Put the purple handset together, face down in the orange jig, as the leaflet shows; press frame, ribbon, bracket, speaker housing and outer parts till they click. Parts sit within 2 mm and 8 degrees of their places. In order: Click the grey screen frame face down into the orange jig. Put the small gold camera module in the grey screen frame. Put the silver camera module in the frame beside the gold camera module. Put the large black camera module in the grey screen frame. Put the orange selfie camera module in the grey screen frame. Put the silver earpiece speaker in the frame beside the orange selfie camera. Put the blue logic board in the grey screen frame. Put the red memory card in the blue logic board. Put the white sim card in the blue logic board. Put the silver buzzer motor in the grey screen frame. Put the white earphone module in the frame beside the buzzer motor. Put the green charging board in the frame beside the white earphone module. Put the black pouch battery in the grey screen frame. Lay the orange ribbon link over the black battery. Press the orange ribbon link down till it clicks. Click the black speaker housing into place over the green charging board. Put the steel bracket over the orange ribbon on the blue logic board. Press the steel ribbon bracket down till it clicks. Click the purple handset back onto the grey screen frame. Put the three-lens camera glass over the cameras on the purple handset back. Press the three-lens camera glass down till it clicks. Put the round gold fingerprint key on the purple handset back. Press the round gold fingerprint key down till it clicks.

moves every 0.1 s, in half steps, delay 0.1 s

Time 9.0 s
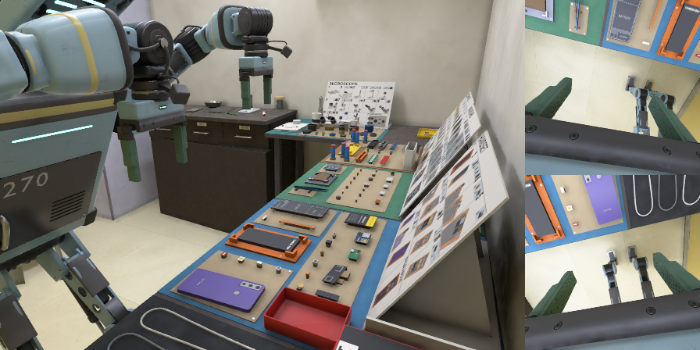C518 R452548403501600500455500411110e408505340 L495533495500600500454500411110e442489551

hold
B501501500
B503505500
B506510500
B509515500
B512520500
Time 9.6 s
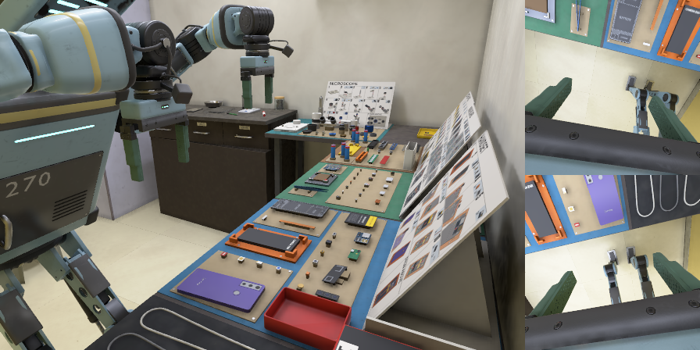C518 R454547404501600500455500411110e410505341 L497533496500600500454500411110e444489552

B514524499
B516527499
B518530500
B520533500
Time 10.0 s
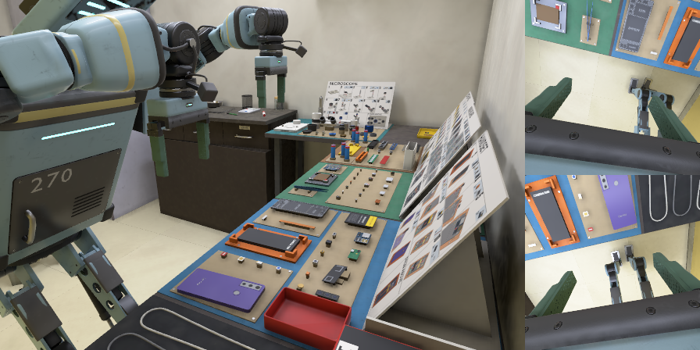C518 R464548410501600500454500411110e420505347 L507533502500600500454500411110e454489558

B521535499
B522536499
B523537500
B523538500
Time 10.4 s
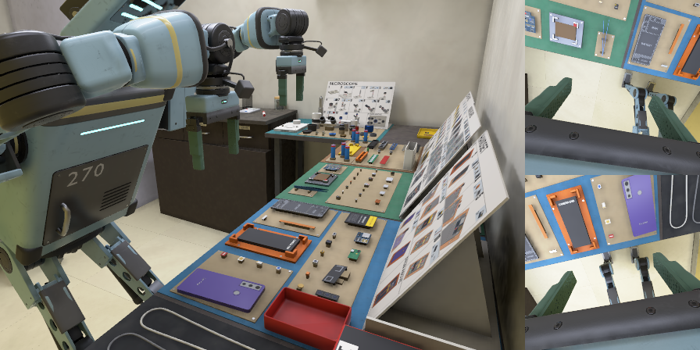C518 R479548419501600500454500411110e434505356 L522533511500600500454500411110e469489567

B522537499
B521535499
B519533500
B518530500
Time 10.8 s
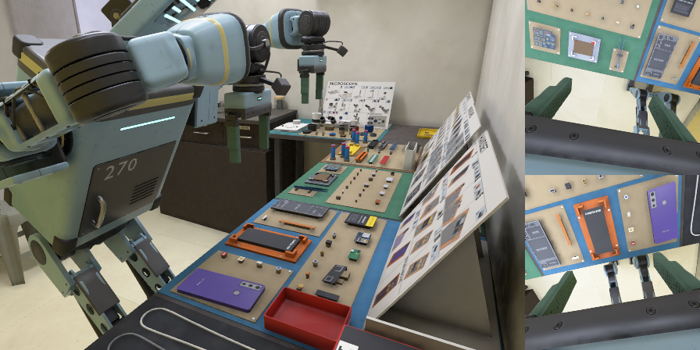C518 R495548429500600500454500411110e450505366 L538533521500600500454500411110e485489577

B516527500
B514523499
B512519499
B509514500
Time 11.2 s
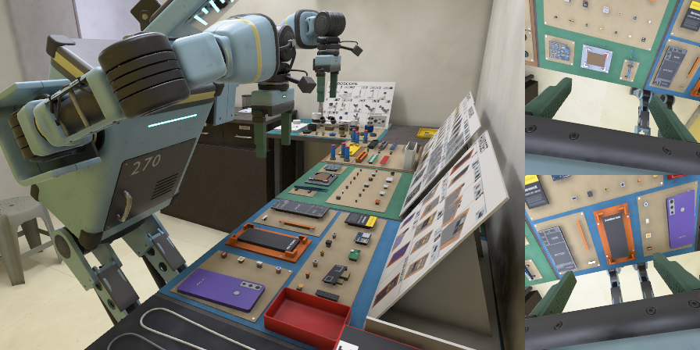C518 R508548437500600500454500411110e464505374 L551533529500600500453499411110e499489585

B506510500
B503505500
hold
hold
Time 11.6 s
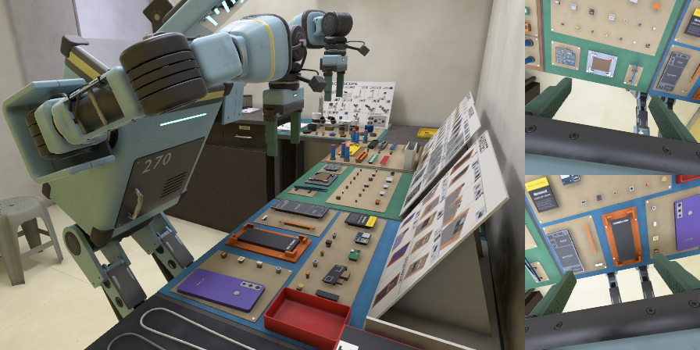C518 R511548439500600500454500411110e467505376 L555533531500600500453499411110e502489587

hold
hold
hold
hold
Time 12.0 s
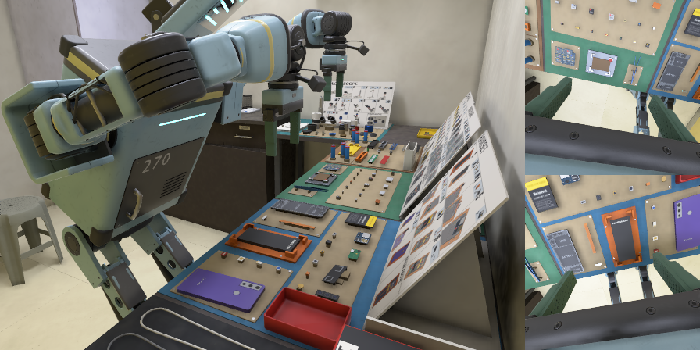C518 R511548438501600500454500411110e466505376 L555533531500600500454500411110e502489587

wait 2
L501502502
L500504506500498500500
L500506513498494501500
L498510518496492501500
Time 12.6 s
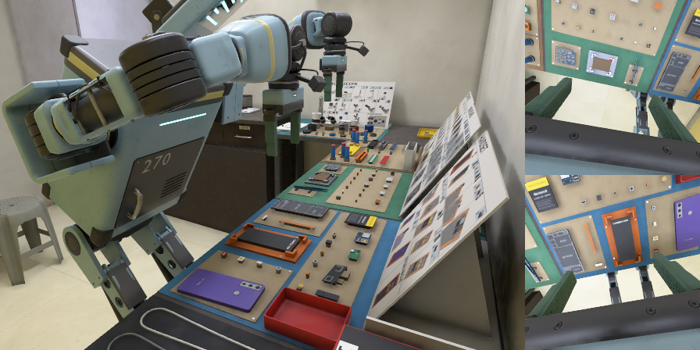C518 R511548438501600500454500411110e467505376 L555534532500600499455499411110e502490588

L498516524496490501500e490516519
L499520526496486501500e486516520
L498522529494484502500e487524524
L496528529495484504500e489532527
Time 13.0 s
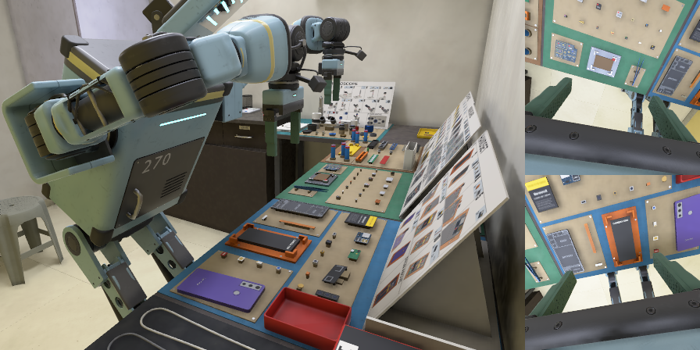C518 R511548439501600500454500411110e467505376 L554537537499600496463496407110e500493591

L493536528493484505500e491538527
L494542525493484505500e489546529
L492546520491484505500e492550526
L490550512490484508500
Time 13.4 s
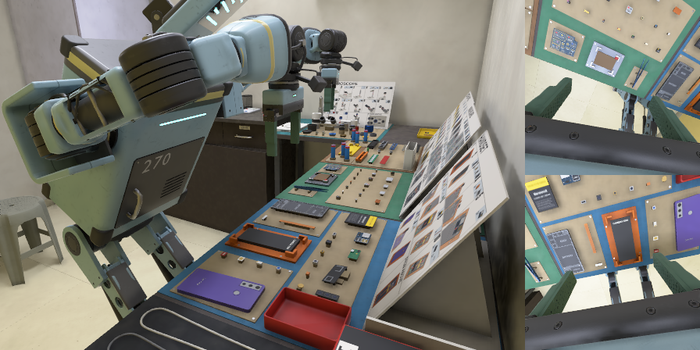C518 R511548439501600500454500411110e467505376 L553546543496599489476489404110e497504599

L489554504491486510500
L490558495491488510500e504560516
L488562483491490510500e509568512
L487560469491492510500e518566502
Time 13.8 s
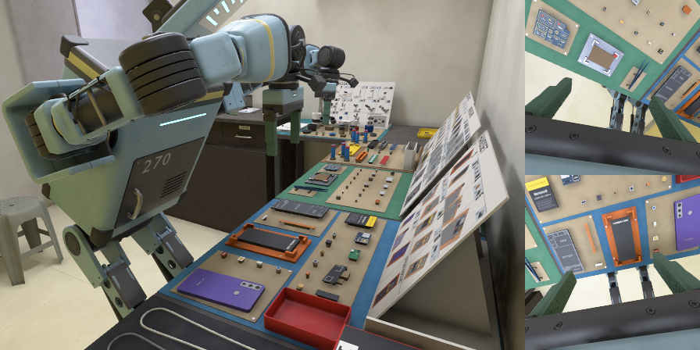C518 R511547439501600500454500411110e466505376 L551557543491598482486481403110e497514602

L484558457491494510500e524566496
L485556446493498509500
L483550436495502508500e536566483
L481546428495504508500e541556472
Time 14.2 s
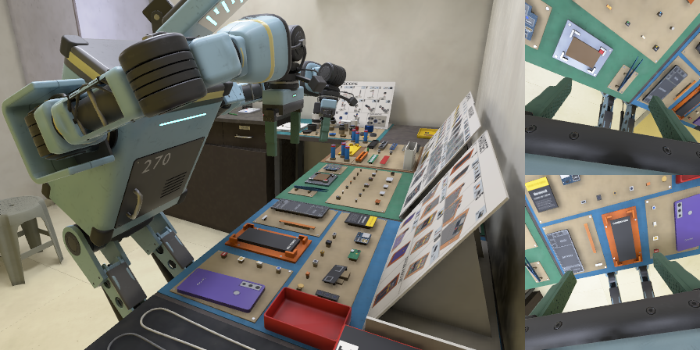C518 R511548439501600500454500411110e466505376 L547571531484596475490474404110e504532600

L480538420496506506500e542548468
L476532417498508505500e548540457
L474526416501510502500e548532455
L474520416502514499500e550522450
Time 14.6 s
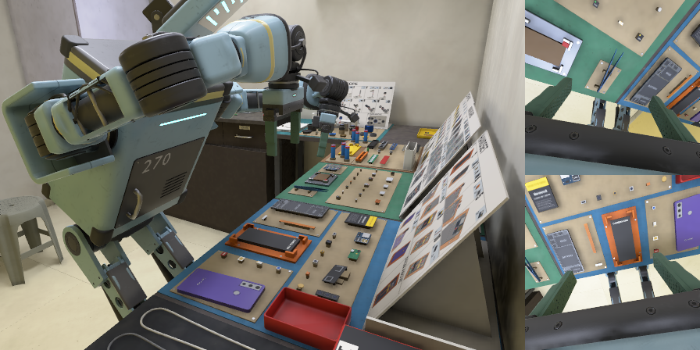C518 R511547439501600500454500411110e466505376 L542578513479595475486472405110e514541591

L473514418503514497500e549516446
L471510425505514496500e546508445
L469506431506514494500e545496443
L471504436507514491500e543490442
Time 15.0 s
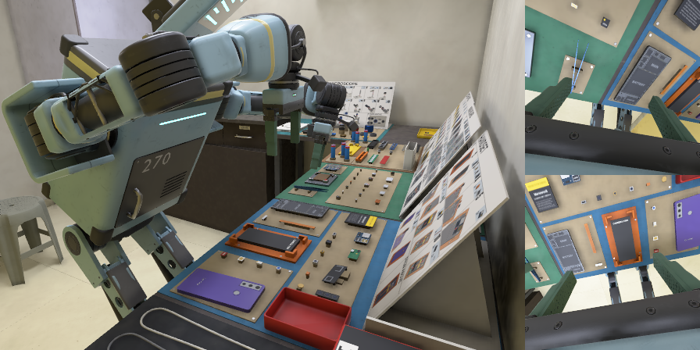C518 R511548439501600500454500411110e466505376 L536580498479596480476475406110e522544582

L473500444509514490500e539484448
L474500452509514488500e534478447
L476500458509512488500e529474451
L479500465509510488500e525472453
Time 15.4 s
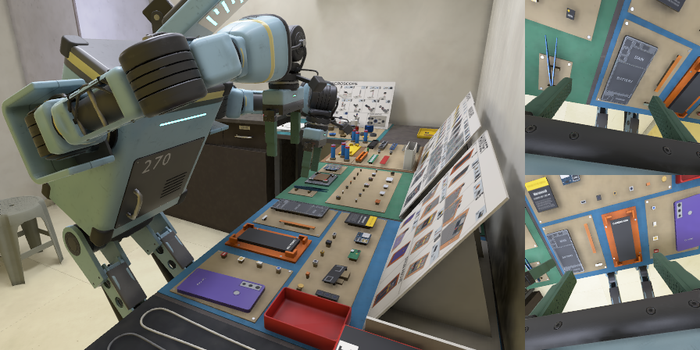C518 R511548438500600500454500411110e467505376 L530581486485598489464484408110e531540570

L484500472509508488500e521472458
L486500478509508488500e517474464
L488498483507508489500e513474470
L491498486505506490500e509478473
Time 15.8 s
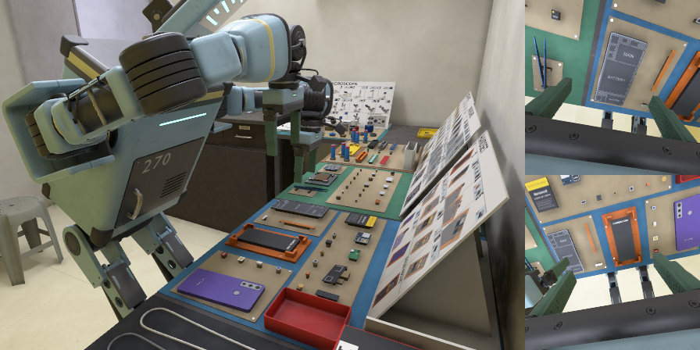C518 R511547439501600500454500411110e467505376 L526581480493600496457493410110e535534560

L494500489505504492500e508482476
L495498493504504494500e505484479
L497500497502502495500e502488489
hold
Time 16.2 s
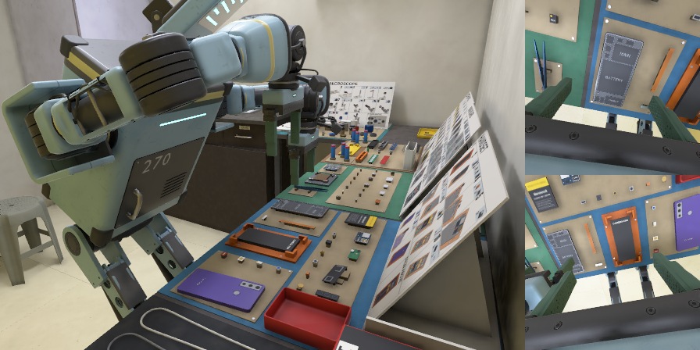C518 R511548438501600500454500411110e467505376 L525581478500600500454500411110e537529555

hold
L500500500
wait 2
R497504492500500500460
R494512483500500500460
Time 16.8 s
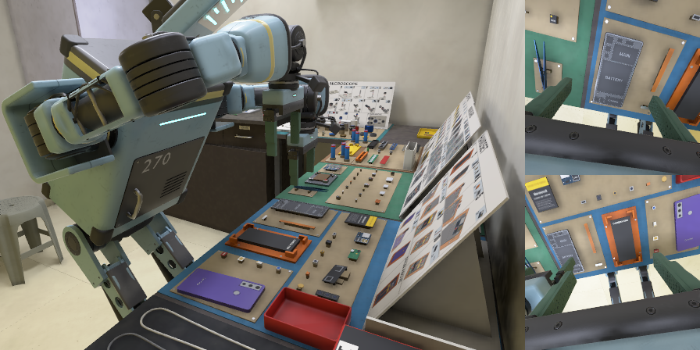C518 R511548439501600500454500411110e467505376 L525581478500600499454500411110e537529555

R490526465500500500460
R483540447500500500460
R478552427500500500460
R475558418500500500460
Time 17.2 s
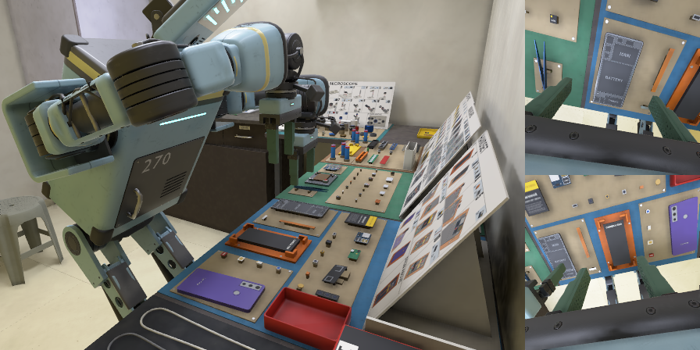C518 R509553431501600500454500411060e463509369 L525581479500600499454499411110e537529555

R471562415
R471562415e442534438
R473562414e439530443
R473562412
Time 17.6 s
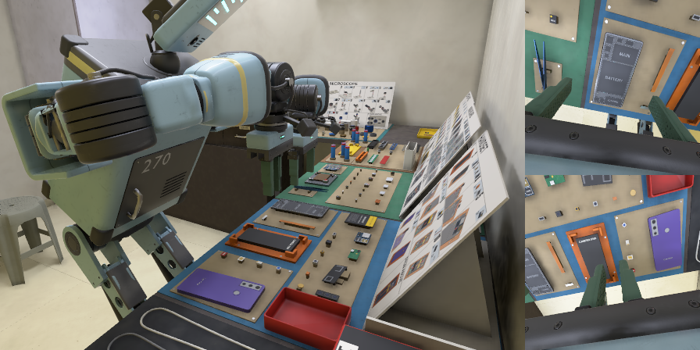C518 R503566413501600500454501411020e452517355 L525581478500600499454499411110e537529555

R473560414
R473562414
R473562414
R473558418
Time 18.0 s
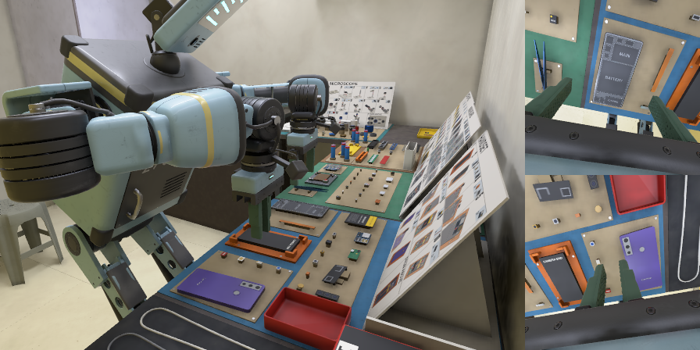C518 R498579394501600500454501411020e438525344 L525581478500600499454499411110e537529555

R478548433
R484534450e463510486
R491522469
R496510484
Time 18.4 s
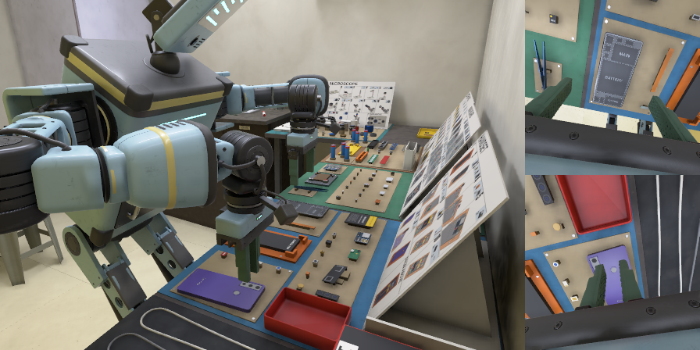C518 R493590379501600500454500411020e426531339 L525581478500600499454499411110e537530555

R498504494
hold
hold
hold
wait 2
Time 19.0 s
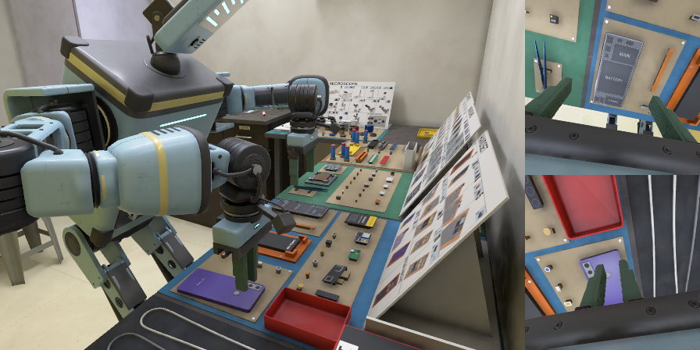C518 R493591377501600500454500411020e425531339 L525581478500600499454500411110e537530555

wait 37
L500500500502500499476
L500506500
L499514498
L497530499498502501500
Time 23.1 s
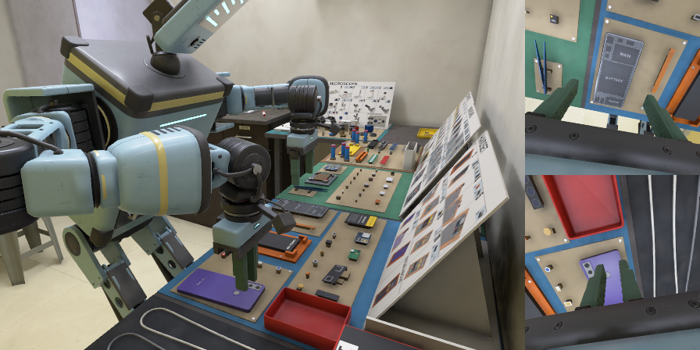C518 R493591377501600500454500411020e425531339 L525582478500600500454500411086e538530554

L495544498
L493560498e500522500
L495568498
L497558499
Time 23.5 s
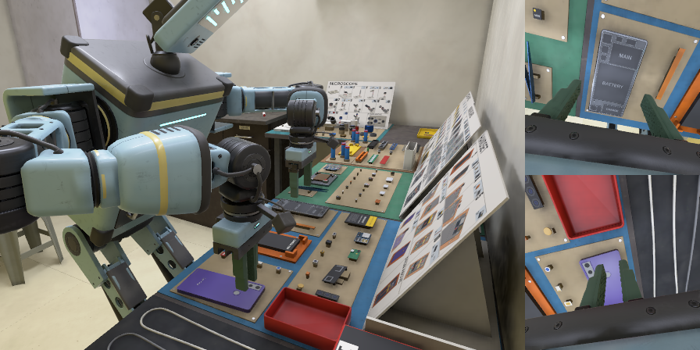C518 R493591377501600500454500411020e425531339 L524592478500600500454499411086e538534554

L497540499
L500522500
L500512500
L500506500
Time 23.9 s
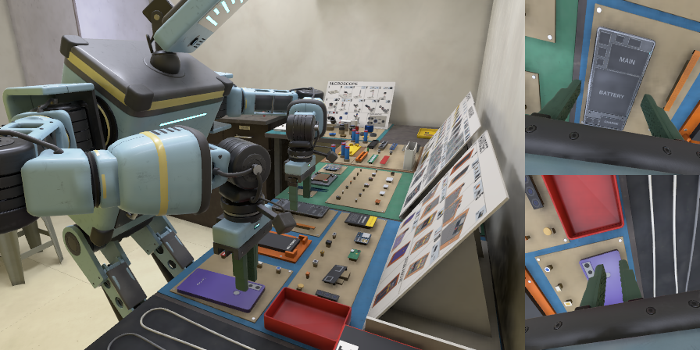C518 R493591377501600500454500411020e425531339 L523600478500600499454499411086e537539554

hold
hold
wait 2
L500508500498500501500
L498516501
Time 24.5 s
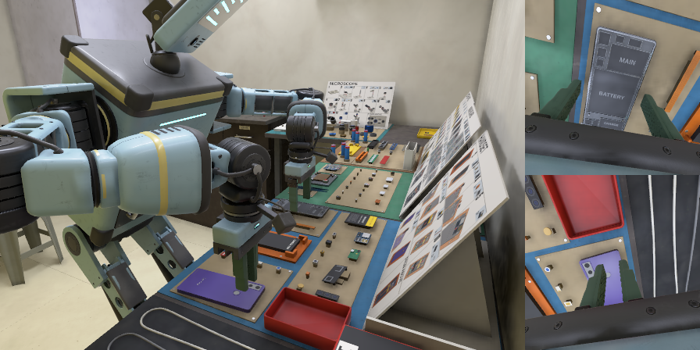C518 R493591377501600500454500411020e425531339 L523601478500600499454499411086e537539554

L498518501
L500512500
L500506500
hold
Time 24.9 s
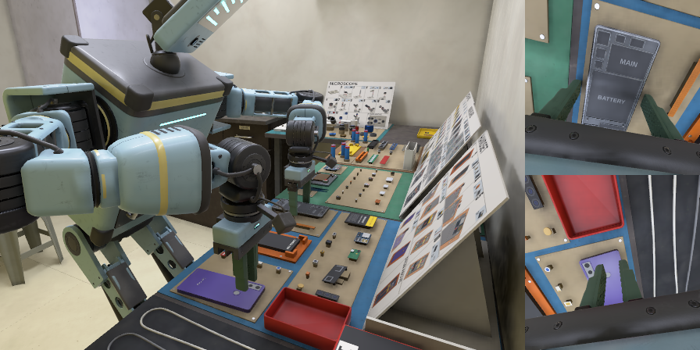C518 R493591377501600500454500411020e425531339 L523604478500600499454498411086e537541554

hold
L500502500500500500493
hold
hold
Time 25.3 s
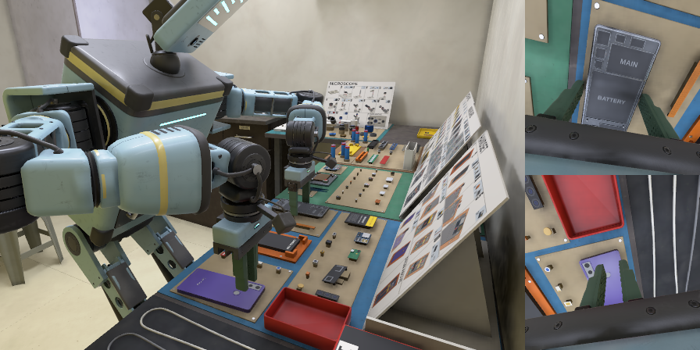C518 R493591377501600500454500411020e425531339 L523604478500600499454498411079e537541554

hold
L499498498498500501460
L499498498498500501460
L500500500500500500490
L500500500500500500490
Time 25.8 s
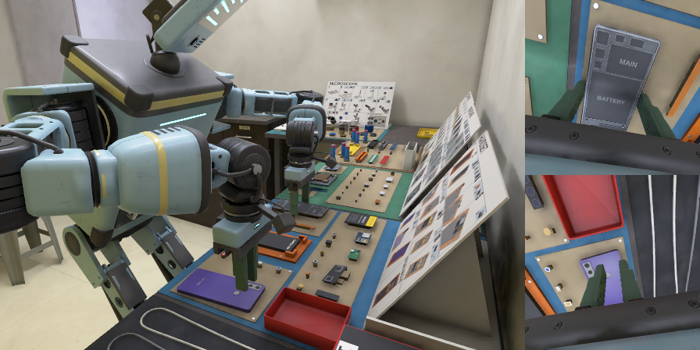C518 R493591377501600500454500411020e425531339 L523604478499600498454498411073e537541554

L500496500500500500490
L500488500
L496476495
L491464482
L481464458
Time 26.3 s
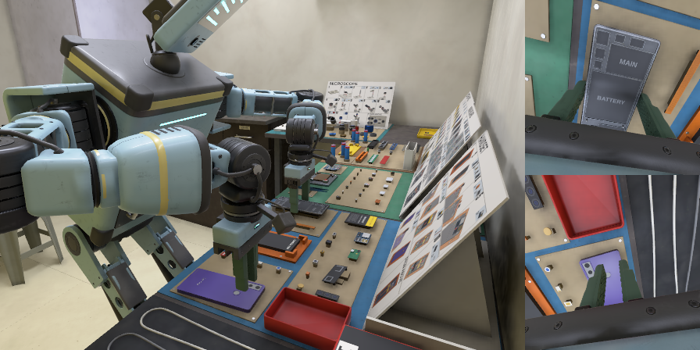C518 R493591377501600500454500411020e425531339 L523601477499600498454498411073e537540554

L466478429e518486415
L456492414
L455498410
L452500409
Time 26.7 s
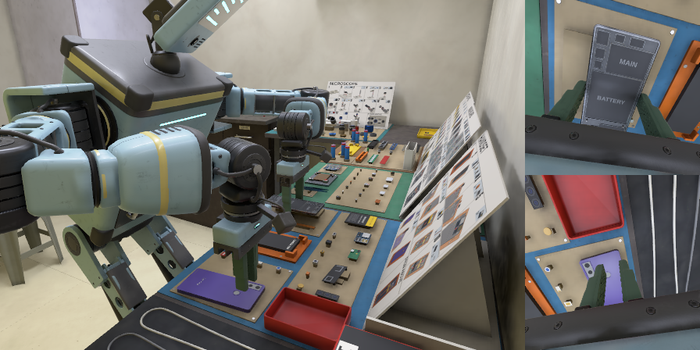C518 R493591377501600500454500411020e425531339 L516596464499600498454498411073e541537538

L452500409
L455502410
L456504414499500498500e479502401
L463512428e480502420
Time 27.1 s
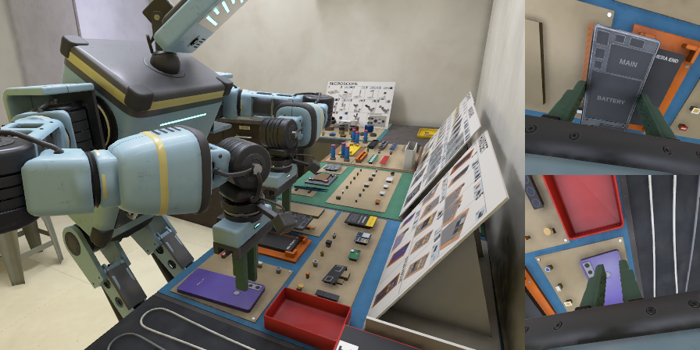C518 R493591377501600500454500411020e425531339 L506596444499600499454498411073e539540515

L477522455e485508452
L489524481
R501498502500498500500 L497518492
R500500500 L499512498
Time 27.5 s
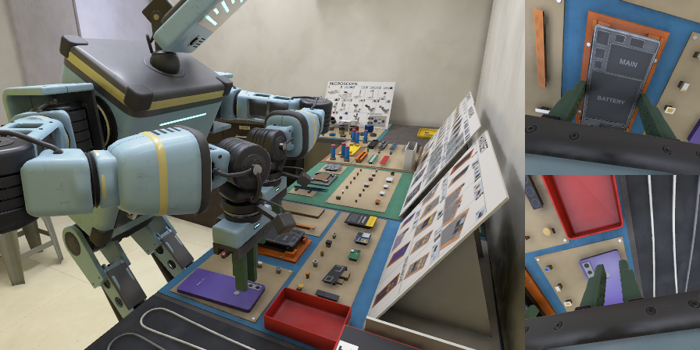C518 R493591377501600500454500411020e425531339 L500600433499600498454498411073e536541503

hold
hold
hold
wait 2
L501498502
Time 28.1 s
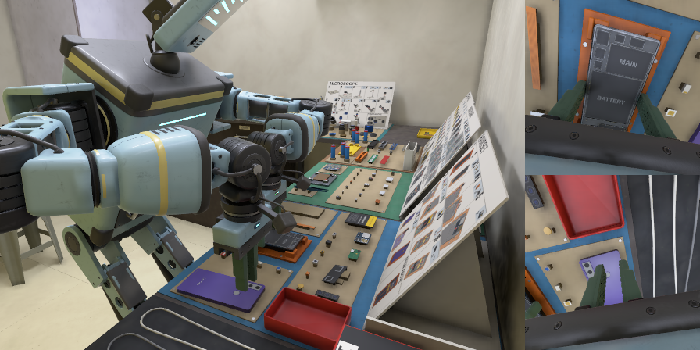C518 R493591377501600500455500411020e425531339 L500602433499600498454498411073e536542503

L499498503501500502500
L499502503
L501506502
L500506500
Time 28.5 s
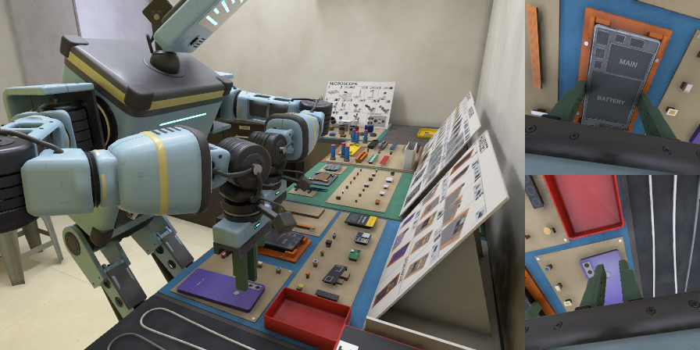C518 R493591377501600500455500411020e425531339 L500602434498600498454498411073e536542503

L500506500
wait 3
L500504500
L501508502
L501512502
L501518502
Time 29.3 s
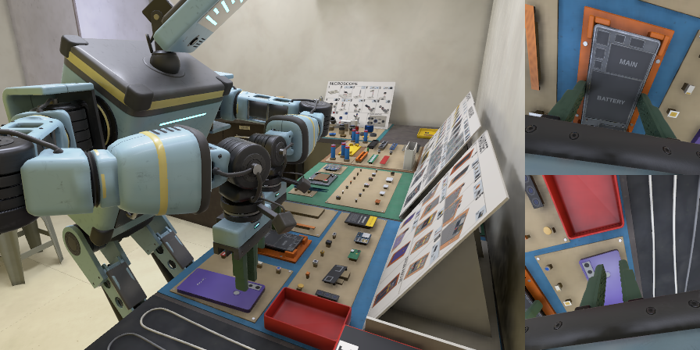C518 R493591377501600500455500411020e425531339 L500603433499600498454498411073e536543503

L501522502
L501524502
L501524502
L501522502
L501516502
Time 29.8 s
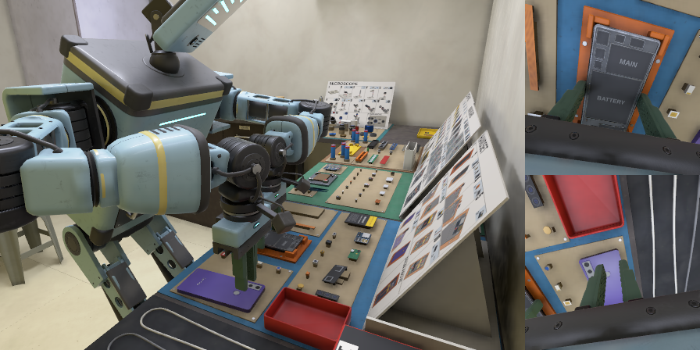C518 R492591377501600500455500411020e425531339 L499603433499600498454498411073e536543503

L501508502
L501504502
L501500502
hold
hold
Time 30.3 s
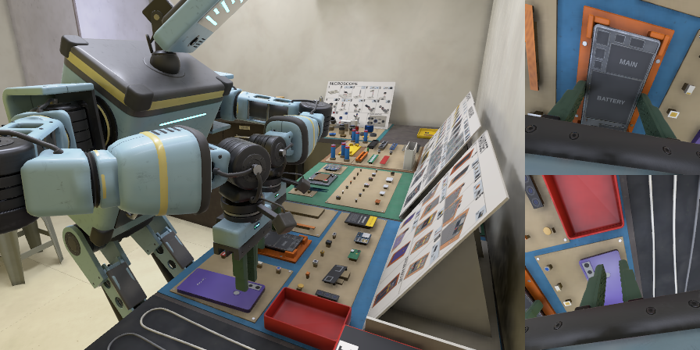C518 R493591377501600500455500411020e425531339 L499603433499600498454498411073e536543503

hold
L501500502503500501510
L501500502503500501505
L500500500
hold
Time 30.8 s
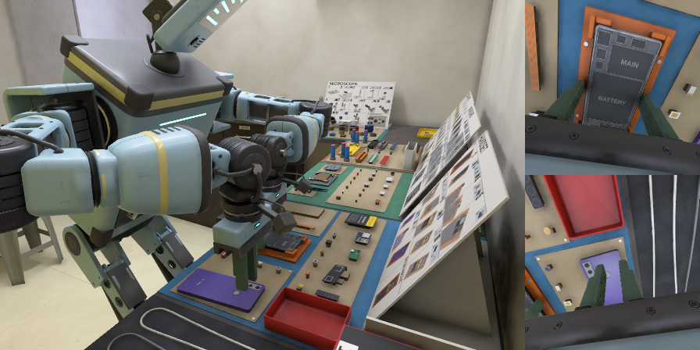C518 R493591377501600500455500411020e425531339 L500603434498600499454498411078e536543503

L500496500
L500488500
R501498502 L506476506
R503492503 L517464517
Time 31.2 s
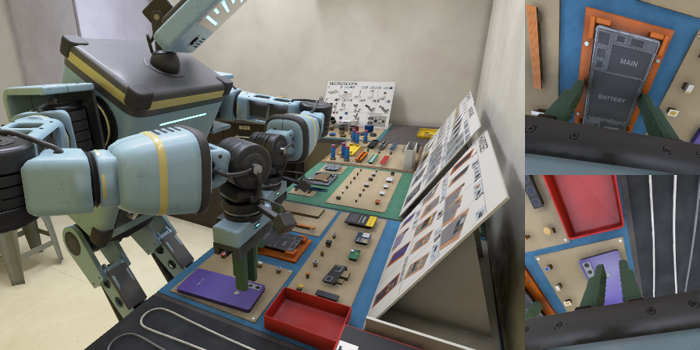C518 R493591377501600500455500411020e425531339 L500602434498600499454498411078e536543503

R514492514500500500497 L534466536498500501460
R533500533500502500500 L555480559500500500460e521482575
R551508554 L569488573500500500460e520484591
R565510568500502500500 L572492576500500500465e514490599
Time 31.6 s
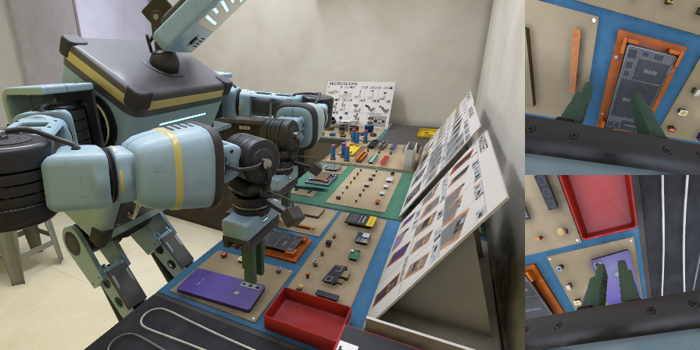C518 R498591382501600500454500411017e430530340 L509596443499600499454498411047e539539513

R570512577500502500500 L572494576e507494597
R575512577500502500500 L572494576e502490595
R573514578500502500500 L572496576e497492591
R572510576499504498500 L572494576e491492586
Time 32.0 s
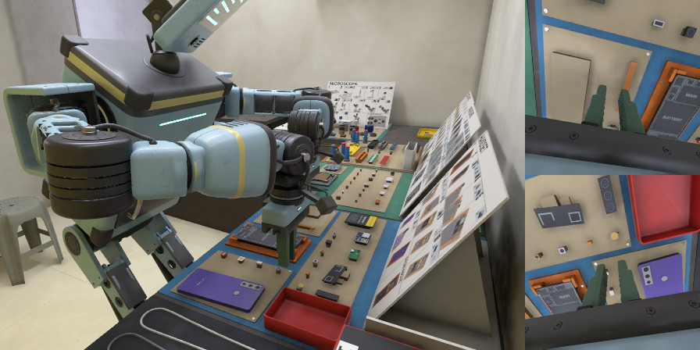C518 R515594400500600500452500412017e453532354 L527594462499600498454498411019e541537539

R574510575 L571492574e487490581
R572516576 L570494575500500500500
R558522562 L561496563
R538530540 L545498550
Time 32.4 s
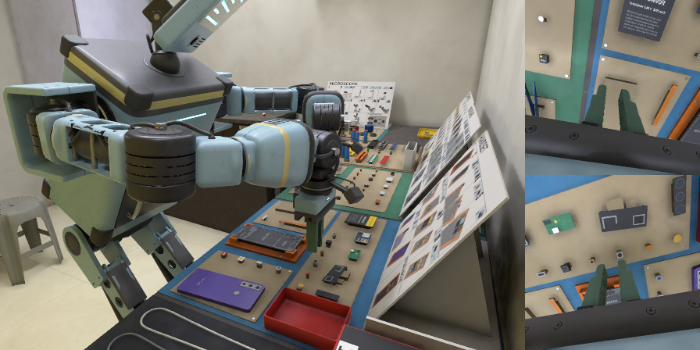C518 R528596415500600500451500413017e465534366 L540593476499600498454498411019e538535552

R519530519499502498500 L528498530
R506522506 L517496517
R502512499 L509498507
L505500502
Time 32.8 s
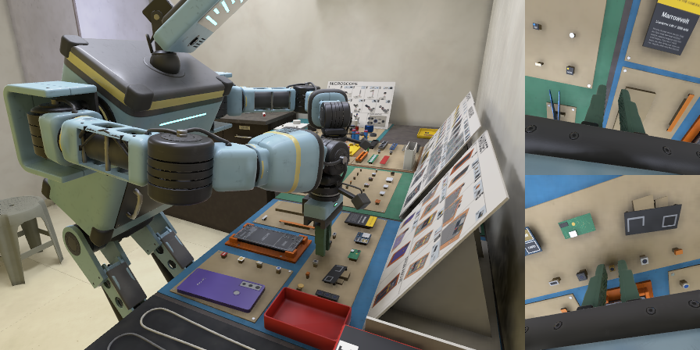C518 R532602419501600499450500413017e470538373 L546592482499600498454498411019e536535559

hold
R500500500 L500500500
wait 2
R500500500500500500490
hold
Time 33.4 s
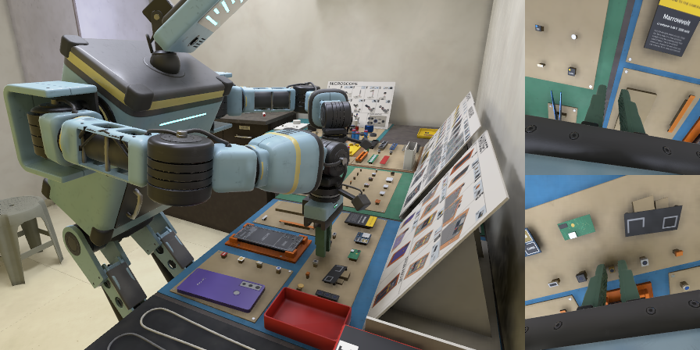C518 R532602419501600499450500413017e470538373 L547593482499600498454498411019e536535560

hold
hold
R500496500
R500490500
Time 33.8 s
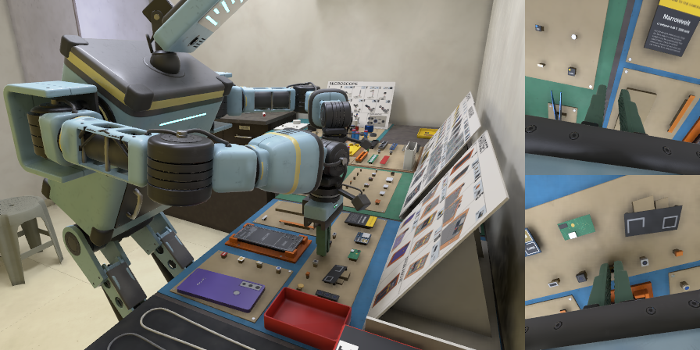C518 R532602419501600499450500413007e470538373 L547593482499600498454498411019e536535560

R494482506500500500496
R484474514
R468474531500498500500e498480494
R447484549503496501509e495484491
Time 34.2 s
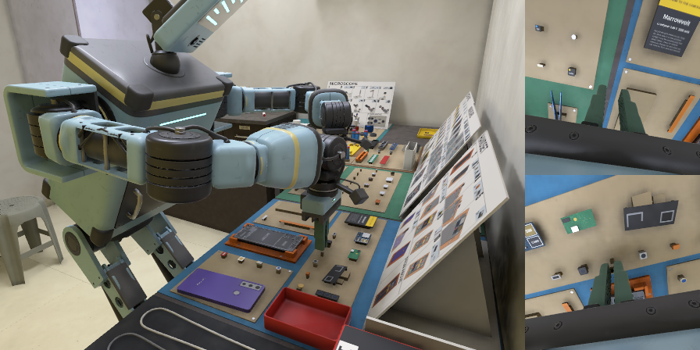C518 R530598420501600499450500413007e469536373 L547593482499600498454498411019e536535560

R436494559503496501500e495492493
R436500559500496500500
R447508549500496500500
R467514531
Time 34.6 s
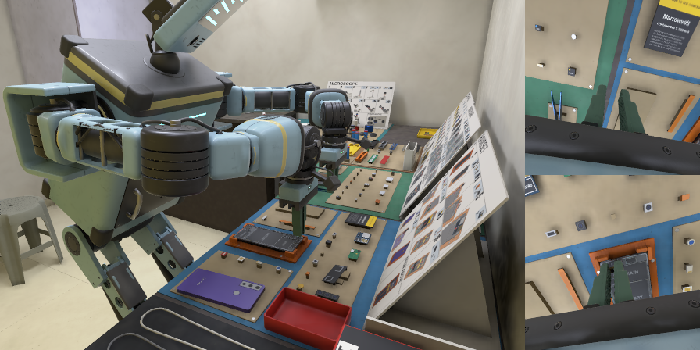C518 R518596432502600500453501412007e469534372 L546593482499600498454498411019e536535560

R482516515501498502500
R494514506
R499510503
hold
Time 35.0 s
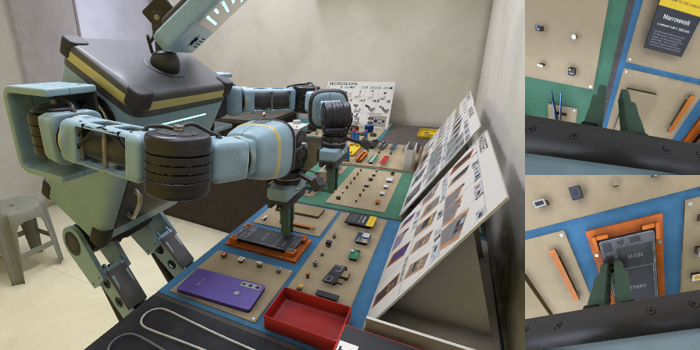C518 R513599436501600500454500411007e469536372 L547593482499600498454498411019e536535560

hold
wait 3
R502500499
hold
R500502500
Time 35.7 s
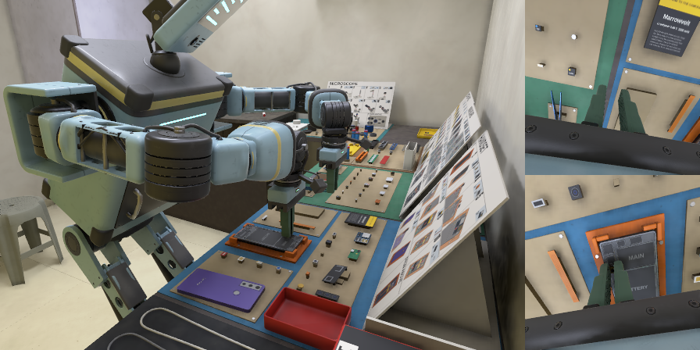C518 R513600436501600500454501411007e469536372 L547593482499600498454498411019e536535560

R500504500
hold
hold
R500502500
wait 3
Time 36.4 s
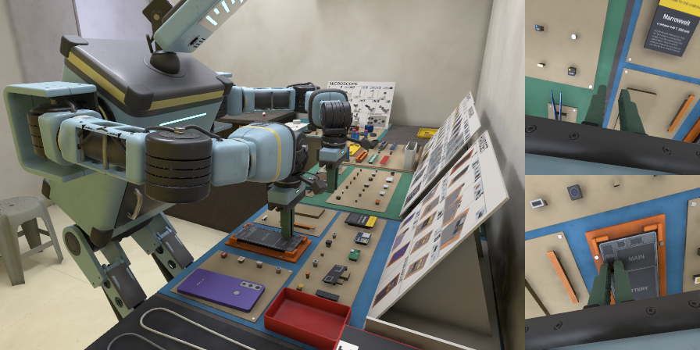C518 R513600436501600500455501411007e469537372 L547593482499600498454498411019e536535560

R500500500500500500510
R500500500500500500504
hold
hold
R500496500
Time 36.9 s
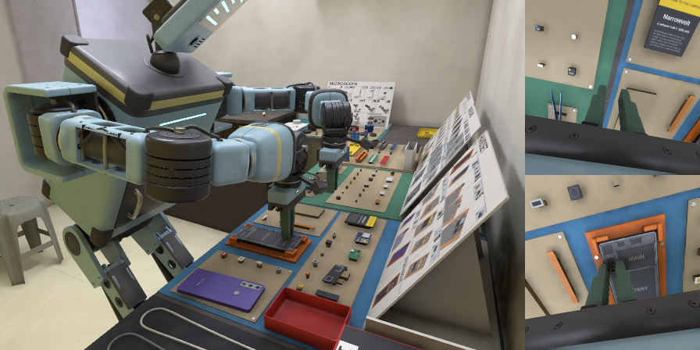C518 R513600436501600500455501411011e469537372 L547593482499600498454498411019e536535560

R500488500
R506482487500500500506
R516480469
R528486443500502500500
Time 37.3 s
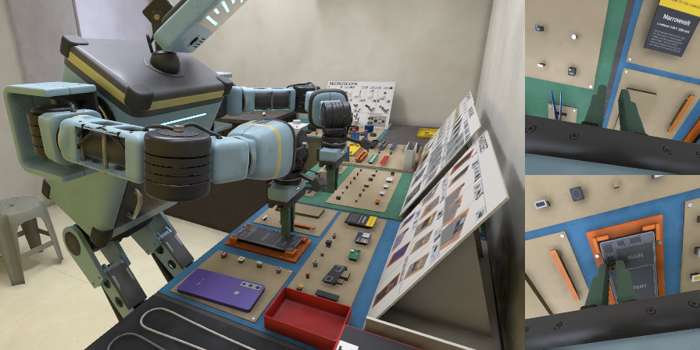C518 R514598435501600500455501411017e469536372 L547593482499600498454498411019e536535560

R540494422e479490471
R543500414
R543504414
R536514428500502500500
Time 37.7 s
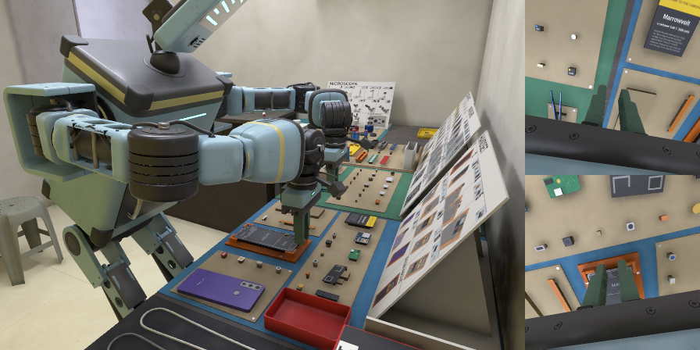C518 R523596418501600500454501411017e464535366 L547593482499600498454498411019e536535560

R524522453
R511524477
R504520492
R502512499
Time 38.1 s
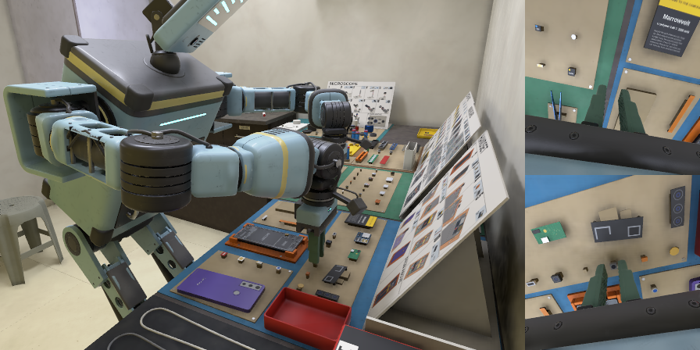C518 R527601409501600501453501412017e463537365 L547593482499600498454498411019e536535560

hold
R500500500
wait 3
R500500500500500500492
hold
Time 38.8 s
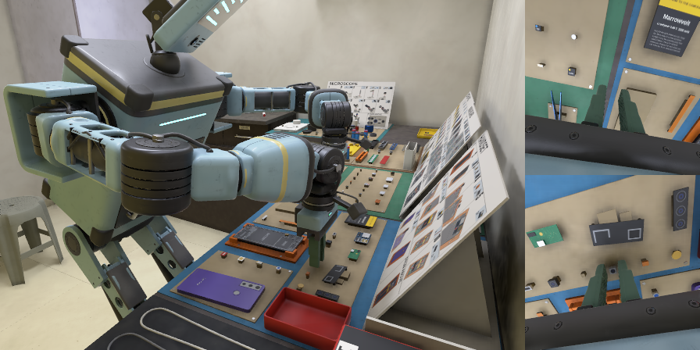C518 R527602409501600500453501412017e463538365 L547593482499600498454498411019e536535560

hold
R500500500500500500497
hold
hold
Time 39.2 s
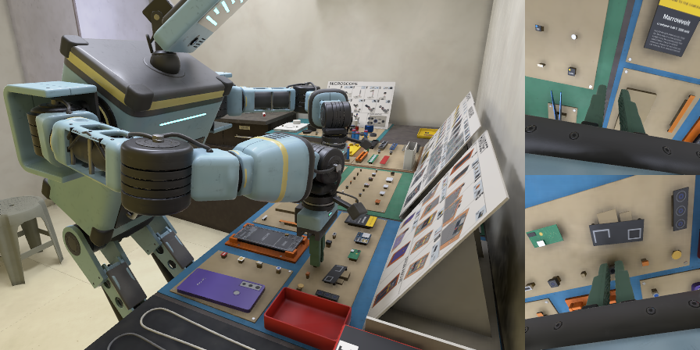C518 R527602409501600500453501412009e463538365 L547593482499600498454498411019e536535560

R500496500
R500490500
R497480510
R490474525
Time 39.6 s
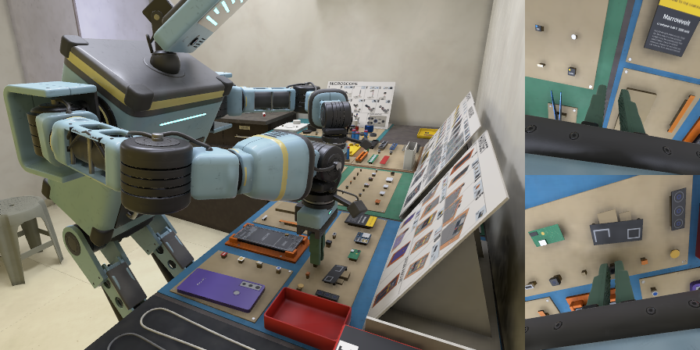C518 R527600409501600500453501412009e463537365 L547593482499600498454498411019e536535560

R481476547e507480508
R472486570
R466494582498498501500
R463502586
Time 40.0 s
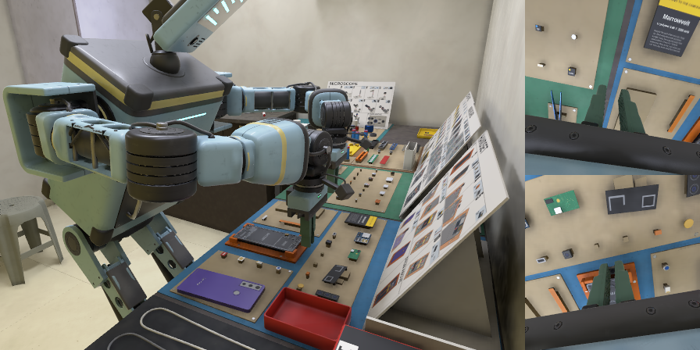C518 R522596421501600500453501412009e465534367 L547592482499600498454498411019e536535560

R470506570
R481512547
R490516525
R495514508
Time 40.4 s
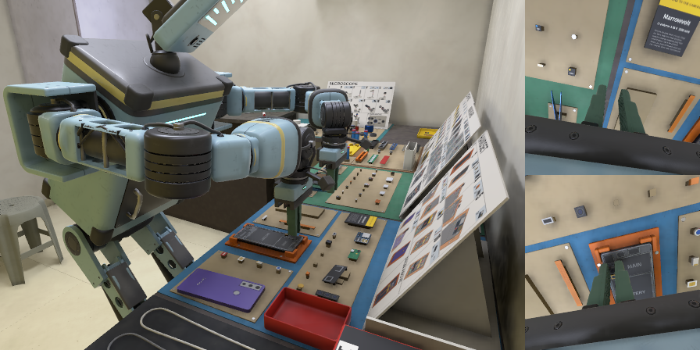C518 R517598434501600499454500411009e469535372 L547593482499600498454498411019e536535560

R498510501
hold
hold
hold
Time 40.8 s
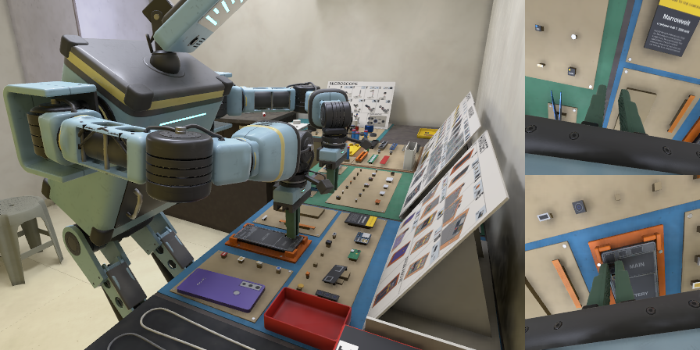C518 R516600434501600500454500411009e469537373 L547593482499600498454498411019e536535560

hold
hold
R500504500
R500506500
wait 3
R500500500500500500505
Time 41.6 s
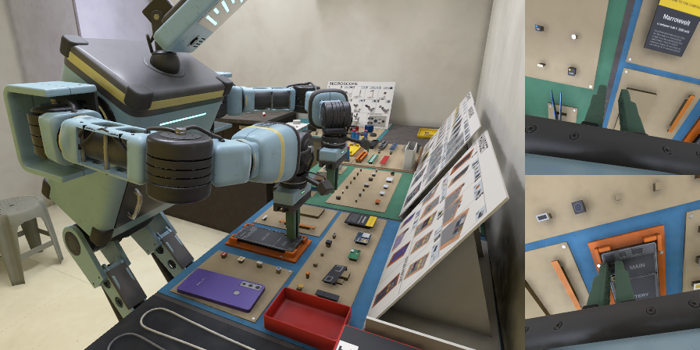C518 R516600434501600500454500411009e469537373 L547593482499600498454498411019e536535560

hold
hold
hold
R501496502
R503488501
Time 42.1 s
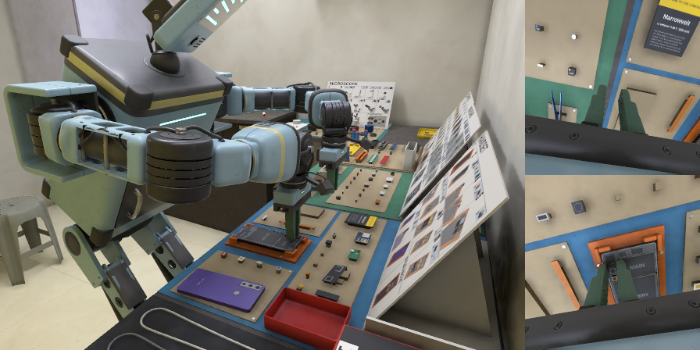C518 R516600434501600500454500411014e469537373 L547593482499600498454498411019e536535560

R516482496500500500505e503484503
R536482489e509484512
R562488484e515492524
R585496478e522500539
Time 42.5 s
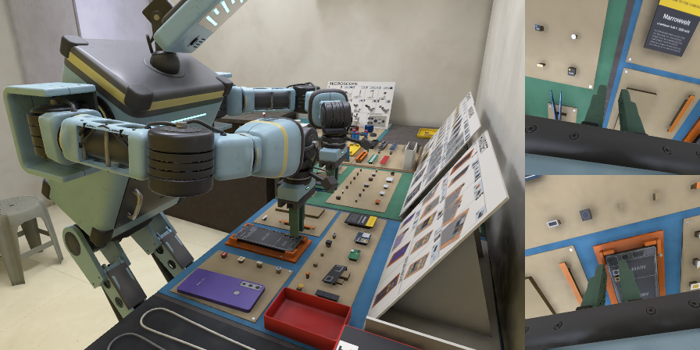C518 R520597433501600500454500411019e470535374 L546593482499600498454498411019e536535560

R580510480
R554522485
R529526492
R511520496
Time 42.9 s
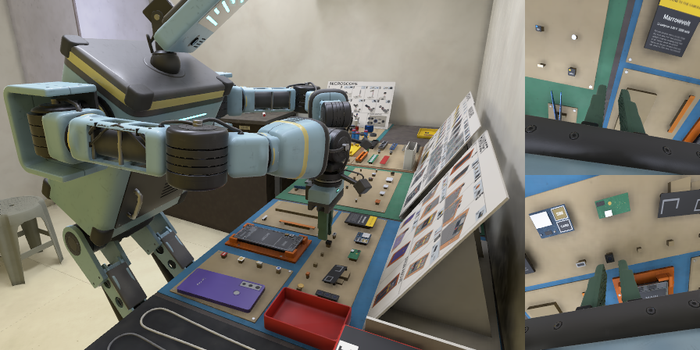C518 R535599430500600500454500411019e475536382 L547593482499600498454498411019e536535560

R502512499
hold
hold
hold
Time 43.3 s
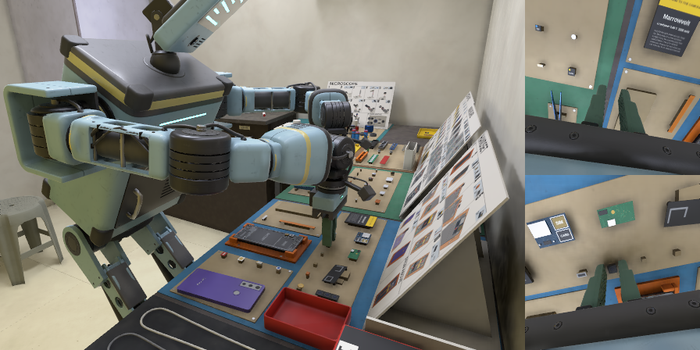C518 R537601429500600500454500411019e475538383 L547593482499600498454498411019e536535560

hold
hold
R500500500500500500491
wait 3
R500496500
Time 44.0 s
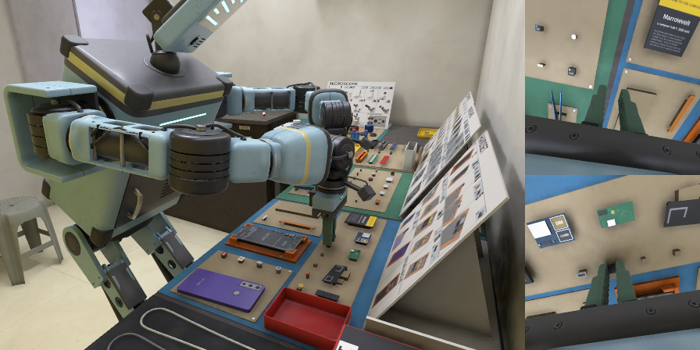C518 R537601429501600500454500411012e475538383 L547593482499600498454498411019e536535560

R500488500
R492480503
R475474507
R451478511
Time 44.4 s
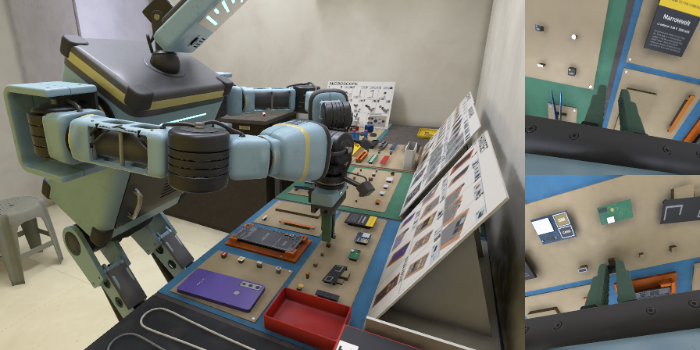C518 R536598430501600500454500411012e475537382 L547593482499600498454498411019e536535560

R427488516e476486458
R429500515
R448510510
R470518506
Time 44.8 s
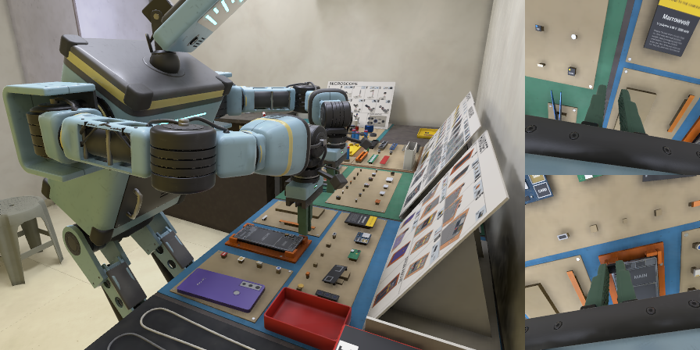C518 R521597432501600500454500411012e470535374 L546592482499600498454498411019e536535560

R488516502
R498510501
hold
hold
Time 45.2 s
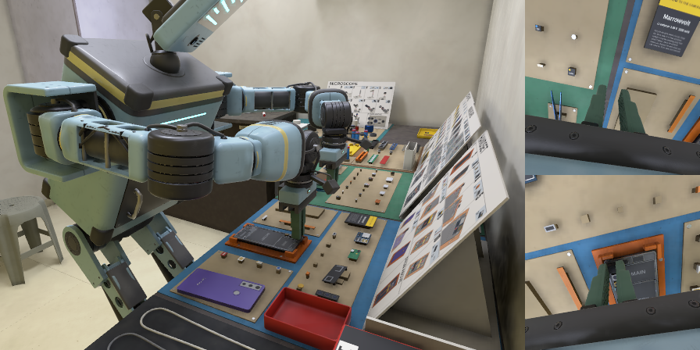C518 R519599433501600500454500411012e470536374 L547593482499600498454498411019e536535560

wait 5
R499504498
R499506498
hold
hold
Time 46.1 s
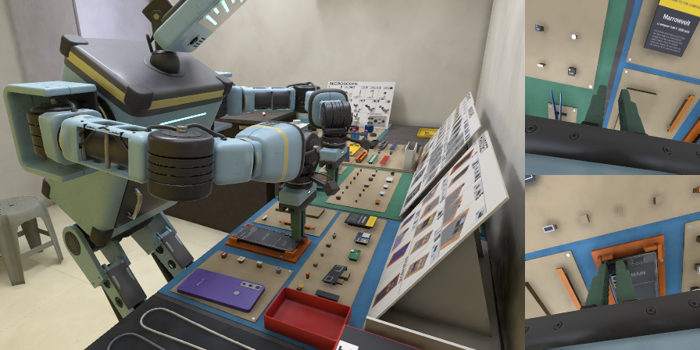C518 R519600433501600500454500411012e470536373 L547593482499600498454498411019e536535560

hold
R500502500502498499504
hold
R500500500500500500500
hold
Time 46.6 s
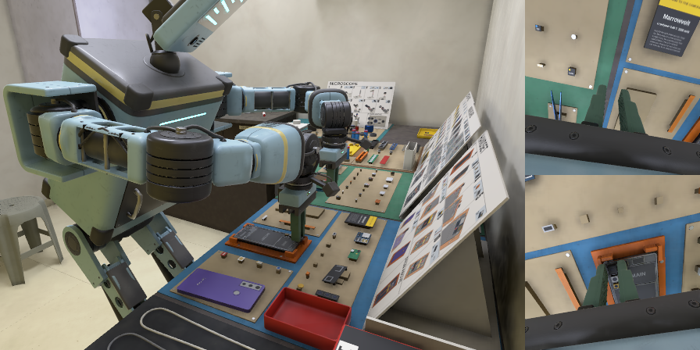C518 R519600433501600501455501411016e470537373 L547593482499600498454498411019e536535560

R501496502
R500488500
R502482487500488500500
R502482463500468500500
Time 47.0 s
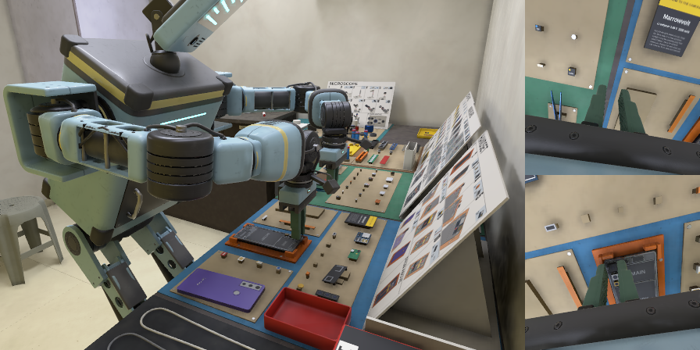C518 R519598432501600500455501410016e470536373 L547593482499600498454498411019e536535560

R502488446500446500500
R504494441500428500500e478488470
R502498442500418500500e479488471
R502498446500414500500
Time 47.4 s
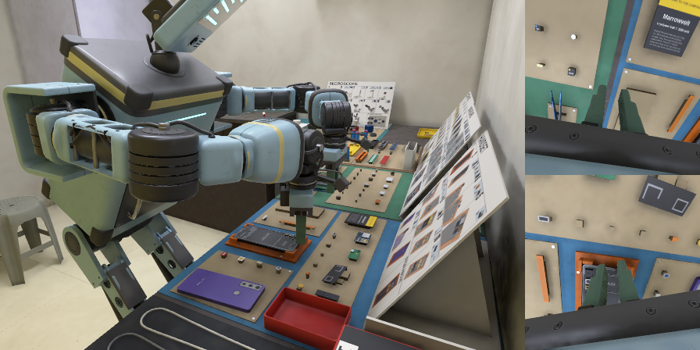C518 R520596421501600500498500400016e466534367 L547593482499600498454498411019e536535560

R503500448500414500500
R504500446498416501500
R502502442498416501500e479496478
R502504440500414500500e473496473
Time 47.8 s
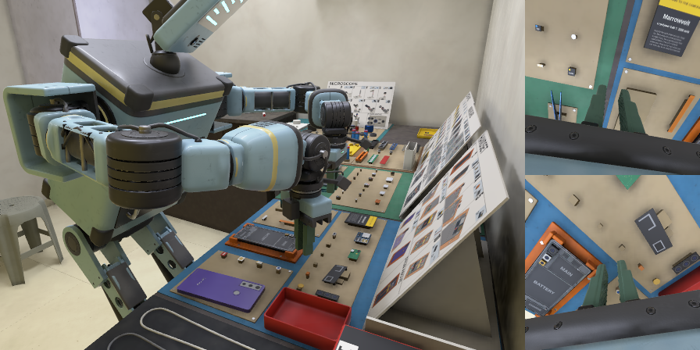C518 R521596409500600500558500419016e461534362 L547592482499600498454498411019e536535560

R502512446499426498500e477502478
R502524459499450498500
R501526474500472500500
R500522489500488500500
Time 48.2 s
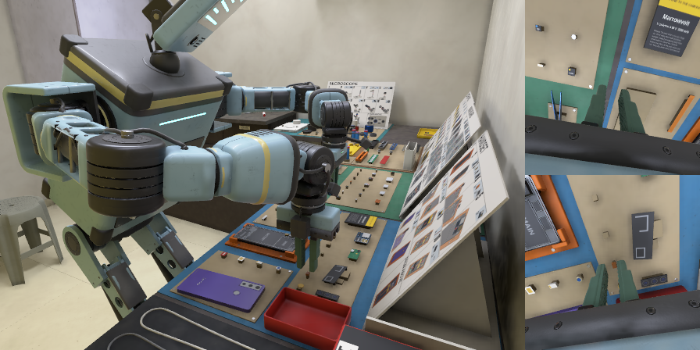C518 R521600399501600500589499453016e456534357 L547592482499600498454498411019e536535560

R502512499
hold
hold
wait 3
R498500501500500500491
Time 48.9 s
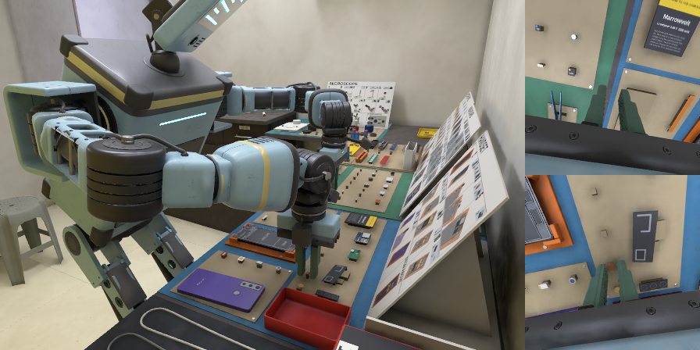C518 R521602398501600500590499456016e456536357 L547593482499600498454498411019e536535560

hold
hold
hold
R502496499
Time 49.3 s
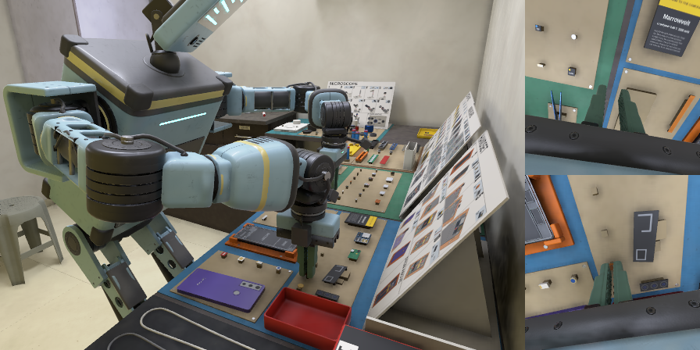C518 R521602398501600500590499456006e456536357 L547593482499600498454498411019e536535560

R502488499
R500480511
R496474529
R494476553
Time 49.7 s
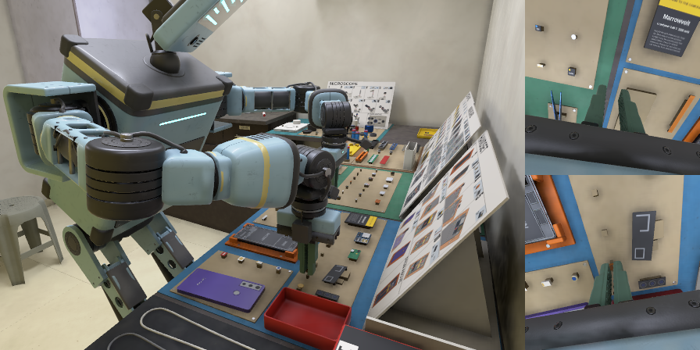C518 R521600399501600500590499456006e456535357 L547593482499600498454498411019e536535560

R492486579501502502500
R489496593501504502500e537494538
R490500595
R491504580
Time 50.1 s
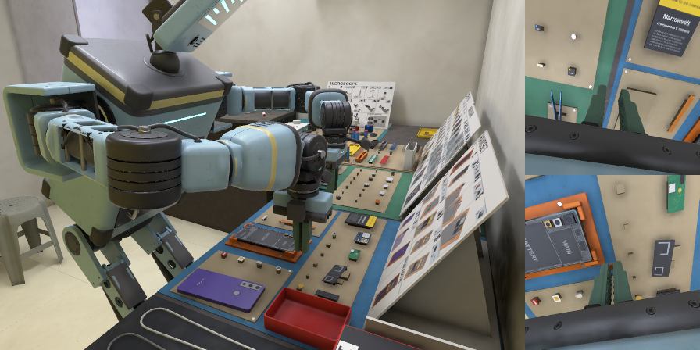C518 R519596417501600500589499455006e464533365 L547593482499600498454498411019e536535560

R494512555
R496516529
R500514511
R501510502
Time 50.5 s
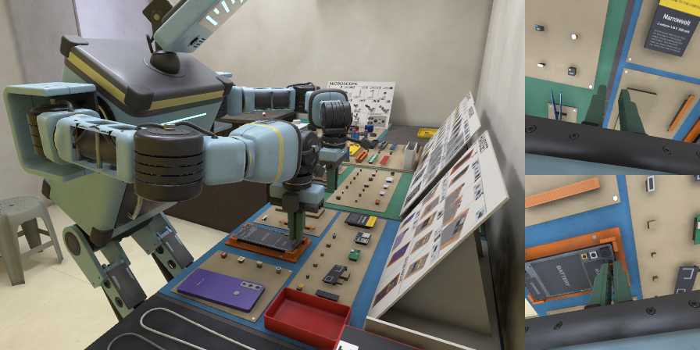C518 R518599428501600500589500455006e467535369 L547593482499600498454498411019e536535560

hold
hold
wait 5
R500502500
R500504500
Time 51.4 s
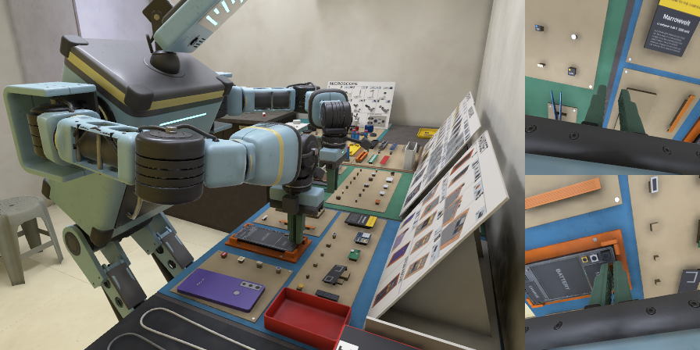C518 R518600428501600500589500455006e467536369 L547593482499600498454498411019e536535560

R500504500
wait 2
R500500500
R500498500
hold
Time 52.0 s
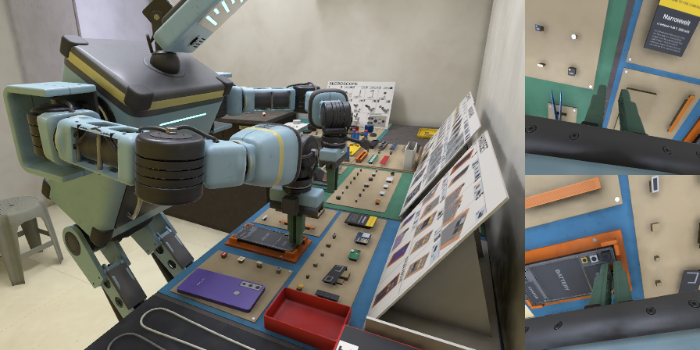C518 R518600428501600500589500455006e467536369 L547593482499600498454498411019e536535560

hold
R497502499
hold
R500502500
R500502500
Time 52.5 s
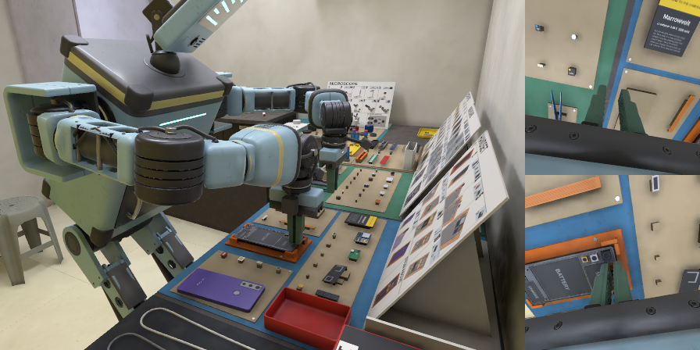C518 R518600428501600500589500455006e467536369 L547593482499600498454498411019e536535560

hold
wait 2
R500500500500502500504
hold
hold
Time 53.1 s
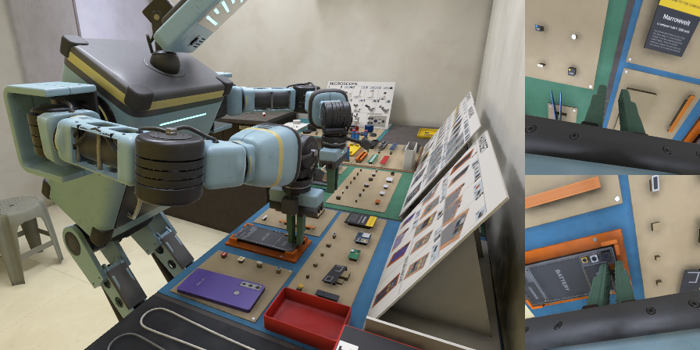C518 R518600428501600500589500454009e467536369 L547593482499600498454498411019e536535560

hold
R500496500
R500490500
R491482493500500500514 L499498498500502500500
R477478478 L499492496500504500500
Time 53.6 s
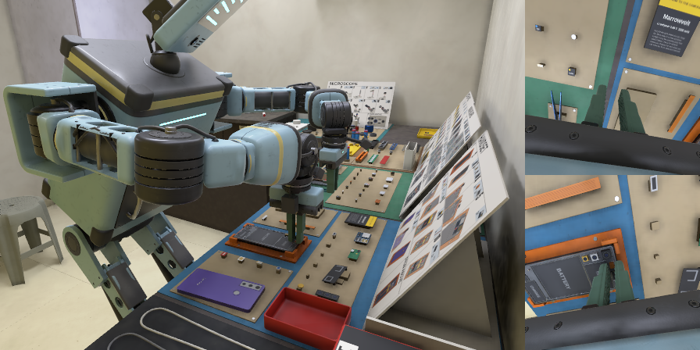C518 R517599427501600500589500454010e467536369 L547593482499600498454498411019e536535560

R458480460e465480457 L497492480500514500497
R439486443 L494498455500534500500
R428490435 L491506433500556500500e518500438
R426492431 L489510423499572498500e518500426
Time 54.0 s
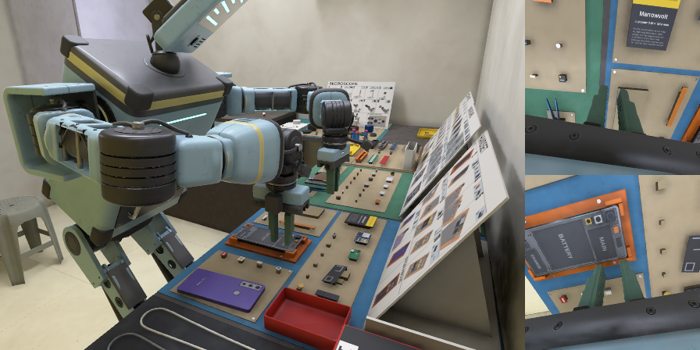C518 R507595418501600500589499454023e459532360 L546592476499600498438498422016e537535555

R427492433 L489508423499582498500e515500429
R427494433 L491510427500586500500e511502430
R427492433 L491508429500586500500
R427492433 L491508427499586498500
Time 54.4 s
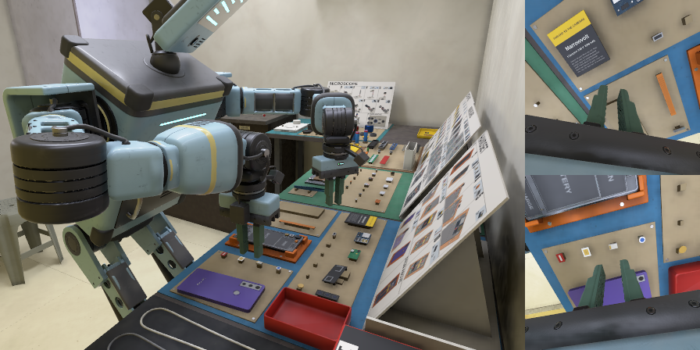C518 R491593403501600500589499454023e442531346 L543594459499600498404498472016e541535539

R428492435 L490512425499586498500
R430492436 L488516419499584498500
R439494443e413492478 L489524429500568500500e493506426
R455496459 L494534453500542500500
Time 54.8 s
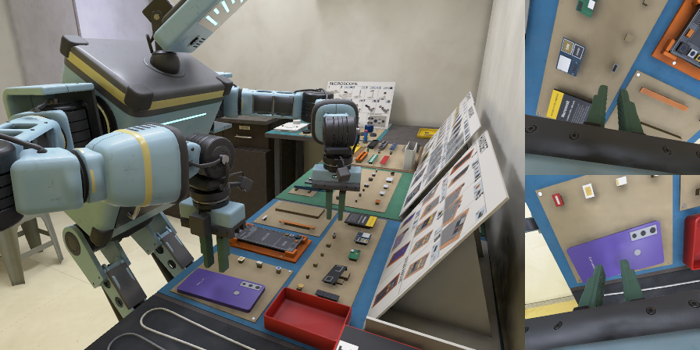C518 R475592387501600500589499454023e416530336 L541598441499600499407499538016e540537519

R472498474 L499534479499520498500
R484498486 L501526496
R494498494500498500500 L502512499
R497500497 L500504500500500500500
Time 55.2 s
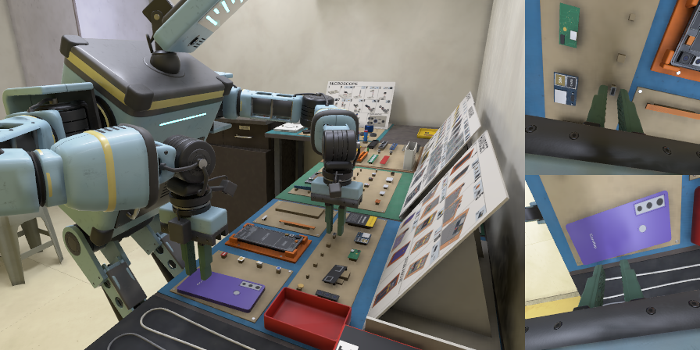C518 R470591383501600500589499454023e410530335 L540603438499600499411500546016e540540516

hold
hold
hold
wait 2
L500500500500500500491
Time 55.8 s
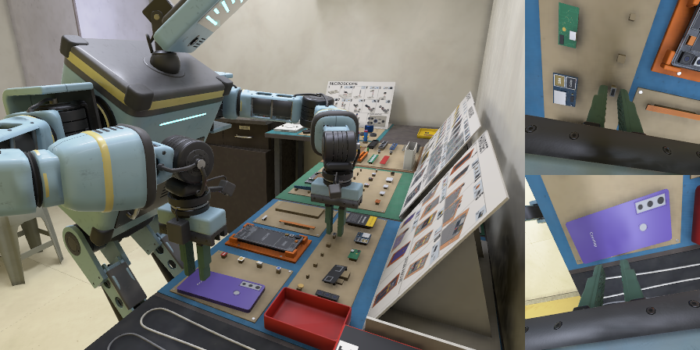C518 R470591383501600500589499455023e409530335 L540603438499600499411500546016e540540516

hold
L500502500
hold
L500500500
L500494500
L497484499
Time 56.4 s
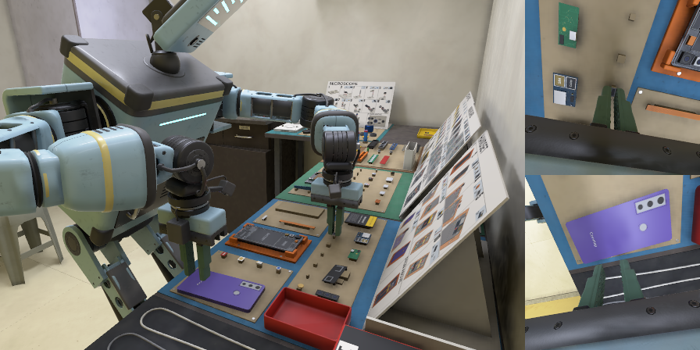C518 R470591383501600500589499455023e409530335 L540603438499600499411500546006e540540516

L484470491
L467464480
L441474466
L420490455e488494449
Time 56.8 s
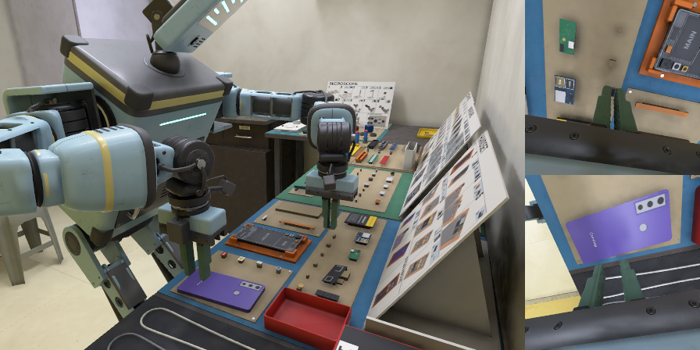C518 R470591383501600500589499455023e409530335 L535597435499600499411500546006e539537514

L414500450e484500444
L417506453e481502441
L438516465
L465522479
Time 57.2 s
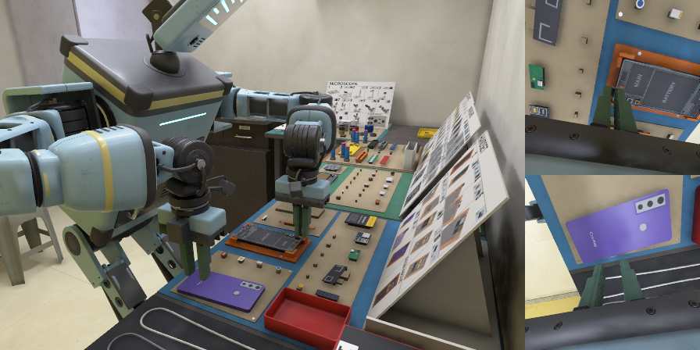C518 R470591383501600500589499455023e409530335 L516598424499600499411500546006e535538500

L485520493
L495514498
hold
L500502500
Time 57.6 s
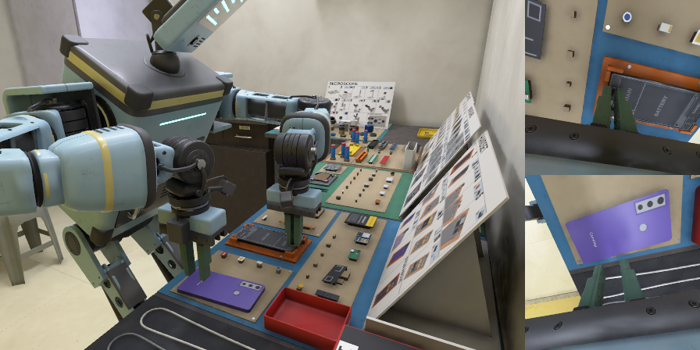C518 R470591383501600500589499455023e409530335 L514601423499600499411500546006e535540499

hold
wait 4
L500504500
L500506500
hold
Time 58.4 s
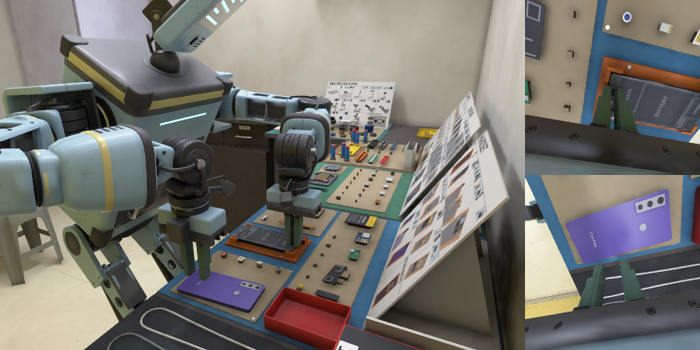C518 R470591383501600500589499455023e409530335 L514601423499600499411500546006e535540499

hold
hold
L500500500
L500498500
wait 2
L500502500
hold
L500502500
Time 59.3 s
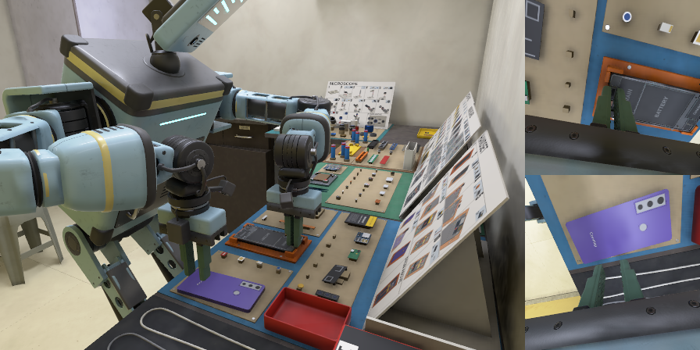C518 R470591383501600500589499455023e409530335 L514601423499600499411500546006e535540499

L500502500
hold
hold
L500500500
L500498500
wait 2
L500502500
hold
L500502500
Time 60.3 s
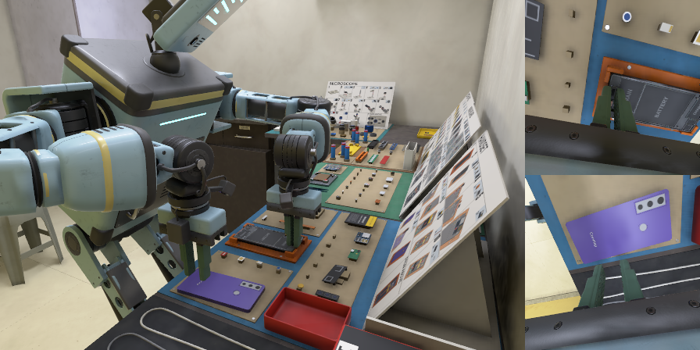C518 R470591383501600500589499455023e409530335 L514602423499600499411500546006e535540499

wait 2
L500500500
L500498500
hold
L499498498
L499502498
hold
L500504500
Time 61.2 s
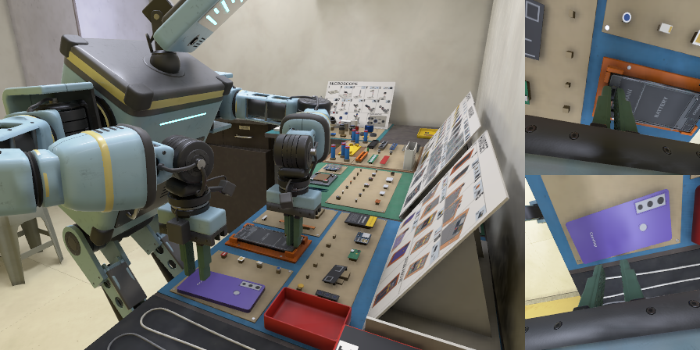C518 R470591383501600500589499455023e409530335 L514601423499600499411500546006e534540498

hold
hold
L500502500500500500504
hold
hold
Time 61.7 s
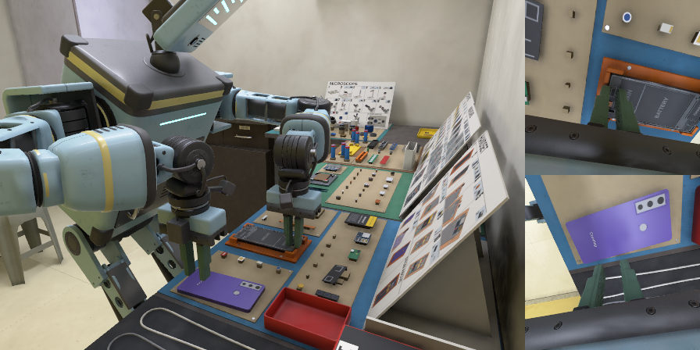C518 R470591383501600500589499455023e409530335 L514602423499600499411500546010e534540498

hold
L500496500
L500490500
L511480500500500500529
L531474504
L560476508
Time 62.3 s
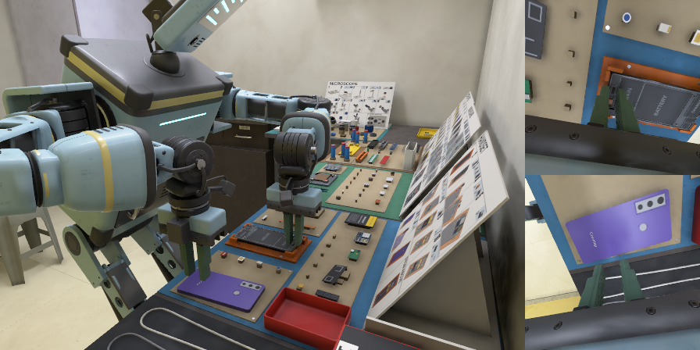C518 R470591383501600500589499455023e409530335 L515600423499600499411500546017e535539499

L583486513
L598494513e509490526
L600498513498500501500e507494521
L600504513e505498513
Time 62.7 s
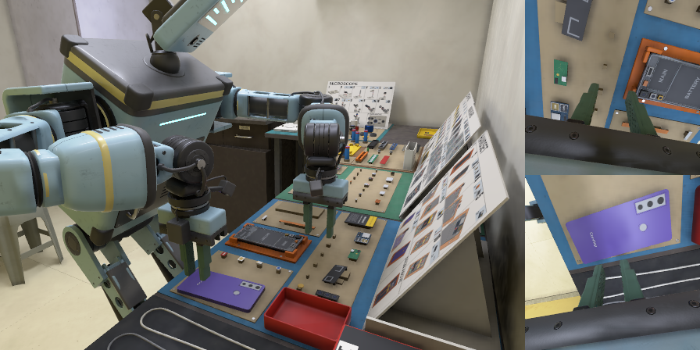C518 R470591383501600500589499455023e409530335 L531596425499600499411500546039e537537503

L597512514
L576522511
L544532505
L518532502
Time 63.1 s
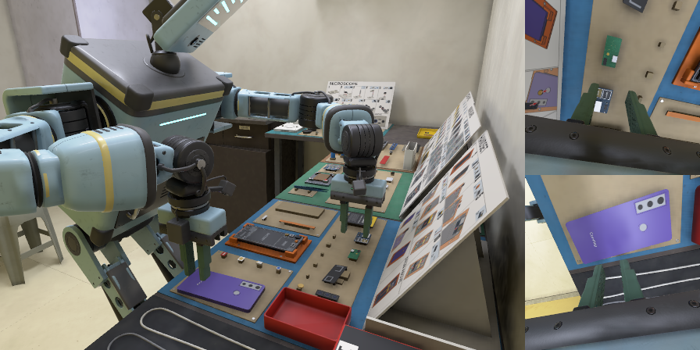C518 R470591383501600500589499455023e409530335 L551599428498600498411499546039e537538505

L504522501
L499512498
L499506498500498500500
L500502500
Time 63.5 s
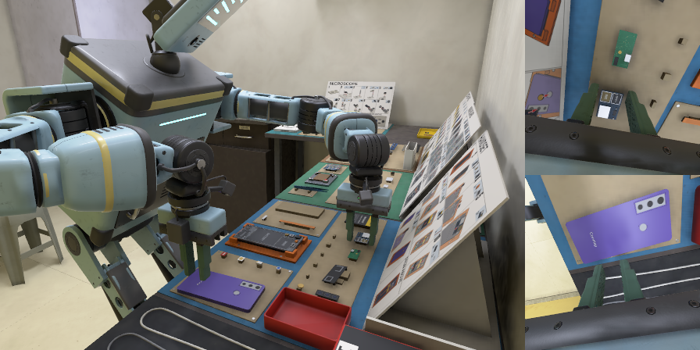C518 R470591383501600500589499455023e409530335 L554604428499600498411500546039e537541504

L500500500500500500500
hold
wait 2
L500502500500500500490
hold
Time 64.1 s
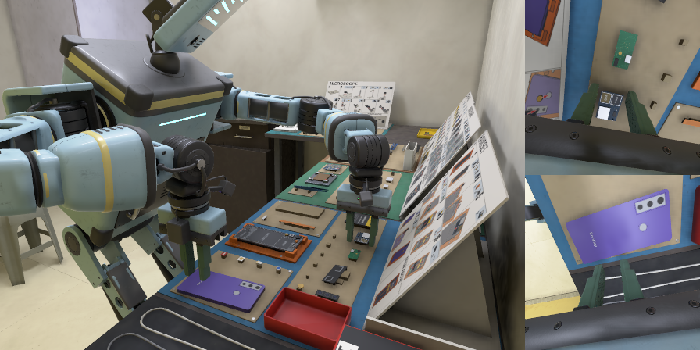C518 R470591383501600500589499455023e409530335 L554604428499600498411500546039e537541504

hold
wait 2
L500492500
L498484501
L489470498
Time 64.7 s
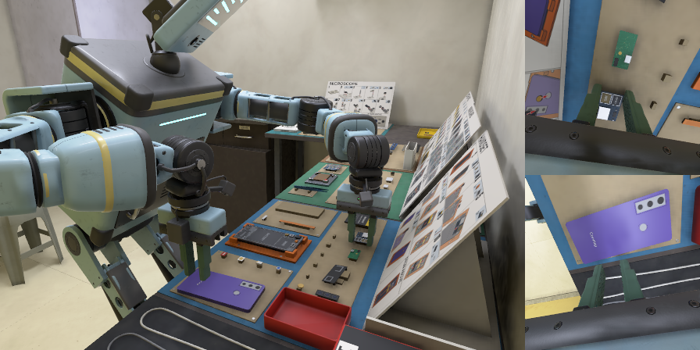C518 R470591383501600500589499455023e409530335 L554604428499600498411500546031e537541504

L473462495
L443468491498500501500e503480503
L417484487497500503500
L405494485497500503500
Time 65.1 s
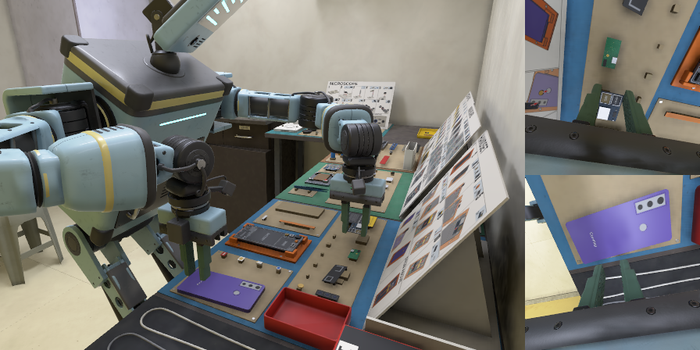C518 R470591383501600500589499455023e409530335 L545597427498600497411500546031e537537505

L403500486497500503500
L403502484495500504500
L403502484e494502483
L405504485497502503500e492500477
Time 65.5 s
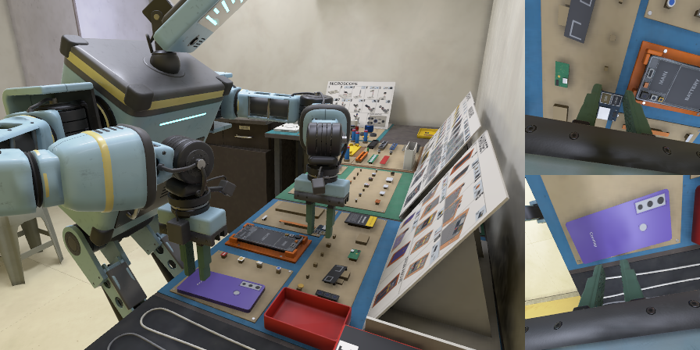C518 R470591383501600500589499455023e409530335 L526596424497600494411499546031e537538504

L412506487
L437514491498500501500
L464520494498500501500
L484518497
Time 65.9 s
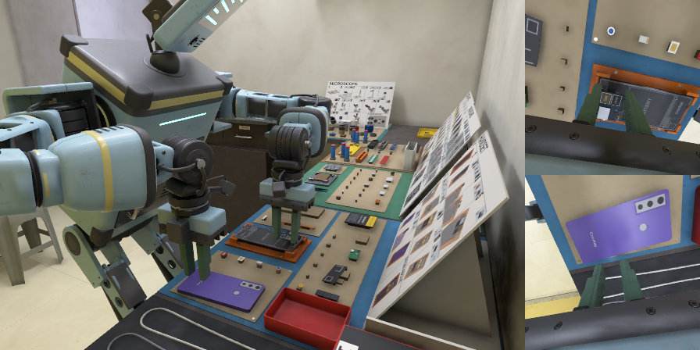C518 R470591383501600500589499455023e409530335 L508598422495600493411499546031e535539499

L497514499
L502508499
hold
hold
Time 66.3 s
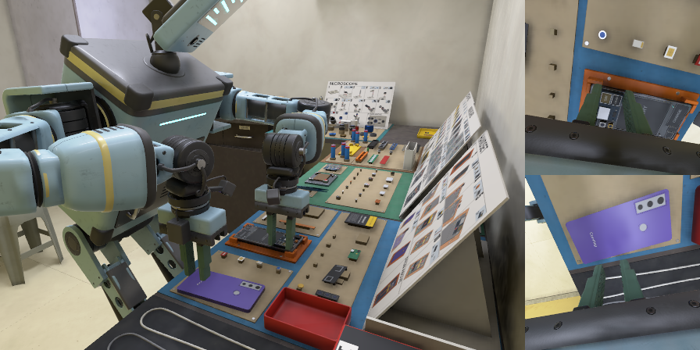C518 R470591383501600500589499455023e409530335 L506601421495600492411499546031e534541498

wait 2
L500502500
L498504501
hold
L500502500
hold
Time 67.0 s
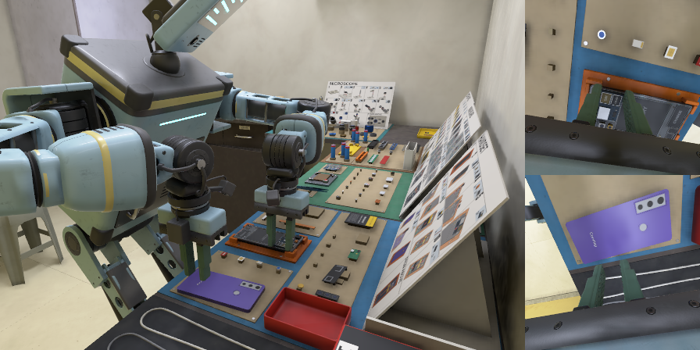C518 R470591383501600500589499455023e409530335 L506601421495600492411499546031e534542498

hold
hold
L500500500500500500504
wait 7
L501492502
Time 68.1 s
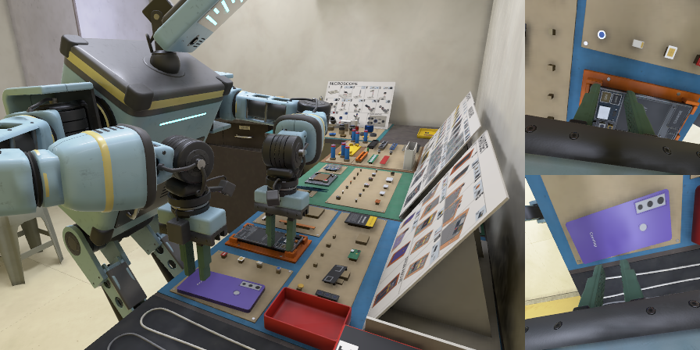C518 R470591383501600500589499455023e409530335 L506601421495600492411499546035e534542498

L504482505500500500484
R501494502 L517474524
R502490506500500500496 L532474548
R506496523 L547480570502500499500
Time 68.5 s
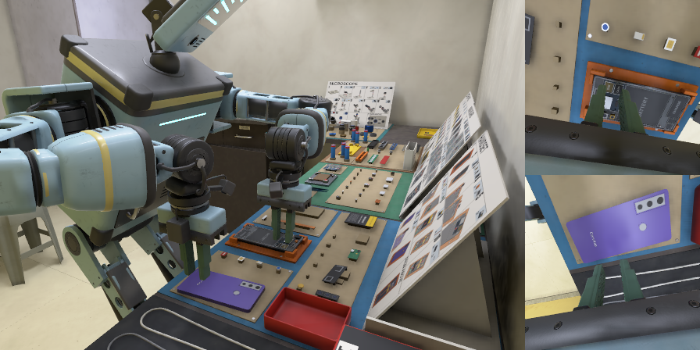C518 R470591383501600500589499455022e409530335 L509597425495600492411499546019e535540501

R510504545 L556488584504500499500e524482583
R514512567 L562494590504500499500
R515514584498502501500 L563494592504500499500
R518516591e597502529 L560492591506500498500
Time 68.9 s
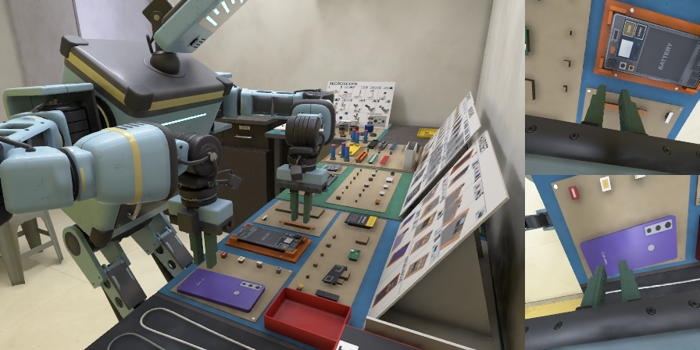C518 R473592397501600500589499454019e423531338 L523595445497600494411500546019e541537524

R518518591 L560492591
R519522587 L560494591504500499500
R515528577 L559494587503500497500e491490586
R509532550 L549496570e490490565
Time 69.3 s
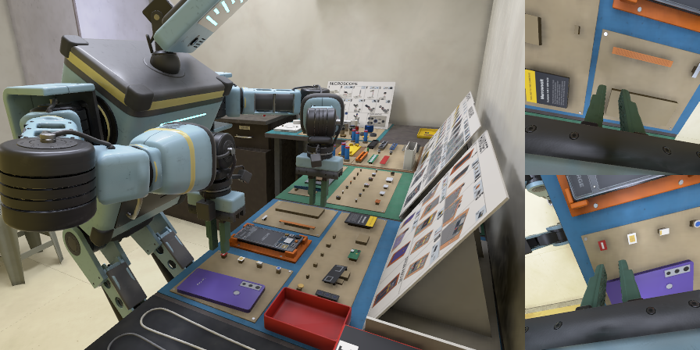C518 R477597416501600499589499454019e443534347 L536593465499600497411500546019e540535544

R504532522 L535496551502500499500e491490546
R499526504 L520498531e494496530
R500514500 L511498517
L505500507502500499500
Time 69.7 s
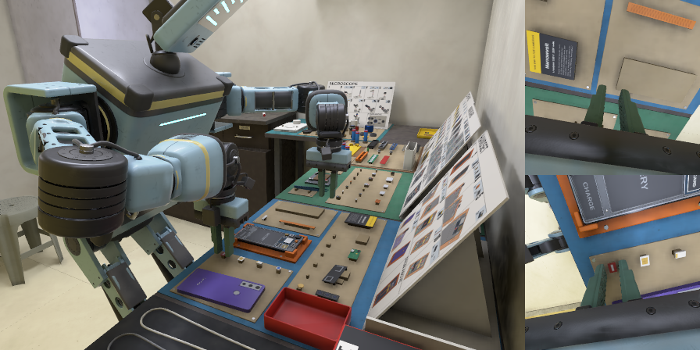C518 R477602419501600499589499454019e446537349 L541593473499600497411500546019e539534551

R500502500
hold
hold
hold
R500500500500500500490
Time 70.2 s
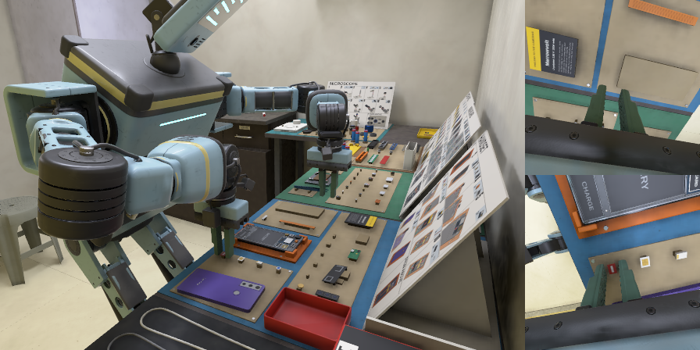C518 R477603419501600500589499454019e446537349 L542593473499600498411500546019e538534551

hold
hold
hold
R500496500
R500488500
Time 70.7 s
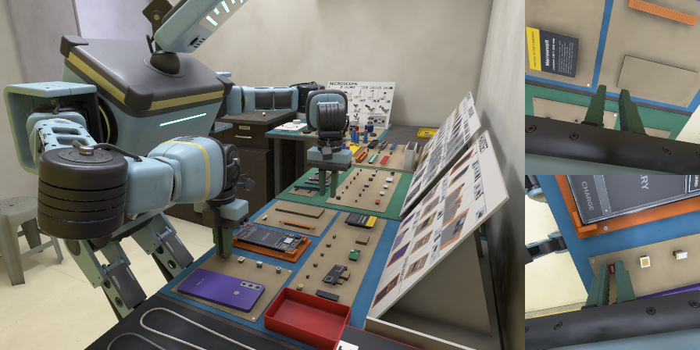C518 R477603419501600500589499454011e446537349 L542593473499600498411500546019e538534551

R511476502
R530468506
R555472510
R582484515e543488531
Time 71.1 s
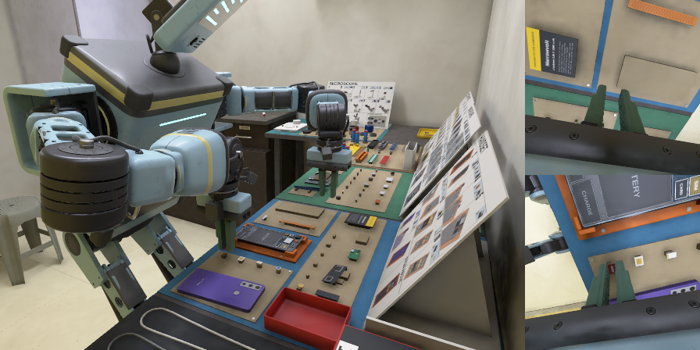C518 R480598419501600500589499454011e447535350 L542593473499600498411500546019e538534551

R598496518e554490544
R602502518
R585508516
R557514511
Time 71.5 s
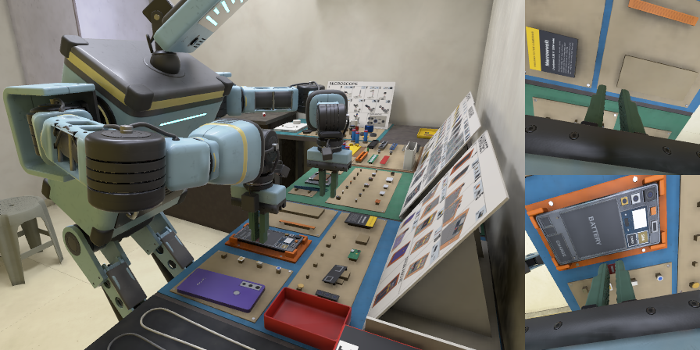C518 R502596424500600500589500454011e460534361 L542593473499600498411500546019e538534551

R532518506
R513518502
R503512501
hold
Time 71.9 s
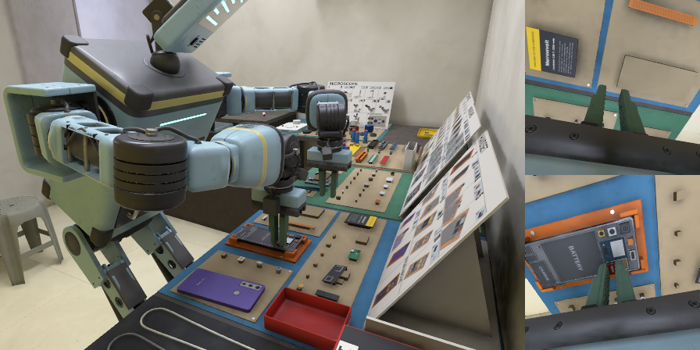C518 R508600425500600500589499454011e462535363 L542593473499600498411500546019e538534551

hold
hold
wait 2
R499500498500500500504
hold
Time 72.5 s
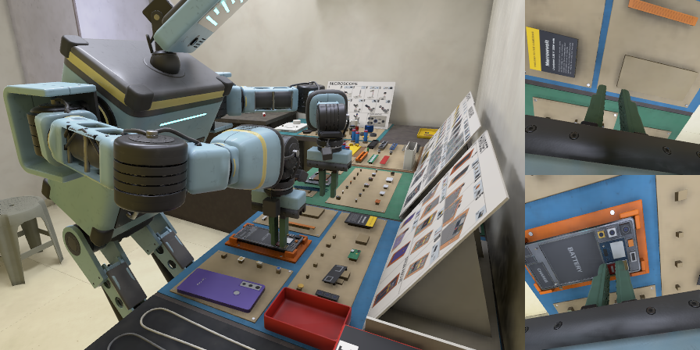C518 R508600425501600500589499454011e462536363 L542593473499600498411500546019e538534551

R500500500
hold
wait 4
R500492500
R497486499500500500505
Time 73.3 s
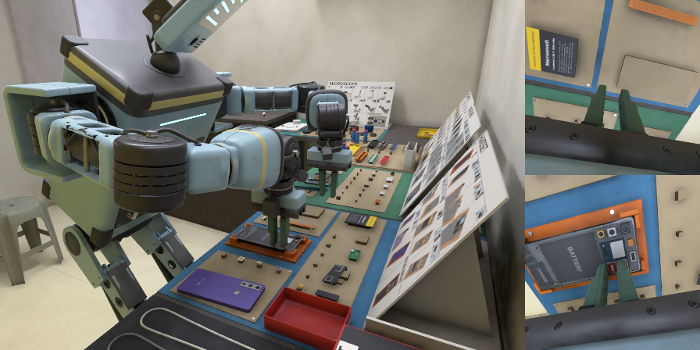C518 R508600425501600500589499454015e462536363 L542593473499600498411500546019e538534551

R484482491
R465482481
R444488467
R429496457e443492448
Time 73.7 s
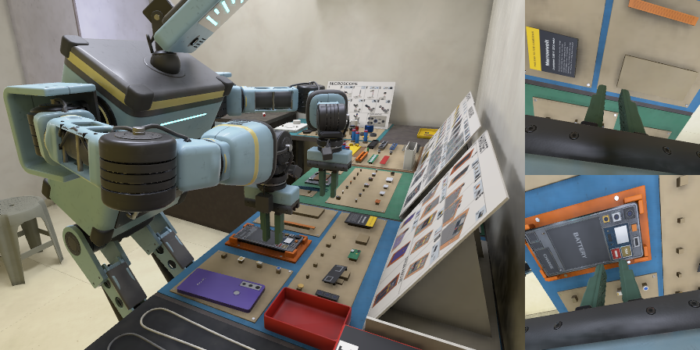C518 R503596422501600500589499454020e459534360 L542593473499600498411500546019e538534551

R425506457e436498447
R431516461e442504457
R454526474501500502500
R479528488
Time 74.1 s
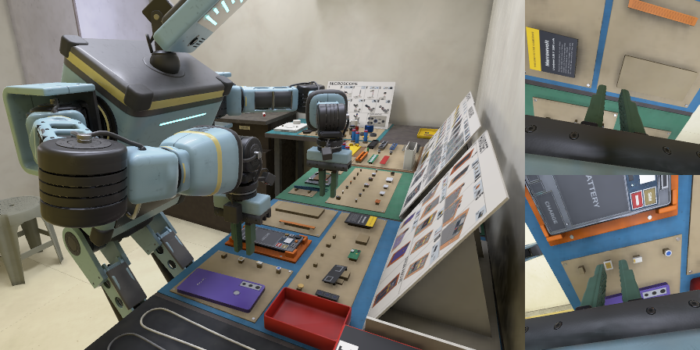C518 R488599413501600500589499454020e446534349 L542593473499600498411500546019e538534551

R495522498
R498514501
R500506500
hold
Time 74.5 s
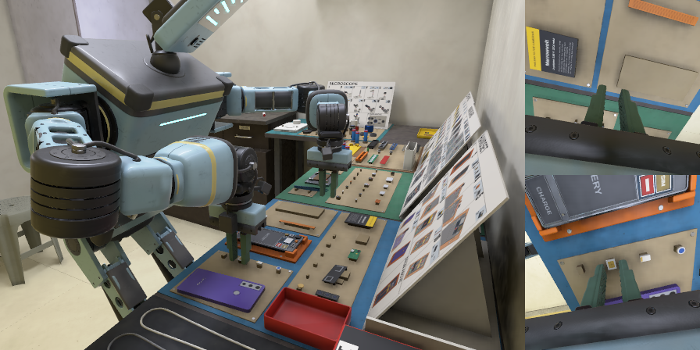C518 R486603412501600500589499454020e444536348 L542593473499600498411500546019e538534551

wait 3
R500502500
R500502500500500500490
R500502500
hold
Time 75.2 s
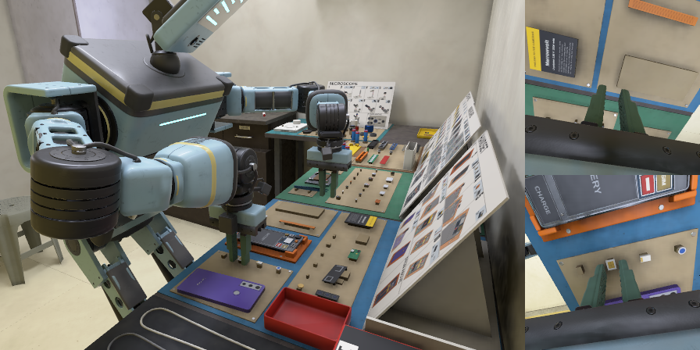C518 R486603412501600500589499454020e444537348 L542593473499600498411500546019e538534551

hold
R500500500
R500494500
R503484501
R512474504
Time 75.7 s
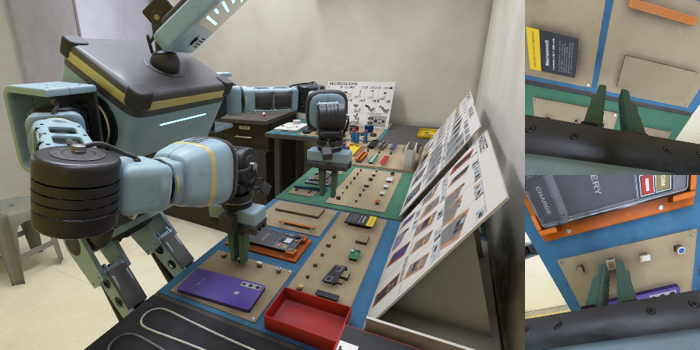C518 R486602412501600500589499454012e444536348 L542593473499600498411500546019e538534551

R527468511
R554474521
R577486530
R586498533e560496549
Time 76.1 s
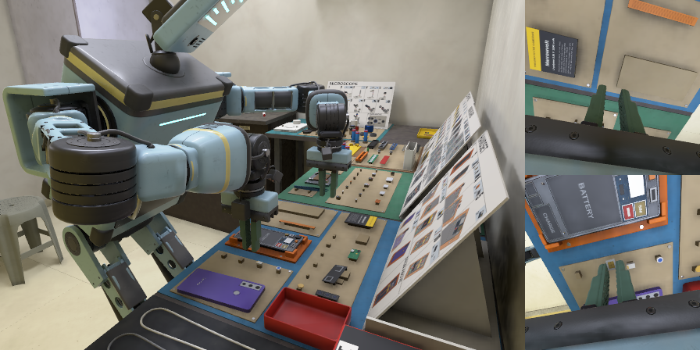C518 R495596416501600500589500454012e449534351 L542593473499600498411500546019e538534551

R579504531e557498552
R557512522
R532518512499500498500
R514518503
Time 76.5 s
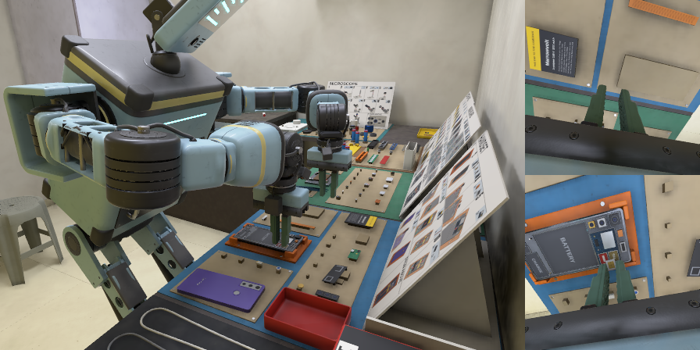C518 R510598422500600500589500454012e461535362 L542593473499600498411500546019e538534551

R504512501
R500506500
hold
hold
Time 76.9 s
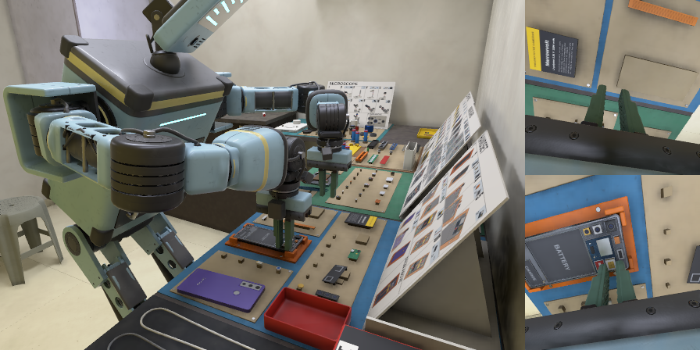C518 R510600422501600500589499454012e461536362 L542593473499600498411500546019e538534551

hold
hold
hold
R498502501
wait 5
R500500500500500500504
hold
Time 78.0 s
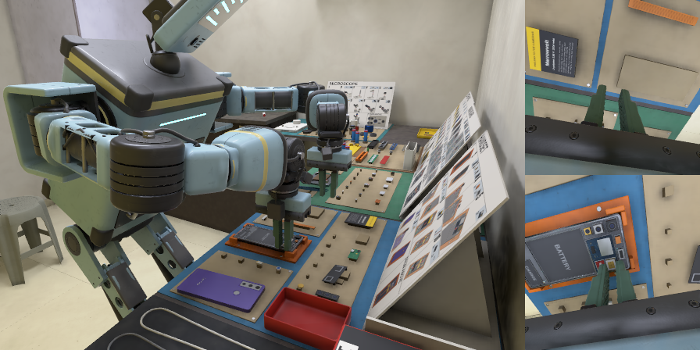C518 R510600422501600500589499454012e461536362 L542593473499600498411500546019e538534551

hold
hold
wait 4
R500492500
R501486497500504500500
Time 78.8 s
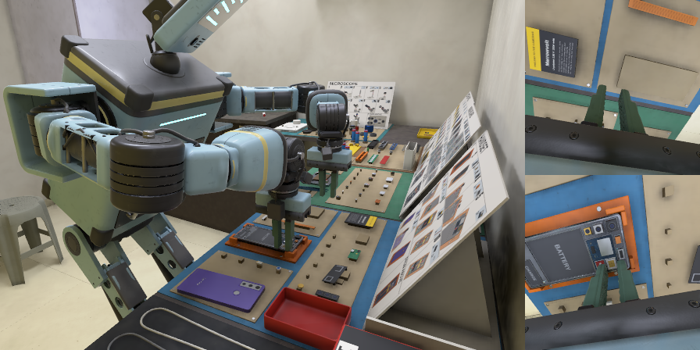C518 R510600422501600500589499454016e461536362 L542593473499600498411500546019e538534551

R499482485500524500500
R496484472500548500500
R494488466500564500500
R493494469500574500500e481494481
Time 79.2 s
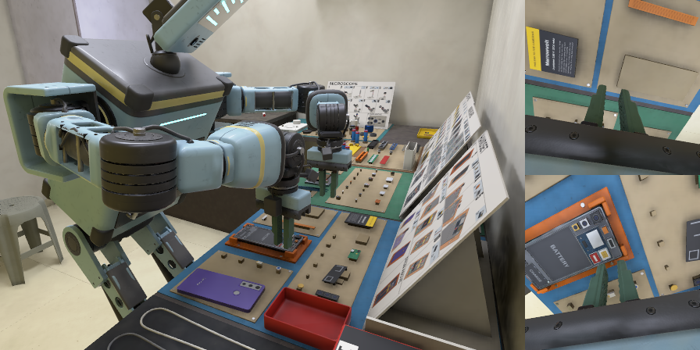C518 R510597418501600500575499434016e459534360 L542593473499600498411500546019e538534551

R494498472500580500500e481494481
R497500474500582500500e481498481
R494502472500580500500e481502483
R494502472500580500500e482504485
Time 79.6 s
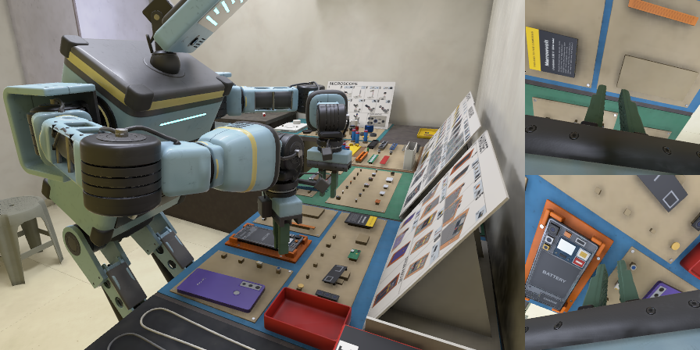C518 R509596412501600500525500403016e455534356 L542593473499600498411500546019e538534551

R495506470500580500500e482506485
R495512470500578500500e482506485
R496518476502562499500e485506488
R496524484502540499500e488512491
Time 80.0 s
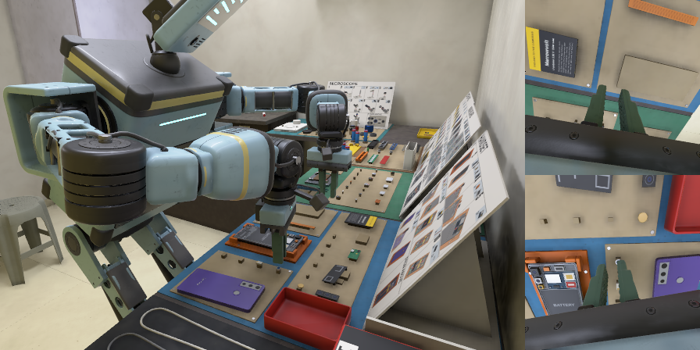C518 R508599405501600500463501407016e450535352 L542593473499600498411500546019e538534551

R499522492500520500500
R501514497
R500508500
hold
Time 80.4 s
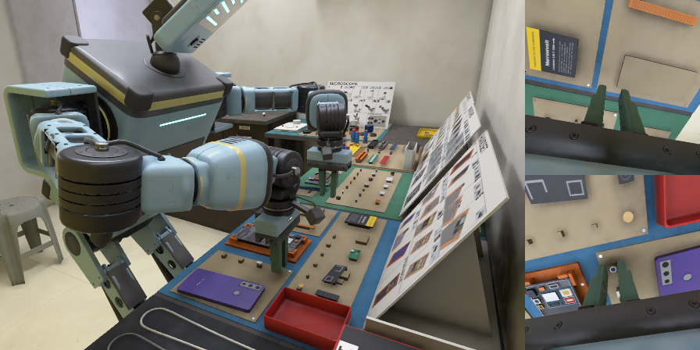C518 R508602404501600500455501411016e450537352 L542593473499600498411500546019e539534551

hold
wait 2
R500498500
R500498500500500500493
R500498500
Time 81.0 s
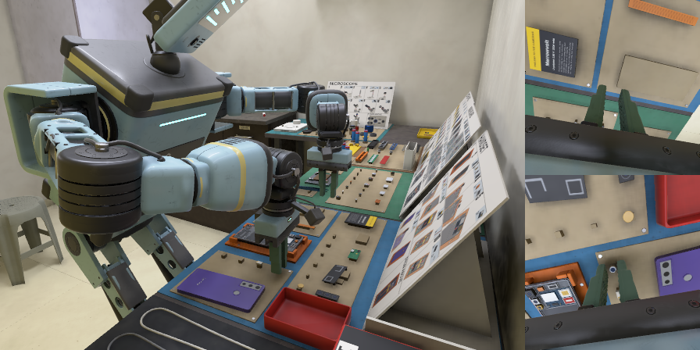C518 R507602404501600500455501411015e450537352 L542593473499600498411500546019e539534551

hold
hold
R500498500
R500492500
R499482504
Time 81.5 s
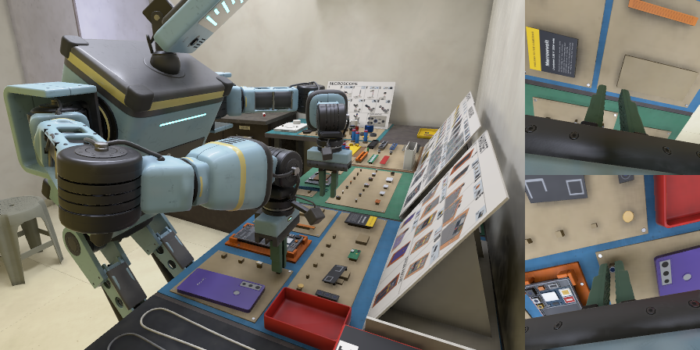C518 R507601404501600500455501411009e450537352 L542593473499600498411500546019e539534551

R492476524
R482474551
R471482579
R464492594
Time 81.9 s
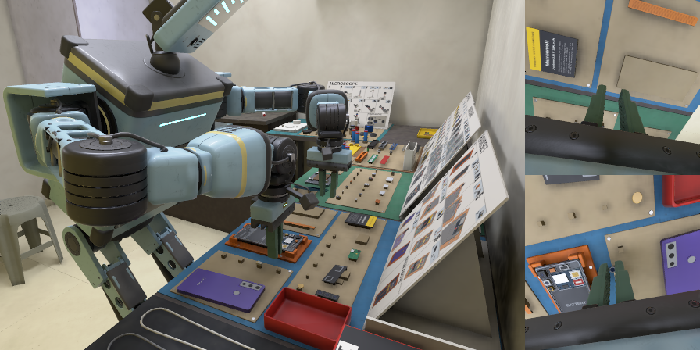C518 R505596411501600500455501411009e452535353 L542593473499600498411500546019e538534551

R462498601e545498541
R463500603500502500500e550498550
R464500600e549504553
R462504596e549506559
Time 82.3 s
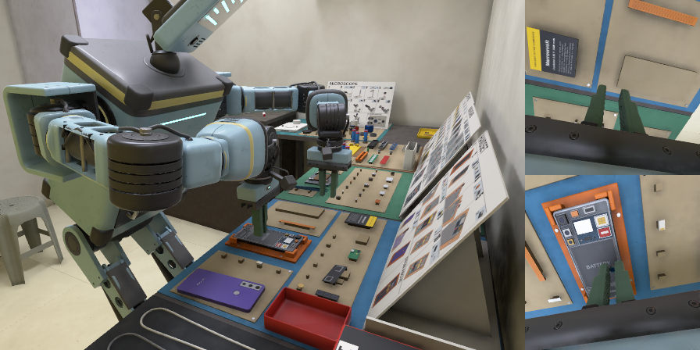C518 R496596433501600500454500411009e461535362 L542593473499600498411500546019e538534551

R472508576
R480514552
R490516525
R496514508
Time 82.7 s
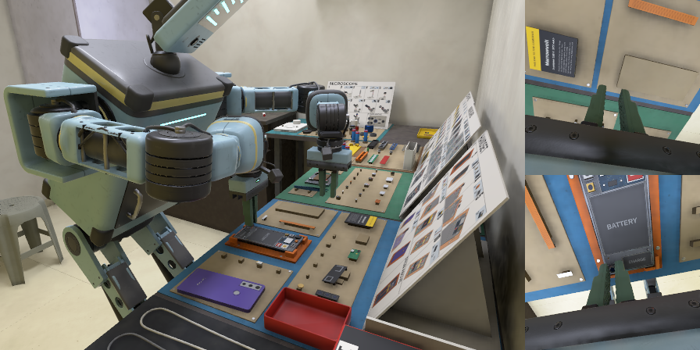C518 R490598448501600500454500411009e469536373 L542593473499600498411500546019e539534551

R500508500
hold
hold
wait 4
R501504502
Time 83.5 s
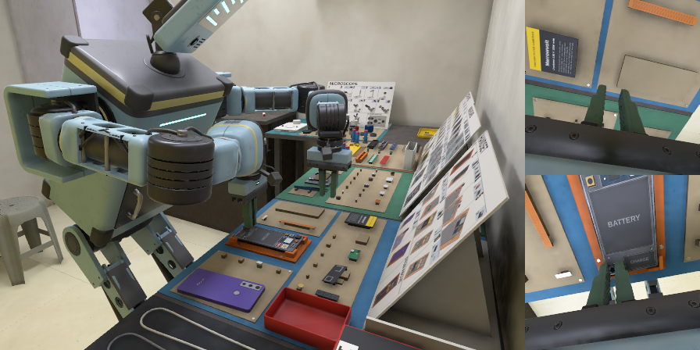C518 R490600448501600500454501411009e470538373 L542593473499600498411500546019e539534551

R501506502
hold
hold
hold
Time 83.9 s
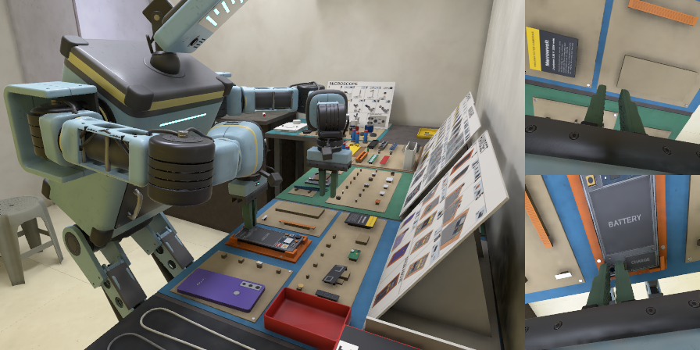C518 R490600448501600500454501411009e470538373 L542593473499600498411500546019e538534551

R500500500
R500498500
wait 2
R499502498
hold
R500502500
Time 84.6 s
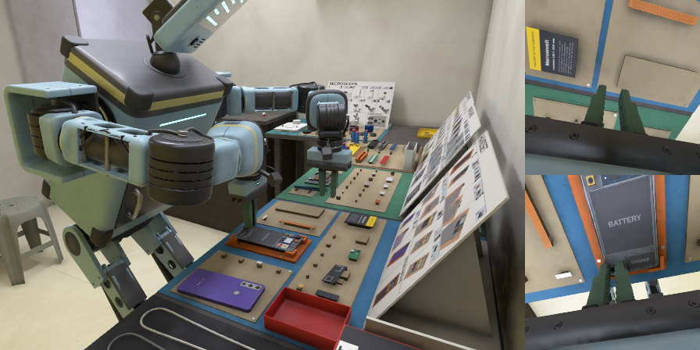C518 R490600448501600500454501411009e470538373 L542593473499600498411500546019e539534551

hold
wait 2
R500500500500500500505
hold
hold
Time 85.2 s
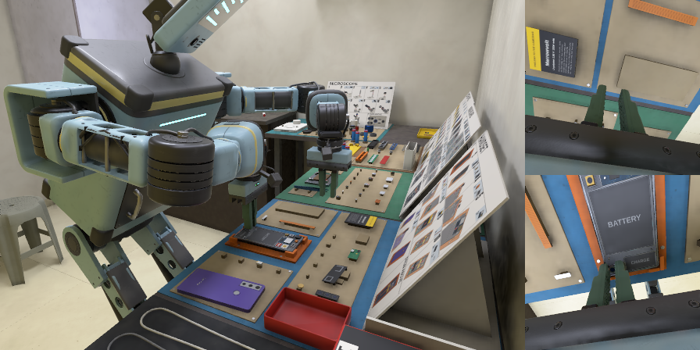C518 R490600448501600500454501411015e470538373 L542593473499600498411500546019e539534551

hold
R500496500
R500488500
R502482487500490500506
R505480462500472500500
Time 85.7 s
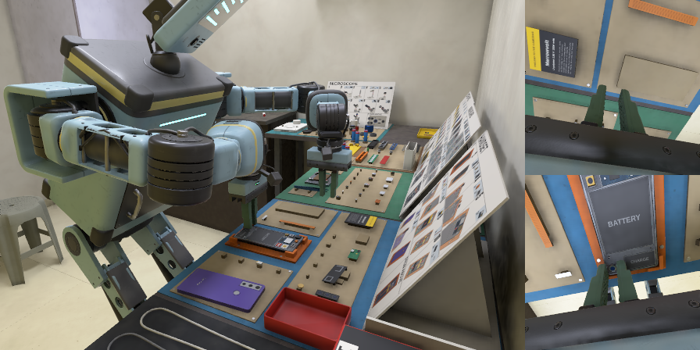C518 R490599448501600500454501411014e470538373 L542593473499600498411500546019e538534551

R509484442500448500500
R511494430500428500500
R511500430500418500500e459486451
R510500435500414500500
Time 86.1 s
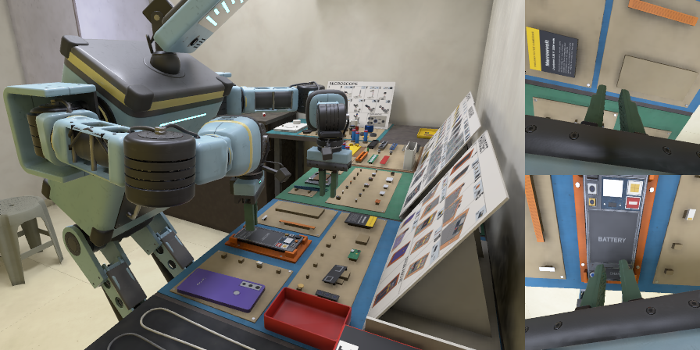C518 R492596437501600500489501401020e463535364 L542593473499600498411500546019e539534551

R509498437500414500500
R509500437498414501500
R510502433498412501500e463492469
R510504428500414500500e458490466
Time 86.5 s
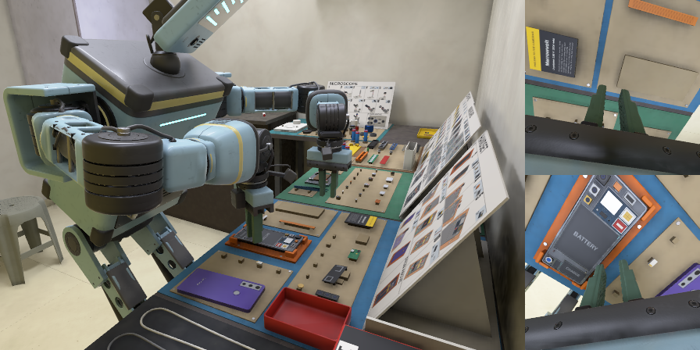C518 R494596423501600501551500414020e455533356 L542593473499600498411500546019e538534551

R510512435500428500500
R506524451500450500500
R505528473499472498500
R503522490
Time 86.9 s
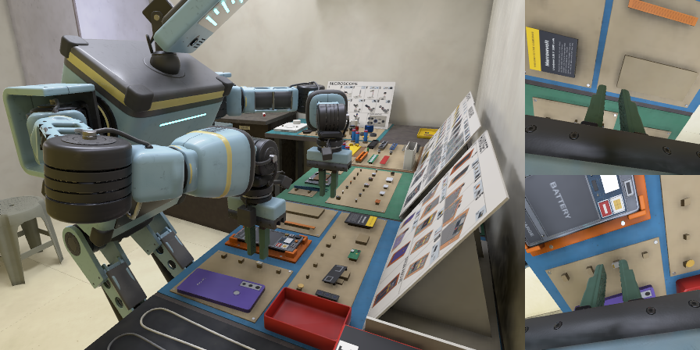C518 R496599409500600501587500450020e447533350 L542593473499600498411500546019e538534551

R499512498498498501500
hold
hold
hold
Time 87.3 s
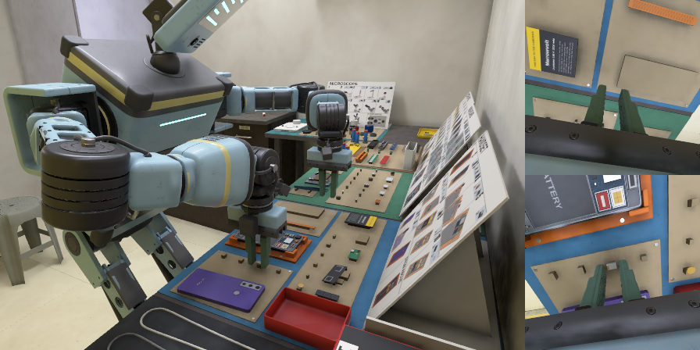C518 R497602408501600500589499455020e447535349 L542593473499600498411500546019e538534551

hold
hold
R500500500500500500490
hold
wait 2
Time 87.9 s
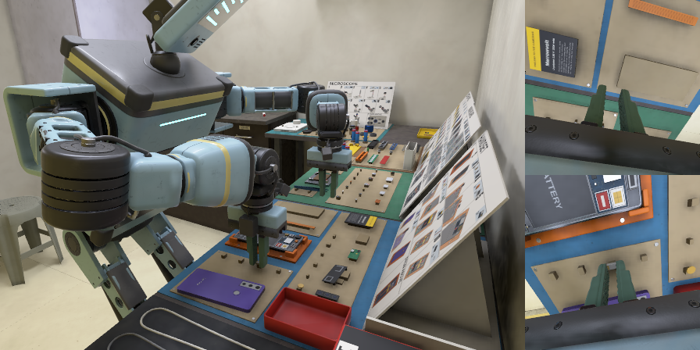C518 R497602408501600500589499455013e447535349 L542593473499600498411500546019e538534551

R500496500
R500490500
R499480509
R495474523
R492476548
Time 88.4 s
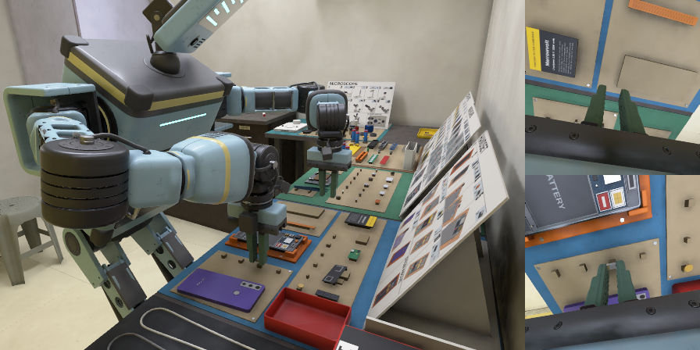C518 R496599409501600500589499455013e448533350 L542593473499600498411500546019e538534551

R486484573
R481494590e551494541
R478498593e553498547
R478500593e552504551
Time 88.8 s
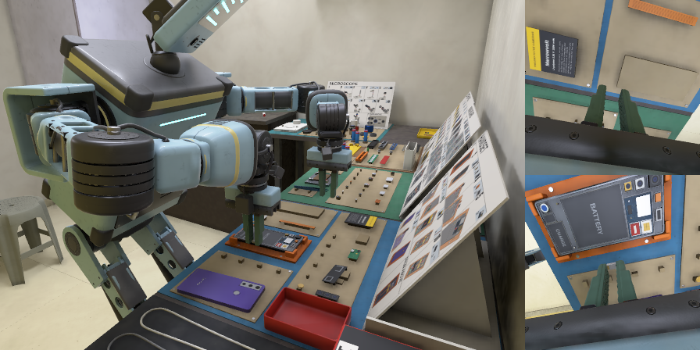C518 R493596425501600500589499455013e458532359 L542593473499600498411500546019e538534551

R479502590502502499500e553504558
R484508574
R489514546500500500500
R495516523
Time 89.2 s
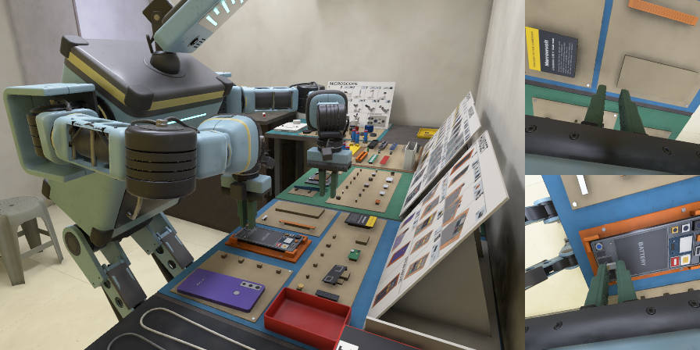C518 R489597441501600500589499454013e466533368 L542593473499600498411500546019e539534551

R499514509
R499510503
hold
hold
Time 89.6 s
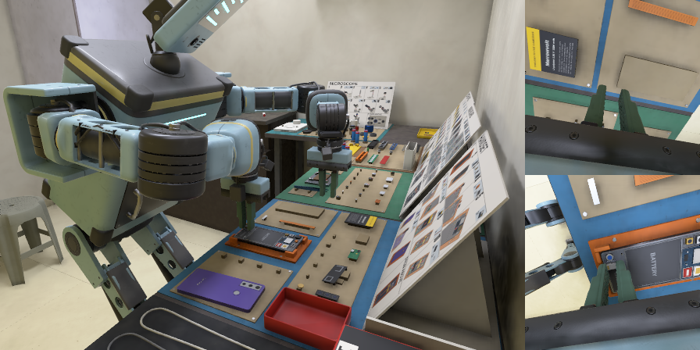C518 R488600445501600500589499454013e468535370 L542593473499600498411500546019e539534551

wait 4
R501500497
R501502497
R499504498
hold
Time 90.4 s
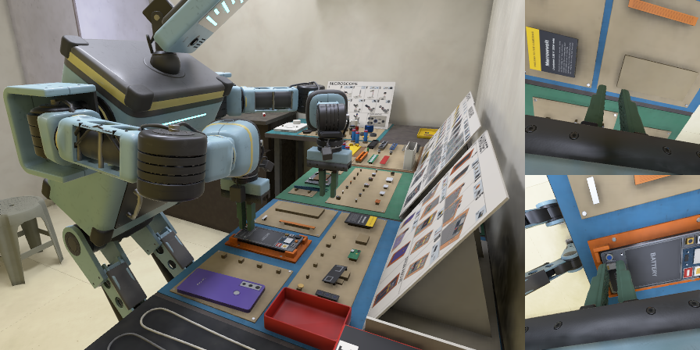C518 R488600444501600500589499454013e468535370 L542593473499600498411500546019e539534551

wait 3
R500500500
hold
hold
R498500501
R498502501
hold
hold
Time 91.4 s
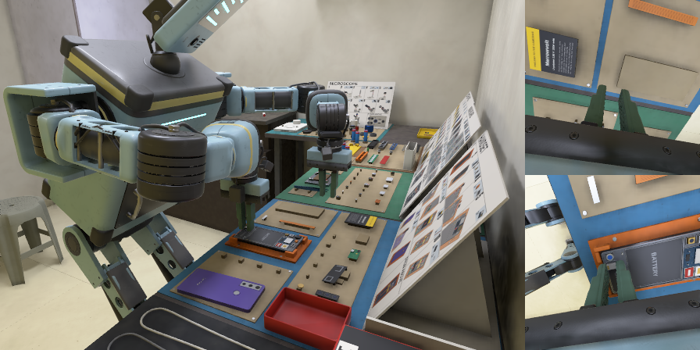C518 R488600444501600500589499454013e468535370 L542593473499600498411500546019e538534551

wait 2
R500500500
hold
R501500502
hold
R502502499
hold
R500502500
hold
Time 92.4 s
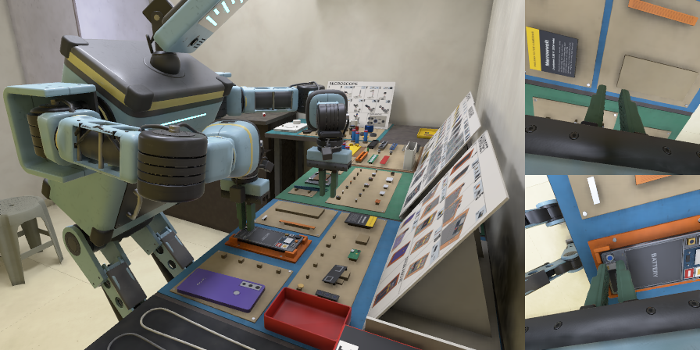C518 R488600444501600500589499454013e468536370 L542593473499600498411500546019e539534551

hold
hold
R500500500500500500504
hold
hold
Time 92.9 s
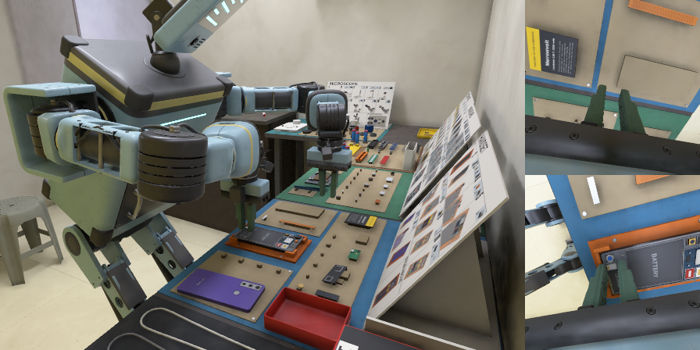C518 R488601444501600500589499454017e468536370 L542593473499600498411500546019e538534551

hold
R500496500
R500488500
R502480487500506500540 L500496500
R502478465500514500540 L499492496
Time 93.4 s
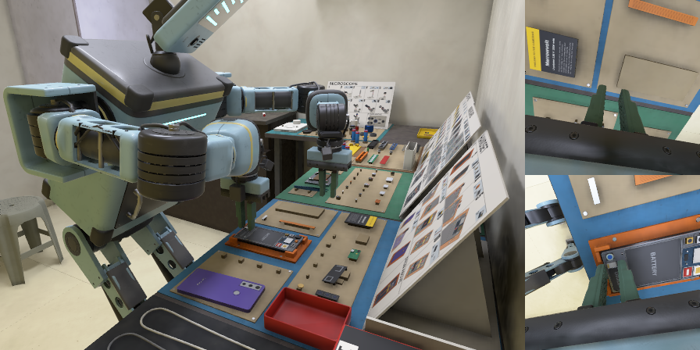C518 R488599444501600500589499454017e468535370 L542593473499600498411500546019e539534551

R503480437500530500540 L501492478500500500495
R505486413500548500538 L504498452
R508490399500562500500 L505504426
R508494397500572500500e431490440 L507508406
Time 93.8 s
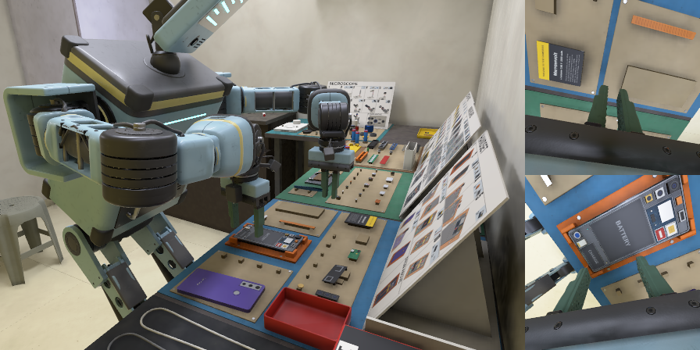C518 R489595429501600500572499431074e460533360 L542592466499600498411500546014e540534546

R508494397500580500500e429488445 L507510395
R508492397500582500500 L508510393
R506494400500582500500 L509510395
R506494400500580500500 L507510395
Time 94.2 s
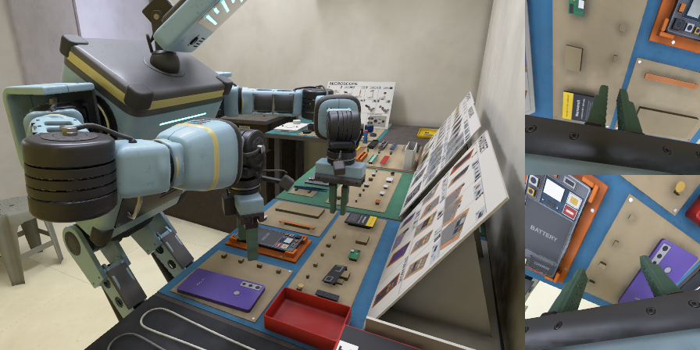C518 R491593407501600500521500402076e444531348 L544594444499600499411499546014e541535525

R508494399500574500500 L507512395500502500500e476502392
R508494399500566500500 L508516397e467502391
R507494413498554501500 L507524414
R504494435498536501500 L504536447
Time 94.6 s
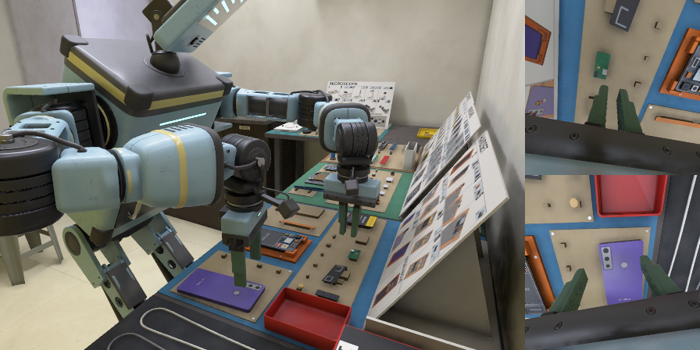C518 R493592385501600500468501405076e431531341 L545597421498600499412498547014e536536501

R503498461500518500500 L505536477
R503498478500508500500 L504524494
R502498489500504500500 L502512499
R501500496
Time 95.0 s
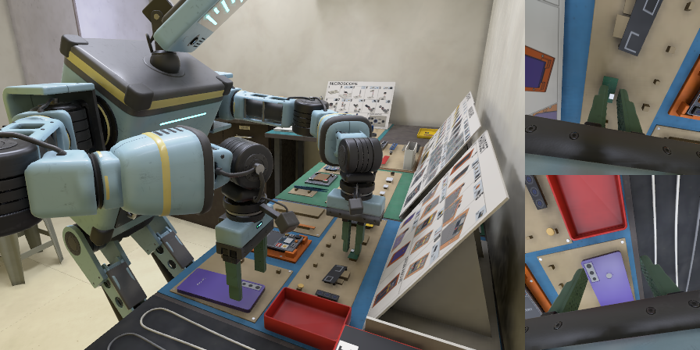C518 R494591377501600500455501411076e426531339 L546603417498600499412499547014e532540493

hold
hold
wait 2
L500502500
L500502500500500500493
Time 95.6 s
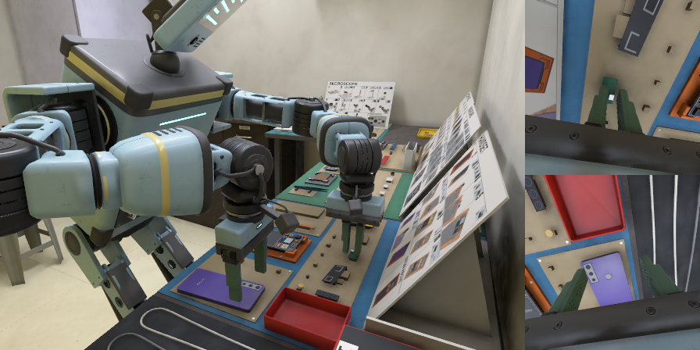C518 R494591377501600500455501411076e426531339 L546603416498600499412499547014e532540493

hold
hold
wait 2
L500494500
L496484501
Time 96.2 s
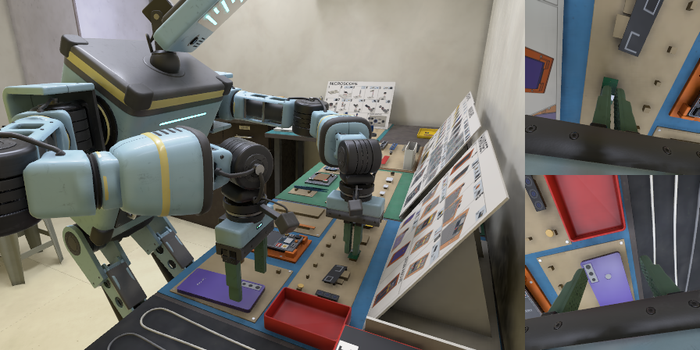C518 R494591377501600500455500411076e426531339 L546603417498600499412499547006e532540493

L481468507
L460462514
L434472524e516482533
L412490532e516490533
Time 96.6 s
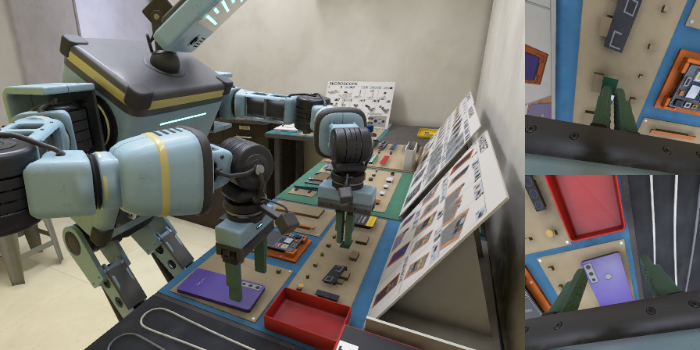C518 R494591377501600500455501411076e426531339 L539597419499600498412500547006e533538496

Re502492499 L402500535e512498528
L400502536500498500500e508502523
R500498500 L400500536e505500513
L400502534
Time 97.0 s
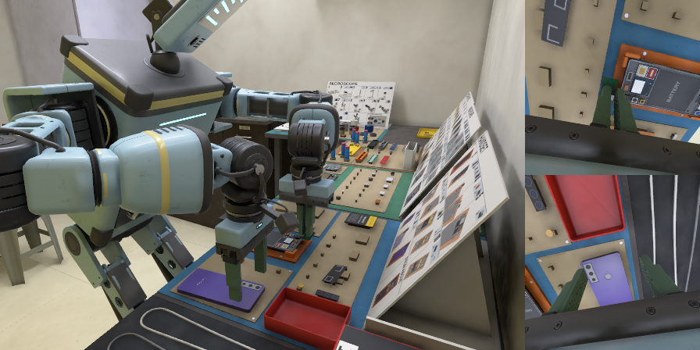C518 R494591377501600500455500411076e426530339 L518596426499600498411500546006e536537502

L400502534
L400500534
L400502536
L406506534e493502481
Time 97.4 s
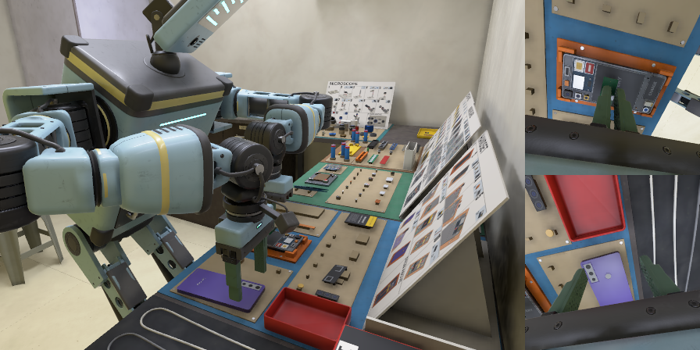C518 R494591377501600500455500411076e426530339 L496596434499600498411500546006e536538503

L430514523e490508478
L456520514e493514486
L479522507
L493516505
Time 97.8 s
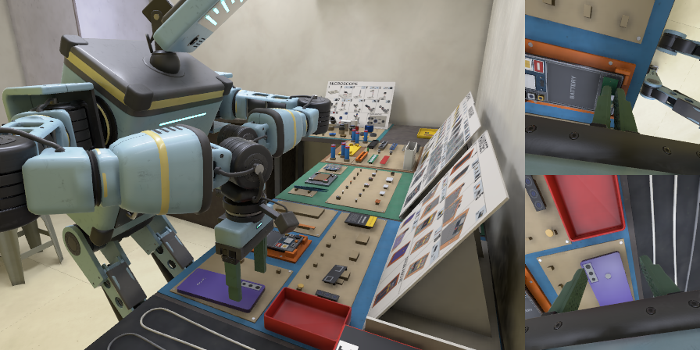C518 R494591377501600500455501411076e426530339 L483599439498600498411499546006e535540499

L500508500
hold
hold
hold
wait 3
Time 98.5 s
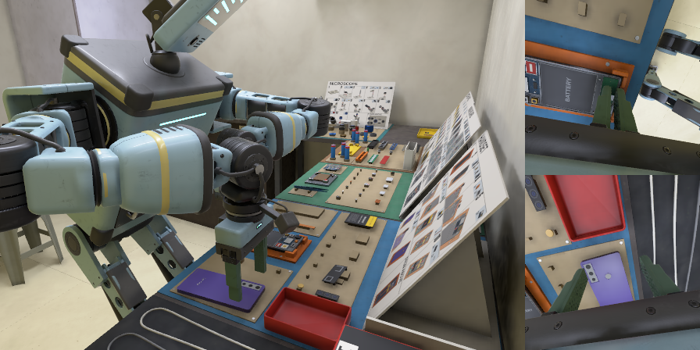C518 R494591377501600500455500411076e426530339 L483601439498600498411499546006e534541498

L500502500
L500504500
hold
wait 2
L500500500500500500504
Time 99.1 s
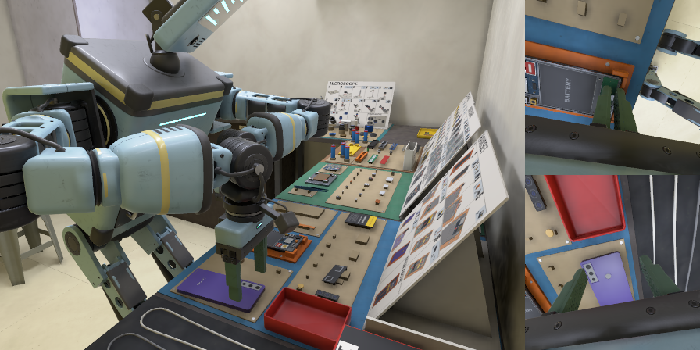C518 R494591377501600500455500411076e426530339 L483601439498600498411499546006e534541498

hold
L500496500
L500488500
L514480503500494500540
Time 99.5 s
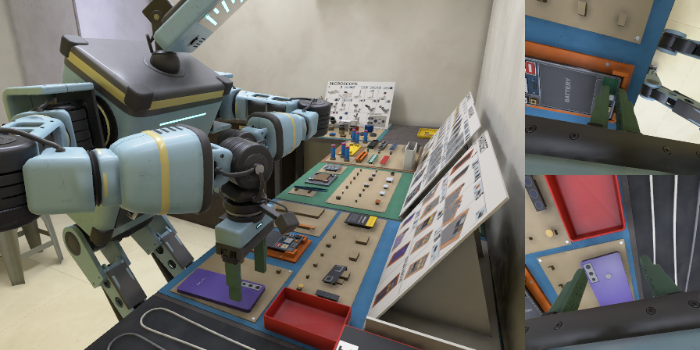C518 R494591377501600500455500411076e426530339 L483601439498600498411499546010e534541498

L539476509500486500540
L567480516500474500540
L590490521500458500531
L602496523500446500500
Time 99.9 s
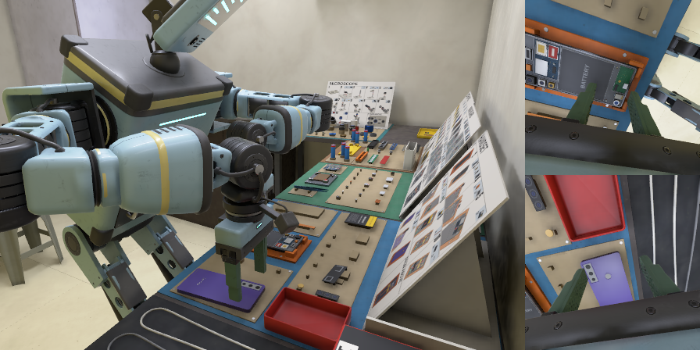C518 R494591377501600500455501411076e426530339 L491597441498600498407499537053e537539505

L604498524500438500500
L606500523500430500500e512494562
L606500523500426500500e508492557
L604498524500426500500e504496547
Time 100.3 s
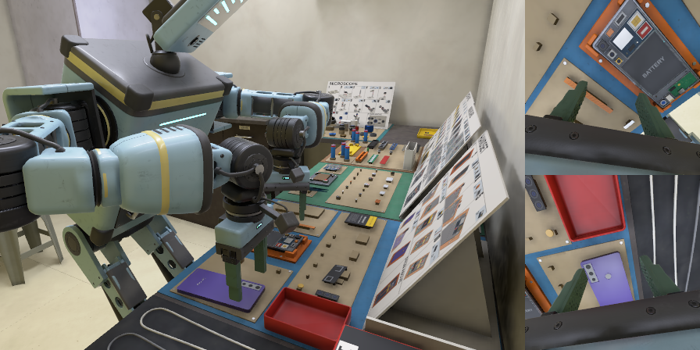C518 R494591377501600500455501411076e426530339 L513596446498600498400498491070e540538520

L606498523500426500500e503498544
L606500523500430500500e501500533
L606498523501434497500e501498525
L604502524502438499500e500498517
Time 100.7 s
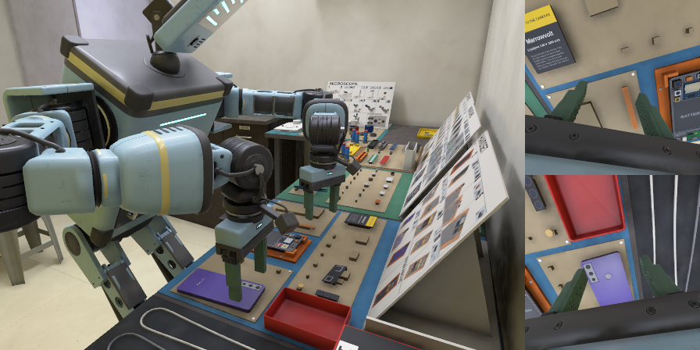C518 R494591377501600500455500411076e426530339 L537596451499600498420498440070e541537529

L602506523500446500500
L583516519499460498500
L553532513501476497500
L525534506502490499500
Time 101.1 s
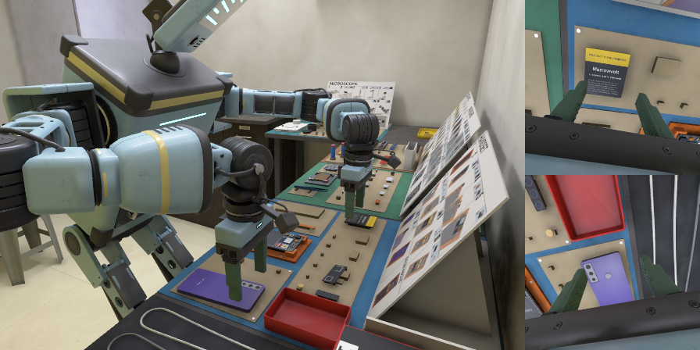C518 R494591377501600500455500411076e426530339 L559599456499600499452498412070e541539531

L509524501
L500514500499500498500
hold
hold
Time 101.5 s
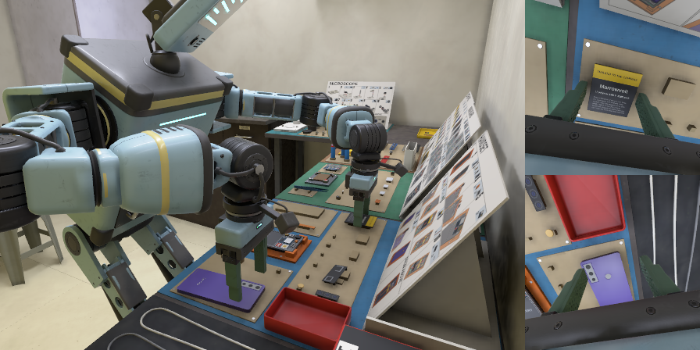C518 R494591377501600500455500411076e426530339 L561604456500600499454499411070e541541531

hold
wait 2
L500500500500500500489
hold
hold
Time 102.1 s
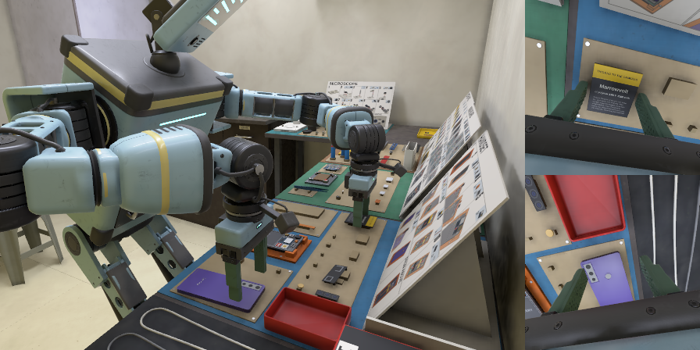C518 R494591377501600500455500411076e426530339 L561603456500600499454499411062e541541531

hold
L500494500
L500486500
L490476497
L473466491
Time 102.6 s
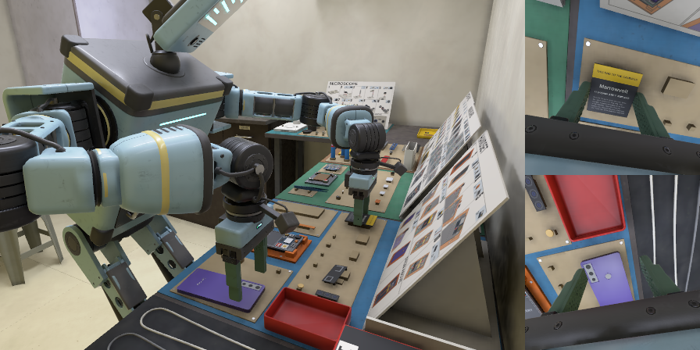C518 R494591377501600500455500411076e426530339 L561602456500600499454499411061e541540531

L446468481
L420482472e501490485
L404494464e500494477
L400498464e499500468
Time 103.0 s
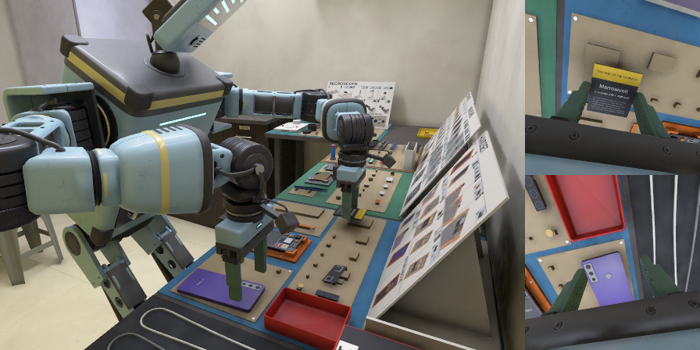C518 R494591377501600500455500411076e426530339 L550596453500600499454499411061e541538530

L399502466e498504465
L398502465e496502455
L400502464
L400500464
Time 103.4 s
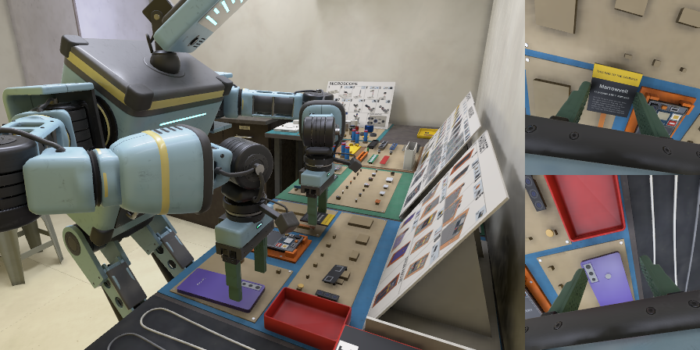C518 R494591377501600500455500411076e426530339 L525596444500600499454499411061e540538519

L400500466
L400502466
L417510470
L441518479
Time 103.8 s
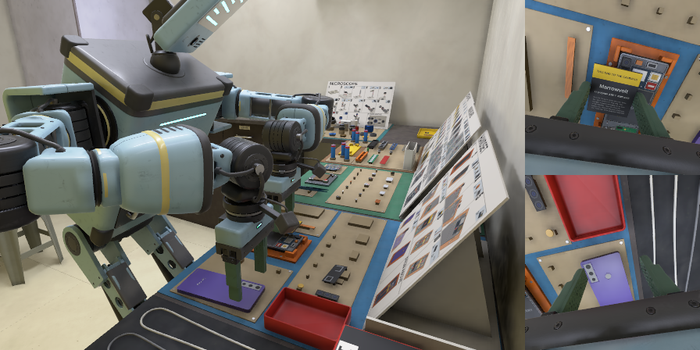C518 R494591377501600500455500411076e426530339 L504596437499600499454499411061e537541506

L469522490
L488518496
L497510499
L500504500
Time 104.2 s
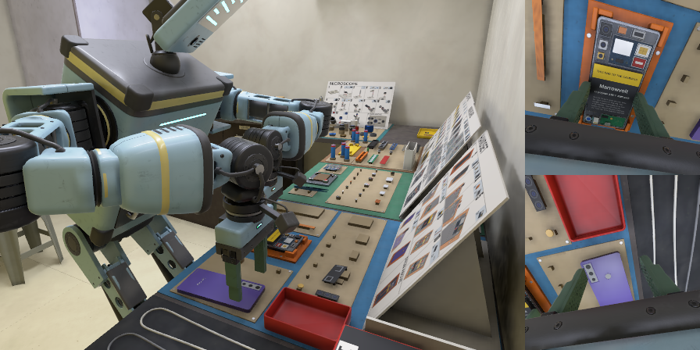C518 R494591377501600500455500411076e426530339 L498600434499600499454499411061e536543503

hold
hold
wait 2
L500504500e500496500
L500506500e500498500
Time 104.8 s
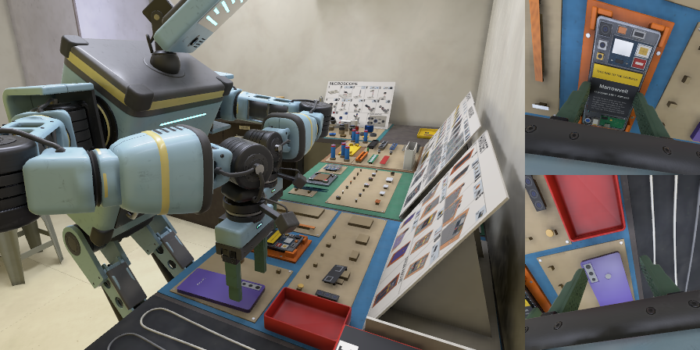C518 R494591377501600500455500411076e426530339 L498601434499600499454499411061e536543503

Le500500500
hold
hold
L500502500500500500504
hold
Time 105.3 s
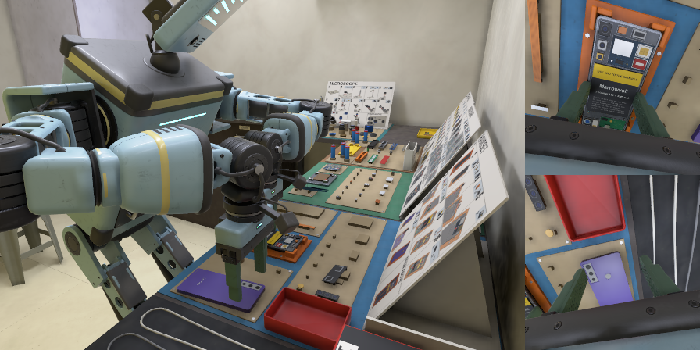C518 R494591377501600500455500411076e426530339 L498601435499600499454498411062e536543503

hold
hold
L500496500
L500490500
L509480507500500500460
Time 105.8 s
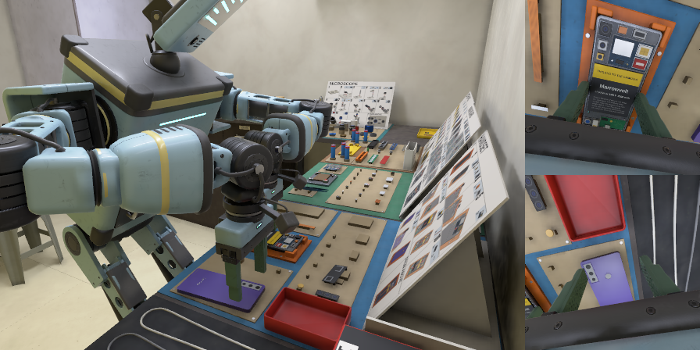C518 R494591377501600500455500411076e426530339 L498601435499600499454498411065e536543503

L525474521500500500460
L544478539500500500460
L560488555500500500471
L570500564e519492587
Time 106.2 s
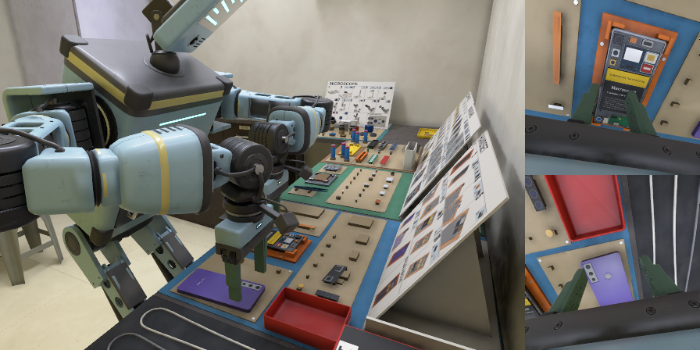C518 R494591377501600500455501411076e426530339 L504596441499600499454498411024e539540513

L570512564e513498589
L554522551e506506570
L532532529500500500500e501512538
L512534510
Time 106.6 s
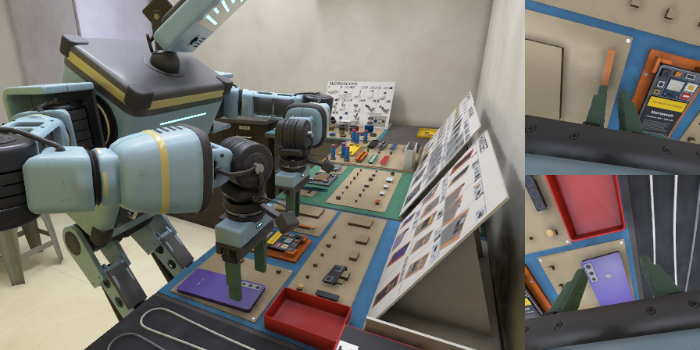C518 R494591377501600500455501411076e426530339 L517599452499600498454498411017e541540526

L505522502
L502510499
L500504500
hold
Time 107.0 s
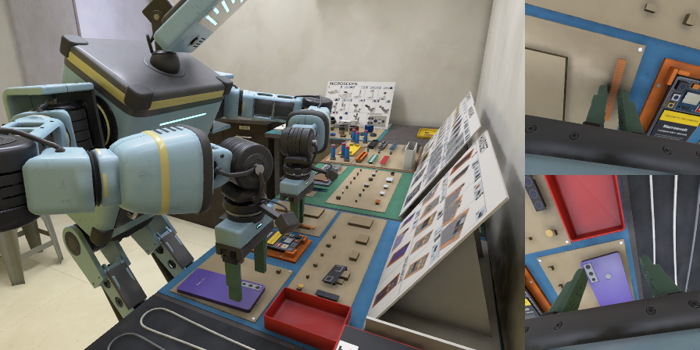C518 R494591377501600500455500411076e426530339 L519604453499600498454498411017e540542528

hold
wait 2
L500500500500500500492
hold
hold
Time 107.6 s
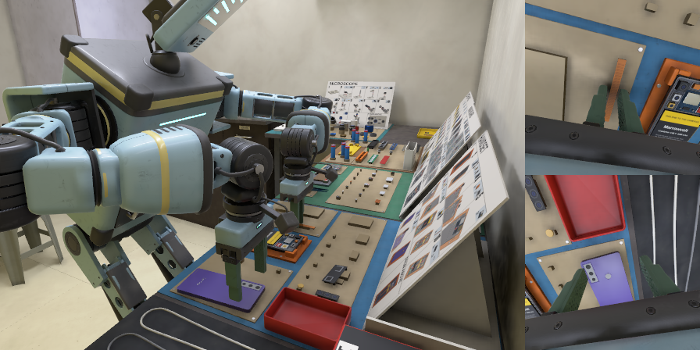C518 R494591377501600500455500411076e426530339 L519604453499600498454498411010e540543528

hold
L499496498
L499488498
L494478496
L483466487
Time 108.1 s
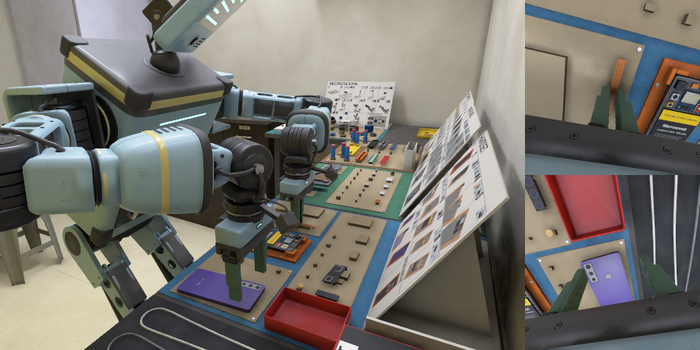C518 R494591377501600500455500411076e426530339 L519603453499600498454498411009e541542528

L466466470
L444478450
L429492438e489496417
L428500437e483498412
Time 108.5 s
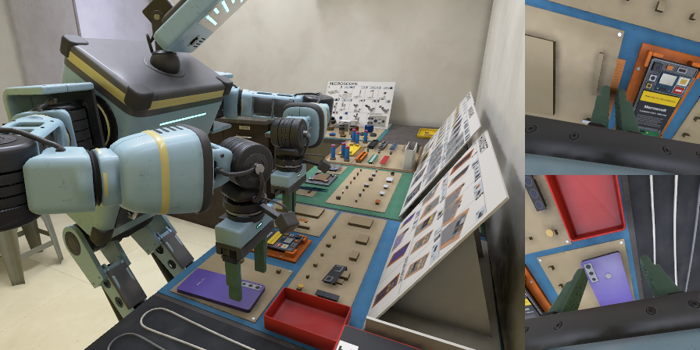C518 R494591377501600500455500411076e426530339 L509596445499600498454498411009e539540515

L441508449e481508428
L461516467e486510456
L479520484
L494516494
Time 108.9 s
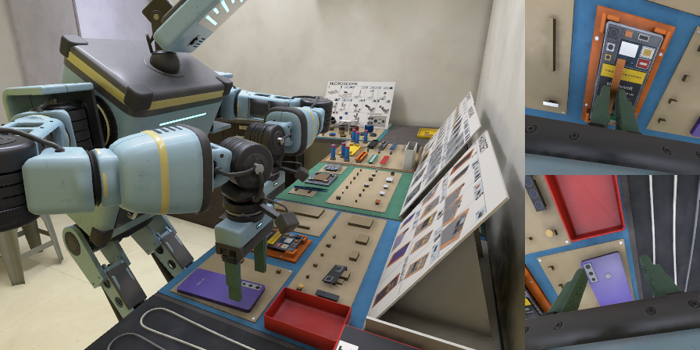C518 R494591377501600500455500411076e426530339 L498598436499600499454498411009e537541504

L499510498
hold
hold
hold
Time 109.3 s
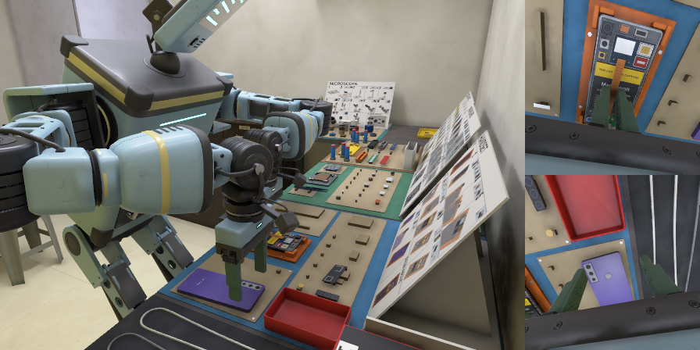C518 R494591377501600500455500411076e426530339 L497601435499600499454498411009e536542503

hold
hold
L500500500
hold
hold
L500502500500500500504
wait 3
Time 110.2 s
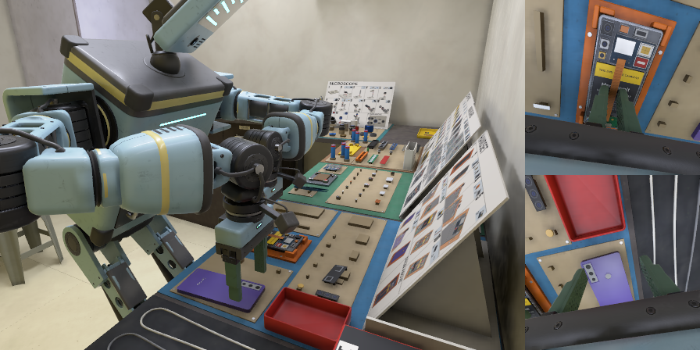C518 R494591377501600500455500411076e426530339 L497601435499600498454498411013e536542503

L500498500
L500494500
L500492500
L500494500
hold
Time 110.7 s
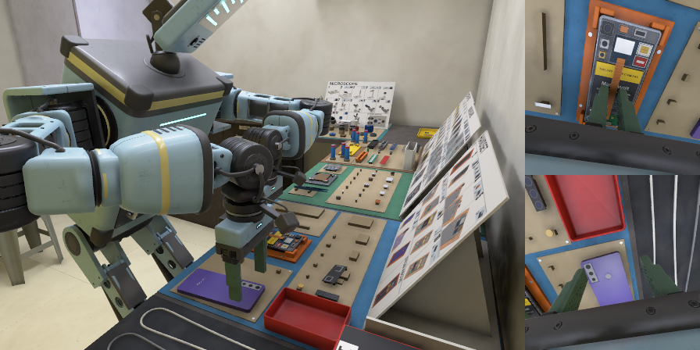C518 R494591377501600500455500411076e426530339 L497599435499600498454498411013e536542503

hold
L500500500500500500493
hold
hold
hold
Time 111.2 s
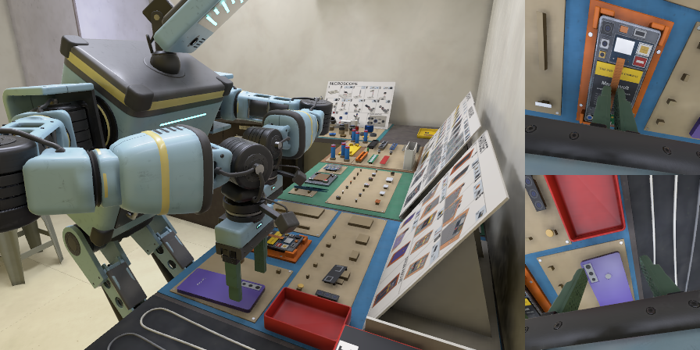C518 R494591377501600500455500411076e426530339 L497599435499600498454498411003e536542503

hold
L500504500
L500508500
L500510500
L500510500
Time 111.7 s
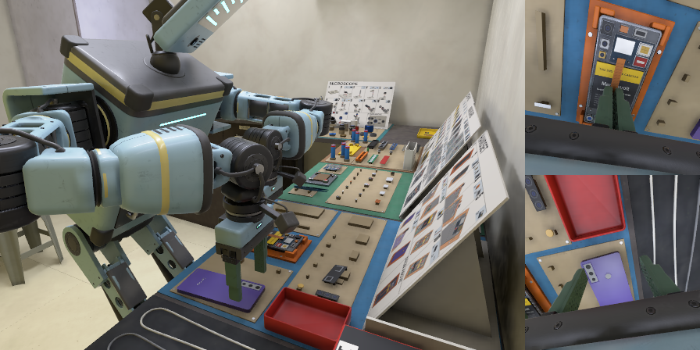C518 R494591377501600500455500411076e426530339 L497600435499600498454498411003e536542503

L500514500
L500516500
L500516500
hold
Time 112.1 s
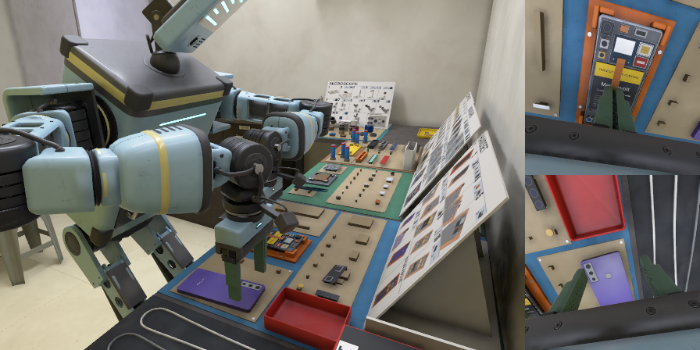C518 R494591377501600500455500411076e426530339 L497601435499600498454498411003e536542503

L500508500
L500502500
L500496500
L500492500
L500492500
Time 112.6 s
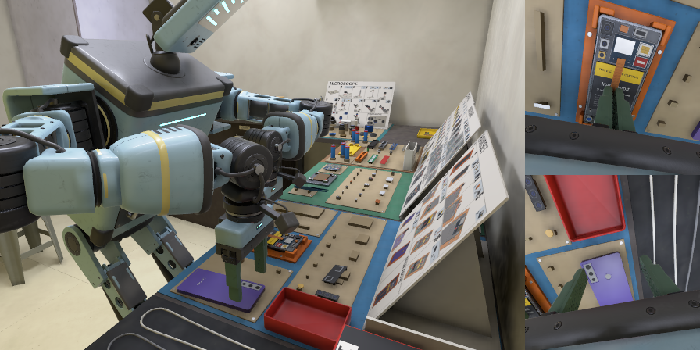C518 R494591377501600500455500411076e426530339 L497600435499600498454498411003e536542503

hold
hold
hold
L500492500
L501486504500500500534
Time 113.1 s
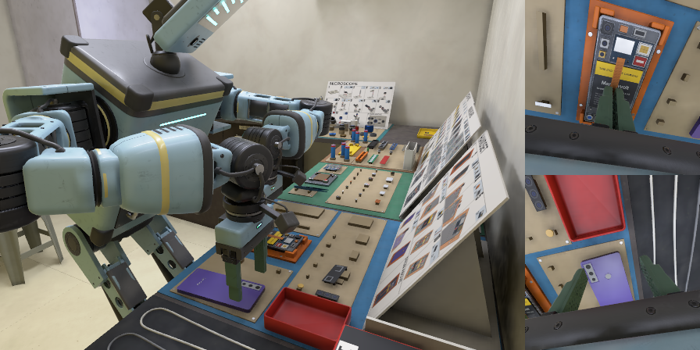C518 R494591377501600500455500411076e426530339 L497599435499600498454498411003e536542503

R503494501 L510484522
R508492505500502500496 L520486544
R532496518499502498500 L531488568
R556506531498504494500 L539490584e518490591
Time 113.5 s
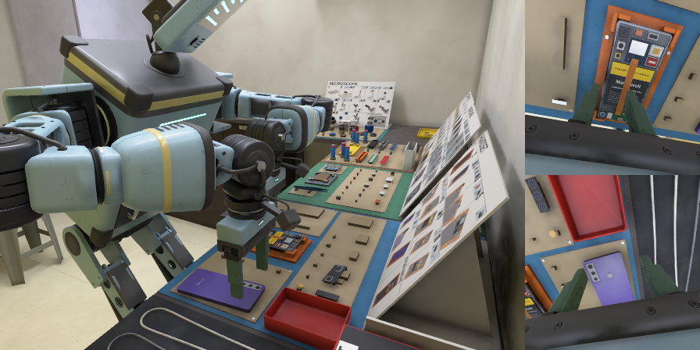C518 R495590377501600500454501411076e426530339 L500596442499600498454498411037e538540508

R577512542495508491500 L543494589e515486601
R590514548494510489500 L543494591
R593516552496510489500 L541494589
R594514553495510487500 L541492589
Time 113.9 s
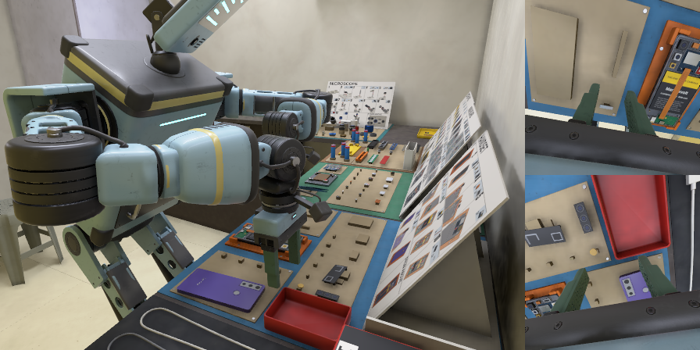C518 R515593388508600497448501414072e445532348 L511594463499600498454498411037e541538536

R594516553495510487500e576506558 L540494588
R590518548495508487500e570506560 L538494582
R566524536495506491500 L529494564
R540530522 L520496544
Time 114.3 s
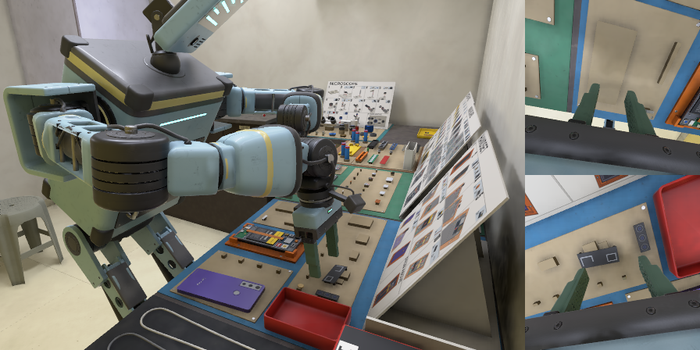C518 R531596398515599493444503417072e457533358 L518593479499600498454498411037e538537553

R520526508 L513498525
R506518500 L507500514
R500508500501500497500
hold
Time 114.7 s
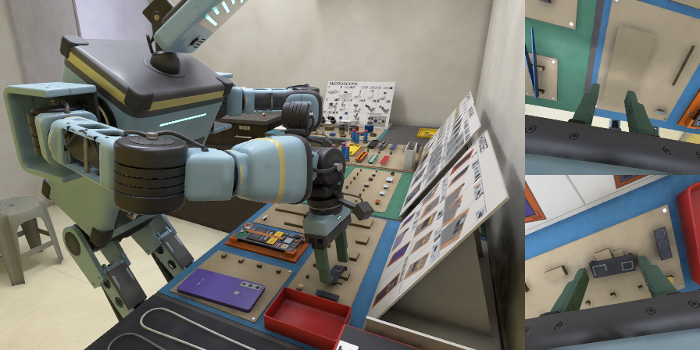C518 R535601400516598492443502418072e462536363 L521593484500600498454498411037e535536561

hold
hold
hold
R500504500
R502508499
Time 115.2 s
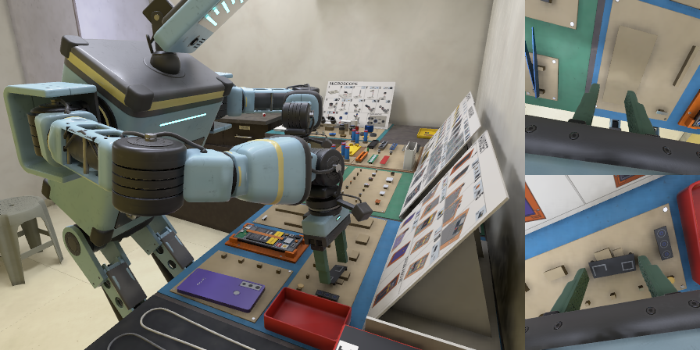C518 R535601400517598492443503418072e462537363 L521593484500600498454498411037e535536561

R502508499
R502506499
hold
hold
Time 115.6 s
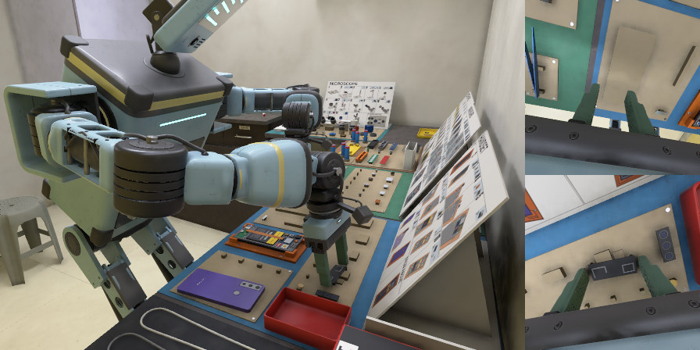C518 R535603400517598493443503418072e462538363 L521593484500600498454498411037e535536561

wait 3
R500500500500500500460
R500500500500500500460
R500500500500500500460
hold
hold
R499500498500500500460
R499500498500500500490
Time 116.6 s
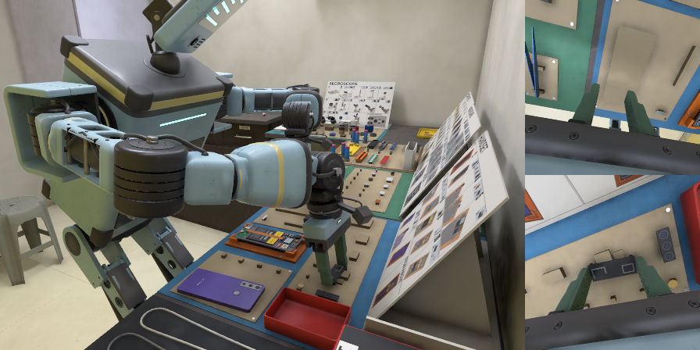C518 R535603400517598492443503418063e462538363 L521593484500600498454498411037e535536561

R500500500500500500490
R501496502500500500490
R500490500
R494478506
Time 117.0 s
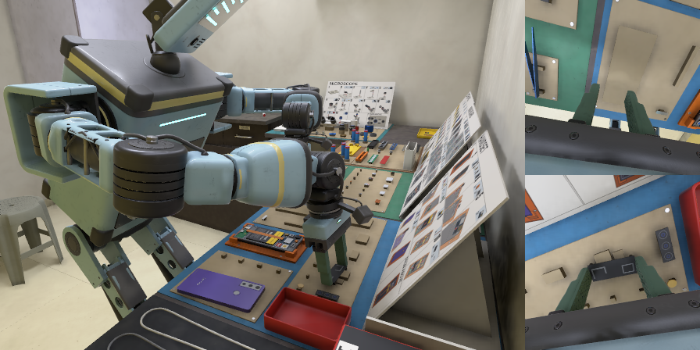C518 R535602400517598492443503418063e462537363 L521593484500600498454498411037e535536561

R484466514
R465468532501498502500e495476493
R442480553502496506500
R429492564503494508500
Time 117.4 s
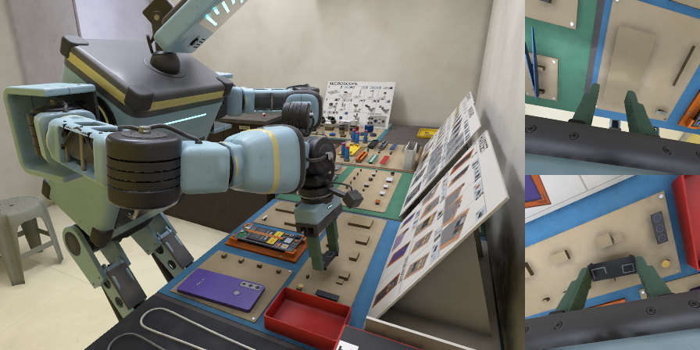C518 R528596407515599493444503417063e460533361 L521593484500600498454498411037e535536561

R424498568503494509500
R424500568505492509500e500498500
R423500568506492511500e504498505
R424500568504492511500e510500511
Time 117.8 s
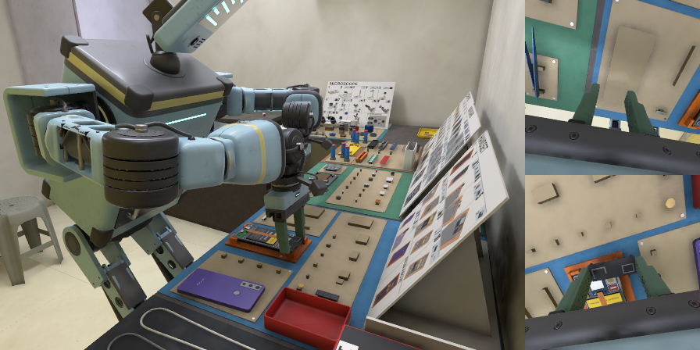C518 R513596419511599496448502415063e460533361 L521593484500600498454498411037e535536561

R424500568503492509500
R424500568503494509500
R428498566503494509500
R439504554503496508500
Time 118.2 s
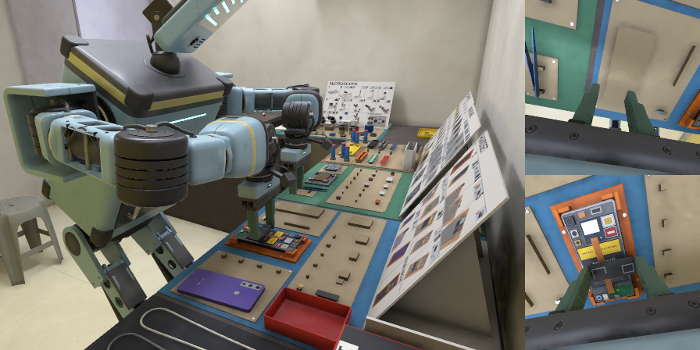C518 R497596434504600499452501412063e463534363 L521593484500600498454498411037e535536561

R457510539
R476512521501498502500e508504510
R490512508e504500505
R498510501
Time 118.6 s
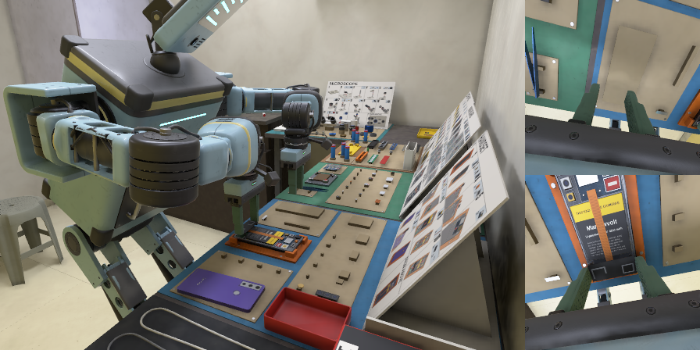C518 R489598441501600500454500411063e466536367 L521593484500600498454498411037e535536561

hold
hold
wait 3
R500502500
R500506500
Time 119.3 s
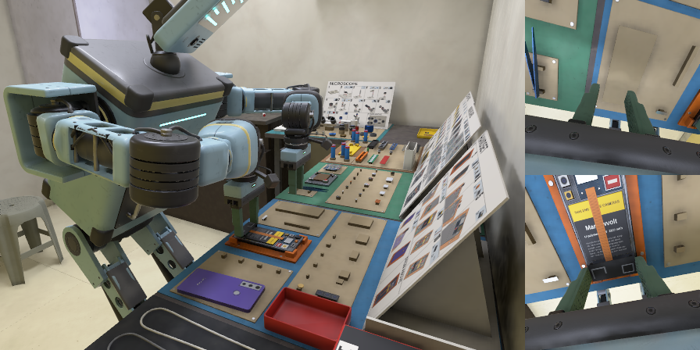C518 R489599441501600500454500411063e466536367 L521593484500600498454498411037e535536561

R500506500
R500504500
R498504501
hold
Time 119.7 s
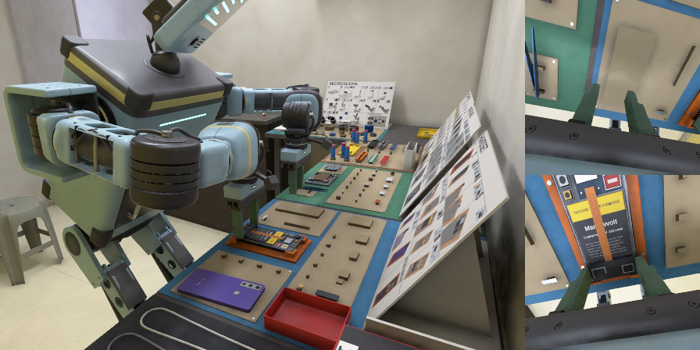C518 R489600441501600500454500411063e466537367 L521593484500600498454498411037e535536561

hold
R500500500
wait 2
R500504500
R500508500
R500512500
R500516500
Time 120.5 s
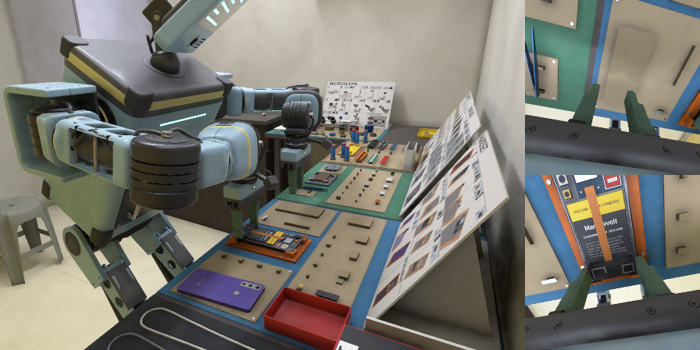C518 R489600441501600500454500411063e466537368 L521593484500600498454498411037e535536561

R500520500
R500522500
R500522500
hold
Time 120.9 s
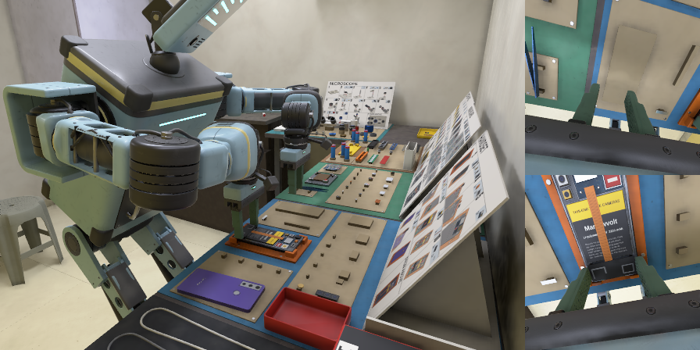C518 R489600441502600500454500411063e466537367 L520593484500600498454498411037e535536561

R500514500
R500508500
R500504500
R500502500
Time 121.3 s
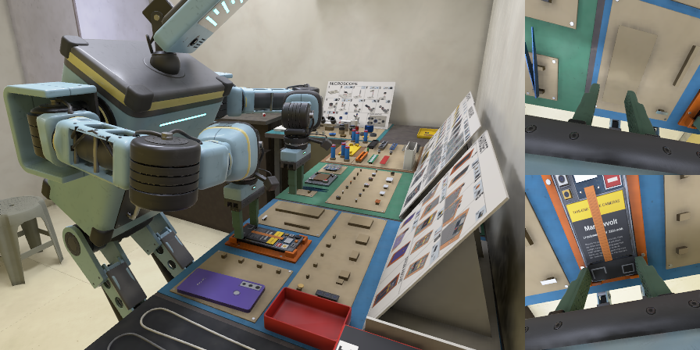C518 R489600441501600500454500411063e466537367 L521593484500600498454498411037e535537561

R500500500
hold
hold
R500500500500500500510
R500500500500500500505
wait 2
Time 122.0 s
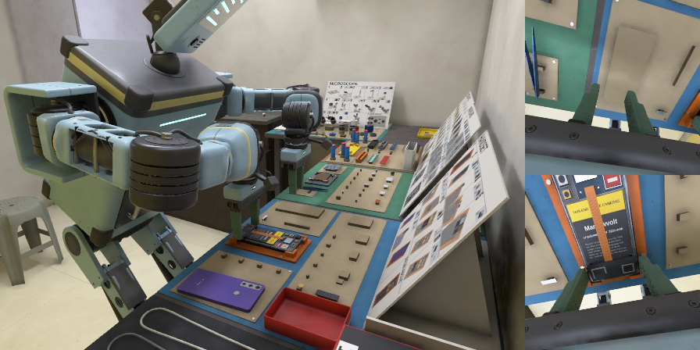C518 R489600441502600500454501411068e466537367 L521593484500600498454498411037e535536561

R500496500
R500488500
R498482488500500500518
R492480465
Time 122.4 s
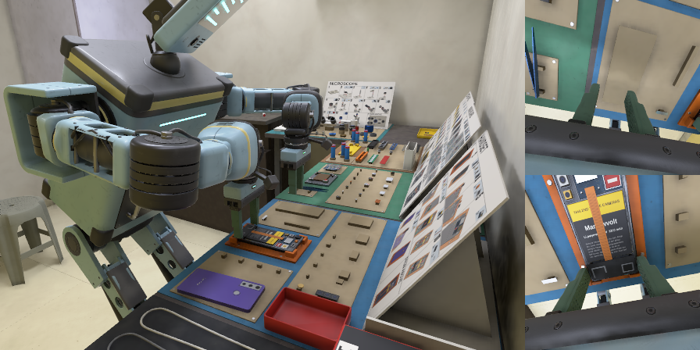C518 R489599441501600500454500411068e466537367 L521593484500600498454498411037e535536561

R486480437 L499496498
R482486415e436480436 L497492497
R480490403 L485494488500500500495
R479492399 L466502472
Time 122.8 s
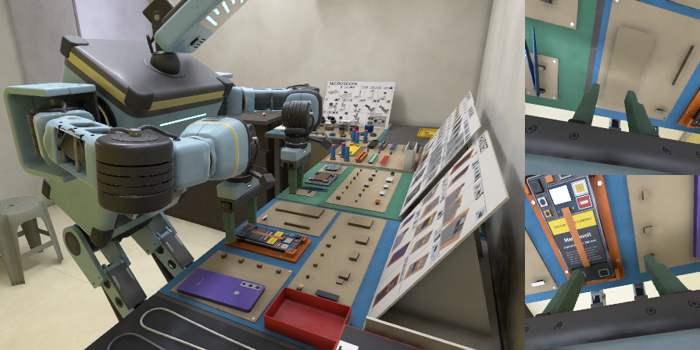C518 R485595426502600500454501411086e452533353 L520591484500600498454498411037e536536560

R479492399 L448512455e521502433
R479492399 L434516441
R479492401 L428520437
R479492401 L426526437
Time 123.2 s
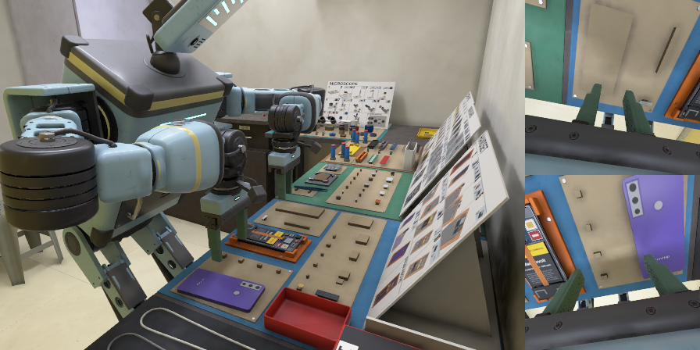C518 R481593407502600500454501411086e436532343 L510593475499600498454498411032e539537548

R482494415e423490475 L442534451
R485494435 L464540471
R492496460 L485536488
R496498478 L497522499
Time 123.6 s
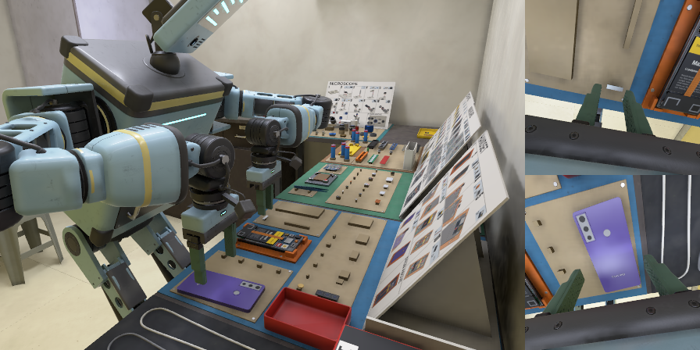C518 R478592388502600500454501411086e419531337 L497600465499600499454498411032e541543530

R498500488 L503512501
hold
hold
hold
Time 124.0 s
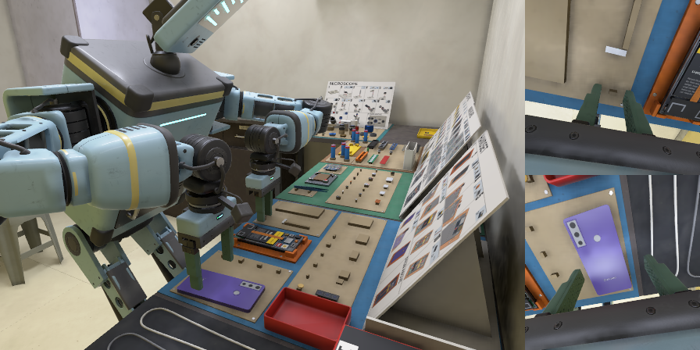C518 R477591385501600500454500411086e416531336 L497604464499600498454498411032e540545530

hold
hold
L499492498
L502484499500500500504
L509470497
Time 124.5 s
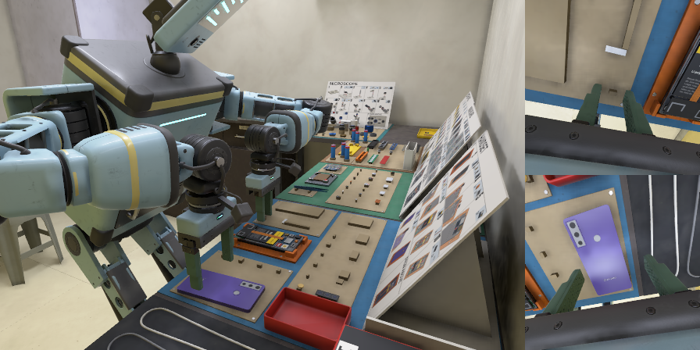C518 R477591385501600500454500411086e416531337 L497603464499600498454498411032e540544530

L523464492
L548482485500496500500e502478510
L562510482500494500500
L547528487
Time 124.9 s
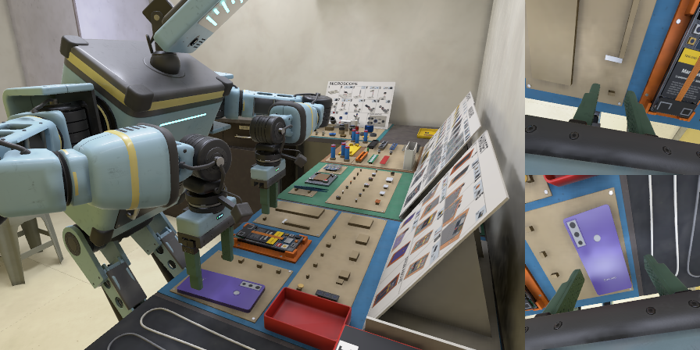C518 R477591385501600500454500411086e416531337 L503598462499600498455498411036e541541531

L519536495
L506528498
L500516500
L500506500
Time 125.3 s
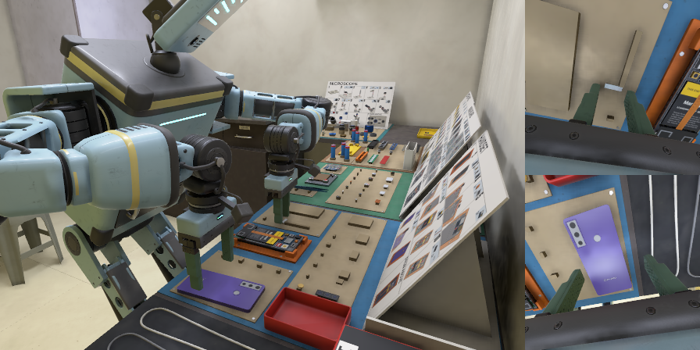C518 R477591385501600500454500411086e416531337 L509604461499600498456498410036e540544532

hold
hold
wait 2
L500500500500500500486
hold
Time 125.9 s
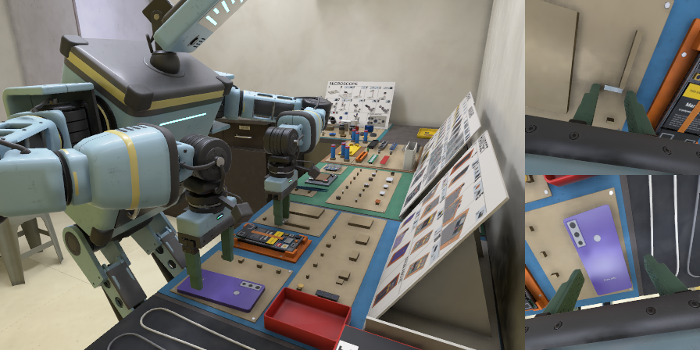C518 R477591385501600500454500411086e416531337 L509605461499600498456498410036e540544532

hold
hold
L500496500
L500488500
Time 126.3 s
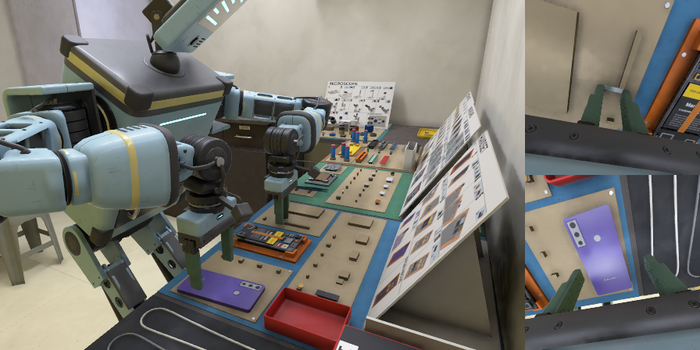C518 R477591385501600500454500411086e416531337 L509605461499600498456498410024e540544532

L499474492
L496460478
L495460451
L492476420502502499500e498482418
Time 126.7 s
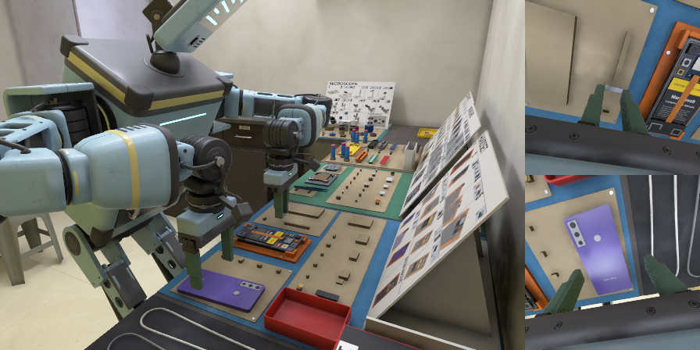C518 R477591385501600500454500411086e416531337 L509598457499600498456498410024e541541530

L491490403502504499500
L489498400500506500500
L492504414
L495514440
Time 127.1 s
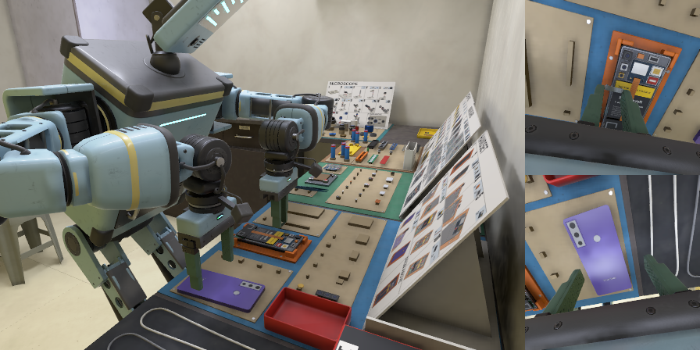C518 R477591385501600500454500411086e416531337 L507596437499600499454499411024e539540511

L499518467
L500516487
L499512498
hold
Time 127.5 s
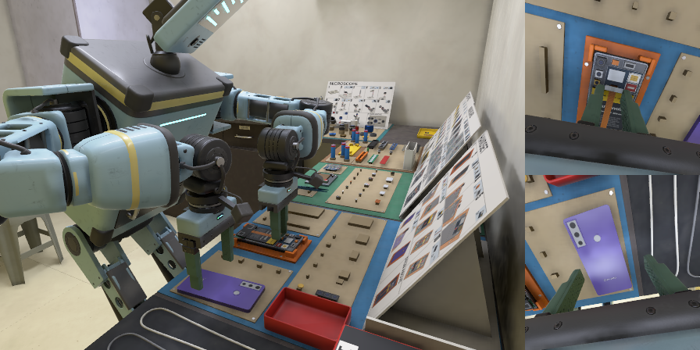C518 R477591385501600500454500411086e416531337 L506600431499600499454498411024e536542503

hold
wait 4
L502500499
L502504499
L500506500
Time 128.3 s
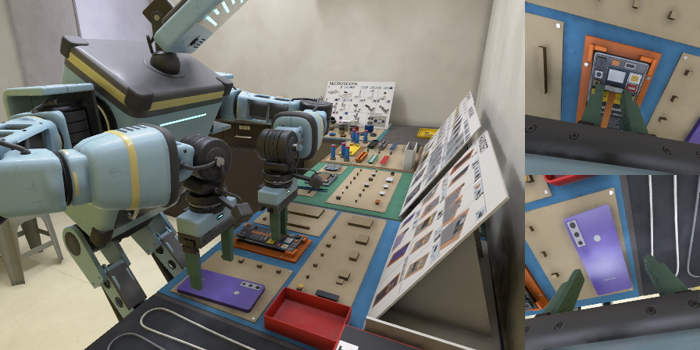C518 R477591385501600500454500411086e416531337 L506600431499600498454498411024e536542503

hold
L500504500
hold
hold
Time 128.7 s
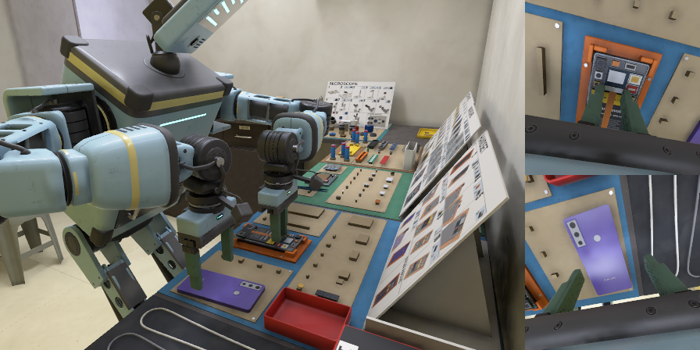C518 R477591385501600500454500411086e416531337 L506601431499600498454498411024e536543503

L500502500500500500504
hold
hold
hold
L500498500
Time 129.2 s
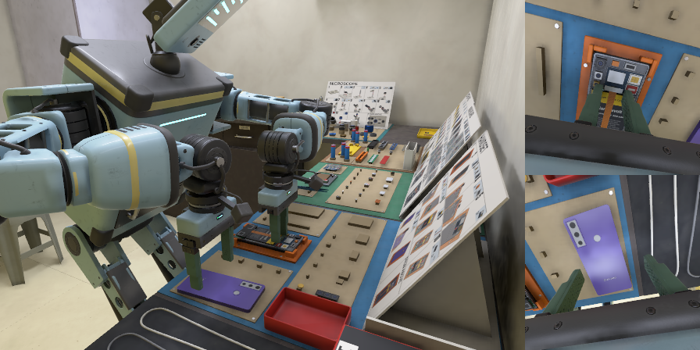C518 R477591385501600500454500411086e416531337 L506601431499600498454498411028e536543503

L500494500
L500492500500500500478
hold
L500498500
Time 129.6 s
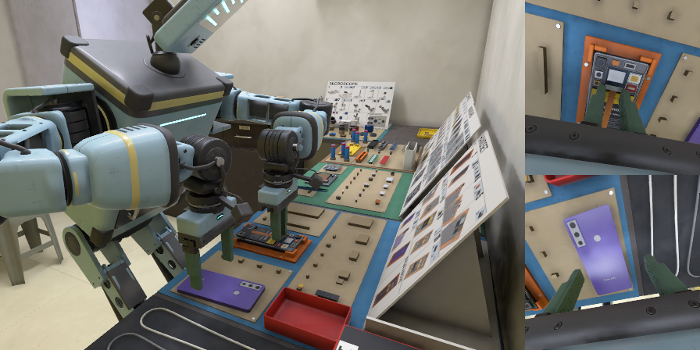C518 R477591385501600500454500411086e416531337 L506600431499600499454498411013e536542503

hold
L500502500
L500506500
L500508500
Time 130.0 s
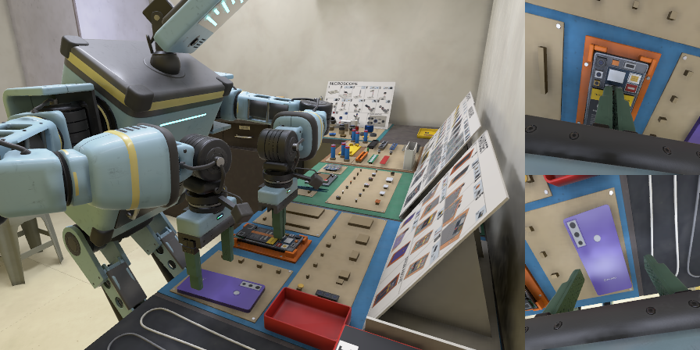C518 R477591385501600500454500411086e416531337 L506600431499600499454498411003e536542503

L500510500
L500514500
L500518500
L500520500
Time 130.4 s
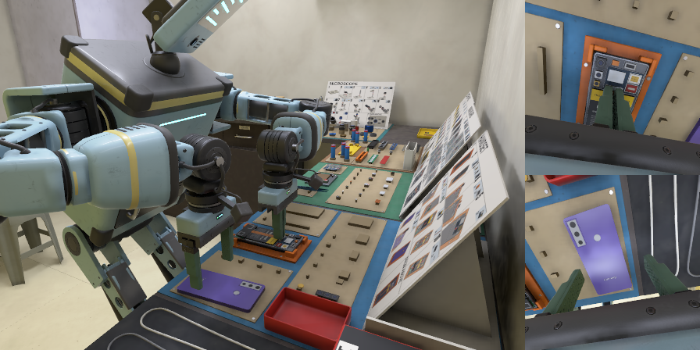C518 R477591385501600500454500411086e416531337 L506600431499600498454498411003e536542503

Le499500498
L500514500
L500508500
L500502500
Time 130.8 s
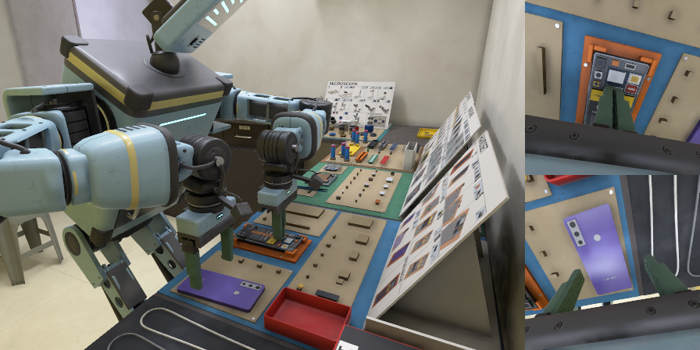C518 R477591385501600500454500411086e416531337 L506601431499600498454498411003e536542503

L500496500
L500494500
hold
hold
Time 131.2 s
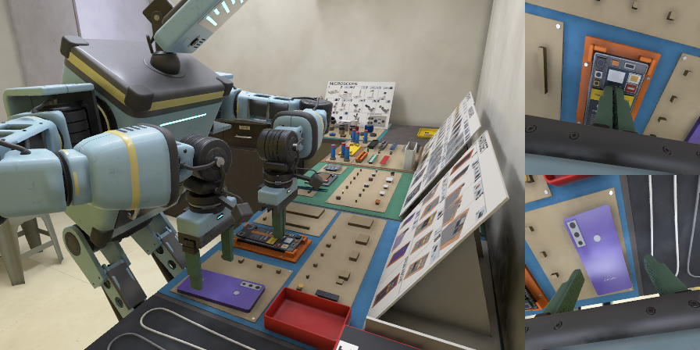C518 R477591385501600500454500411086e416531337 L506600431499600499454498411003e536541503

hold
L501492502
L502484506500500500540
L512478528500500500540
L521476552500500500540
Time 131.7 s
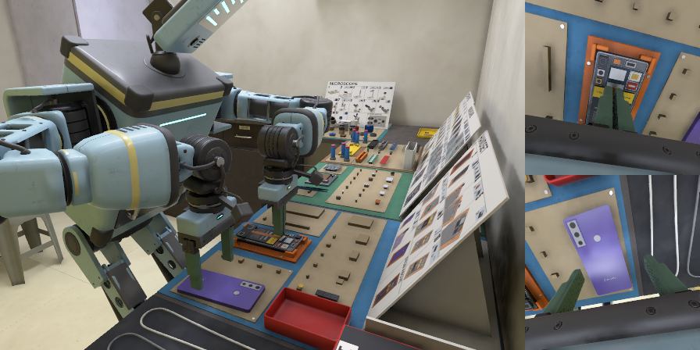C518 R477591385501600500454500411086e416531337 L507597433499600499454498411017e537540505

L530474576500500500540
L535476592500500500529
L538478599e513482608
L536478600e506478604
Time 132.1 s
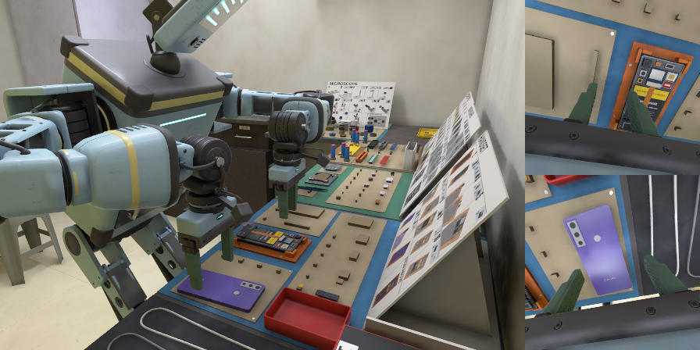C518 R477591385501600500454500411086e416531337 L513592449500600498454498411043e540538520

R502496499 L535480598
R503494503500498500500 L537480597
R507512514500494500500 L538478595
R511536524501490502500 L536480593
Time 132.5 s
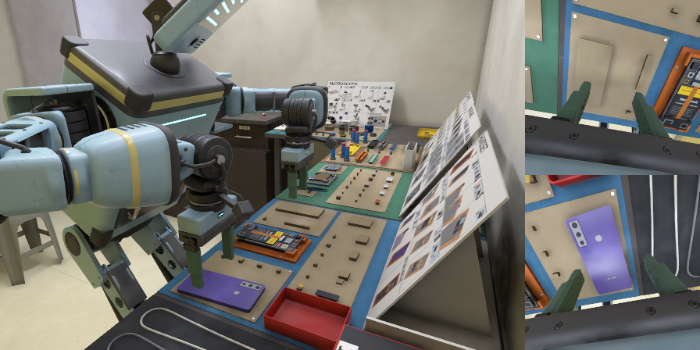C518 R478592386502600500456500410086e418531337 L523587473500600498453498411060e539534550

R509544520500492500500 L527484575
R506540511500494500500 L519488553
R501530502 L512492532
R500518500 L508496516
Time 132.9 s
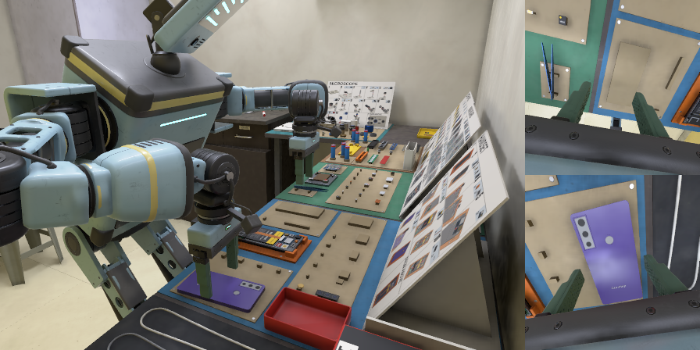C518 R479600389501600500460500408086e422535338 L527584485500600498453498412060e535533562

L505498507
R500502500
hold
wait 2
R500506500
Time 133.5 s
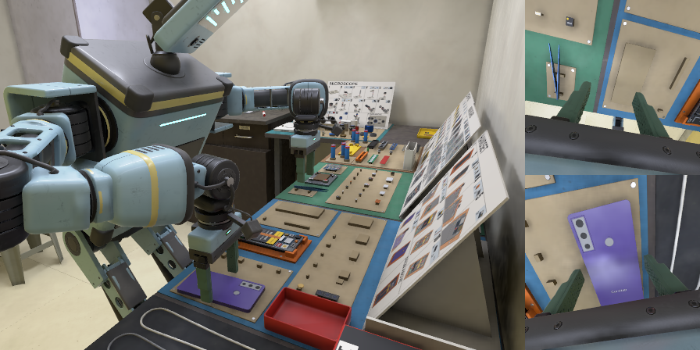C518 R479601389501600500460500408086e422536338 L528584486500600499453499411060e534533564

R500510500
R500512500
R500510500
hold
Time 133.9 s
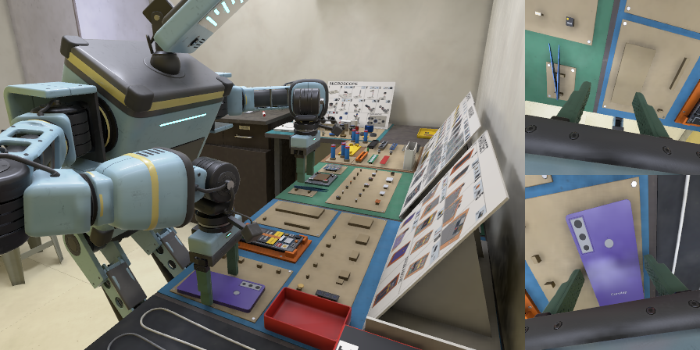C518 R479603389501600500460500408086e422537338 L528584486500600499454499411060e534533564

hold
R500500500500500500493
hold
hold
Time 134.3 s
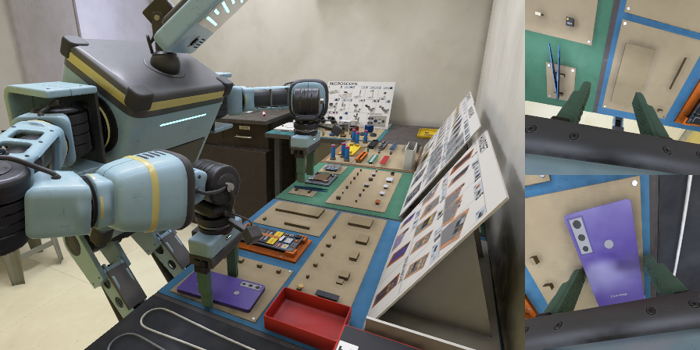C518 R479604389501600500460500408079e422537338 L528584486500600499454499411060e534533564

hold
R500500500500500500460
R500500500500500500460
R500500500500500500490
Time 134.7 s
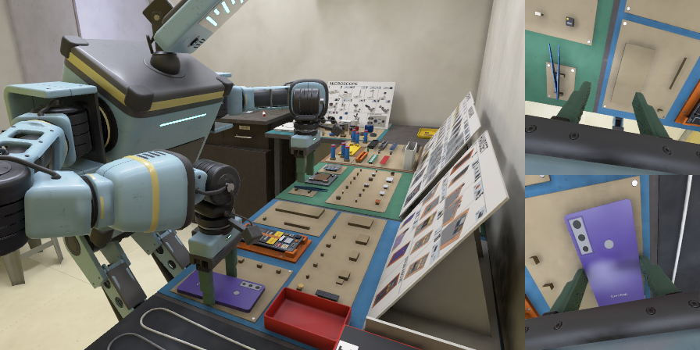C518 R479604389501600500460500408074e422537338 L528584486500600499454499411060e534533564

R500500500500500500490
R500498500500500500490
R500492500
R501484502e503488501
R507472512e514480503
R515464529
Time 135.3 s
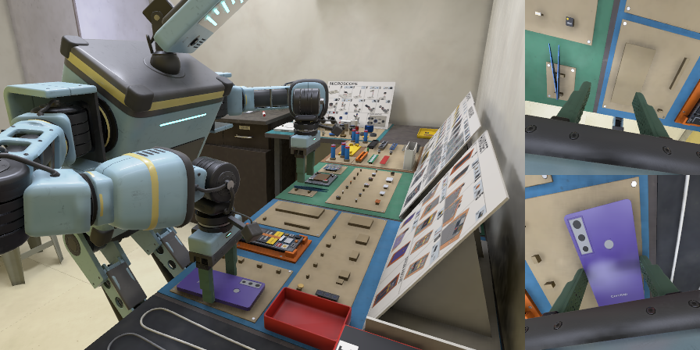C518 R479602389501600500460500408073e422536338 L528584486500600499454499411060e534533564

R528472554500502500500
R540486577500504500500
R546496587500504500500
R547500589500504500500e592498550
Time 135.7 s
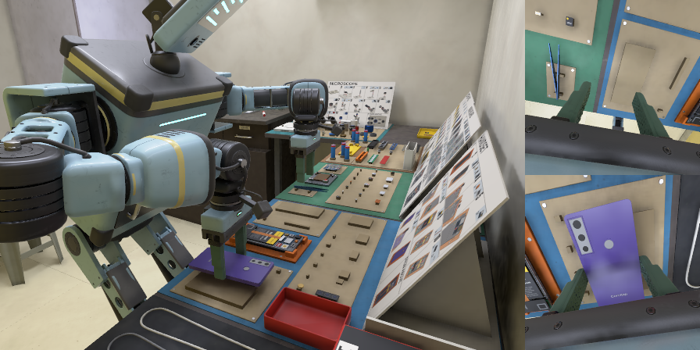C518 R485596400501600500459500409073e434534342 L528584486500600499454499411060e534533564

R546500592499504498500
R545500590499504498500
R545500588502504499500
R542502581502504499500
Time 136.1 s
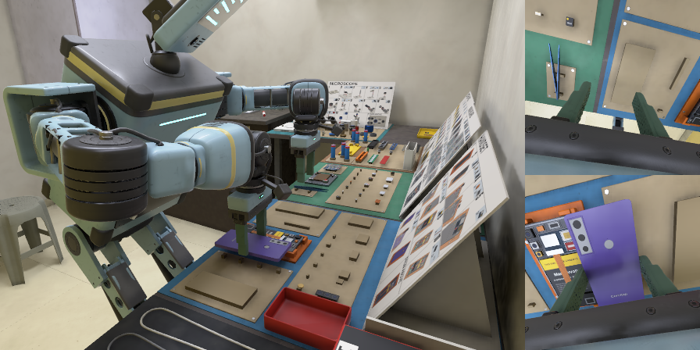C518 R495596420501600499456500410073e454534355 L528584486500600499454499411060e534533564

R532508561
R520514537e529502534
R508514516e512502515
R501512504
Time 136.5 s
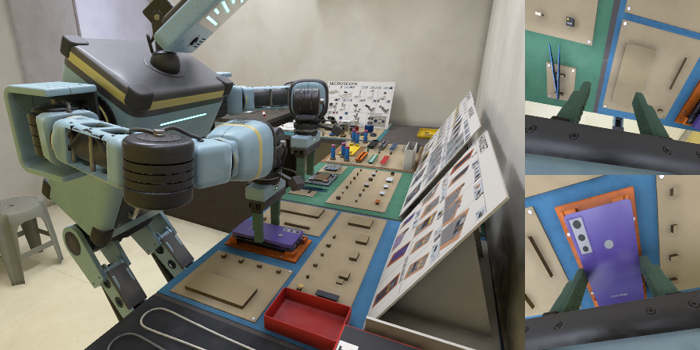C518 R502598434501600500455500411073e465536366 L528584486500600499454499411060e534533564

R500506500
hold
hold
R500500500
hold
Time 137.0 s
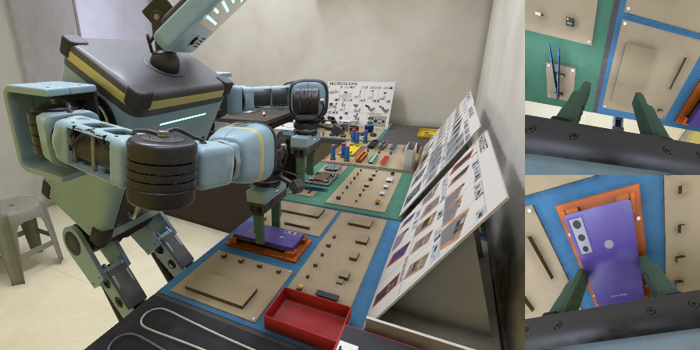C518 R502599434501600500455500411073e465537366 L528584486500600499454499411060e534533564

hold
R500500500500502500500
hold
R498502501
R498504501
R500508500
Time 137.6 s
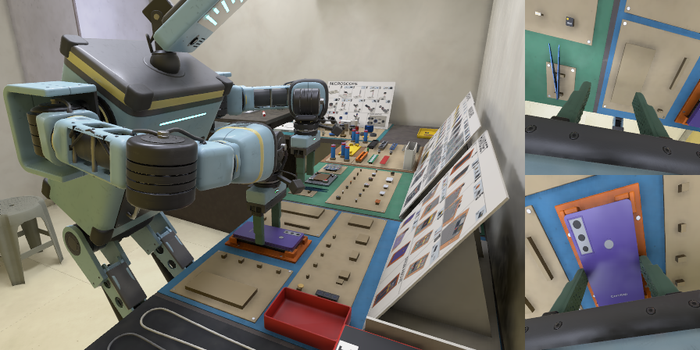C518 R502600434501600500454500411073e465537366 L528584486500600499454499411060e534533564

R502510499
R500514500
R500518500500500500500
R500522500
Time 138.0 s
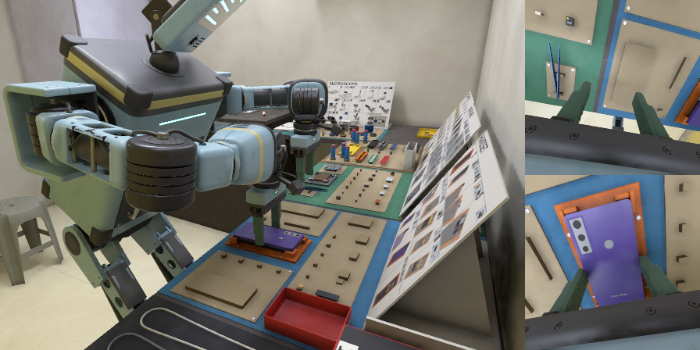C518 R502600434501600500454501411073e465537366 L528584486500600499454499411060e534533564

R500526500
hold
R500524500
R500516500
R500510500
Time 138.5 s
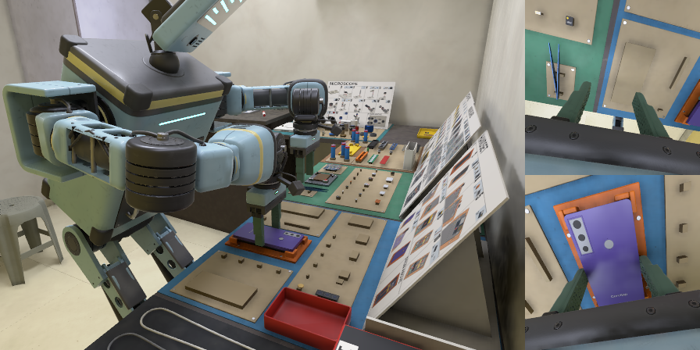C518 R502600434501600500454501411073e465538367 L528584486500600499454499411060e534533564

R500504500
R500500500
hold
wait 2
R500500500501500502510
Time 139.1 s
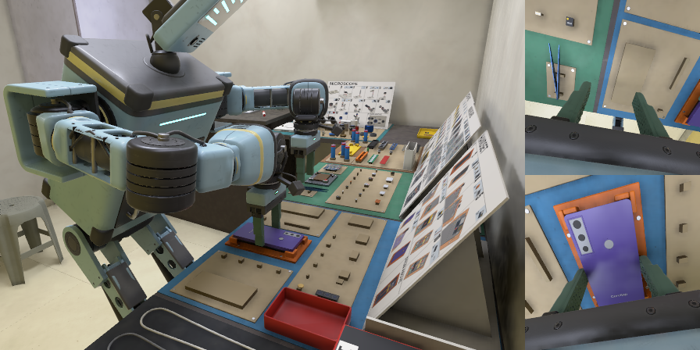C518 R502600434501600500454501411073e465538366 L528584486500600499454499411060e534533564

R500500500501500502504
R500500500500500500500
hold
R500494500
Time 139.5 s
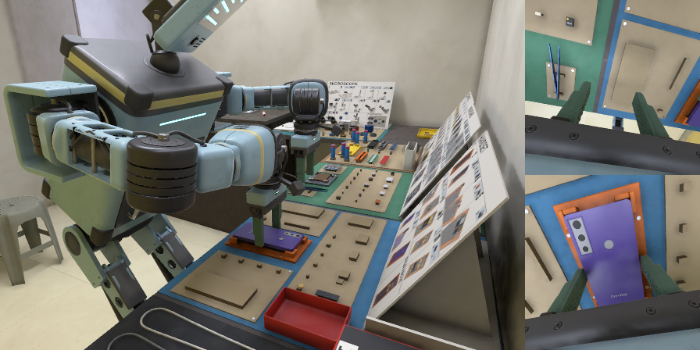C518 R502600434501600500454501411077e465538366 L528584486500600499454499411060e534533564

R500486500
R508482487
R521482463
R532488435500500500460
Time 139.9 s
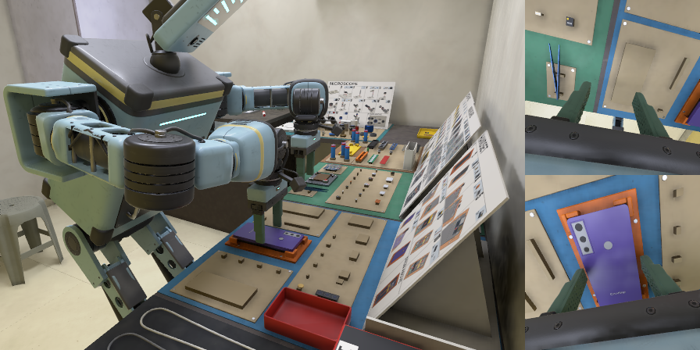C518 R504597431501600500454500411077e463536365 L528584486500600498454499411060e534533564

R542496415500500500460e471488468
R547500406500500500460
R550500403500500500468
R549500401
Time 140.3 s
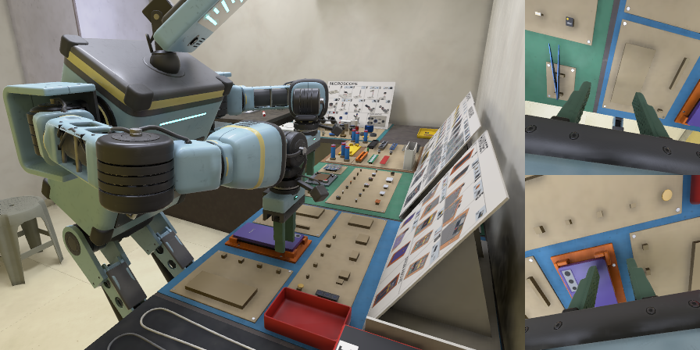C518 R512596414501600500454501411033e459534359 L528584486500600498454499411060e534533564

R549500401
R550502403
R549504406497500499500e499496498
R539514420
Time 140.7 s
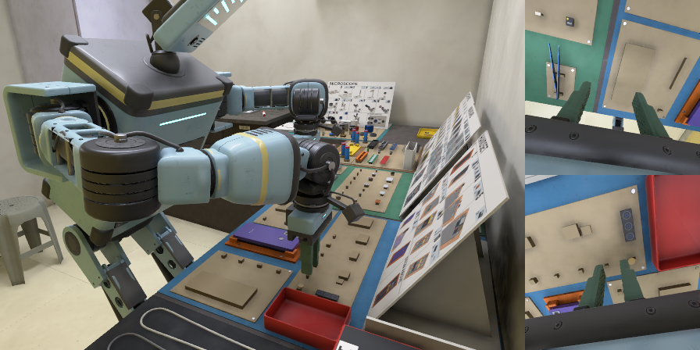C518 R523596393501600500454501411023e455535356 L528584486500600499454499411060e534533564

R527524446
R515528471
R507522491
R502514499
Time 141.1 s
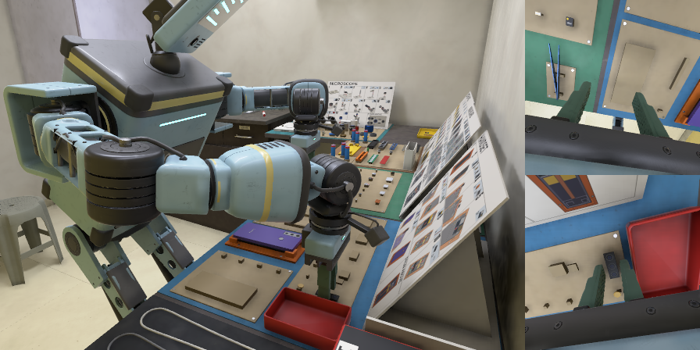C518 R529601382501600500454500411023e456537357 L528584486500600499454499411060e534533564

hold
hold
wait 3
R500500500500500500490
hold
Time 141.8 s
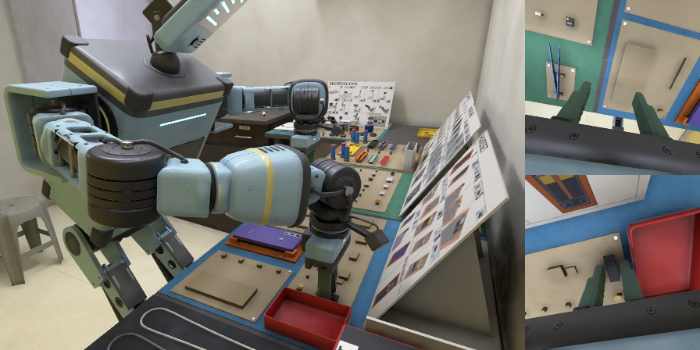C518 R529602383501600499454500411023e456538357 L528584486500600499454499411060e534533564

hold
hold
R500496500
R500488500
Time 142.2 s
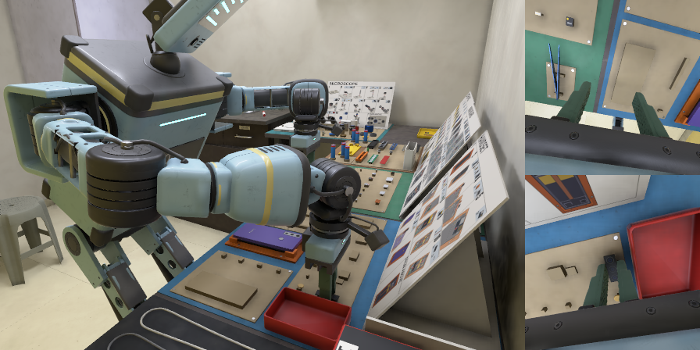C518 R529602383501600499454500411015e456538357 L528584486500600499454499411060e534533564

R497480510
R493472528
R488474555
R482486581e513488512
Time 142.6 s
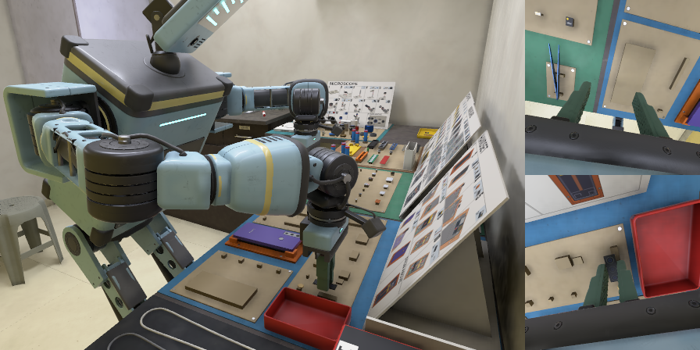C518 R528597387501600499454500411015e456536357 L528584486500600499454499411060e534533564

R477496595e519492519
R476498600e523496523
R476500600
R476498600
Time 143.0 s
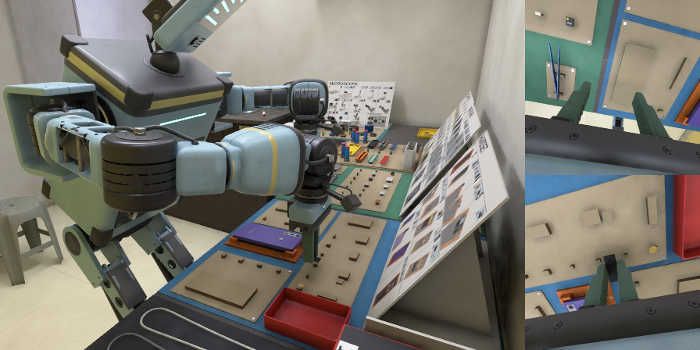C518 R523596407501600499454500411015e460534360 L528584486500600499454499411060e534533564

R476500598
R478500597502500499500
R482502581e528498537
R487504558
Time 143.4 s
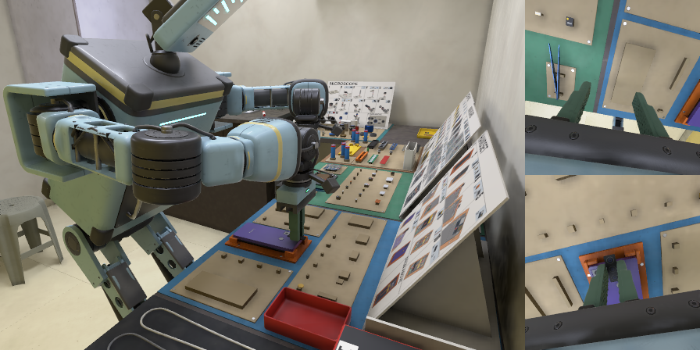C518 R518596428501600500454500411015e466535368 L528584486500600499454499411060e534533564

R493506532
R496510512
R499508503
R500504500
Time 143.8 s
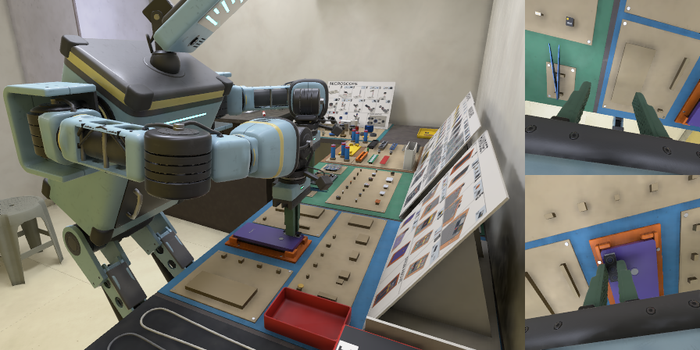C518 R516598434501600500454500411015e469535372 L528584486500600499454499411060e534533564

hold
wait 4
R499502498
R499504498
R500504500500500500504
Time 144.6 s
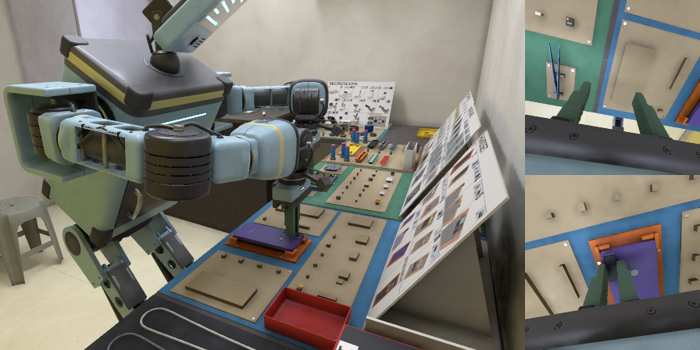C518 R516598434501600500454501411015e469536372 L528584486500600499454499411060e534533564

hold
hold
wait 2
R500496500
R500490500500500500488
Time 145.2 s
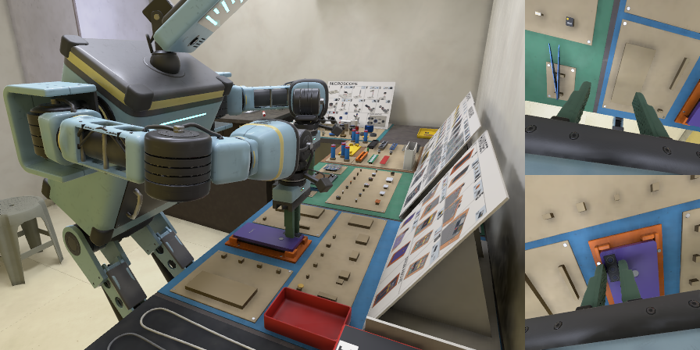C518 R516599434501600500454501411019e469536372 L528584486500600499454499411060e534533564

hold
hold
hold
hold
R500504500
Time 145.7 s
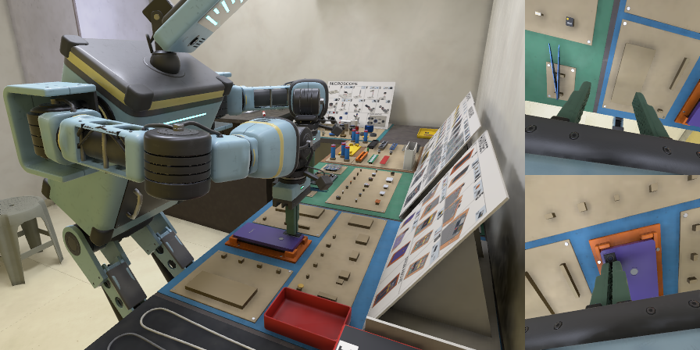C518 R516597434501600500454500411003e469535372 L528584486500600499454499411060e534533564

R500508500
R500510500
R500510500
R500514500
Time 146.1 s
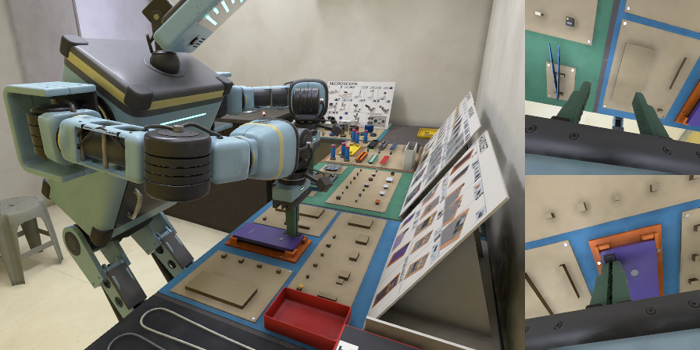C518 R516598434502600500454501411003e469536372 L528584486500600499454499411060e534533564

R500518500
hold
hold
R500510500
R500504500
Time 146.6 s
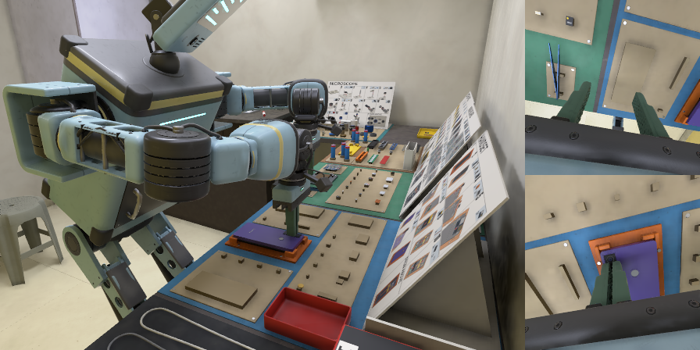C518 R516598434502600500454501411003e469536372 L528584486500600499454499411060e534533564

R500498500
R500492500 L500500500
hold
hold
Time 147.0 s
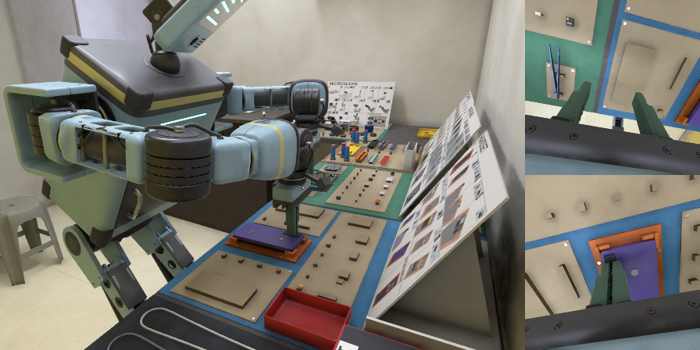C518 R516597434501600500454500411003e469536372 L528584486500600499454499411060e534533564

hold
R499494498
R499488492500500500516
R502492470
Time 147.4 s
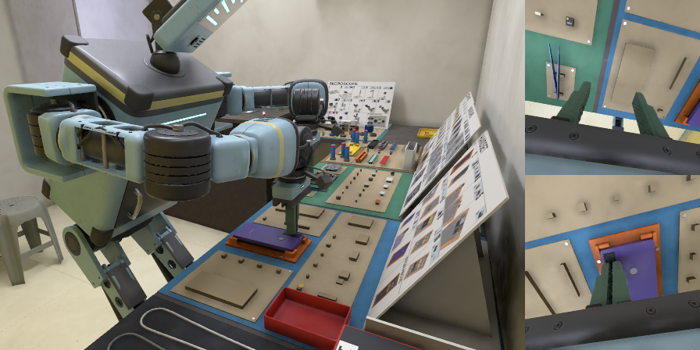C518 R516596433501600500454500411013e469535372 L528584486500600499454499411060e534533564

R503498444
R501500419e464494453
R501500404e455492446
R501502397e455496450
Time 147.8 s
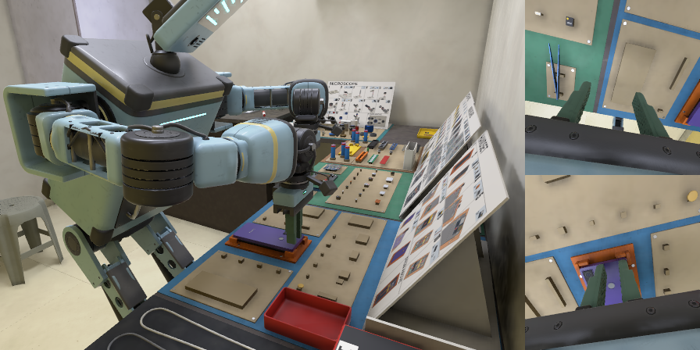C518 R517596417502600500454501411019e462534362 L528584486500600498454499411060e534533564

R503502395e457500456
R501504397e455500459
R502506406e460502466
R502512429e470504477
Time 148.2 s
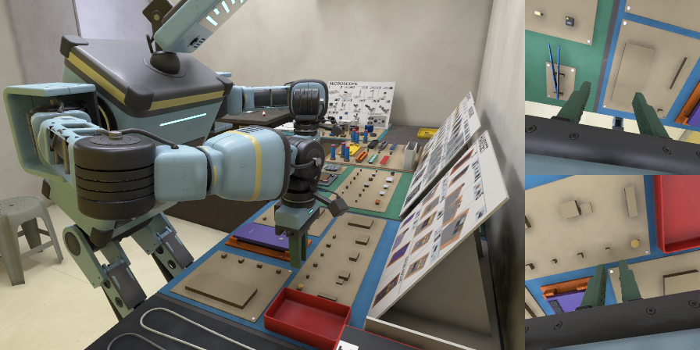C518 R517597398501600500454501411019e454534355 L528584486500600499454499411060e534533564

R500520458
R500522481
R500514494
R500506500
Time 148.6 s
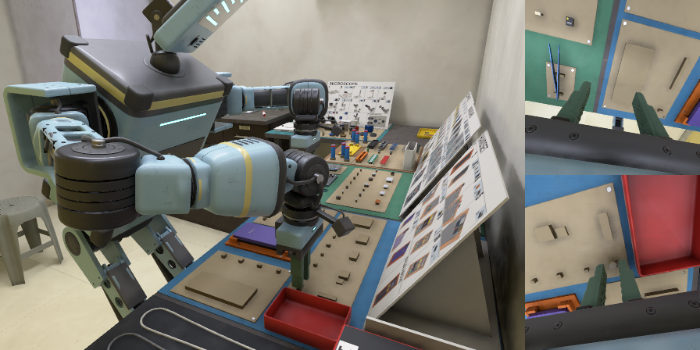C518 R517600390501600500454501411019e450536352 L528584486500600499454499411060e534533564

R500502500
hold
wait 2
R500504500
R501508502
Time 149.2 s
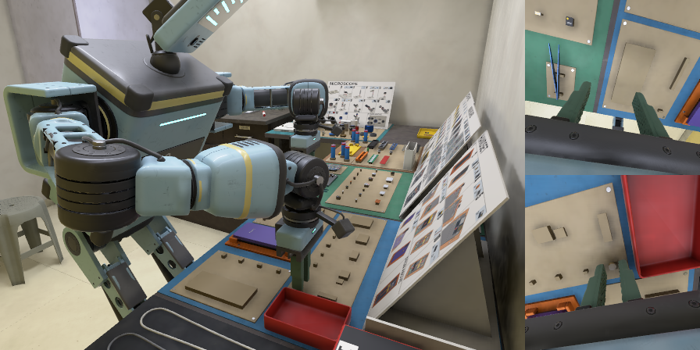C518 R517601390501600500454500411019e450536352 L528584486500600499454499411060e534533564

R501510502501498502500
R500508500
R500504500500500500500
hold
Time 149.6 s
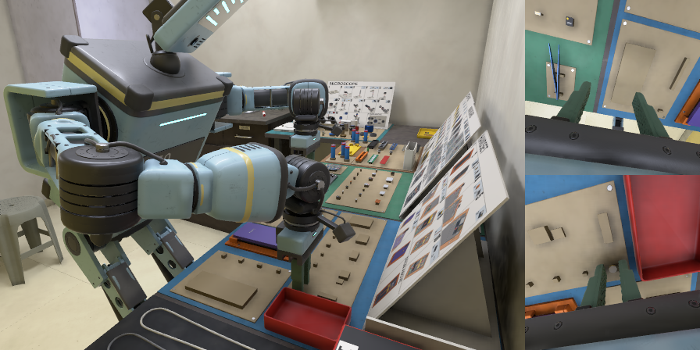C518 R517603390501600500455500411019e450537352 L528584486500600499454499411060e534533564

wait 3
R500498500
R500498500500500500490
hold
hold
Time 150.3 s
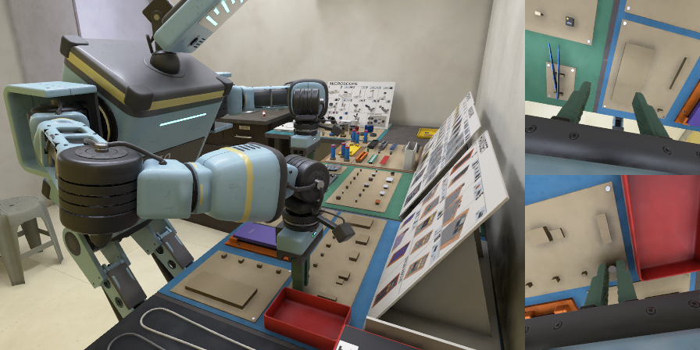C518 R517602389501600500454500411012e450537352 L528584486500600499453499411060e534533564

hold
R501498504
R501492504
R503484508
R499474520
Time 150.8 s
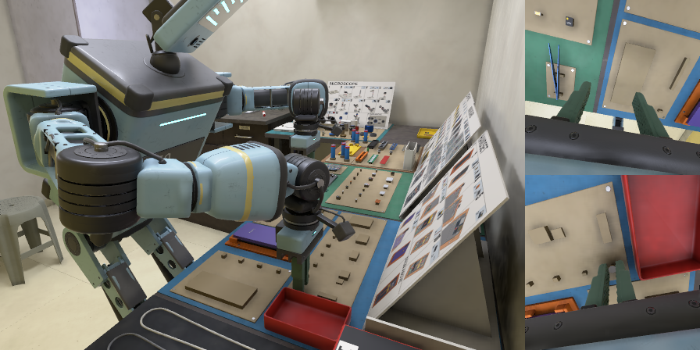C518 R517601390501600500454500411011e450536352 L528584486500600499454499411060e534533564

R492472537
R487480564
R484490586e527492522
R482496598e537494531
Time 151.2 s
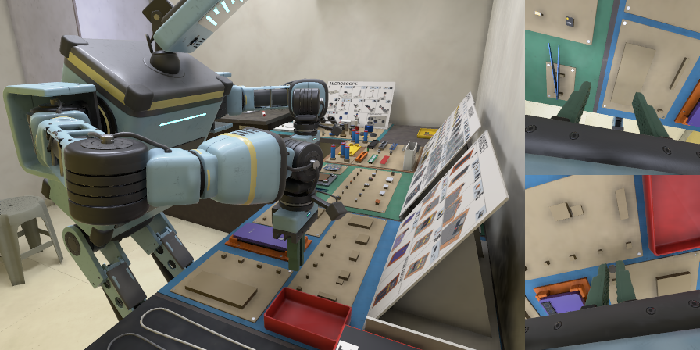C518 R515596400501600500454500411011e452535353 L528584486500600499454499411060e534533564

R480498599e538498535
R481502596e540502539
R483500589
R486504567
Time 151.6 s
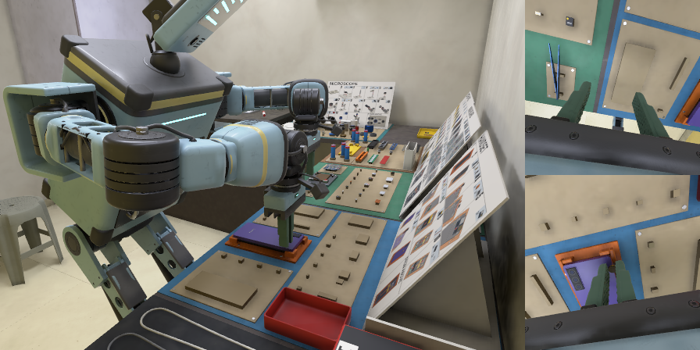C518 R511596423501600500454500411011e462534363 L528584486500600499454499411060e534533564

R490506544
R497510520
R498510507
R500506500
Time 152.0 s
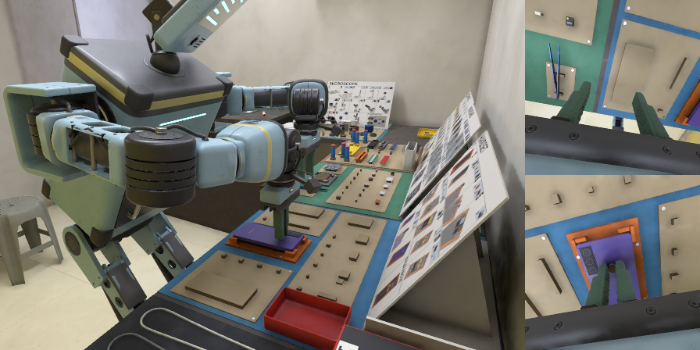C518 R509598429501600500454500411011e465535366 L528584486500600499454499411060e534533564

hold
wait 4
R500502500
hold
R498504501500500500505
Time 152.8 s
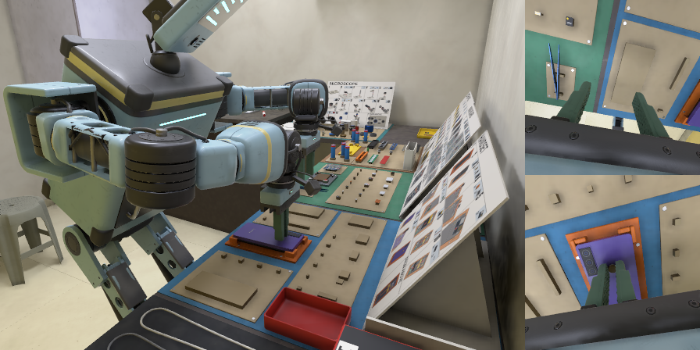C518 R509598429501600500454500411011e465536366 L528584486500600499454499411060e534533564

hold
R500500500
hold
hold
R500496500
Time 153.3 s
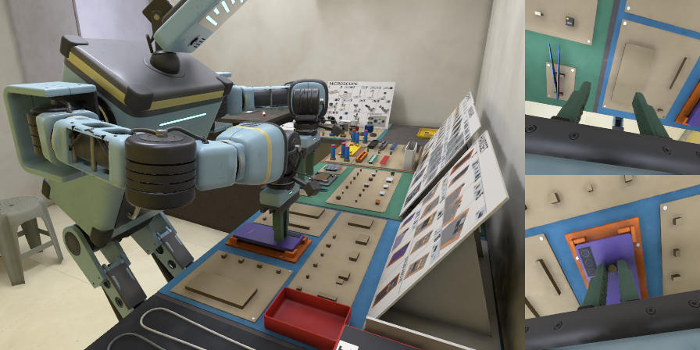C518 R509599429501600500454500411016e465536366 L528584486500600499454499411060e534533564

R500490500500500500491
hold
hold
hold
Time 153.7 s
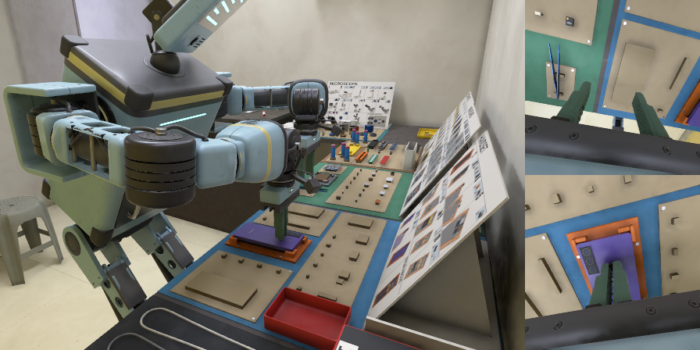C518 R509597429501600500454500411004e465536366 L528584486500600499454499411060e534533564

hold
R500504500
R500508500
R500510500
R500510500
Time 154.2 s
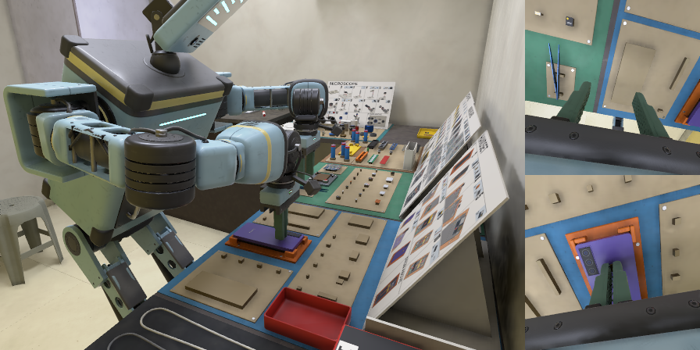C518 R509598429501600500454500411004e465536366 L528584486500600499454499411060e534533564

R500514500
R500514500
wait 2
R500508500
R500502500
R500496500
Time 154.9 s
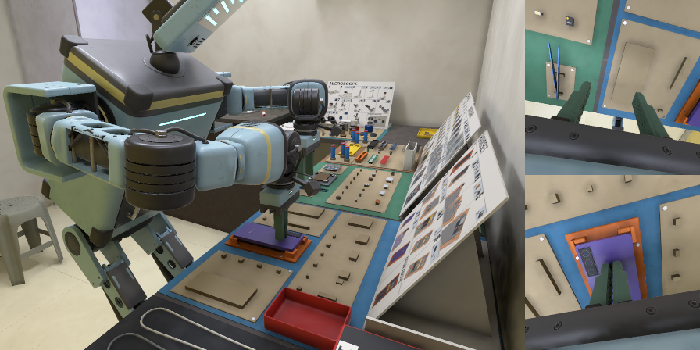C518 R509598429501600500454500411004e465536366 L528584486500600499454499411060e534533564

R500492500
hold
hold
hold
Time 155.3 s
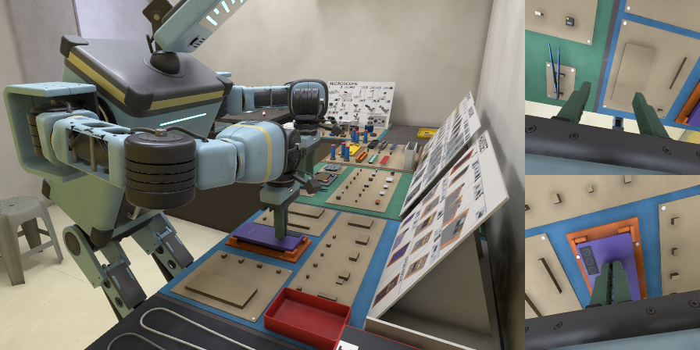C518 R509597429501600500454500411004e465536366 L528584486500600499454499411060e534533564

R499492498
R495486493500500500540
R482480474500500500540
R467478455500500500540e464480460
R455472433500500500536e443476442
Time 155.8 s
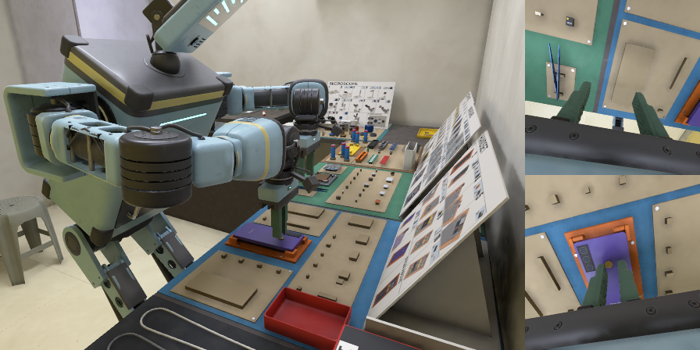C518 R508595427501600500454500411024e463535364 L528584487500600498454499411060e534533564

R444468422e431478438
R441466419
R441468419
R443466419
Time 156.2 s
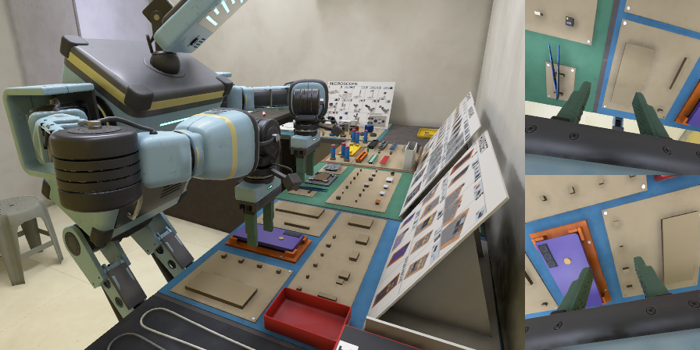C518 R496588411501600500454501411060e448530350 L528584486500600499454499411060e534533564

R446468422
R456476437e427484469
R469484456
R482490474
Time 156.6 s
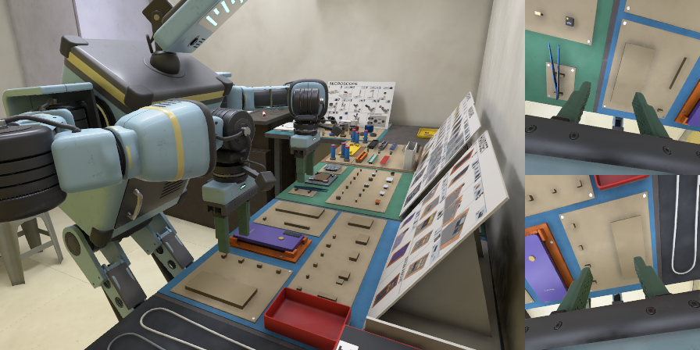C518 R484581394502600500455501411060e427527340 L528584486500600498454499411060e534533564

R491494486
R495496493
hold
hold
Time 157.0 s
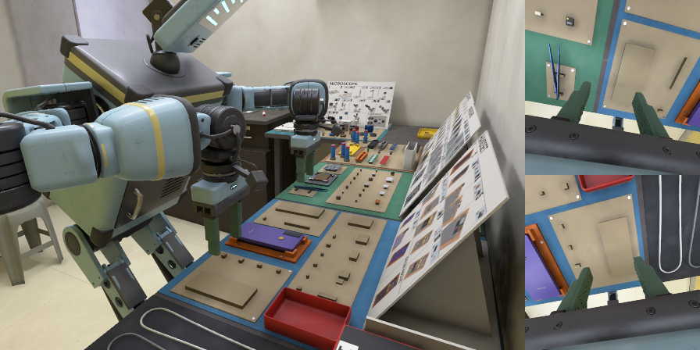C518 R482580391501600500455500411060e425526339 L528584486500600499454499411060e534533564

hold
hold
hold
hold
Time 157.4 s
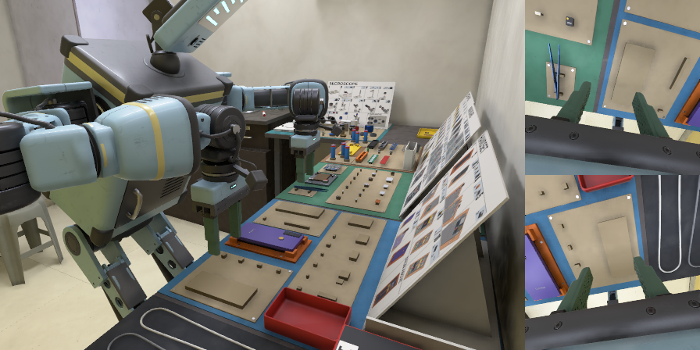C518 R482580391501600500454500411060e425526339 L528584486500600499454499411060e534533564

hold
hold
hold
hold
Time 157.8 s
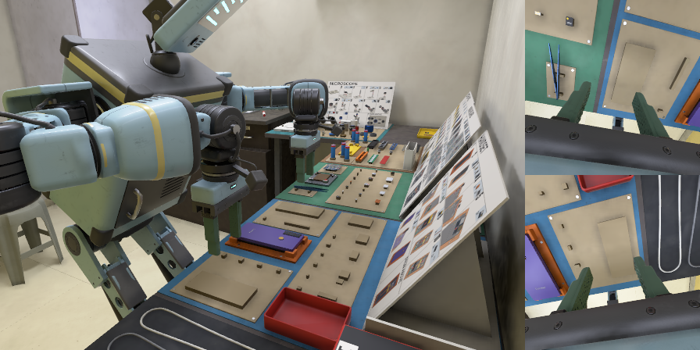C518 R482580391501600500454500411060e425526339 L528584486500600499454499411060e534533564

done
